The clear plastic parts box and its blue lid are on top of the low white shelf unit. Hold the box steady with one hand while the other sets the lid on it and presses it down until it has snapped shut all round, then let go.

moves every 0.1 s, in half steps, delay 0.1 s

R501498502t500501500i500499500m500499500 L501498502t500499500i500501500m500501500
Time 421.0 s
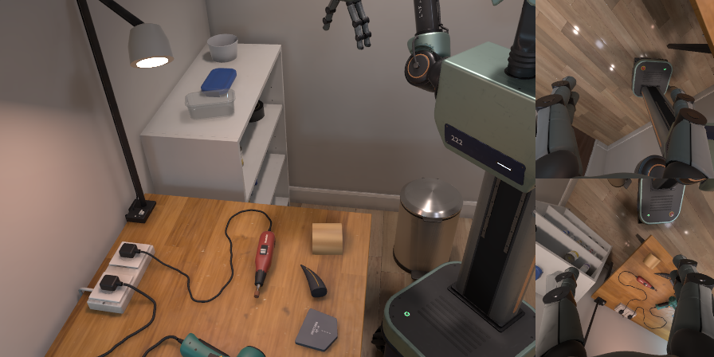C539 R539630554500600500555500416126t500425646i512574647m488574647e595598605 L621661400500600500446500584126t500575645i512426647m488426647e697593422

R495498494495500497500t500509500i500495500m500495500 L497502500503500503500t500491500i500509500m500509500
R486498483490500491500t500505500 L492506499509500508500t500488500i500512500m500512500
R465500464480502483500t500504500i500496500m500496500 L479516497521500516500t500489500i500511500m500511500
R443502444468506474500t500502500i500496500m500496500 L468524493532500523500t500498501i500501501m500501501
R424506433460510468500t500503500i500496500m500496500 L457530489541498528500t500489502i500508502m500508502
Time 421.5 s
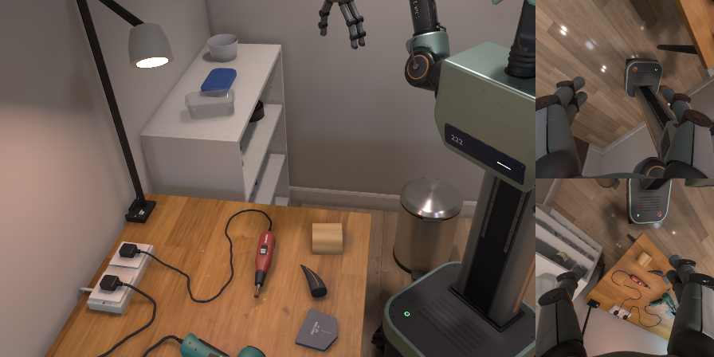C539 R533630548511598486552482417118t500432646i512567647m488567647e585597602 L617664400490599513446483583108t500563646i512438647m488438647e700603409

R411512433458514465500 L450532490547496531500t500500499i500502499m500502499
R406516440458518468500t500502501i500498501m500498501 L449530488548492530500t500500499i500501499m500501499
R407520450459522469500t500511502i500491501m500491501 L449528488548490530500t500499500i500500499m500500499
R407522460463524474500t500502500i500498500m500498500 L450526487546488527500t500485501i500510501m500510501
R411524468467526476500t500508501i500494501m500494501 L450524487546488524500t500497500i500503500m500503500
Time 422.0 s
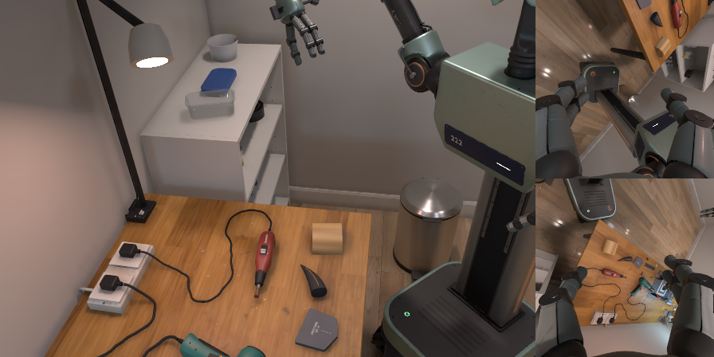C539 R508634531533579448527440425102t500440647i512559648m488559648e560601596 L602671397463578551452437561096t500556647i512443647m488443647e700642384

R414526475471526480500t500495498i500505499m500505499 L452524486546486521500t500505498i500497499m500497499e466646466
R418528482473526483500i500504499m500504499 L452524486545486520500
R420528485476528486500 L450524484544486518500t500505499
R420528488479530487500 L446528482546486514500i500498500m500498500
R421530490480530488500t500499500 L442528483549486512500
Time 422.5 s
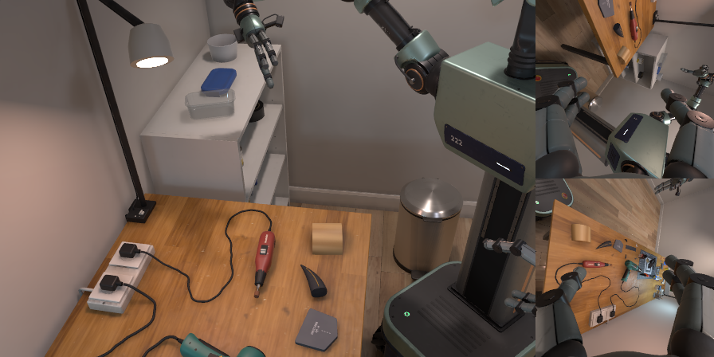C539 R486641526528559424498421438111t500436645i512563647m488563647e546609592 L588678393445544571459412523104t500561645i512440646m488440646e690678380

R419530490480532488500 L439530483550486510500
R413532489480536491500 L428536482555484509500
R409532487478540492500 L418542482559484506500
R405530483479546494500 L406544487564488502500
R399526472479556494500 L391548494568492498500
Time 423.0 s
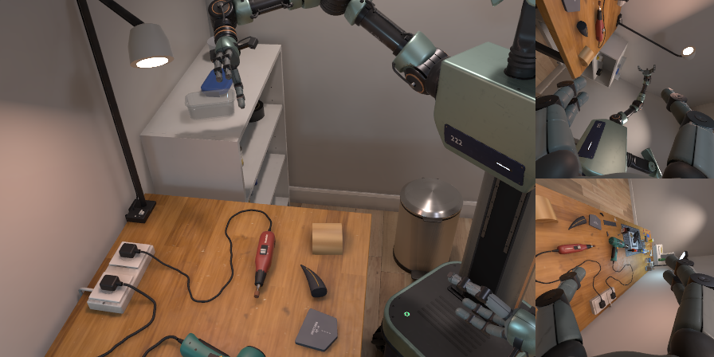C539 R462649521505542409474413459112t500435646i512564647m488564647e537617589 L568687388434502575465411471104t500561645i512440647m488440647e668709389

R401522465481564495500 L378550503570494491500
R418518467483564498500 L371546514568500485500
R438516479486564499500 L366540526566506482500
R456516495490562498500 L366530539559512477500
R471516511493560498500 L375522544551514473500
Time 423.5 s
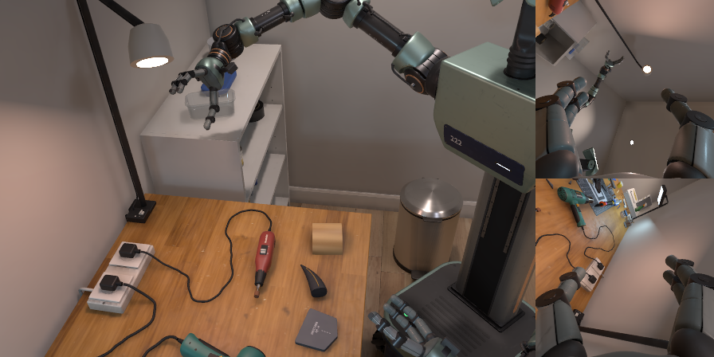C539 R440655515456530415456411491112t500435646i512564647m488564647e539618592 L534697392433468567453448429104t500561645i512440647m488440647e632718406

R480518527496558498500 L389512545542516473500
R487518534497552497500 L415506539532514476500
R496512529497536497500 L454500523518508485500
R502502522497524500500 L482500507
R504496517498516501500 L496500501502500496500
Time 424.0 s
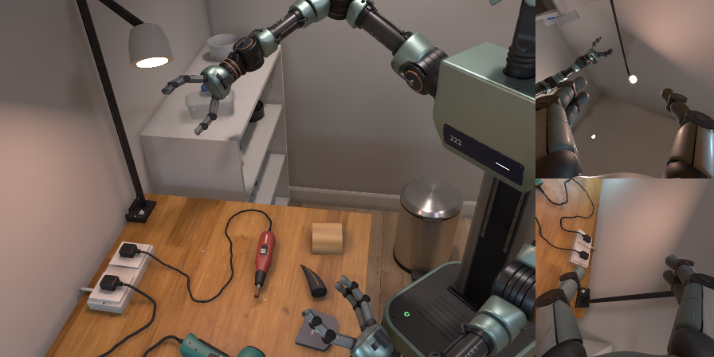C539 R435660522427529437455412512112t500435646i512564647m488564647e543623601 L514699400434462565439476425104t500561645i512440647m488440647e615711411

R504500517500514500500 L497498503502502496500e492492499
R505504519500514497500 L495498504
R504506517500514497500 L494498502503502497500
R504500517499514498500 L494494502
R504500520497516500500 L497498503503502497500
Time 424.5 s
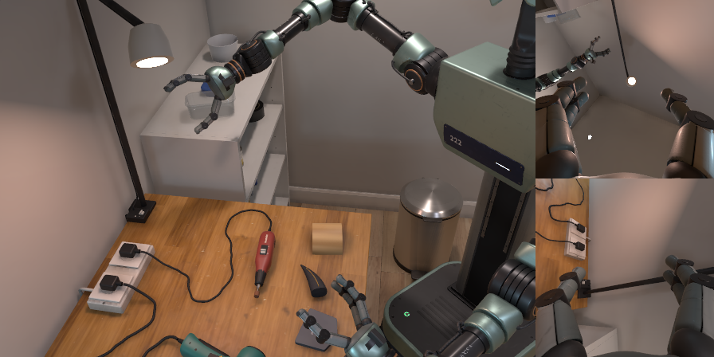C539 R435661527420529447455412518112t500435646i512564647m488564647e544627605 L512699401435462565437479425104t500561645i512440647m488440647e613710411

R505506543496530498500 L500498503
R506512570496548495500
R511516592492560491500
R514516605491564489500
R516518614489566486500 L503498500
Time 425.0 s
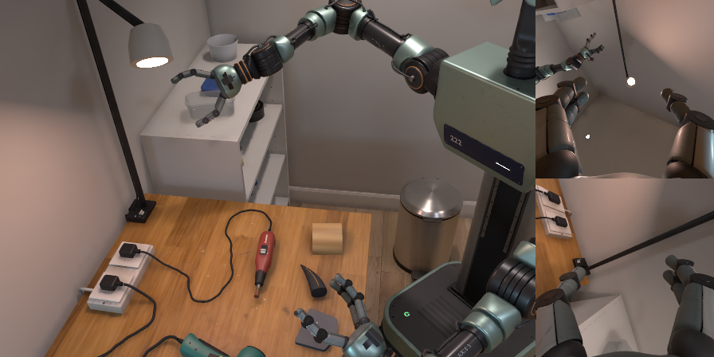C539 R435665545407532481463416540112t500435646i512564647m488564647e546643613 L512699401435462566436480425104t500561645i512440647m488440647e613709411

R520522621486568480500e492594509
R522524627483568473500e496544501
R526528634478568467500e501470502
R525528640471568459500e512410498 Le497494500
R523528637463564453500
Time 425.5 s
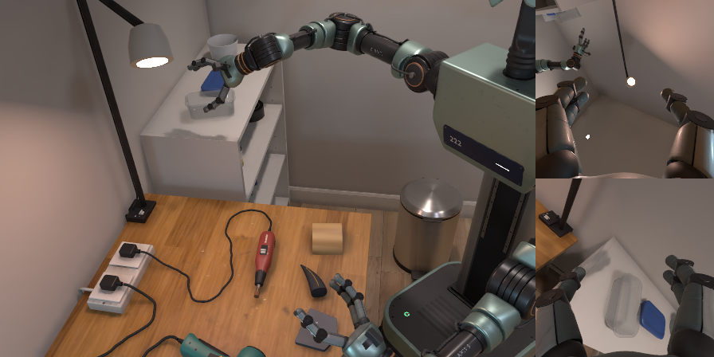C539 R440673579422558526477435573112t500435646i512564647m488564647e546649614 L512700401435462566436480425104t500561645i512440647m488440647e613710411

R519520617455552452500
R516516591451536457500
R512510571448526463500
R512508552448516468500
R511502532451508476500
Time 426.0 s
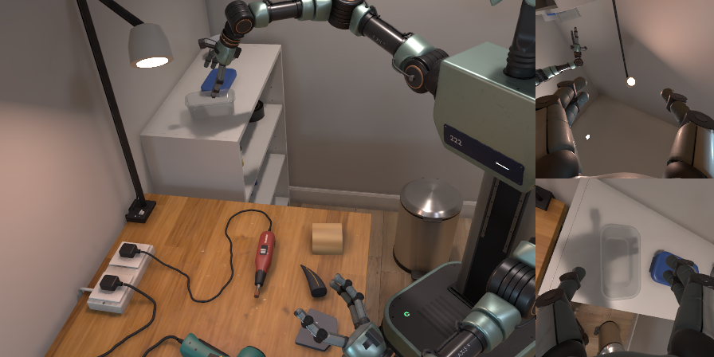C539 R444679602458590513487481597112t500435646i512564647m488564647e546632610 L512699401435462566437480425104t500561645i512440647m488440647e613709411

R510500515463504484500
R508500504480502491500
R507500499492500496500
hold
hold
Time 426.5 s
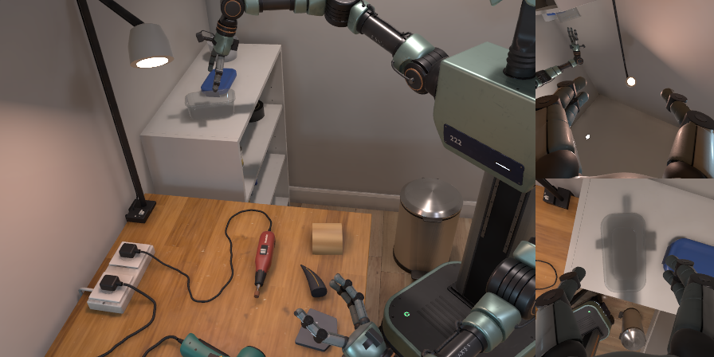C539 R445680604466594496488500599112t500435646i512564647m488564647e544631607 L512699401435462566437480425104t500561645i512440647m488440647e613709411

hold
hold
R506496501
R507494499 L504496499
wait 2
L504498499
hold
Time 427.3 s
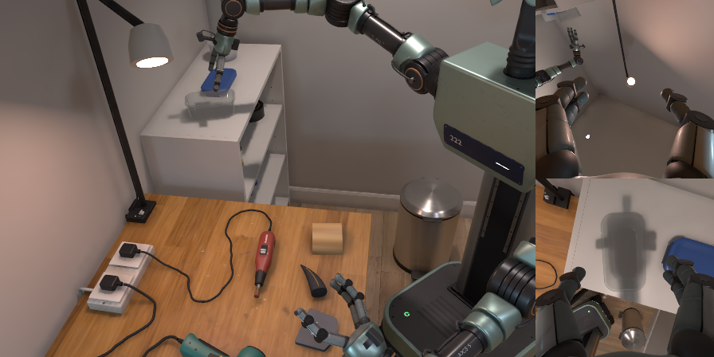C539 R445679604466594496488500599112t500435646i512564647m488564647e545631608 L512699401435462566437480425104t500561645i512440647m488440647e613709411

hold
R507496502
R508496506
R510498512
R512498521
R513498525
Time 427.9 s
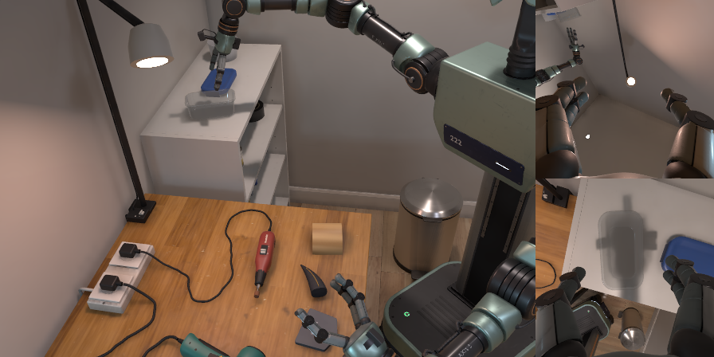C539 R446679606466594496488500599112t500435646i512564647m488564647e546633609 L512699401435462566437480425104t500561645i512440647m488440647e613710411

R516500531500502500500
R518504532
R518506532
R516508528
R515510527
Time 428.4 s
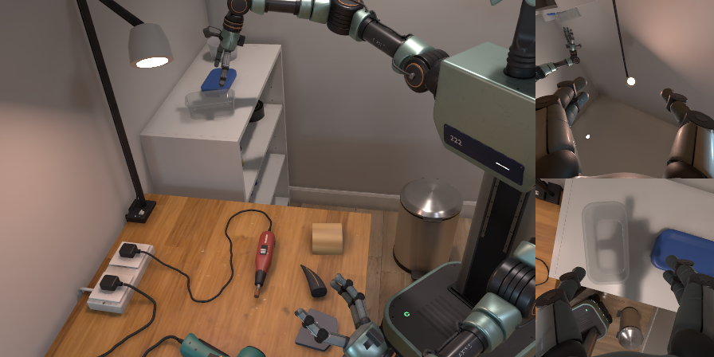C539 R449681614466594496488500599112t500435646i512564647m488564647e547642614 L512699401435462566437480425104t500561645i512440647m488440647e613709411

R512512521
R510514515
R508514506e487562497
R505512496e480560488
R501508489e476552481
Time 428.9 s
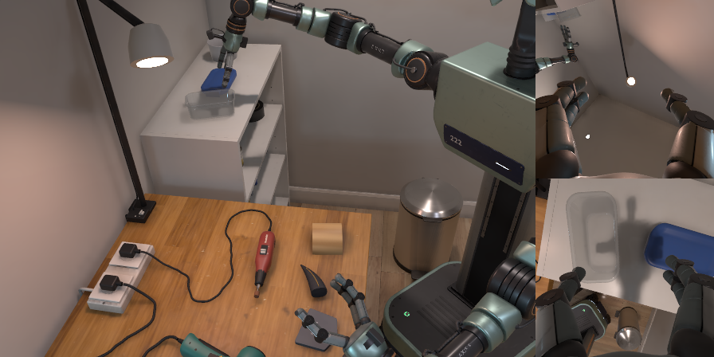C539 R450685618466594496488500599112t500435646i512564647m488564647e545656614 L512699401435462566436480425104t500561645i512440647m488440647e613710411

R497504484e474546478
R495498478e469542472
R494494474500500500500e468536467
R493490470e468530464
R493486467e467522463
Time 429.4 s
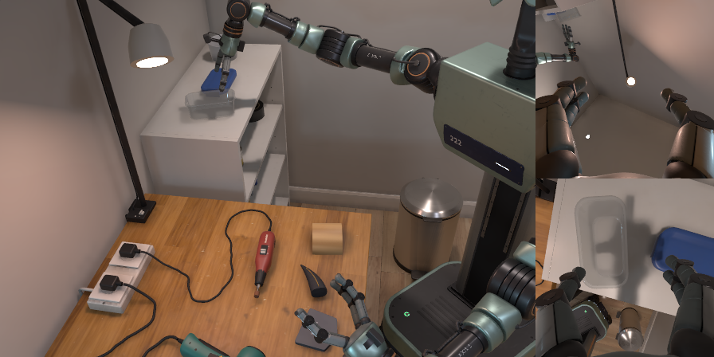C539 R448685612466594496488500599112t500435646i512564647m488564647e538666607 L512699401435462566437480425104t500561645i512440647m488440647e613710411

R494482468
R496480470
R497480474
R498482478500498500500
R500486484
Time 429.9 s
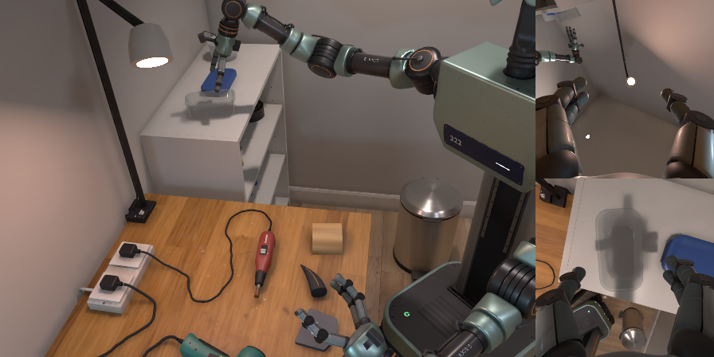C539 R445680605466594496488500599112t500435646i512564647m488564647e532668600 L512699401435462566437480425104t500561645i512440647m488440647e613710411

R502490490
R502494496
hold
hold
R504500499
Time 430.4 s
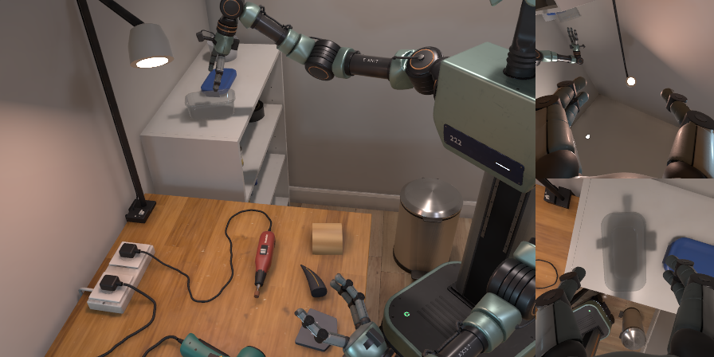C539 R445679604466594496488500599112t500435646i512564647m488564647e531668598 L512699401435462566437480425104t500561645i512440647m488440647e613710411

R503508497
R502520499
R499536498500502503500
R497550497500504503500
R499554496
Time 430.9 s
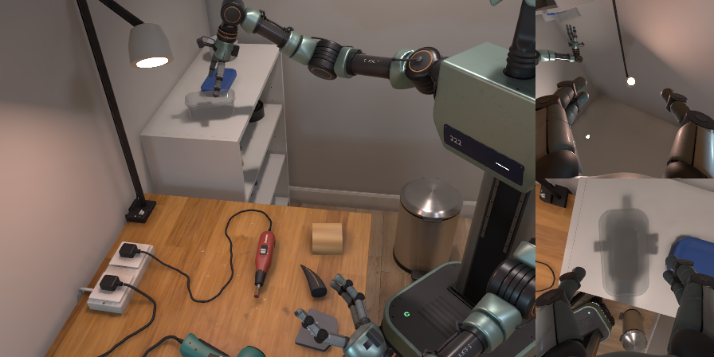C539 R444687603466594496489500599112t500435646i512564647m488564647e534670603 L512699401435462566437480425104t500561645i512440647m488440647e613710411

R500550497
R502544499
R504538499
R506524501500500500500
R506514501
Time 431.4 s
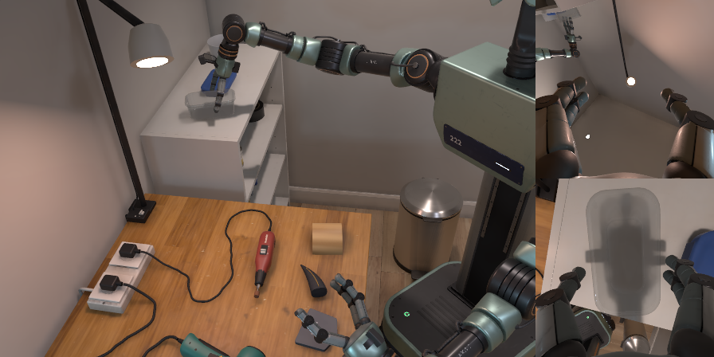C539 R444698603466594496489500599112t500435646i512564647m488564647e539671607 L512699401435462566437480425104t500561645i512440647m488440647e613710411

hold
R503500500
hold
Rt500509500i500492500m500492500
Rt500513500i500489500m500489500
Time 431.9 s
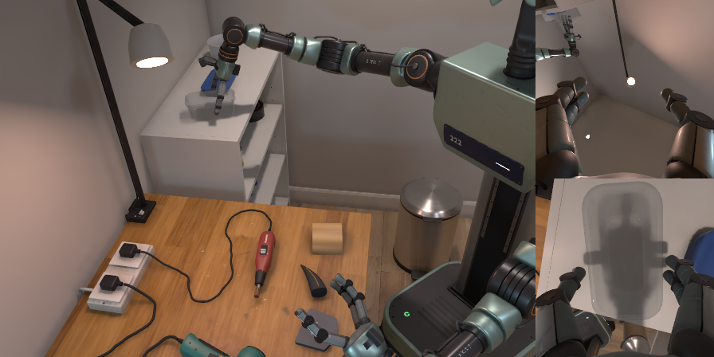C539 R444700603466594496489500599108t500437646i512562647m488562647e539671607 L512699401435462566437480425104t500561645i512440647m488440647e613710411

Ri500489500m500489500
Rt500507500i500489500m500489500
Rt500504500i500489500m500489500
Rt500504500i500489500m500489500
Ri500501500m500489500
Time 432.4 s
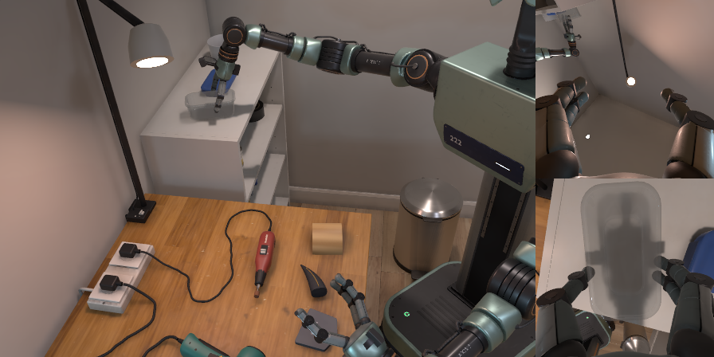C539 R444700603466594496489500599080t500448646i512546647m488545647e539671607 L512699401435462566437480425104t500561645i512440647m488440647e613710411

Rt500499500i500499500m500500499
Rt500506501i500495500m500497500
Rt500512500i500490499m500493499
Rt500513500m500491499
Rt500515499i500486499m500487499
hold
Rt500513500m500486499
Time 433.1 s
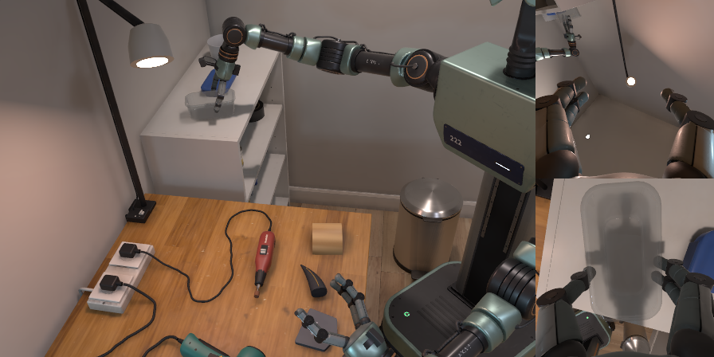C539 R443700603466594496489500599078t500451645i512546646m488545646e539671607 L512699401435462566437480425104t500561645i512440647m488440647e613710411

Rt500512500
R504490499
R504478499
R503462495
R503448487501496502500
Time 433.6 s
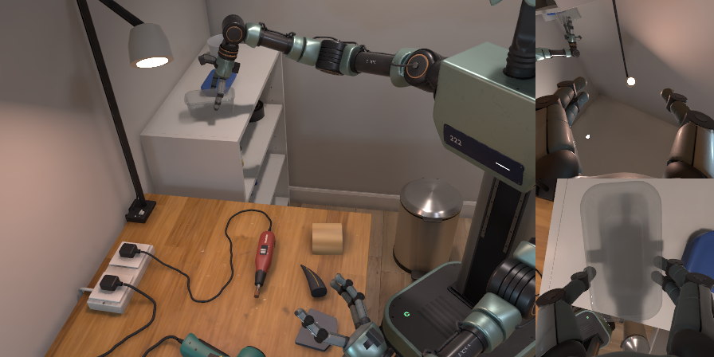C539 R443696603466594496489500599078t500451645i512546646m488545646e537671606 L512699401435462566437480425104t500561645i512440647m488440647e613710411

R500444469503488503500
R496452441507478505500
R491470411509468508500
R488488385512458511500
R492500371510452512500
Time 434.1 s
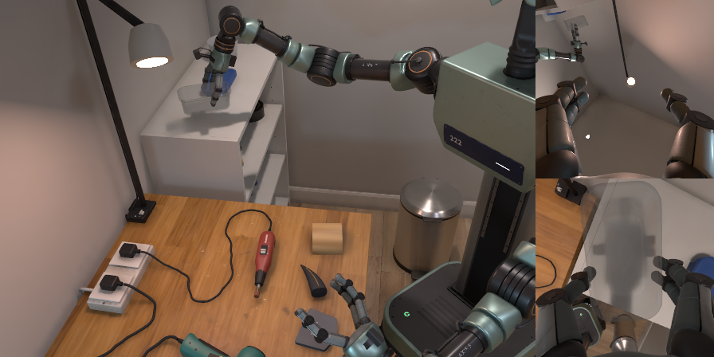C539 R441687585462592494468493594078t500451645i512546646m488545646e530676596 L512699401435462566437480425104t500561645i512440647m488440647e613710411

R494504362510448512500
R500502362509450514500
R504500361506450513500
R510498362504450515500
R513498365503450513500
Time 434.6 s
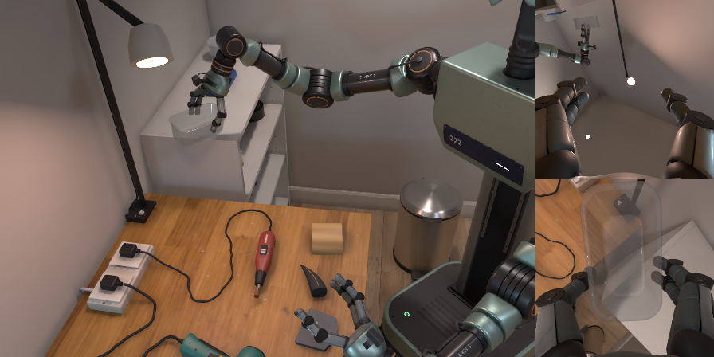C539 R440688549456588482431480569078t500451645i512546646m488545646e525686579 L512699401435462566437480425104t500561645i512440647m488440647e613710411

R515496368502452514500
R518494365500454513500
R521490366499454511500
R523488364499454511500
R525488367498456510500
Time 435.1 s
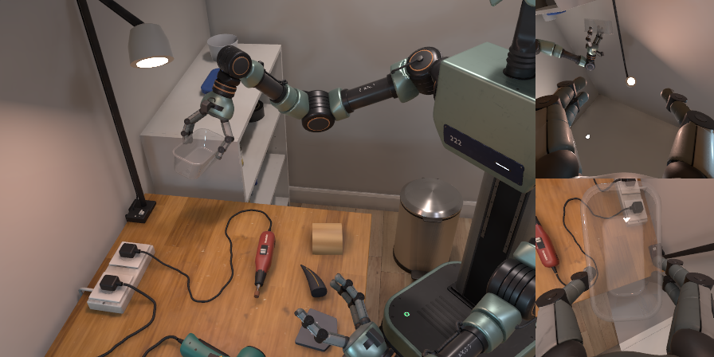C539 R444687514458584464411471535078t500451645i512546646m488545646e522692558 L512699401435462566437480425104t500561645i512440647m488440647e613710411

R527488363496456508500
R529488366498456507500
R534486368498456504500
R538486370500458503500
R543486371501458502500
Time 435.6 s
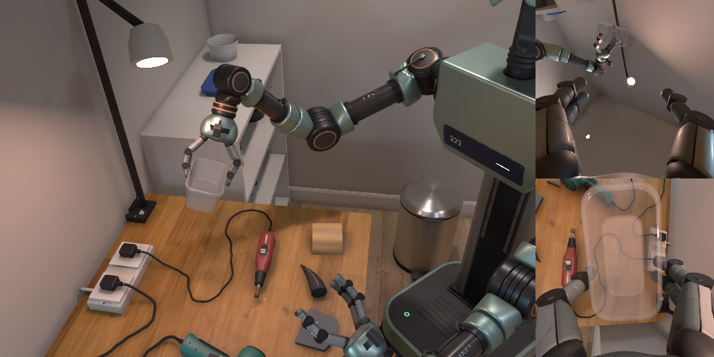C539 R452684478472581449406467499078t500451645i512546646m488545646e523689533 L512699401435462566437480425104t500561645i512440647m488440647e613710411

R550490373503458500500
R556490376504456499500
R564492380506456498500
R570492384507458496500
R581496391510456497500
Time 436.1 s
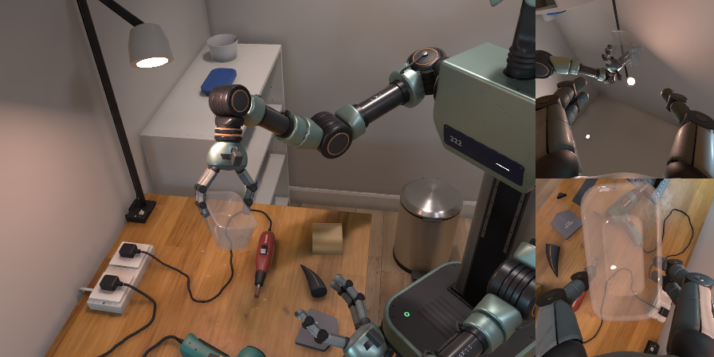C539 R467683445494584447413470461078t500451645i512546646m488545646e528677511 L512699401435462566437480425104t500561645i512440647m488440647e613710411

R589500400512456498500
R594502409513458497500
R591504422513462497500
R575504443510468497500
R555504462509478498500
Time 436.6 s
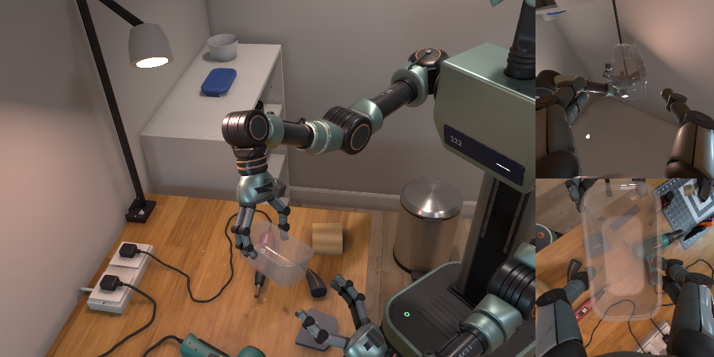C539 R490684423514590458433478429078t500451645i512546646m488545646e536663496 L512699401435462566437480425104t500561645i512440647m488440647e613710411

R532500482504488499500
R515498496
hold
R502498506500500500500
hold
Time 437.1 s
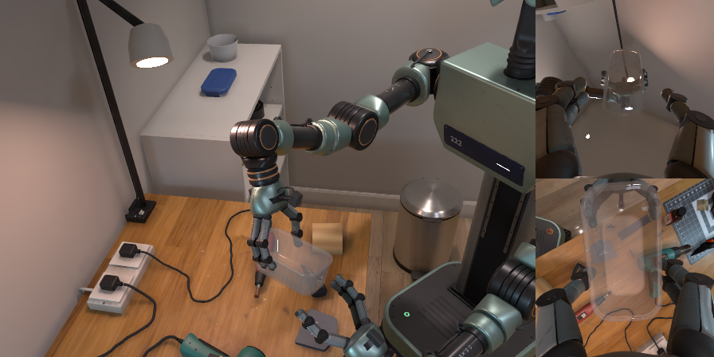C539 R494684420517591461437480425078t500451645i512546646m488545646e538660494 L512699401435462566437480425104t500561645i512440647m488440647e613710411

hold
hold
R501498504
R501498507
R501498507
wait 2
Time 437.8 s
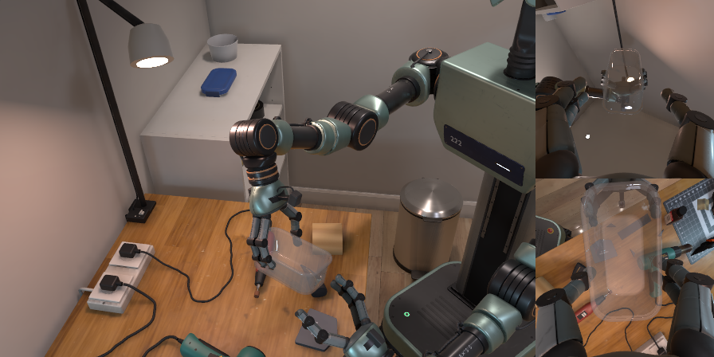C539 R494685421517591462437480425078t500451645i512546646m488545646e538661495 L512699401435462566437480425104t500561645i512440647m488440647e613710411

hold
L496492511t500497500i500501500m500501500
L487486519502498499500t500493501i500504501m500504501
L474478532t500498500i500503500m500503500
L468472542502498499500t500497500i500503500m500503500
L465470545t500500499
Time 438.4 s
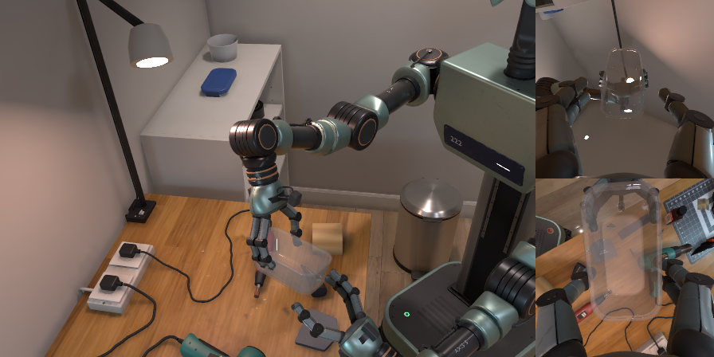C539 R494685421517591462437480425078t500451645i512546646m488545646e538660495 L508696405434462565437481425097t500557646i512443647m488443647e611711415

L465474542t500499500i500502500m500502500
L467476535502500499500t500492501i500507501m500507501
L472478531t500499500i500501500m500501500
L478482526t500493500i500506500m500506500
L487488519t500501500i500500499m500500499
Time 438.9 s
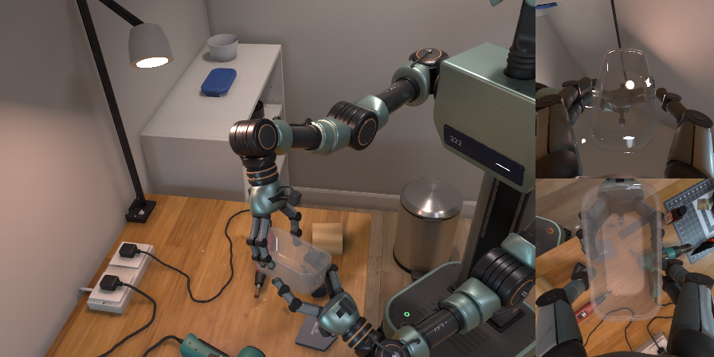C539 R493685421517591462437480425078t500451645i512546646m488545646e538660495 L499691414433462564437483424089t500553646i512447647m488447647e606709419

L495494509t500503500i500498500m500498500
Li500497500m500497500
hold
Lt500495500i500503500m500503500
Lt500493500i500504500m500504500
hold
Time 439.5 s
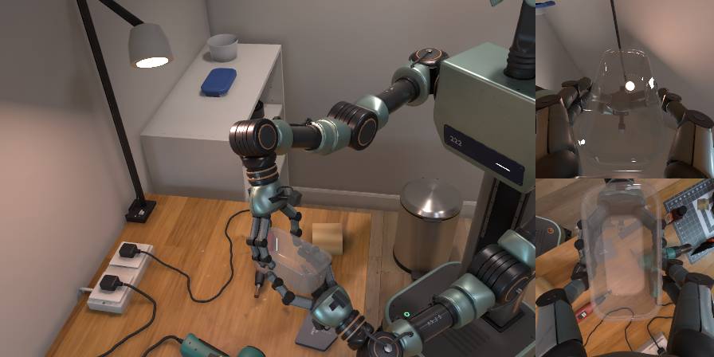C539 R493685421517591462437480425078t500451645i512546646m488545646e538660495 L498690416433462564437483424087t500552646i512448647m488448647e605708420

Lt500498500i500504500m500504500
Li500504500m500504500
Li500504500m500504500
Lt500498500i500504500m500504500
Lt500497500i500504500m500499500
Lt500497500i500504500
Lt500497500i500500499
hold
Lt500499500i500502500m500502500
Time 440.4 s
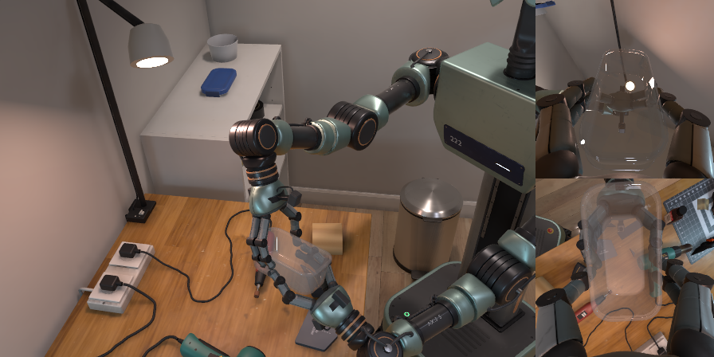C539 R493685421517591461437480425078t500451645i512546646m488545646e538661495 L498690416433462564437483424074t500545646i512455646m488453647e605708420

Lt500493499i500509500m500507500
Lt500486498i500514499m500512499
Lt500484498i500514499m500513499
Lt500482498i500516499m500515499
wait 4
L503496503
hold
hold
Rt500506500i500493500m500493500 Lt500474495i500522497m500520498
Rt500501500i500500501m500500501 Lt500472495i500523497m500522498
Rt500499500i500502500m500502500 Lt500472494i500524496m500522497
Rt500498500i500503500m500503500
Rt500497500i500504500m500503500 Lm500522497
Rt500492500i500508500m500509500
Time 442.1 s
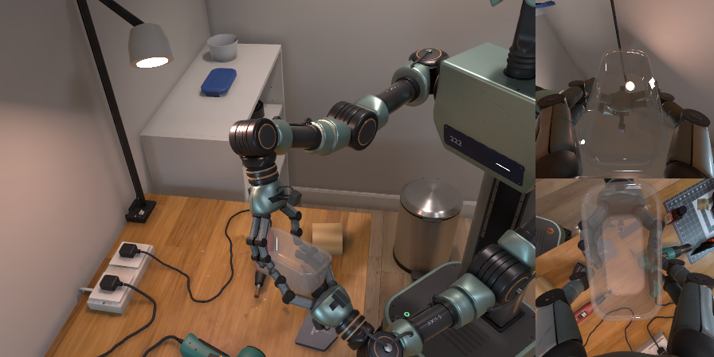C539 R493684421517591462437480425085t500447645i512549647m488548647e538660495 L498690416433462564437483424071t500544645i512457646m488455647e605708420

Rt500487500i500512500m500513500
Rt500492501
hold
Rt500501500
hold
hold
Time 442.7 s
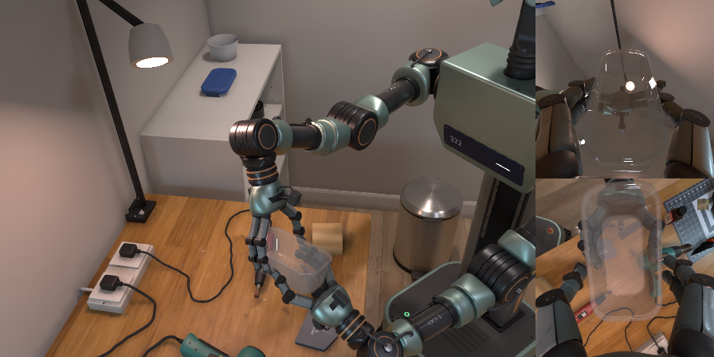C539 R493684421517591461437480425106t500438645i512561647m488561647e538660495 L498690416433462564437483424071t500544645i512457646m488455647e605708420

R504488505
R506468508
R507452512
R507448512
R503458510502506499500t500491500i500508500m500508500 L498498504
R496474508503516497500t500490501i500509500m500509500 L492502506502498499500
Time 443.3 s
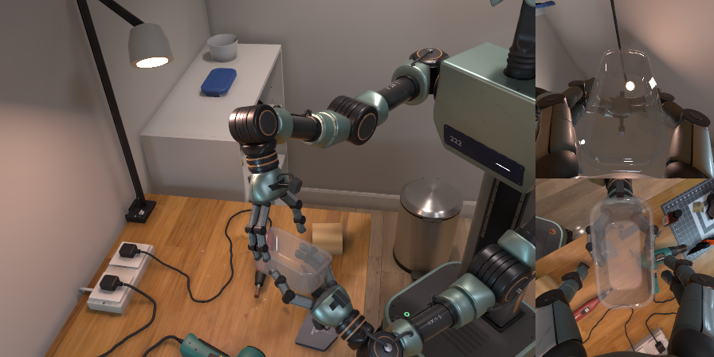C539 R494675422517591461436480426107t500438645i512561647m488561647e537654495 L498690416433462564437483424071t500544645i512457646m488455647e605708420

R489488506502530496500i500510500m500509500 L485500510504496499500
R484492506502538496500t500495500i500506500m500507500 L479498512504494499500
R480490507502546496500t500496500m500504500 L475490513506494501500
R476484509501552494500 L473488515507494499500
R475484510499556493500t500499500 L472488516509492498500
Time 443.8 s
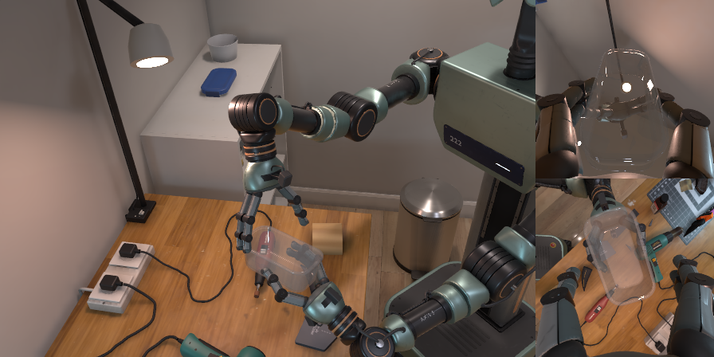C539 R489672423508591460415484449126t500425646i512574647m488574647e537656496 L492690418431460560440486421071t500544645i512457646m488455647e602706422

R472482510499560493500 L468490518507492496500
R472482510496560493500 L470494520507492496500
R475480510494560492500 L470496520507492496500
R475480513492560494500 L471498521507492496500
R475478513491558492500 L471496521505494496500
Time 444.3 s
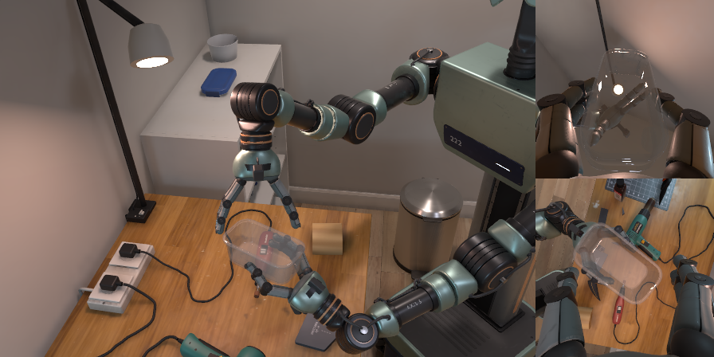C539 R481668425492590457400491500126t500425646i512574647m488574647e536658496 L483688422425458552446493416071t500544645i512457646m488455647e598704427

R476480512491554492500 L474498522505494496500
R481480511489550493500 L478498521505494496500
R485484510491542495500 L484500518505496496500
R489486509491534495500 L487498513505496496500
R492488506495524497500 L492496509
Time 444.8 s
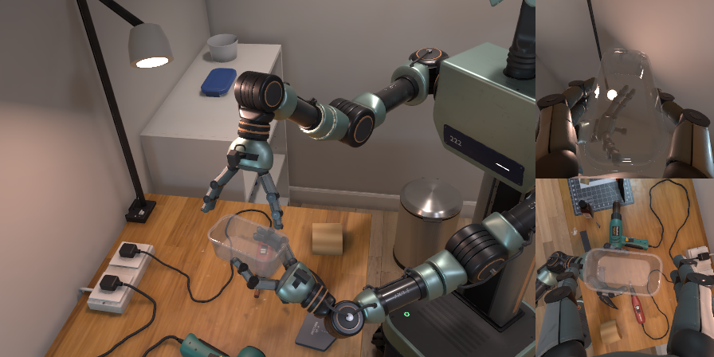C539 R475663428478587456410499543126t500425646i512574647m488574647e536660496 L476689427422458546449499414071t500544645i512457646m488455647e595701430

R497494505496512498500 L498496507
L503496503
hold
hold
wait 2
R504498499 L506494501
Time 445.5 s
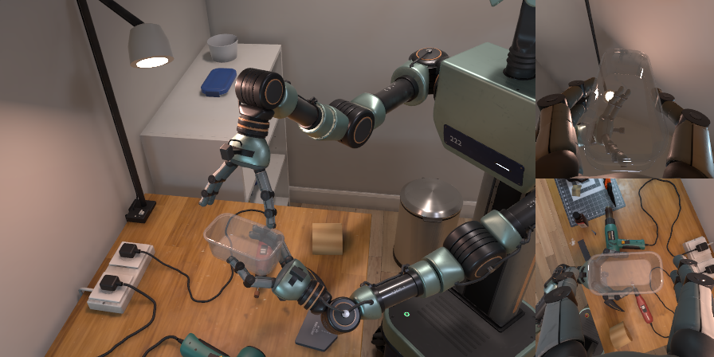C539 R474662428476586456413501550126t500425646i512574647m488574647e536660497 L475689428421458545450500413071t500544645i512457646m488455647e595701430

hold
hold
hold
R494498515500502500500
R484500531500506500500
R468502555500512500500
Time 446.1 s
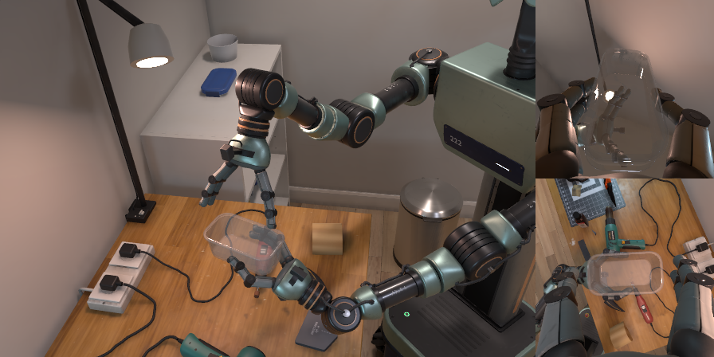C539 R473662430475586456414501551126t500425646i512574647m488574647e535661498 L475689427421458545450500413071t500544645i512457646m488455647e595701431

R455504577500516500500
R441506598502520499500
R436508610502522499500
R437510615501524502500
R441510617501524502500
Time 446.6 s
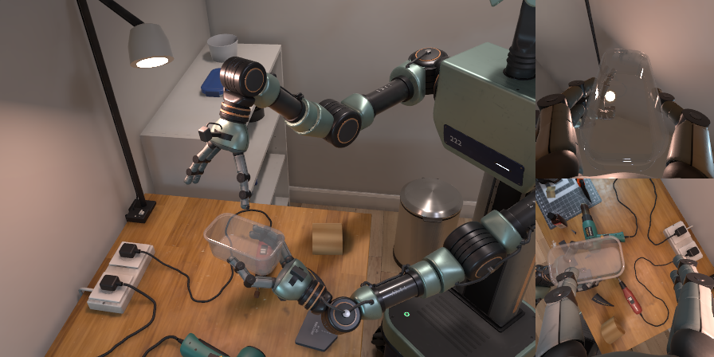C539 R459664452469587461423501564126t500425646i512574647m488574647e527667509 L475689428421458545450500413071t500544645i512457646m488455647e595701431

R445512618502524499500
R449510617502524499500
R452512621503526500500
R455512621503526500500
R457512621500526500500
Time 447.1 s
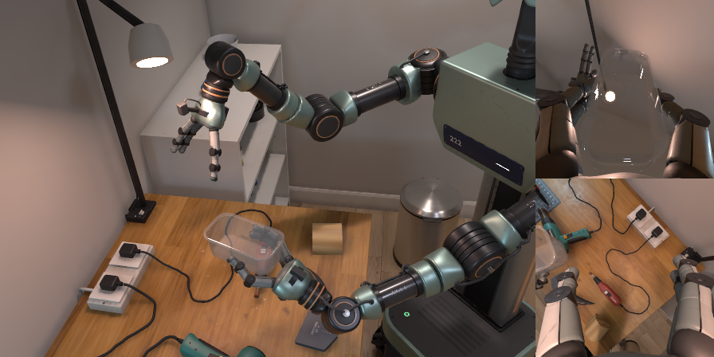C539 R444668484461587470440501580126t500425646i512574647m488574647e520672526 L475689428421458545450500413071t500544645i512457646m488455647e595701431

R460510621500524500500
R461512626503526500500
R465510627503526500500
R470510626502526499500
R473510627500526500500
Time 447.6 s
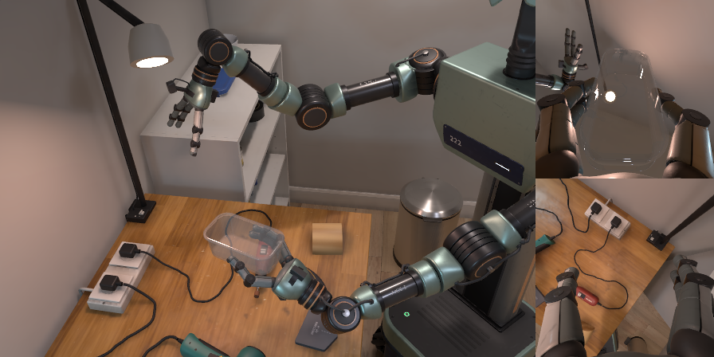C539 R433672517456588480459500591126t500425646i512574647m488574647e516673545 L475689428421458545450500413071t500544645i512457646m488455647e595701430

R477510626501524502500
R479510629503524500500
R484510628502524499500
R485510629502524499500
R491510627501524502500
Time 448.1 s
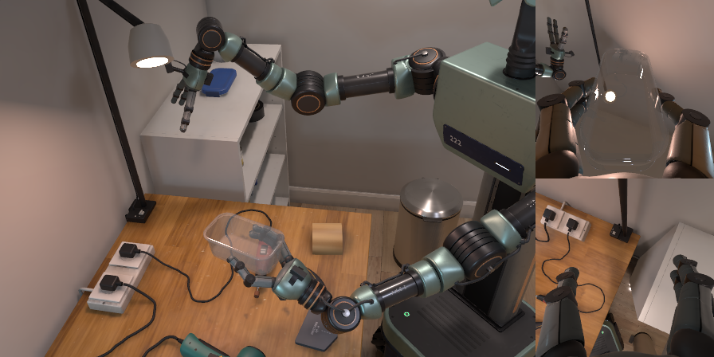C539 R426675550453588491480500598126t500425646i512574647m488574647e517672563 L475689428421458545450500413071t500544645i512457646m488455647e595701430

R495508632501524502500
R500508632503522500500
R504508630502522499500
R508510629502522499500
R514512629501522502500
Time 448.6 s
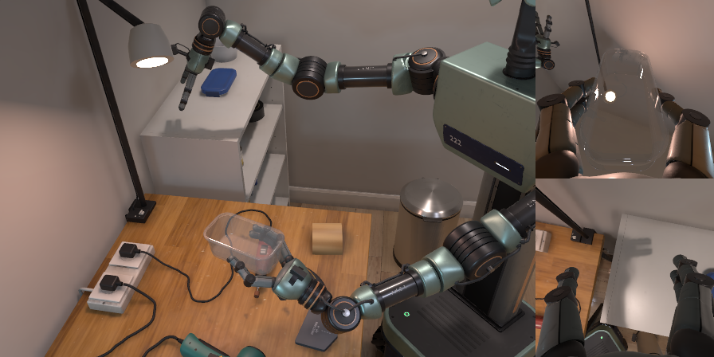C539 R425679585453588501501499600126t500425646i512574647m488574647e520668578 L475689428421458545450500413071t500544645i512457646m488455647e595701430

R519512627501520502500
R524514629503520500500
R528514628503520500500
R534516625501520502500
R541518625500520500500
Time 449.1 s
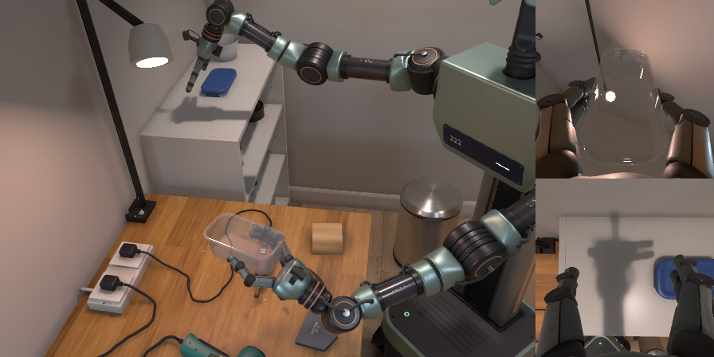C539 R429683618454588511519498598126t500425646i512574647m488574647e526665592 L475689428421458545450500413071t500544645i512457646m488455647e595701430

R544518622502518499500
R544518609503516500500
R541516593503514500500
R532510567500510500500
R522506542500508500500
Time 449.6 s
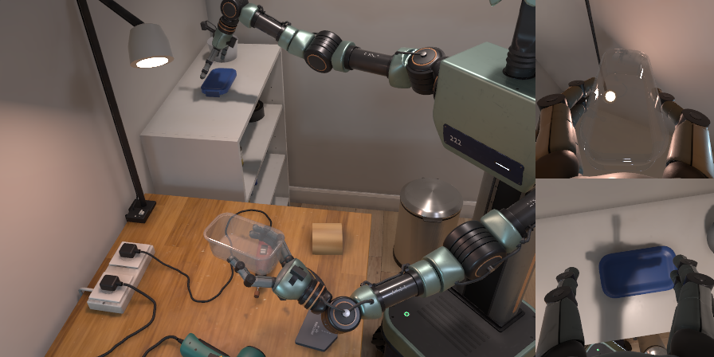C539 R439688647456588517533497594126t500425646i512574647m488574647e531661600 L475688428421458545450500413071t500544645i512457646m488455647e595701430

R514502520 L504498499
hold
hold
hold
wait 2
R505496493
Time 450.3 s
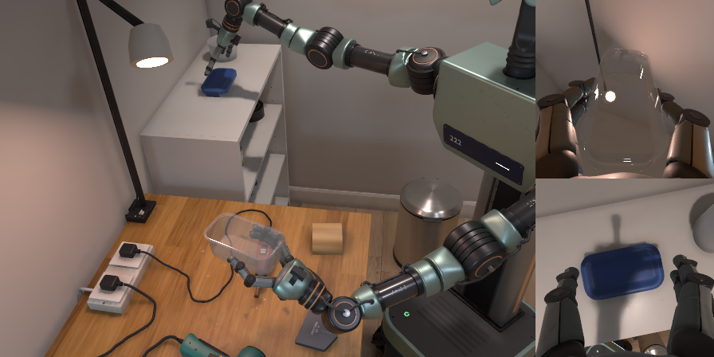C539 R441689651457588519535497594126t500425646i512574647m488574647e532660601 L475689428421458545450500413071t500544645i512457646m488455647e595701430

hold
hold
hold
Rt500499499i500501499m500501499
Rt500492495i500508496m500508496
Rt500482489i500518490m500518490
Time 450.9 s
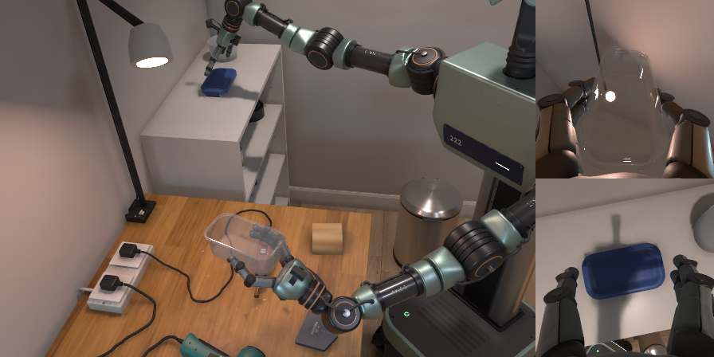C539 R441689651457588519535497594126t500423644i512576646m488576646e532661601 L475689428421458545450500413071t500544645i512457646m488455647e595701430

Rt500477483i500524485m500524485
Rt500481484i500521485m500521485
Ri500513490m500513490
hold
hold
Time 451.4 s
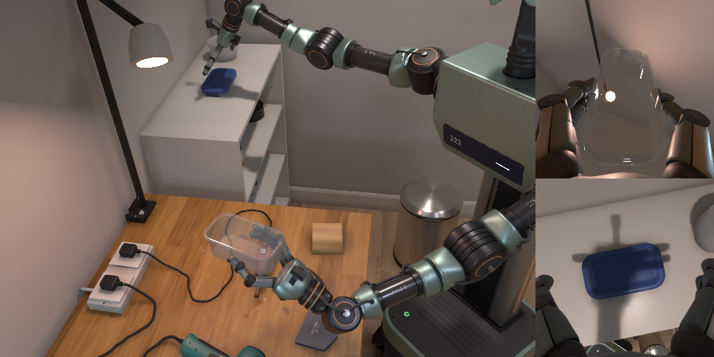C539 R441689651457588519535497594126t500399626i512602629m488602629e532661601 L475689428421458545450500413071t500544645i512457646m488455647e595701430

hold
R503510497500496500500
R503528497500490500500
R502554499500484500500
R502568499500482503500
R502572499498484501500
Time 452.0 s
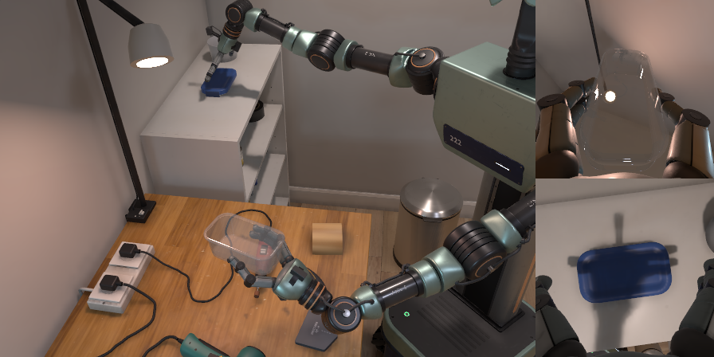C539 R440699650455588514526497597126t500399626i512602629m488602629e535665604 L475689428421458545450500413071t500544645i512457646m488455647e595701430

R504558499500488500500
R503540495
R506522498
R506510498
hold
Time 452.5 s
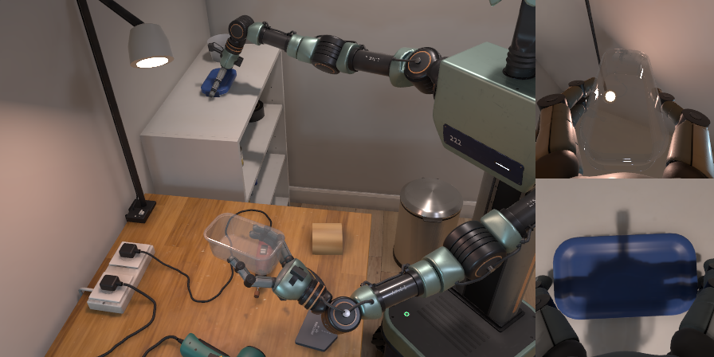C539 R440709650455588512521497598126t500399626i512602629m488602629e536668605 L475689428421458545450500413071t500544645i512457646m488455647e595701430

hold
Rt500504504i500495503
Rt500512510i500487508
Rt500512510i500487508
Rt500502502i500488508
Ri500500501m500497503
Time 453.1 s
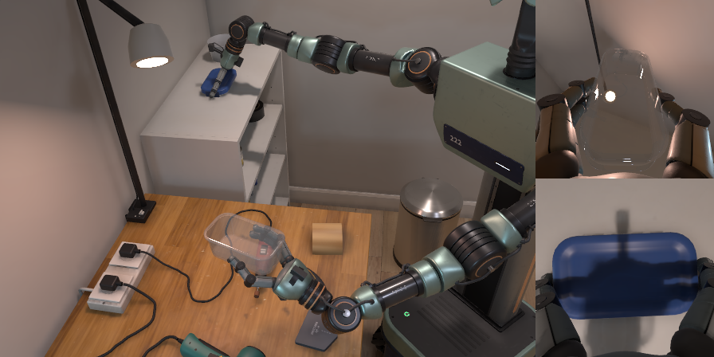C539 R440709650455588512521497598126t500405632i512595633m488602629e536668605 L475689428421458545450500413071t500544645i512457646m488455647e595701430

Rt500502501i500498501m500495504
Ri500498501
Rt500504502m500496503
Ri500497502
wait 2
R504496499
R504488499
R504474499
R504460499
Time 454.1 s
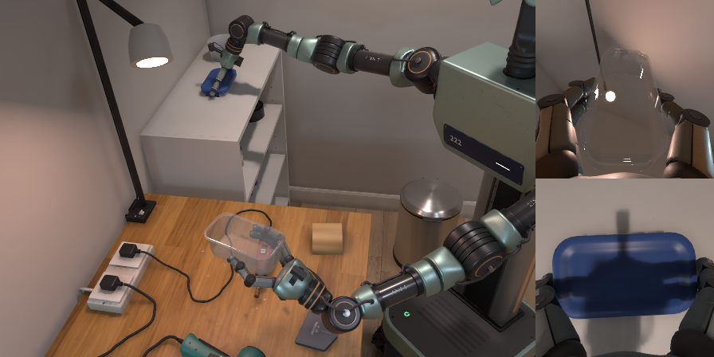C539 R440708650455588512521497598126t500405631i512595634m488600630e536667605 L475689428421458545450500413071t500544645i512457646m488455647e595701430

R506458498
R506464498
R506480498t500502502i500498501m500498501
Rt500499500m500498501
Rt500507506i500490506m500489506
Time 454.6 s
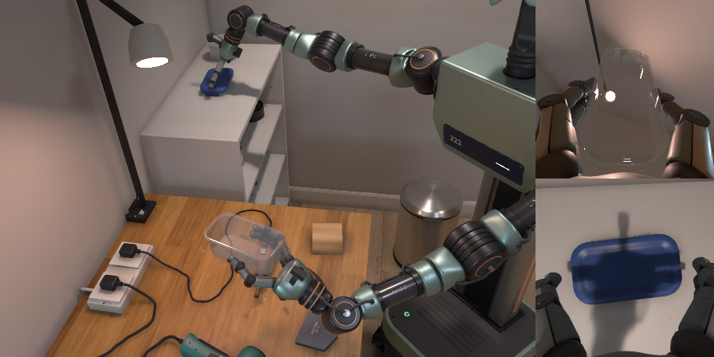C539 R440701650455588512521497598126t500408633i512592635m488597632e534664603 L475689428421458545450500413071t500544645i512457646m488455647e595701430

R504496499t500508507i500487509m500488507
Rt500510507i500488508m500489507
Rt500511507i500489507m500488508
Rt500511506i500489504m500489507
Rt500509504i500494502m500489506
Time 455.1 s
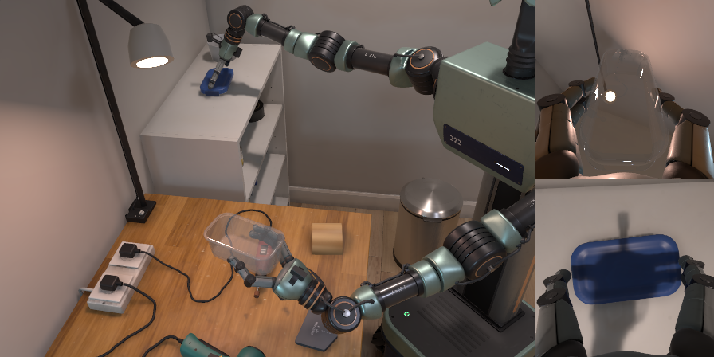C539 R440701650455588512521497598126t500420642i512577645m488582642e534664603 L475689428421458545450500413071t500544645i512457646m488455647e595701430

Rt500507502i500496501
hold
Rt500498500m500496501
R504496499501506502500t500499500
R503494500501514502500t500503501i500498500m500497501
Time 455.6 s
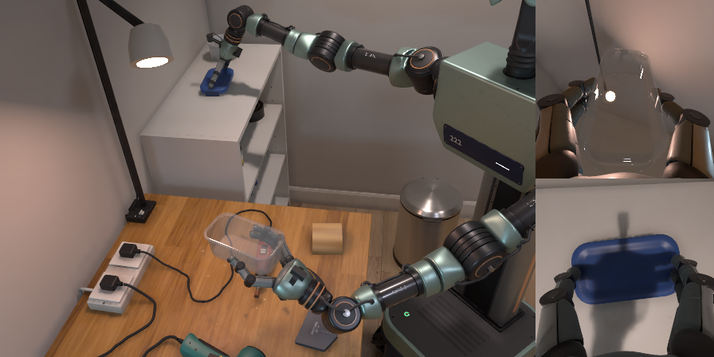C539 R440701650455588512521497598126t500426645i512571647m488573646e534664604 L475689428421458545450500413071t500544645i512457646m488455647e595701430

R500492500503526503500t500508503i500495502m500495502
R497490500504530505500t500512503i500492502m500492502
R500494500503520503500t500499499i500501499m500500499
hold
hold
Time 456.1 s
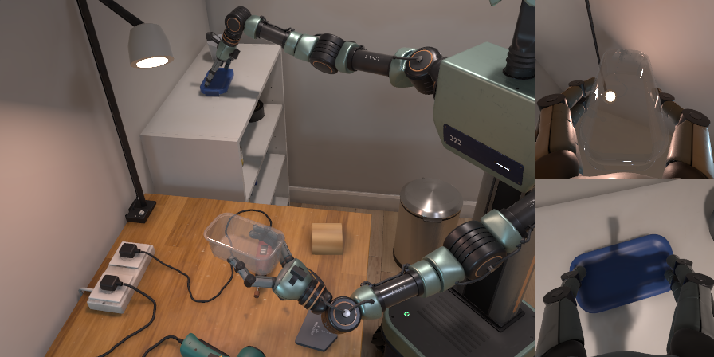C539 R439700651456587522539496592117t500433647i512567648m488567648e535666604 L475689428421458545450500413071t500544645i512457646m488455647e595701430

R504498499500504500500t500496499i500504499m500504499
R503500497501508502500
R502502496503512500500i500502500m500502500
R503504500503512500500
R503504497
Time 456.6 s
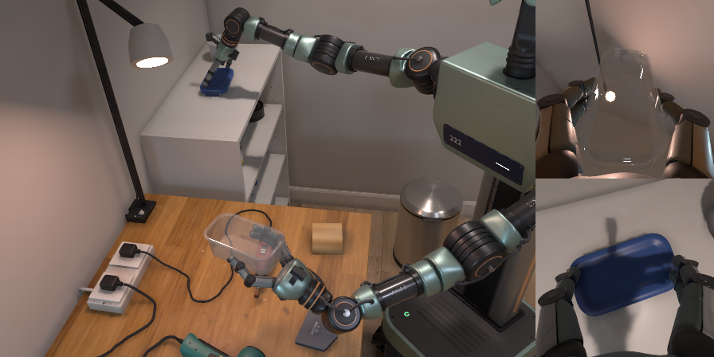C539 R438700651457587526544495590126t500427645i512572646m488572646e534667603 L475689428421458545450500413071t500544645i512457646m488455647e595701430

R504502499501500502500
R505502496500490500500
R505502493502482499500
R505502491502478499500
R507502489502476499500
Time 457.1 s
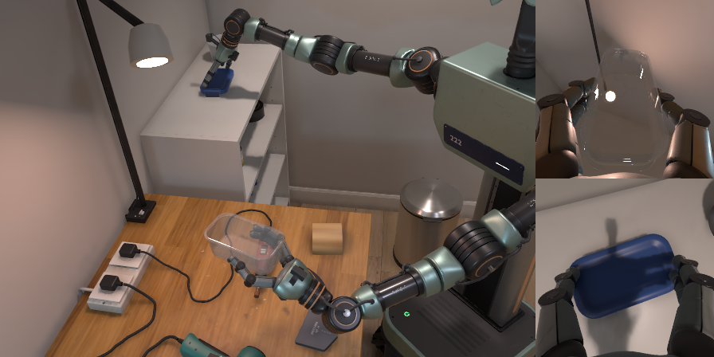C539 R438701650455586523539495592126t500426645i512572646m488572646e536667605 L475689428421458545450500413071t500544645i512457646m488455647e595701430

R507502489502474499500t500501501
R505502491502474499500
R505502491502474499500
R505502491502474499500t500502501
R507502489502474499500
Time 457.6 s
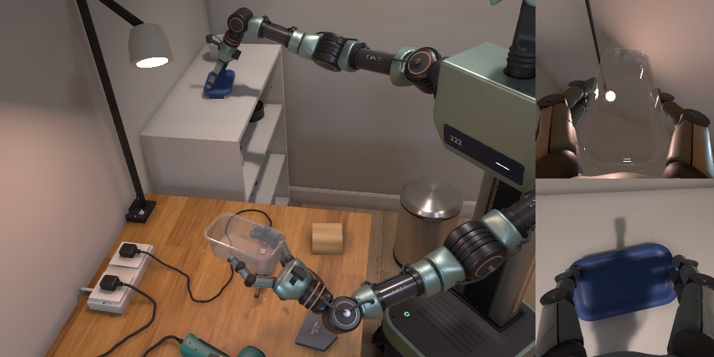C539 R438701648451586513518496598126t500426645i512572646m488572646e537666607 L475689428421458545450500413071t500544645i512457646m488455647e595701430

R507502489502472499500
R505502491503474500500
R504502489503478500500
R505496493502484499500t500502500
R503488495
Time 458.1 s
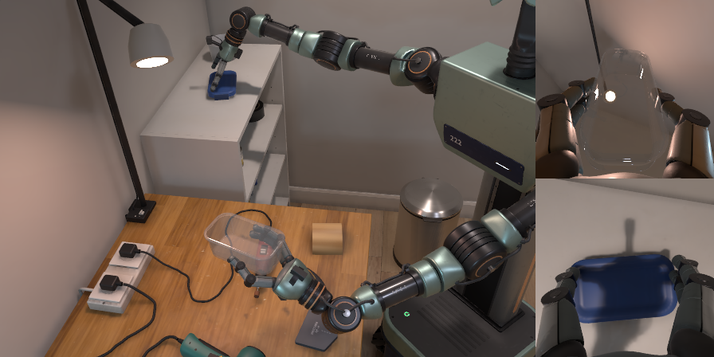C539 R439701646449586503498496600126t500426646i512572646m488572646e537665606 L475689428421458545450500413071t500544645i512457646m488455647e595701430

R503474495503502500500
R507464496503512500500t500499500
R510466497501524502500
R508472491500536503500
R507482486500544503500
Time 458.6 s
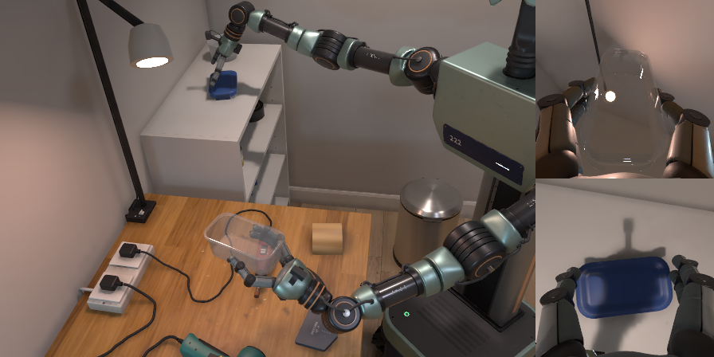C539 R439694645450586508508495600126t500427646i512572646m488572646e539664609 L475689428421458545450500413071t500544645i512457646m488455647e595701430

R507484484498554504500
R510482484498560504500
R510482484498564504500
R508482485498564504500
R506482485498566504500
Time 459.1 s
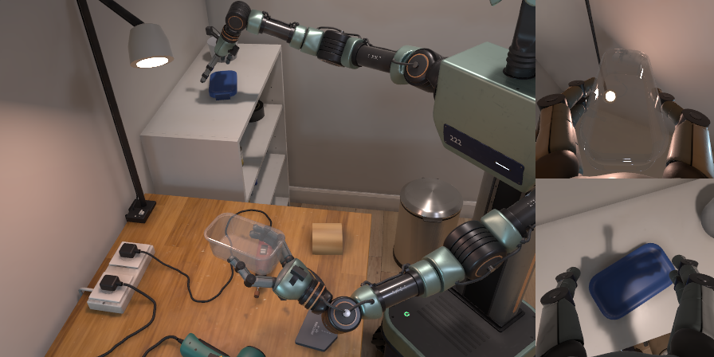C539 R440691642458585532556497583126t500427646i512572646m488572646e537668606 L475689428421458545450500413071t500544645i512457646m488455647e595701430

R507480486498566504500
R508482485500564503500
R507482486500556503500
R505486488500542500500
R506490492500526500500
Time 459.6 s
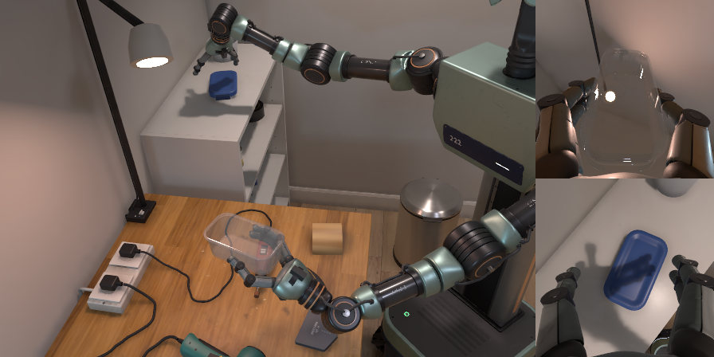C539 R441686639478585548591500542126t500427646i512572646m488572646e524666589 L475689428421458545450500413071t500544645i512457646m488455647e595701430

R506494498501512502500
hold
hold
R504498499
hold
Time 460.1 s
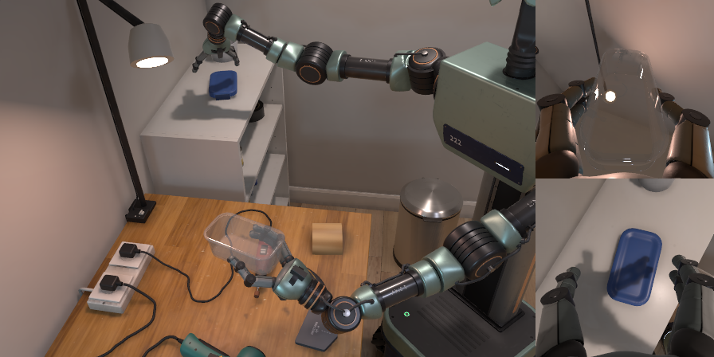C539 R441686639481585550594500534126t500427646i512572646m488572646e523665587 L475689428421458545450500413071t500544645i512457646m488455647e595701430

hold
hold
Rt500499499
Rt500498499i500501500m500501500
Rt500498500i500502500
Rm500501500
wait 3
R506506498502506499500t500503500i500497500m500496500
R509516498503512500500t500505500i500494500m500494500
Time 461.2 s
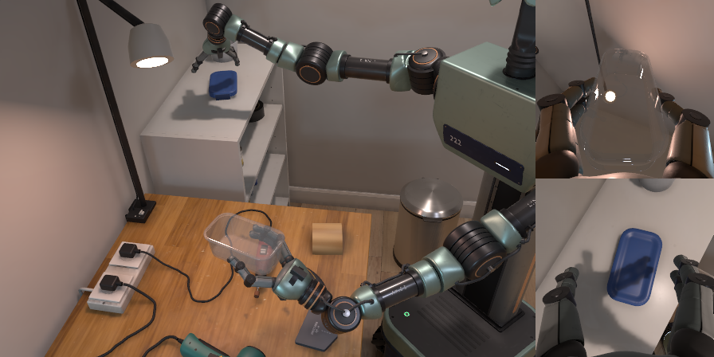C539 R441686639482585550594500534126t500425646i512574646m488574646e523665586 L475689428421458545450500413071t500544645i512457646m488455647e595701430

R512532495504520502500t500505500m500494500
R516544497506528501500t500504500i500495500m500495500
R516552497506532501500t500504500i500496500
R516550497507530502500t500501500i500499500m500499500
R513548497506522501500t500503501i500497501m500496501
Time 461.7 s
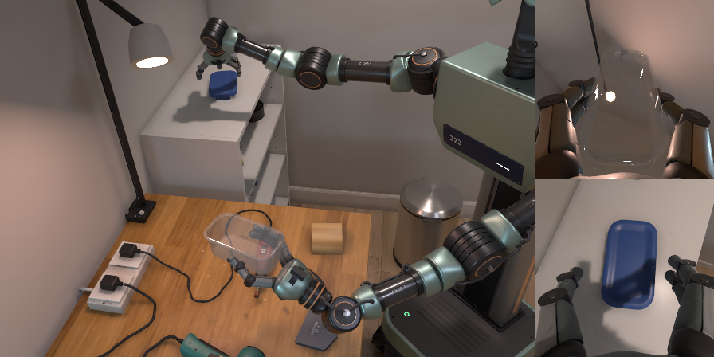C539 R444697639493582556599500513116t500433646i512566647m488565647e522669584 L475689428421458545450500413071t500544645i512457646m488455647e595701430

R510542500503514500500t500501500i500499500m500500501
R507532499t500503501i500497501m500497501
R506520498t500500499i500500499m500501499
R506508498m500501499
hold
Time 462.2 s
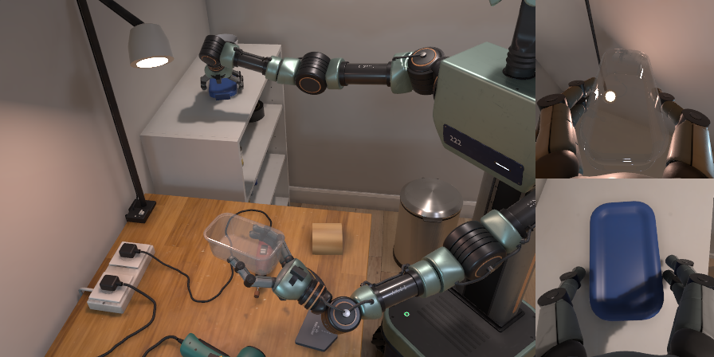C539 R445706638498581558600499504112t500435646i512564647m488563647e522671583 L475689428421458545450500413071t500544645i512457646m488455647e595701430

Ri500501500
Rt500504500i500495500m500496500
Rt500512500i500487500m500488500
Rt500512500i500487500m500488500
Rt500509500i500487500m500488500
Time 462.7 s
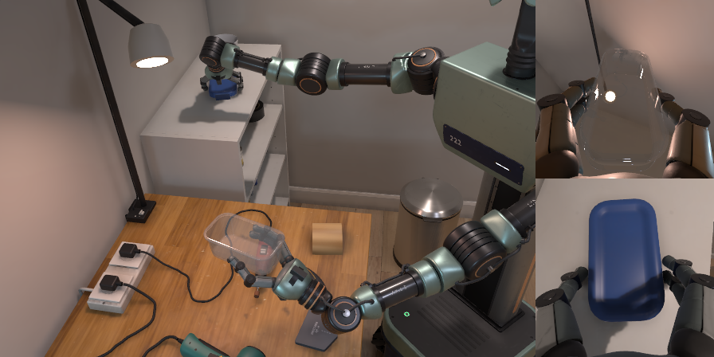C539 R445706638498581558600500504095t500443645i512555646m488555647e522671583 L475689428421458545450500413071t500544645i512457646m488455647e595701430

Rt500496500i500499500m500499500
Rt500499501i500497501m500498501
Rt500506502i500494501m500496501
Rt500510502i500491501m500491501
hold
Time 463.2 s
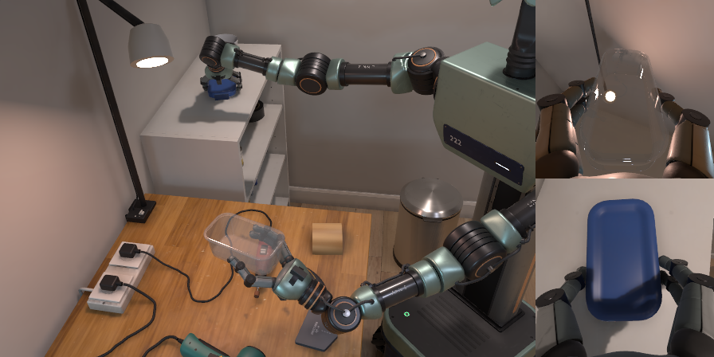C539 R445706638498581558600500504093t500442646i512552647m488552647e522671583 L475689428421458545450500413071t500544645i512457646m488455647e595701430

Rt500512500i500488500m500489500
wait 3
R504486499 L509496498500502500500
R503472497 L513496494500504500500
R501456492500496500500 L522498489500506500500
R496446480497492500500 L530500486498508501500
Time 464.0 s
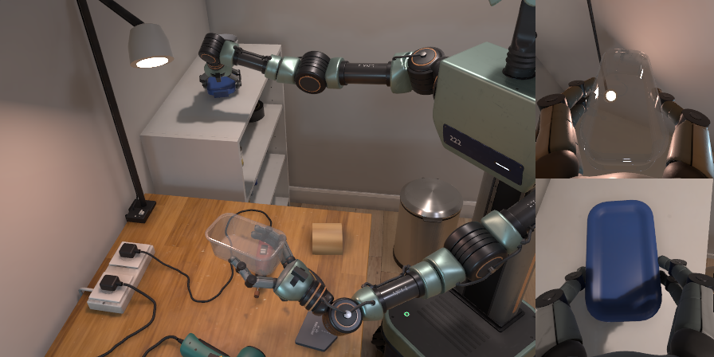C539 R444702638498581558600499505093t500441645i512551647m488551647e521669582 L477689427422459547448500415071t500544645i512457646m488455647e596702429

R487448456493484498500 L534500482497510500500
R476458434491474495500 L537498479497512500500
R465472407488464495500 L537498479498514501500
R456484388485456494500 L539500478498514501500
R457490380484452493500 L537500479498512501500
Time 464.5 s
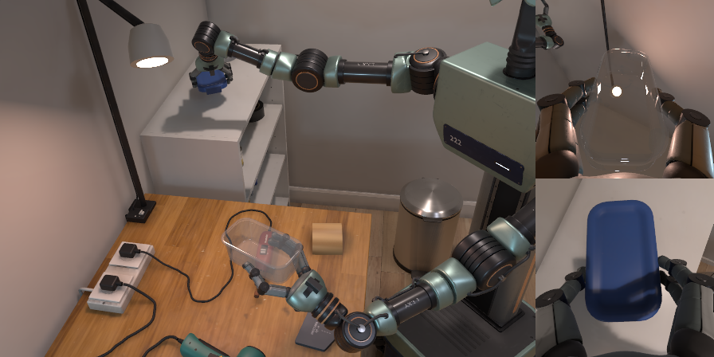C539 R436693619487587548595497531093t500441645i512551647m488551647e518665575 L486689422428459556439498421071t500544645i512457646m488455647e599704424

R460488377484450493500 L539498481498512501500
R466486375485448494500 L539498481500514500500
R473486377486448496500 L537498479499514498500
R476484371487446497500 L539498481497514500500
R480480369489446496500 L539498481497512500500
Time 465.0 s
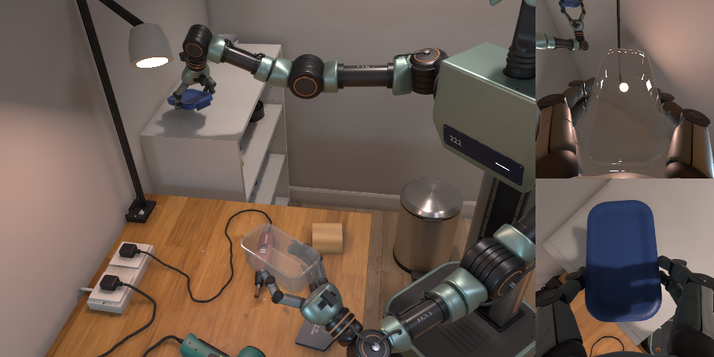C539 R426690585474593527571499571093t500441645i512551647m488551647e516664563 L495690417435461565430497429071t500544645i512457646m488455647e602703419

R485480372490448498500 L539500481498512501500
R491480373490446498500 L537500479498512501500
R498478372492446499500 L534498482498512501500
R503478372492446499500 L531498484498512501500
R508478371490444500500 L525498490
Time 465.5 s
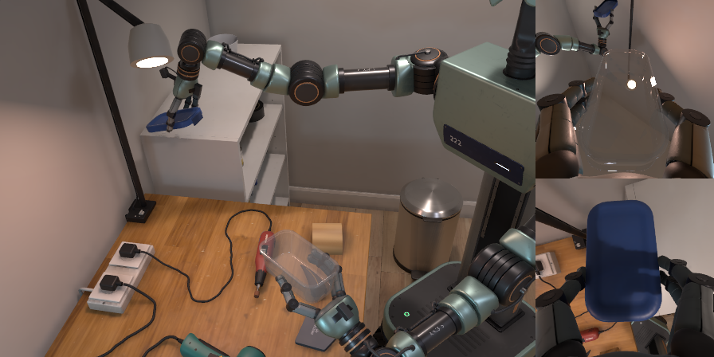C539 R423686551468595506529504596093t500441645i512551647m488551647e515663551 L503691412442462572423496436071t500544645i512457646m488455647e603701413

R511476369491444502500 L519498495500506500500
R518476371493444504500 L512498498
R523478371493442504500
R530480376493444504500
R536478374494444505500
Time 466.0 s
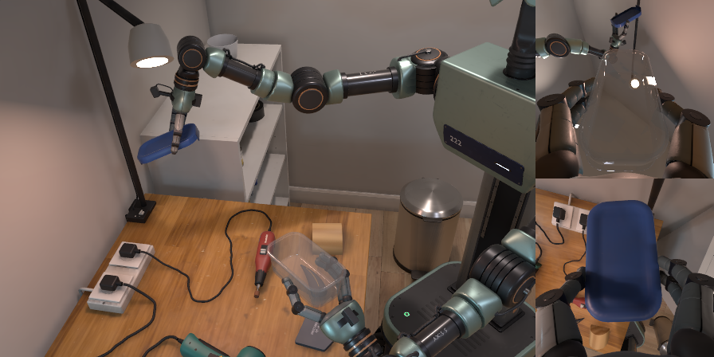C539 R427681517469593483478510597093t500441645i512551647m488551647e515662540 L505691411444462574421496438071t500544645i512457646m488455647e603700412

R541478377494442505500
R547478378492440506500
R551480383491442508500
R556482383492442509500
R562482384492440509500
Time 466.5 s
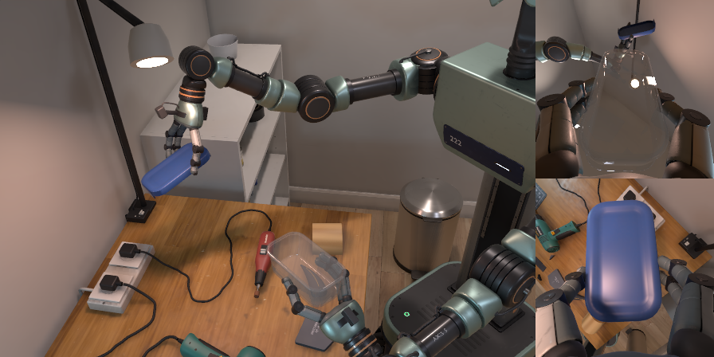C539 R438676484478590463431512572093t500441645i512551647m488551647e518662528 L505691411444462574421496438071t500544645i512457646m488455647e603700412

R566482388492442509500
R574482389491440510500
R578484394488440510500
R580486400488440510500
R586486403488440510500
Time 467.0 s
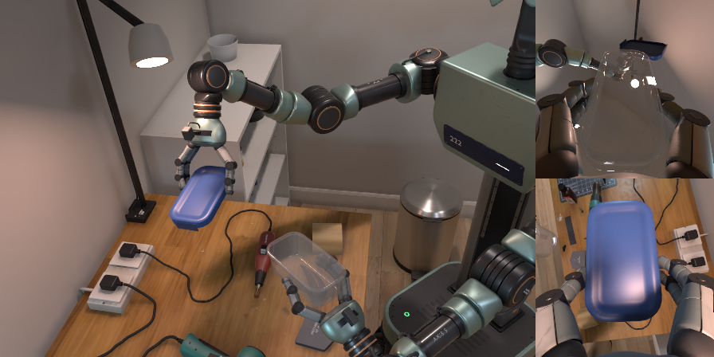C539 R457672456494585447404509525093t500441645i512551647m488551647e522663517 L505691411444462574421496438071t500544645i512457646m488455647e603700412

R593486405486440511500
R595488411485440513500
R600488414483440511500
R601488421482442510500
R605492426481442511500
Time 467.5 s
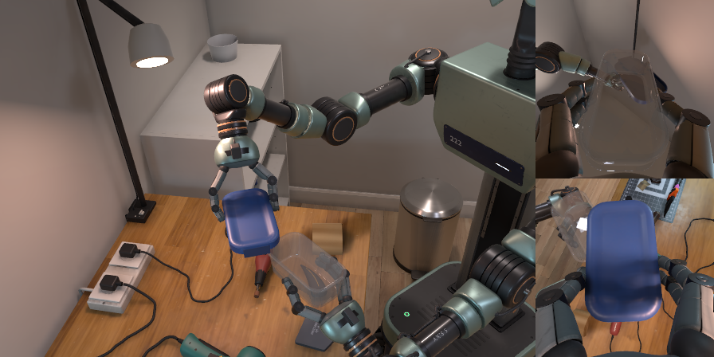C539 R482669432516578439404498471093t500441645i512551647m488551647e529665506 L505691411444462574421496438071t500544645i512457646m488455647e603700412

R598496434481446511500
R580502449484456508500
R558506467488468505500
R536512483491482502500
R516510494496492501500
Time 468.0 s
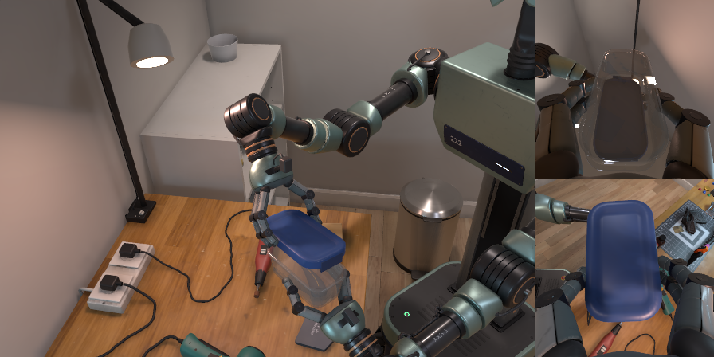C539 R501670419533571438421486441093t500441645i512551647m488551647e535669499 L505691411444461574421496438071t500544645i512457646m488455647e603700412

R506506501
hold
hold
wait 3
R501498507
L502496506
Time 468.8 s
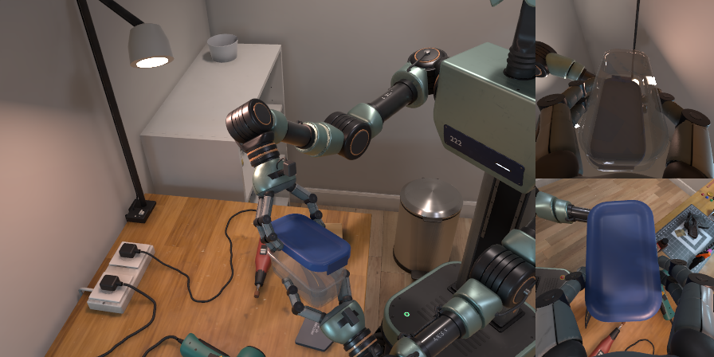C539 R501671419534571438421485440093t500441645i512551647m488551647e535670499 L505691411444461574421496438071t500544645i512457646m488455647e603700412

hold
R503498503
L504498502
hold
R501502502
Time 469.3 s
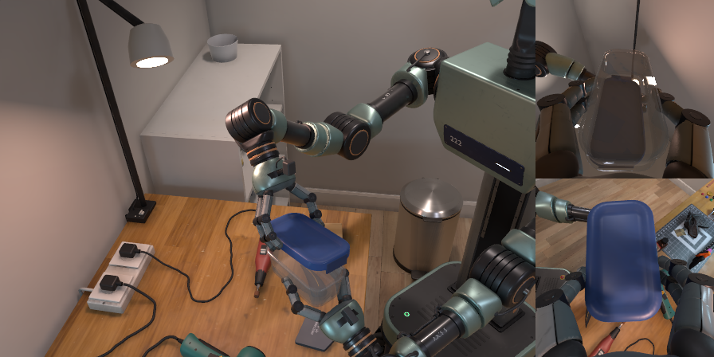C539 R501671420534571438421485440093t500441645i512551647m488551647e535670499 L505691411444461574421496438071t500544645i512457646m488455647e603700412

R500510500
R502520499
R502526496
R502524496
R502518499
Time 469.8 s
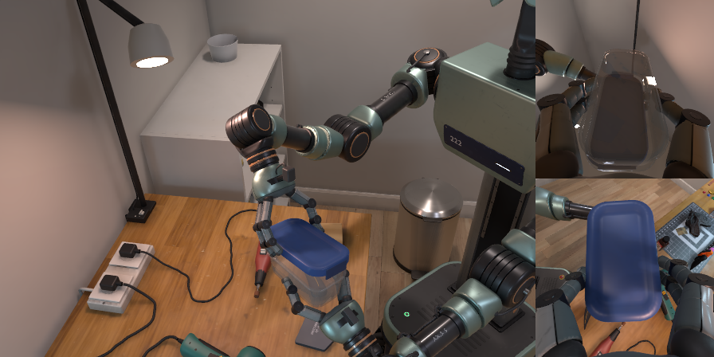C539 R501676419534571438421485440093t500441645i512551647m488551647e535673499 L505691411444462574421496438071t500544645i512457646m488455647e603700412

R501512502
R501508502
R503504500
R503500497
R502498496
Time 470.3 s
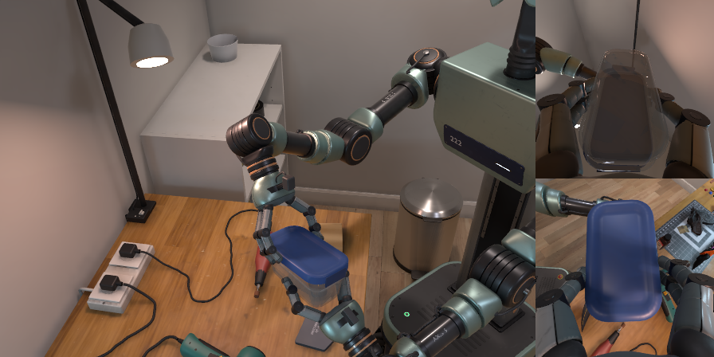C539 R500679418534571438421485440093t500441645i512551647m488551647e536674499 L505691411444462574421496438071t500544645i512457646m488455647e603700412

R501496494
R502498496
R503500497504500502500
R503502497507500502500
R504504499510500502500
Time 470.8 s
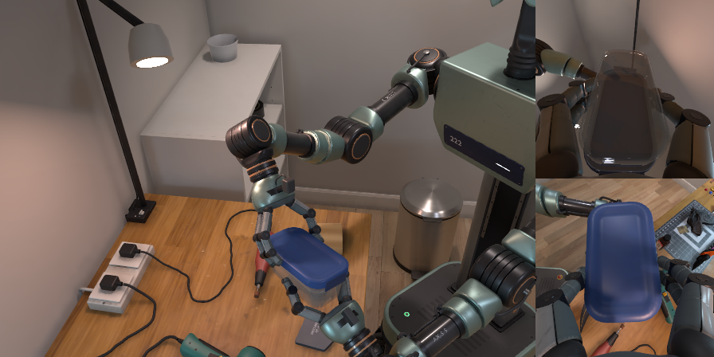C539 R500679417533572440421486440093t500441645i512551647m488551647e536671498 L505691411444461573421496438071t500544645i512457646m488455647e603700412

R503506500511500501500
R503506500510500500500
R503504500509500498500
R503504500507500496500
R503504503506500495500
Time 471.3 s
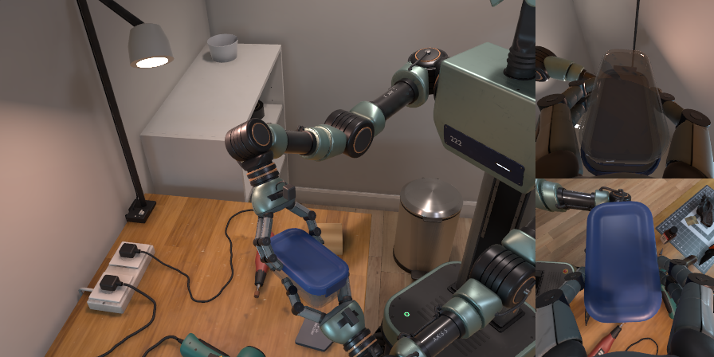C539 R500681416534577447421492439093t500441645i512551647m488551647e536665497 L505691411444461573421496438071t500544645i512457646m488455647e603700412

R503504503503500495500
hold
R504502505502500499500
R504502505t500508501i500495500m500495500
Rt500501500i500499500m500499500
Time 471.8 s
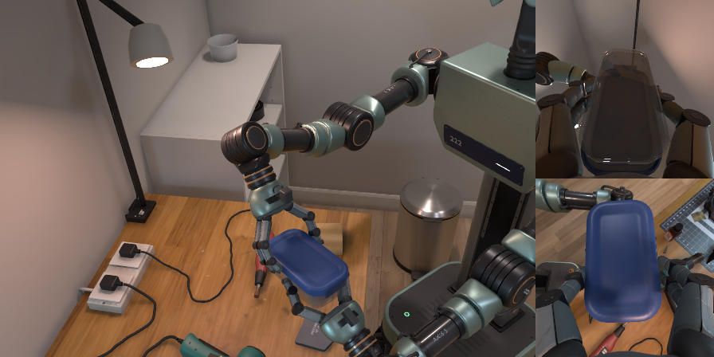C539 R500682416537578449421496438093t500441645i512551647m488551647e535662497 L505691411444462573421497438071t500544645i512457646m488455647e603700412

Rt500498500i500501500m500501500
Rt500497500i500502500m500502500
Rt500497500i500504500m500504500
Rt500495500i500509500m500509500
Rt500497500
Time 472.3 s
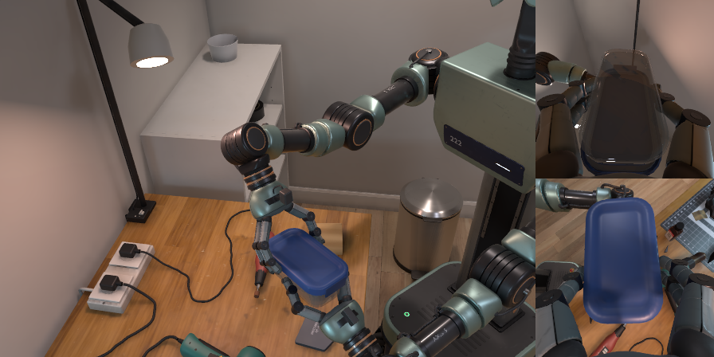C539 R500682416537578449421497438101t500437645i512554646m488554647e535662497 L505691411444461574421496438071t500544645i512457646m488455647e603700412

Rt500501500i500505500
hold
Rt500503501
R504492505
R504484505t500501500
R505474503t500509500i500492500m500493500
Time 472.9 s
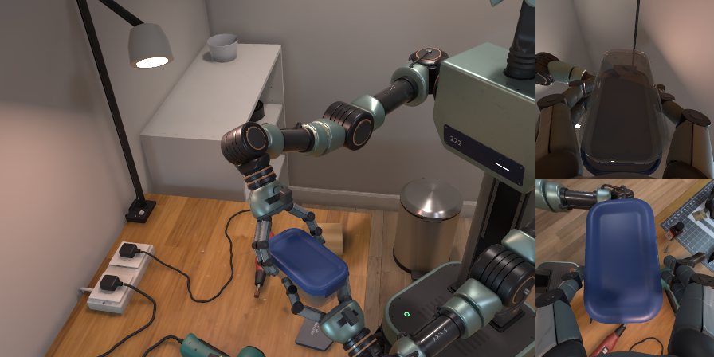C539 R500681416537578449421496438106t500438646i512561647m488561647e535661497 L505691411444461574421496438071t500544645i512457646m488455647e603700412

R508466501497500503500t500512500i500488500m500488500
R516462494494500505500t500506500i500488500m500488500
R524470488491502508500t500496500i500488500m500488500
R526480484489502509500t500497500i500494500m500499500
R521488488491500508500t500504501i500499500m500499500
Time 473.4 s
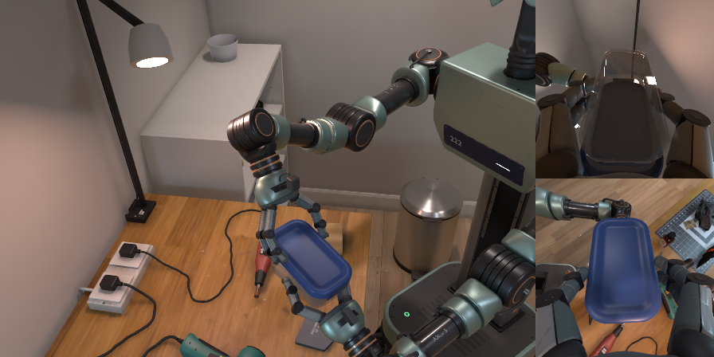C539 R503674414532576444421489439092t500439645i512545647m488551647e537664495 L505691411444461574421496438071t500544645i512457646m488455647e603700412

R515492493t500512501i500499500m500498500
R507496499497500500500t500514501i500496500m500493500
Rt500511501m500491501
Rt500514500i500492500m500484500
Ri500493500
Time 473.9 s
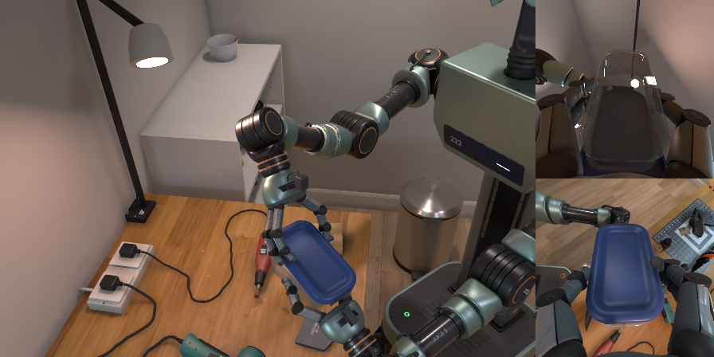C539 R505673412532575442422487439086t500444646i512541647m488554646e538666495 L505691411444461574421496438071t500544645i512457646m488455647e603700412

hold
R499498506m500483500
R495498509497500500500
R492500512
R492500515497500497500
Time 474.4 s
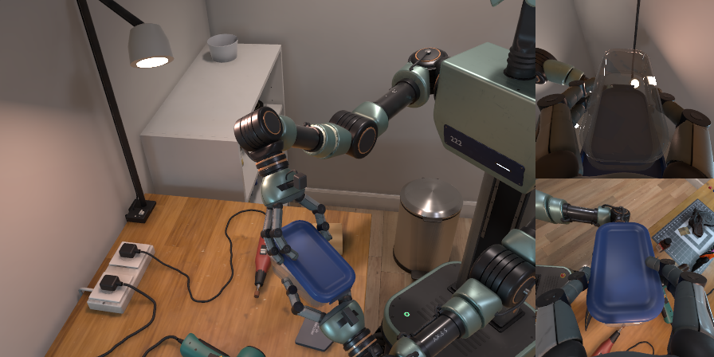C539 R504673414532575442422486439083t500445645i512536647m488554646e537667495 L505691411444462574421496439071t500544645i512457646m488455647e603700412

R492502515497498497500
R492504515497498497500
R493504514497500497500
R493506514497500497500
R495506509497500497500
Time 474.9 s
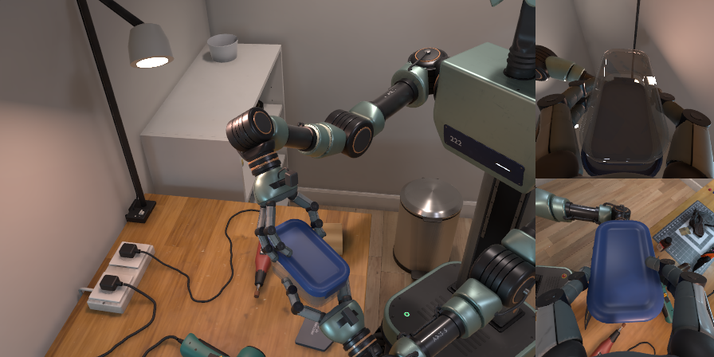C539 R501675417535572441422488439083t500445645i512536647m488554646e535668498 L505691411444462574421496438071t500544645i512457646m488455647e603700412

R498506507497500497500
R498508504
R498508504
R498506504
R501506504
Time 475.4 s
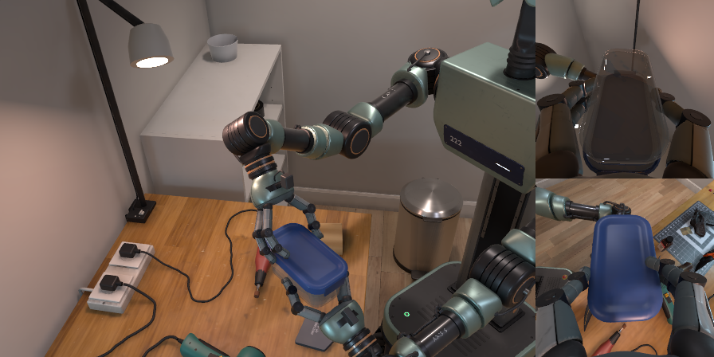C539 R501677417537571440422488438083t500445645i512536647m488554646e535669499 L505691411444462574421496438071t500544645i512457646m488455647e603700412

R503508503
R501508502500500500500
R501508502
R501506502
R503506500
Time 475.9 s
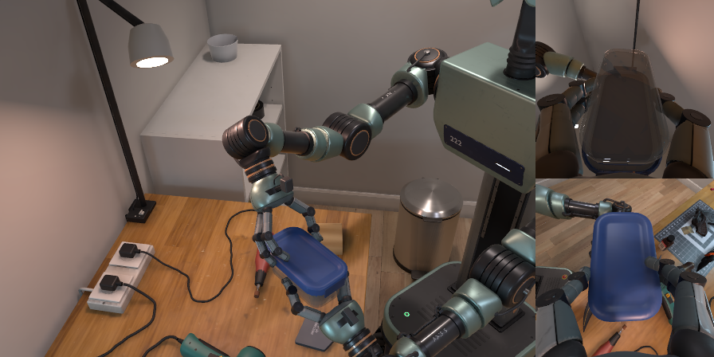C539 R501679417537571440422489438083t500445645i512535646m488554646e535671499 L505691411444462574421496438071t500544645i512457646m488455647e603700412

R503504500
R504504502
R503504503
hold
hold
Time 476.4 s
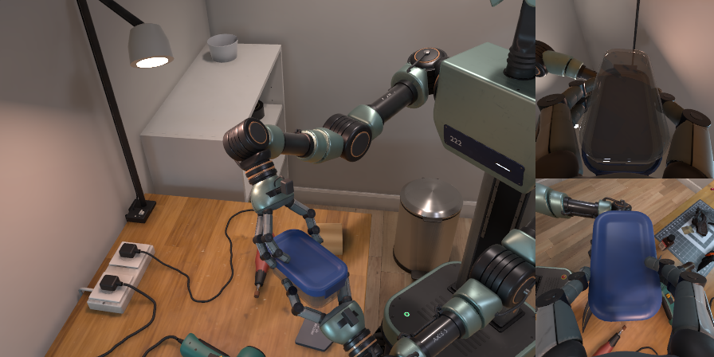C539 R501680417537571440422488438082t500445645i512535646m488554646e535671499 L505691411444462573421497438071t500544645i512457646m488455647e603700412

Rt500507500m500490500
Rt500501500m500499500
Rt500499500i500502500m500501500
Rt500498500i500503500m500503500
Rt500497500i500505500m500504500
Rt500495500i500513500m500507500
Rt500489500i500534500m500513501 L504494505498500501500
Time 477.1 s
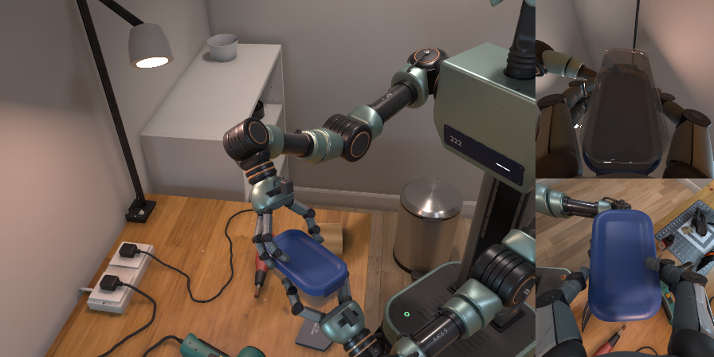C539 R500680417537571440422488438090t500440645i512536646m488559646e535672499 L505691411444462573421497438071t500544645i512457646m488455647e603700412

Rt500493500i500538498m500510500
Rt500497500i500540496m500503500
Rt500501500i500540492m500496499 Lt500468496i500519498m500517497
Ri500542490m500496500
Ri500544488m500496500
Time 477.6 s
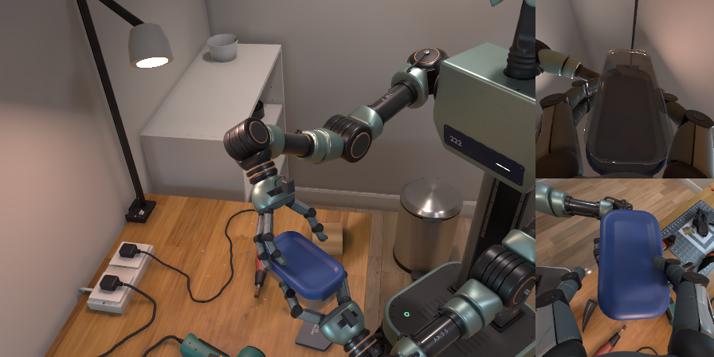C539 R501680418537571440423488438106t500435645i512547649m488568646e535672499 L504691410443462573422498437071t500549645i512462647m488460646e603700412

Ri500546486m500495501 Lt500466495i500516497m500514497
Ri500548483m500493501
Ri500549482m500491502
Ri500550480m500490502
Ri500552479m500489503
Ri500553477m500487503
Ri500554476m500486503
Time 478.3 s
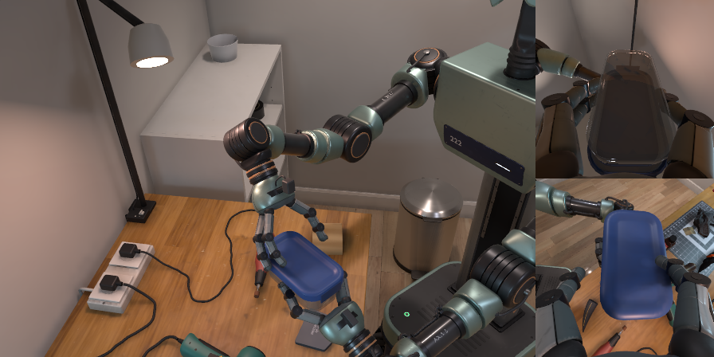C539 R501680418538571440423488437109t500434645i512550649m488571645e535672499 L504691410442462572422499437071t500550645i512462647m488461646e603700412

Ri500554476m500484504
Rm500483504
Ri500492504m500499501 Lt500468495i500520497m500518498
Ri500473513m500506499
Ri500471512m500507498
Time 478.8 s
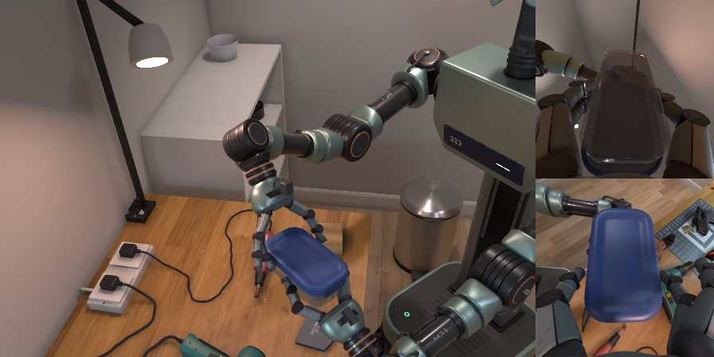C539 R500680417537571440422488438120t500434645i512583640m488559648e535672499 L505691411444462574421496438071t500544646i512457646m488455646e603700412

Ri500481507m500505499 Lt500471495i500523497m500521498
hold
Rt500501500
R504494502
R504486502
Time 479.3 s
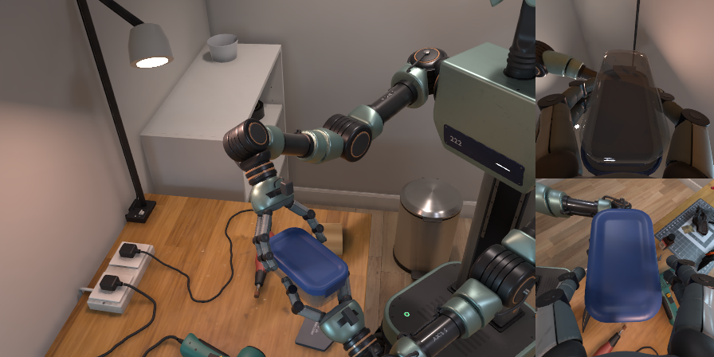C539 R501680417537571440422488438112t500435645i512564647m488564647e535671499 L505691411444462574421496438071t500544646i512457647m488455646e603700412

R504478502
R507470499500500503500
R512472493501502504500
R520478483504502507500
R523486478505502506500
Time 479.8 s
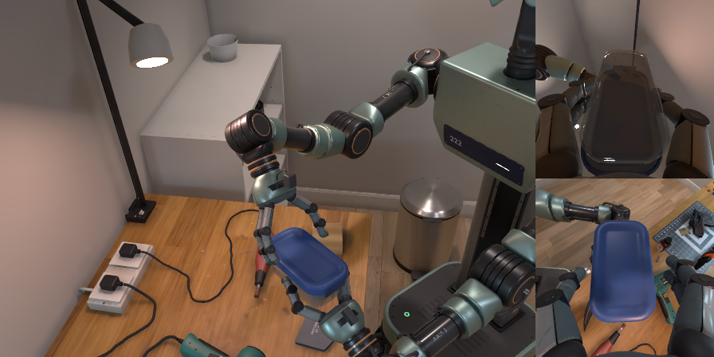C539 R502675415534573441422487439112t500435645i512564647m488564647e536668497 L505691411444462574421496438071t500544646i512457647m488455646e603700412

R522490482504502505500
R515494490501502504500
hold
hold
hold
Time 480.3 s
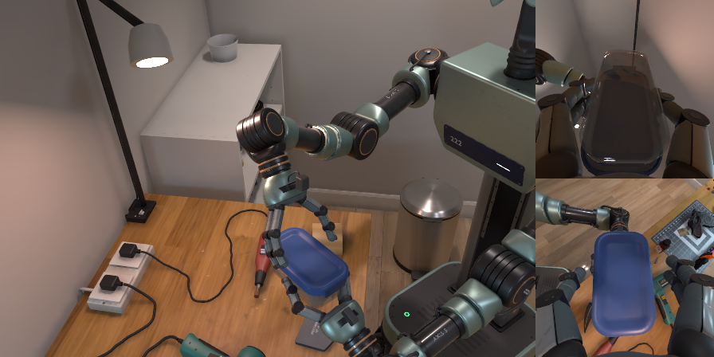C539 R505673412531575441422486440112t500435645i512564647m488564647e538667495 L505691411444462574421496438071t500544646i512457647m488455646e603700412

Rt500507500i500493500m500493500
Rt500511500i500488500m500489500
Rt500510500i500488500m500489500
Rt500507500i500489500m500489500
Rt500505500i500488500m500489500
Rt500505500i500488500m500489500
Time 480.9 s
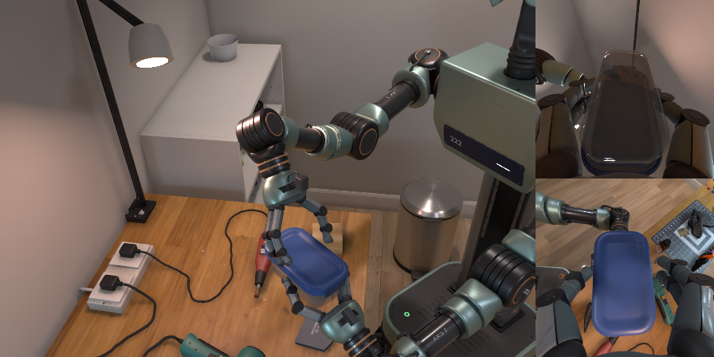C539 R505674412531575441422486440086t500447645i512549647m488550647e538667495 L505691411444462574421496438071t500544646i512457647m488455646e603700412

Rt500506500i500495500m500496500
Rt500508500i500495500m500495500
Rt500509500m500496500
Rt500502501i500495500m500495500
Rt500501500i500499500m500498500
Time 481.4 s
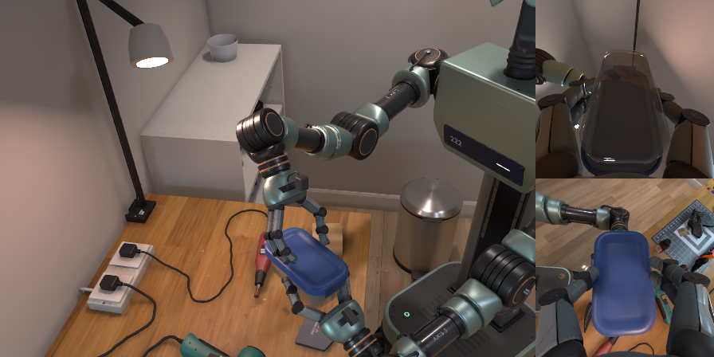C539 R505674412531575441422486440066t500457645i512539647m488541647e538667495 L505691411444462574421496438071t500544646i512457647m488455646e603700412

Rt500506500i500496500m500496500
Rt500515498i500490499m500490499
Rt500501500i500500499m500499500
Rt500497500i500504500m500503500
hold
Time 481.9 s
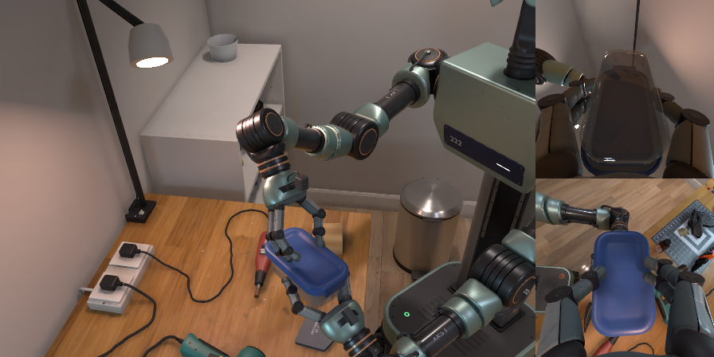C539 R505674412531575441422486440057t500462645i512536646m488536647e538667495 L505691411444462574421496438071t500544646i512457647m488455646e603700412

hold
R503502503
R503506503501500502500
R503510503
R501510502
R501510502 L503490503
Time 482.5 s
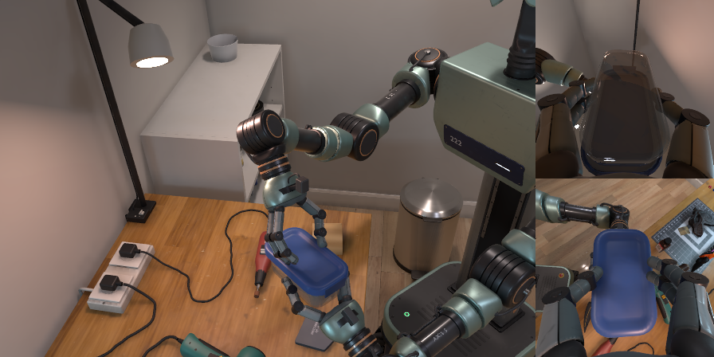C539 R505675412531575442422486440061t500460645i512538647m488539647e539669494 L505691411444462574421496438071t500544646i512457647m488455646e603700412

R501512502 L504482505
R503516503 L504476505
R503522503m500501500 L504472505
R501528502t500500501 L503470503
R500532503 L501466504
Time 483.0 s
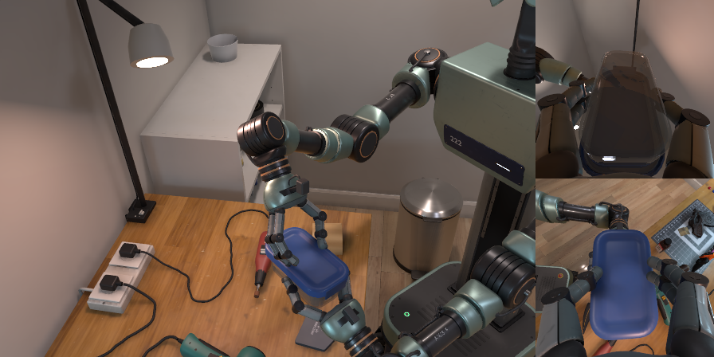C539 R505676412531575441422485440062t500460645i512538647m488539646e539669494 L505691411444463574422497438071t500544646i512457647m488455646e604702413

R500534503 L501462504
R498536504m500501501 L501460504
R498538504
R498536504
R498528504504502499500 L503470503
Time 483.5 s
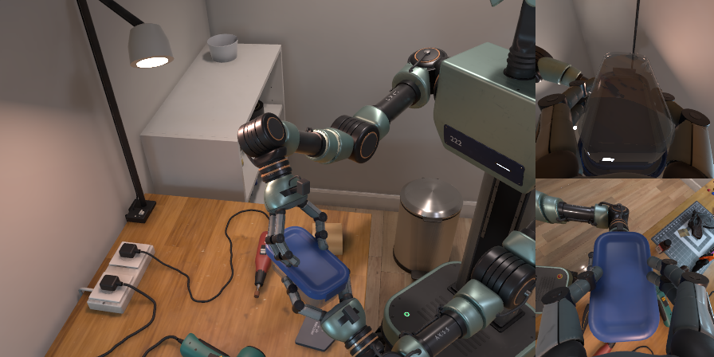C539 R506676411531574441422484439062t500460645i512538647m488539646e539670494 L505690411443463574421497438071t500545646i512458647m488455646e604702413

R498516507m500501502 L503480503
R498506507 L501490502
R499496506t500499501 L501498502
R501486504 L503500503
R501478504t500495500i500504500m500504501
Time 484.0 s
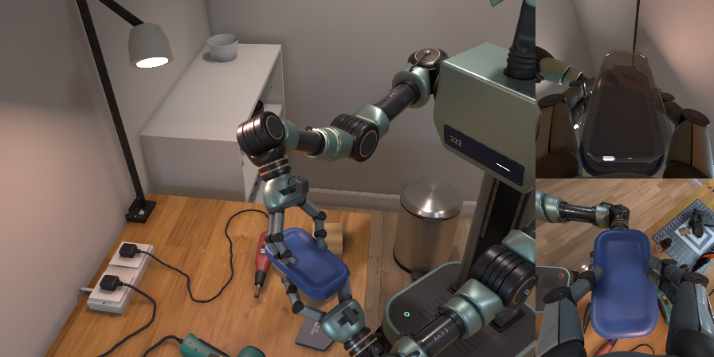C539 R505675412531575442422486440062t500460646i512538647m488540647e538668495 L505691411444462574421496438071t500544646i512458647m488455646e603700412

R499482506t500488499i500513500m500512499
R499492508502500499500t500481499i500520500m500519499
R495498512503500497500t500481500i500521500m500522499
R493498514503500495500t500487500i500516499
R492500515503500495500t500490499
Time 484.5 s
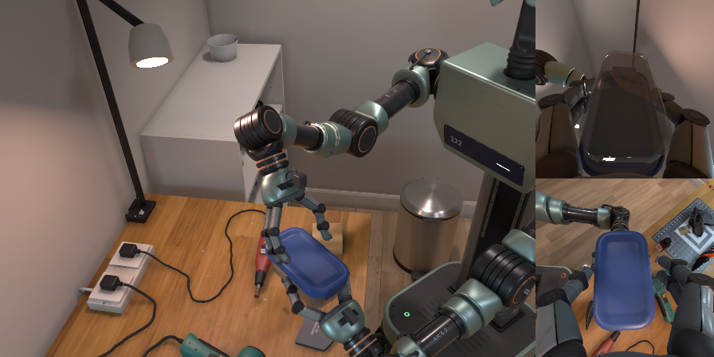C539 R504673414532576443421488440104t500439646i512560647m488561647e537664495 L505691411444462574421496438071t500544646i512458647m488455646e603700412

R493500516502500496500t500494500i500504500
R493500516503500497500t500496500
R493502516505500496500t500499500
R493500514503500495500t500501500
R493500514503498495500
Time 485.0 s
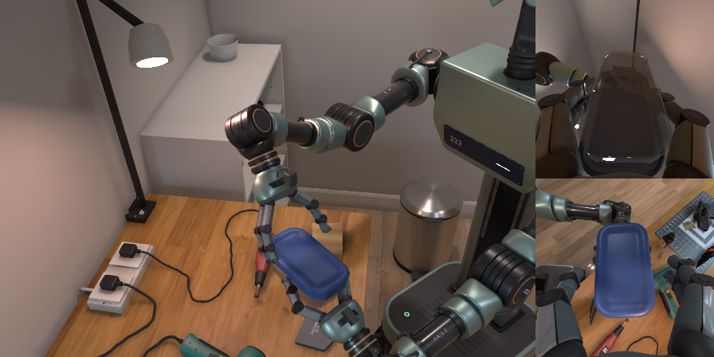C539 R501673417535576445421493439117t500432646i512566647m488565647e535661497 L505691411444462574421496438071t500544646i512458647m488455646e603700412

R495498512
R499500511502500499500
R501500507
hold
hold
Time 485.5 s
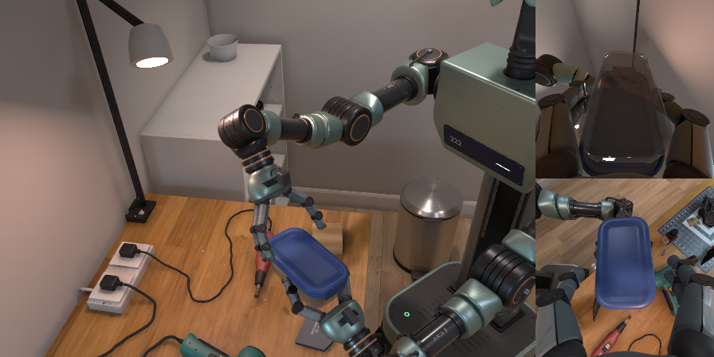C539 R500674419538576447421496439116t500433646i512566647m488565647e534659498 L505691411444462574421496438071t500544646i512458647m488455646e603700412

hold
hold
hold
R505498503
R507498505
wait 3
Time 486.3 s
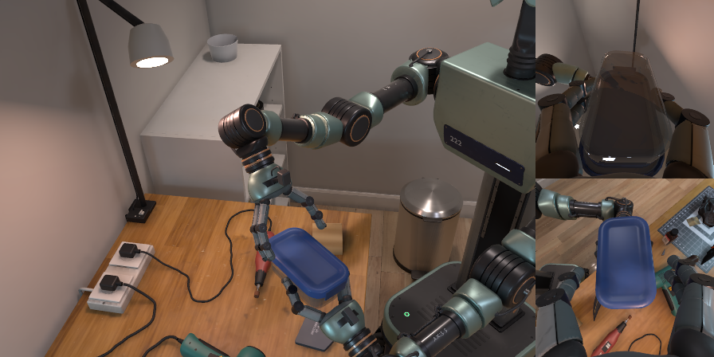C539 R500674419537576447421496439116t500433646i512566647m488565647e534660498 L505691411444462574421496438071t500544646i512458647m488455646e603700412

R504506502501500502500
R506516501503500503500
R507528499505500506500
R506532501508502509500
R504528499506502508500
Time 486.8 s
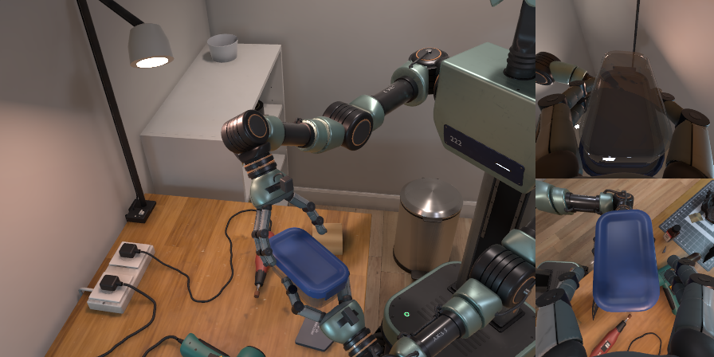C539 R500679418534579449421495439116t500433646i512566647m488565647e536664497 L505691411444462574421496438071t500544646i512458647m488455646e603700412

R506520501504500505500
R504510502503500503500
hold
hold
Rt500504500i500496500m500497500
Rt500512500i500489500m500489500
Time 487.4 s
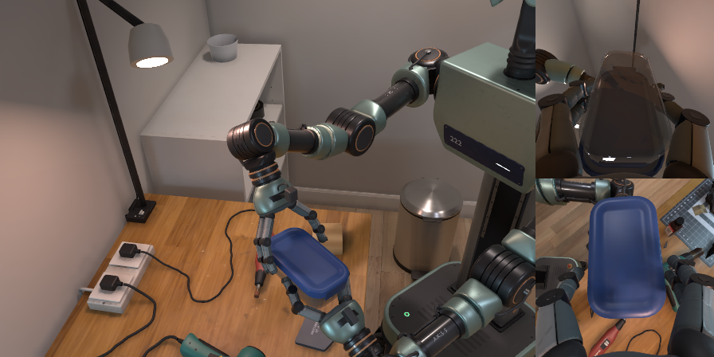C539 R501682418532581451421494439114t500434646i512565647m488565647e537666496 L505691411444462574421496438071t500544646i512458647m488455646e603700412

Ri500489500m500489500
Rt500508500i500489500m500489500
Rt500505500i500489500m500489500
Rt500496500i500498500m500499500
Rt500506502i500493501m500494501
Rt500516502i500488501m500489501
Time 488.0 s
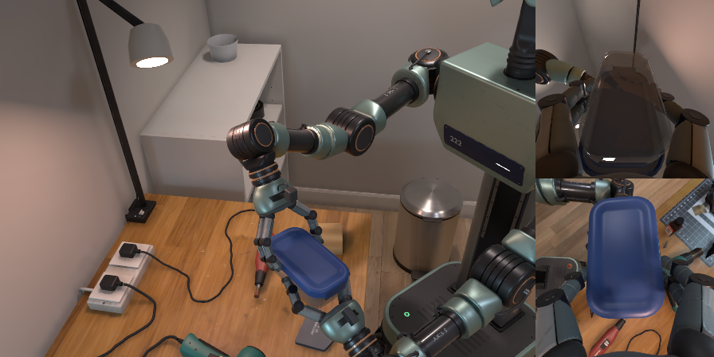C539 R500682418532581451421494439095t500442646i512554647m488554647e537665496 L505691411444462574421496439071t500544646i512457647m488455646e603700412

Rt500518502i500484501m500485501
Rt500519499i500480499m500481499
Rt500520499
hold
Ri500481500
hold
R504496505
R504494505
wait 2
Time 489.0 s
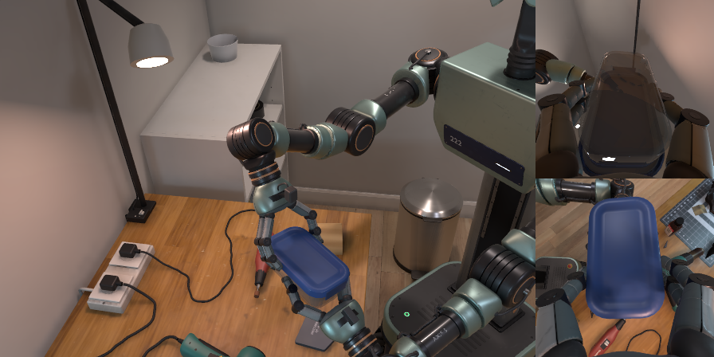C539 R501682418532581451421495439091t500444646i512553646m488551647e537665496 L505691411445462574421495439071t500544646i512457647m488455646e603700412

hold
Lt500485498i500512499m500512500
Lt500499500i500500501m500500501
Lt500502500i500499500m500499500
Lt500503500i500498500m500498500
R503496503 Lt500504500i500497500m500497500
Lt500508500i500493500m500493500
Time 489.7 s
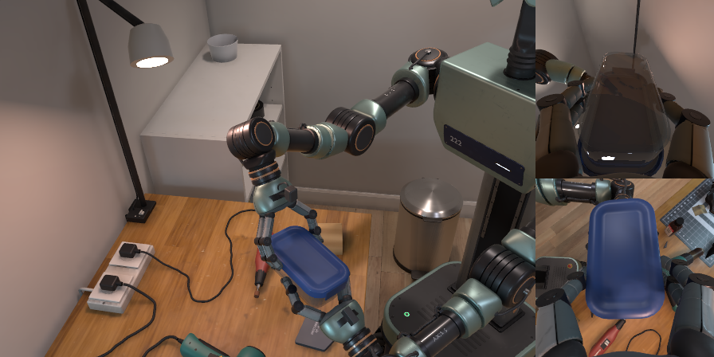C539 R501682418532581451421494439091t500444646i512553646m488551647e537665496 L505691411444462574421496438077t500546646i512454647m488451646e603700412

Lt500508500i500492500m500493500
Lm500497500
Li500497499
hold
hold
hold
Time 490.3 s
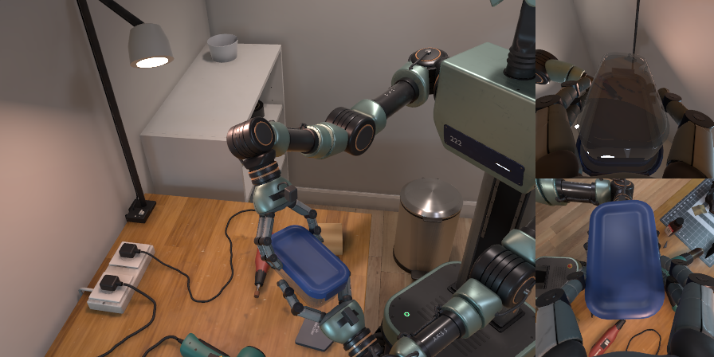C539 R501682418532581451421494439091t500444646i512552647m488550647e537665496 L505691411444462574421496438092t500555646i512446646m488446646e603700412

R498494510 L509500498t500508500i500493500m500493500
R491492520 L515504490t500510500i500490500m500490500
R475488536498504501500 L525510480m500492500
R461484550498510501500 L534512475i500496500
R443480566497522500500 L545516470
R429478577497532500500 L553518467
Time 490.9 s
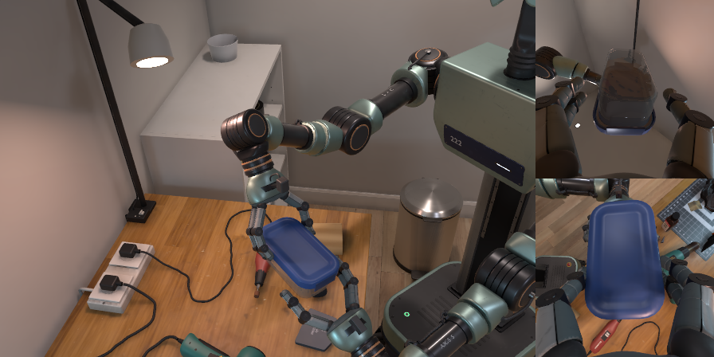C539 R494679426529581449418494443091t500444646i512552647m488550647e532668501 L510694406444462574421496438111t500564646i512436647m488437647e607702410

R418480589497542500500 L555518470
R415482591496548501500 L547512479
R416486599496554501500 L538508487
R422490604496556501500 L525502492
R430494607497556500500 L514500498
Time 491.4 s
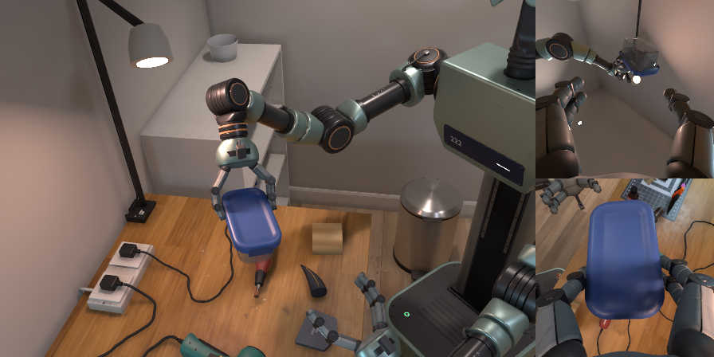C539 R471675449505579439402492482091t500444646i512552647m488550647e524677517 L522698399444462574421496438112t500565646i512436647m488437647e615708407

R433496610496556498500
R441500614496556498500
R448502616496556498500
R454504616496558498500
R456506622496560498500
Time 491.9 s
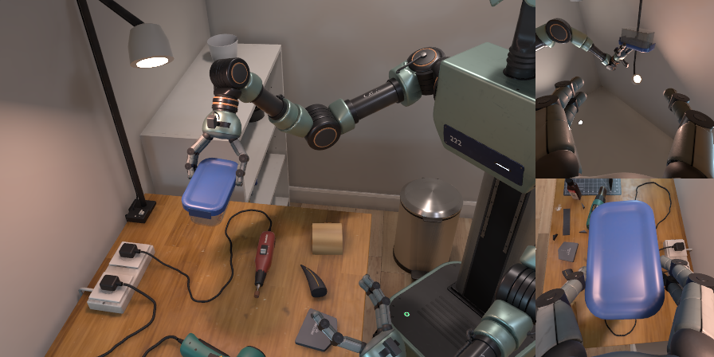C539 R454675478475577442406494533091t500444646i512552647m488550647e521687538 L522698399444462574421496438112t500565646i512436647m488437647e615709407

R462510623497560500500
R467510623497558500500
R471512625496560498500
R477514623496560498500
R481516627497562497500
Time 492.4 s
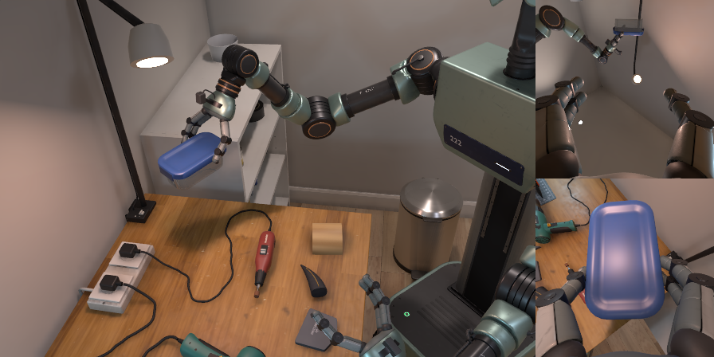C539 R444679511449576460436497577091t500444646i512552647m488550647e523692562 L522698399444462574421496438112t500565646i512436647m488437647e615709407

R485514626496560498500
R488514624496558498500
R491516627496560498500
R497514628497560500500
R498512629497560500500
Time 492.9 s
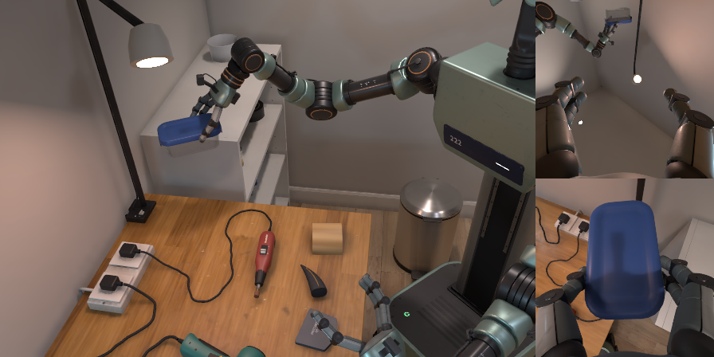C539 R439684545436576490485501599091t500444646i512552647m488550647e529690585 L522698399444462574421496438112t500565646i512436647m488437647e615709407

R503510625497558500500
R505510625498558501500
R510508624498558501500
R513506622497556503500
R514510611498550504500
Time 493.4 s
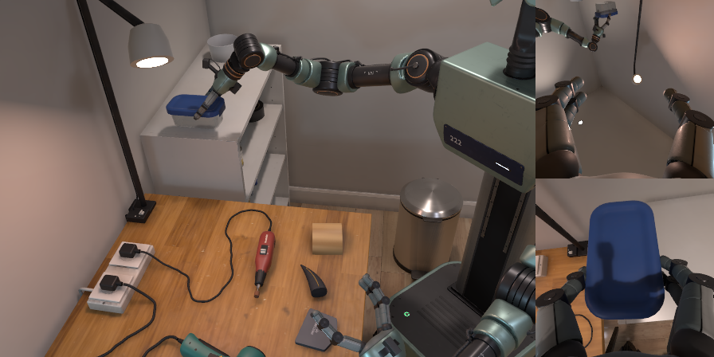C539 R440687578439576521537503593091t500443646i512552647m488550647e536680602 L522698399444462574421496438112t500565646i512436647m488437647e615708407

R513518591500542503500
R510528562500528503500
R508534535500516500500
R507532515500508500500
R507526505
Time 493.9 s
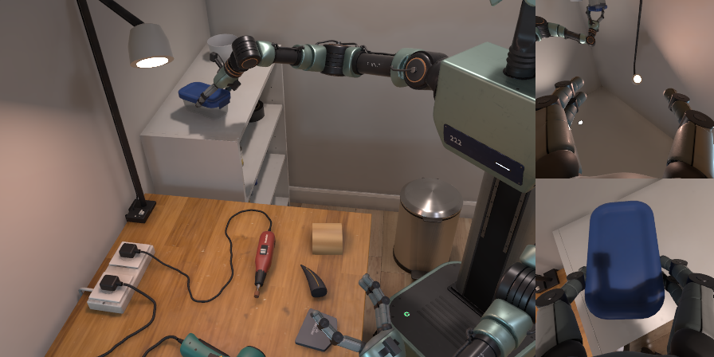C539 R442694596446576537561505579091t500444646i512552647m488550647e541674609 L522698399444462574421496438112t500565646i512436647m488437647e615708407

R506516501
R506506501
R504504499
hold
hold
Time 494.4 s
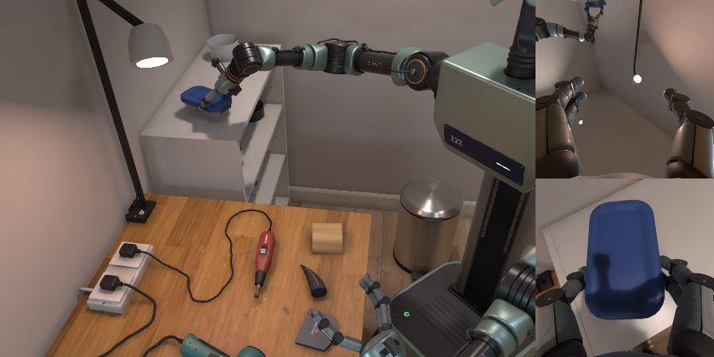C539 R442697597446575538561505579091t500443646i512552647m488550646e542673610 L522698399444462574421496438112t500565646i512436647m488437647e615708407

Ri500482500m500485500
hold
L502498499
L500498497
hold
hold
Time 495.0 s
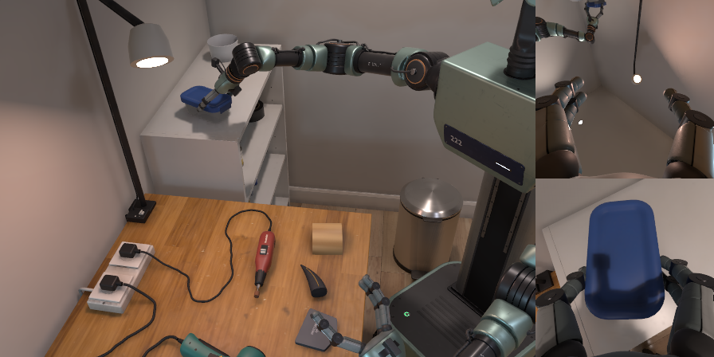C539 R442697597446575538561505579091t500443646i512552647m488550646e542673610 L522698399444462574421496438112t500565646i512436647m488437647e615708407

hold
Rt500511501i500491501m500492501
Rt500501500i500500501m500500501
Rt500499500i500501500m500501500
Rt500497500i500502500m500502500
Rt500497500i500503500m500503500
Rt500493500i500508500m500510500
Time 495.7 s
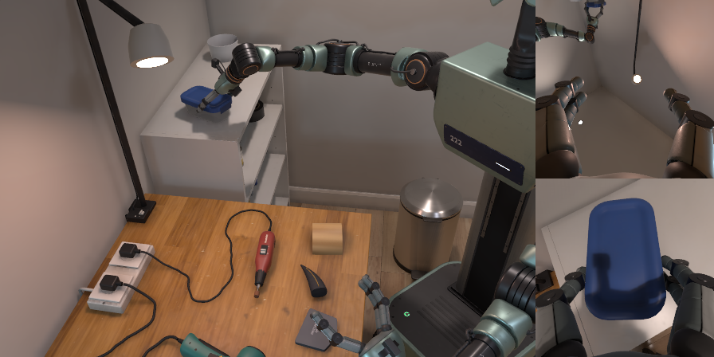C539 R442697597446575537561505579097t500440646i512555647m488553647e542673610 L522698399444462574421496438112t500565646i512436647m488437647e615708407

Rt500492500i500509500m500511500
Rt500496500
hold
Rt500502500
Rt500501500
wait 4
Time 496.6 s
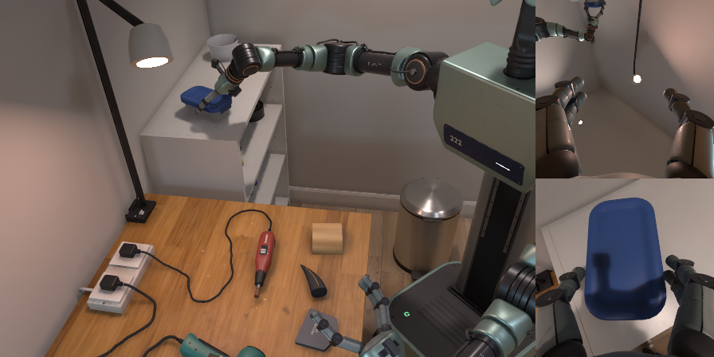C539 R442697597446575537561505579112t500435646i512564647m488563647e542673610 L522698399444462574421496438112t500565646i512436647m488437647e615708407

hold
R504496499
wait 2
R504496499
hold
Rt500496500i500504500m500505500
R504484502t500495500i500505500m500506500
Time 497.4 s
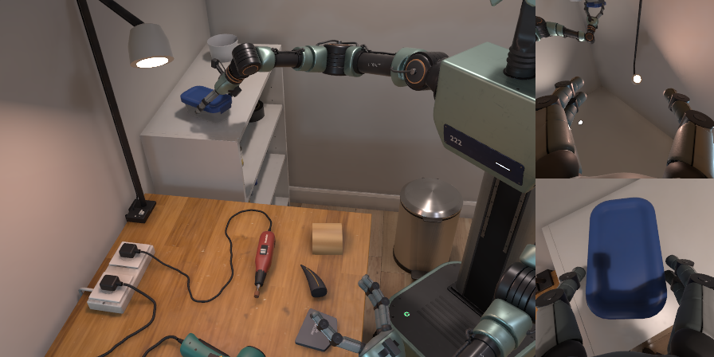C539 R442697596446576537561505579112t500435646i512564647m488563647e542674609 L522698399444462574421496438112t500565646i512436647m488437647e615708407

R506470501501500502500
R509446498
R513426497
R518410493
R521408488
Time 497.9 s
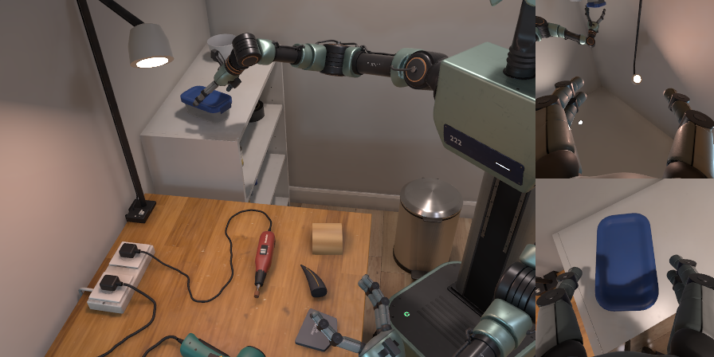C539 R443685596446575537561505579123t500430645i512569647m488569647e539674606 L522698399444462574421496438112t500565646i512436647m488437647e615708407

R521428488
R516450492
R510474497
hold
hold
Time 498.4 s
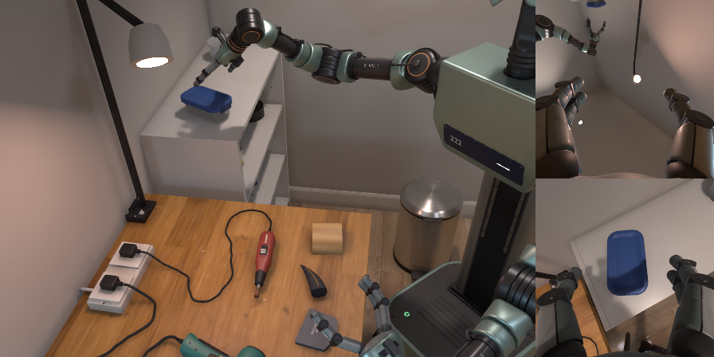C539 R446672593446575537561505579123t500430645i512569647m488569647e534675601 L522698399444462574421496438112t500565646i512436647m488437647e615708407

hold
hold
hold
hold
hold
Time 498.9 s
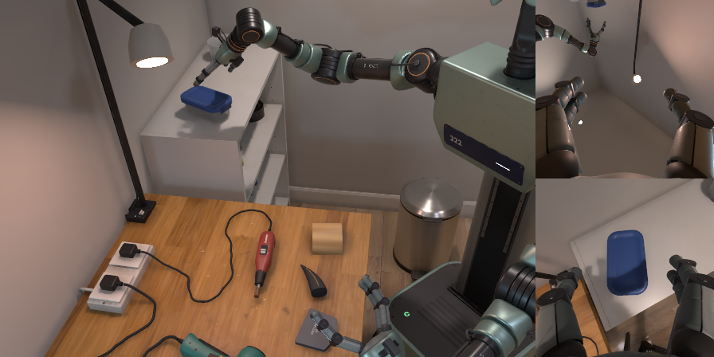C539 R446672594446575538561505579123t500430645i512569647m488569647e534675601 L522698399444462574421496438112t500565646i512436647m488437647e615708407

hold
hold
hold
hold
hold
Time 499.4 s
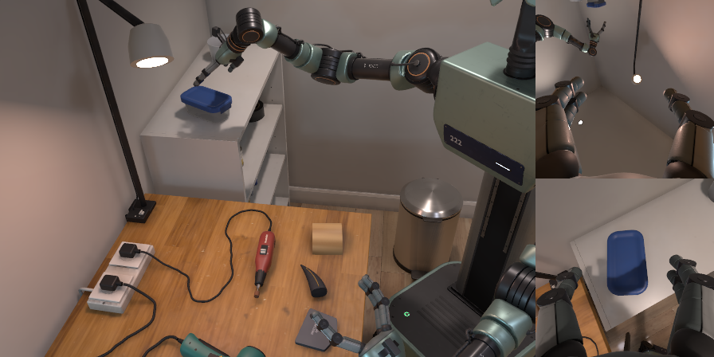C539 R446672594446575538561505579123t500430645i512569647m488569647e534675601 L522698399444462574421496438112t500565646i512436647m488437647e615708407

done
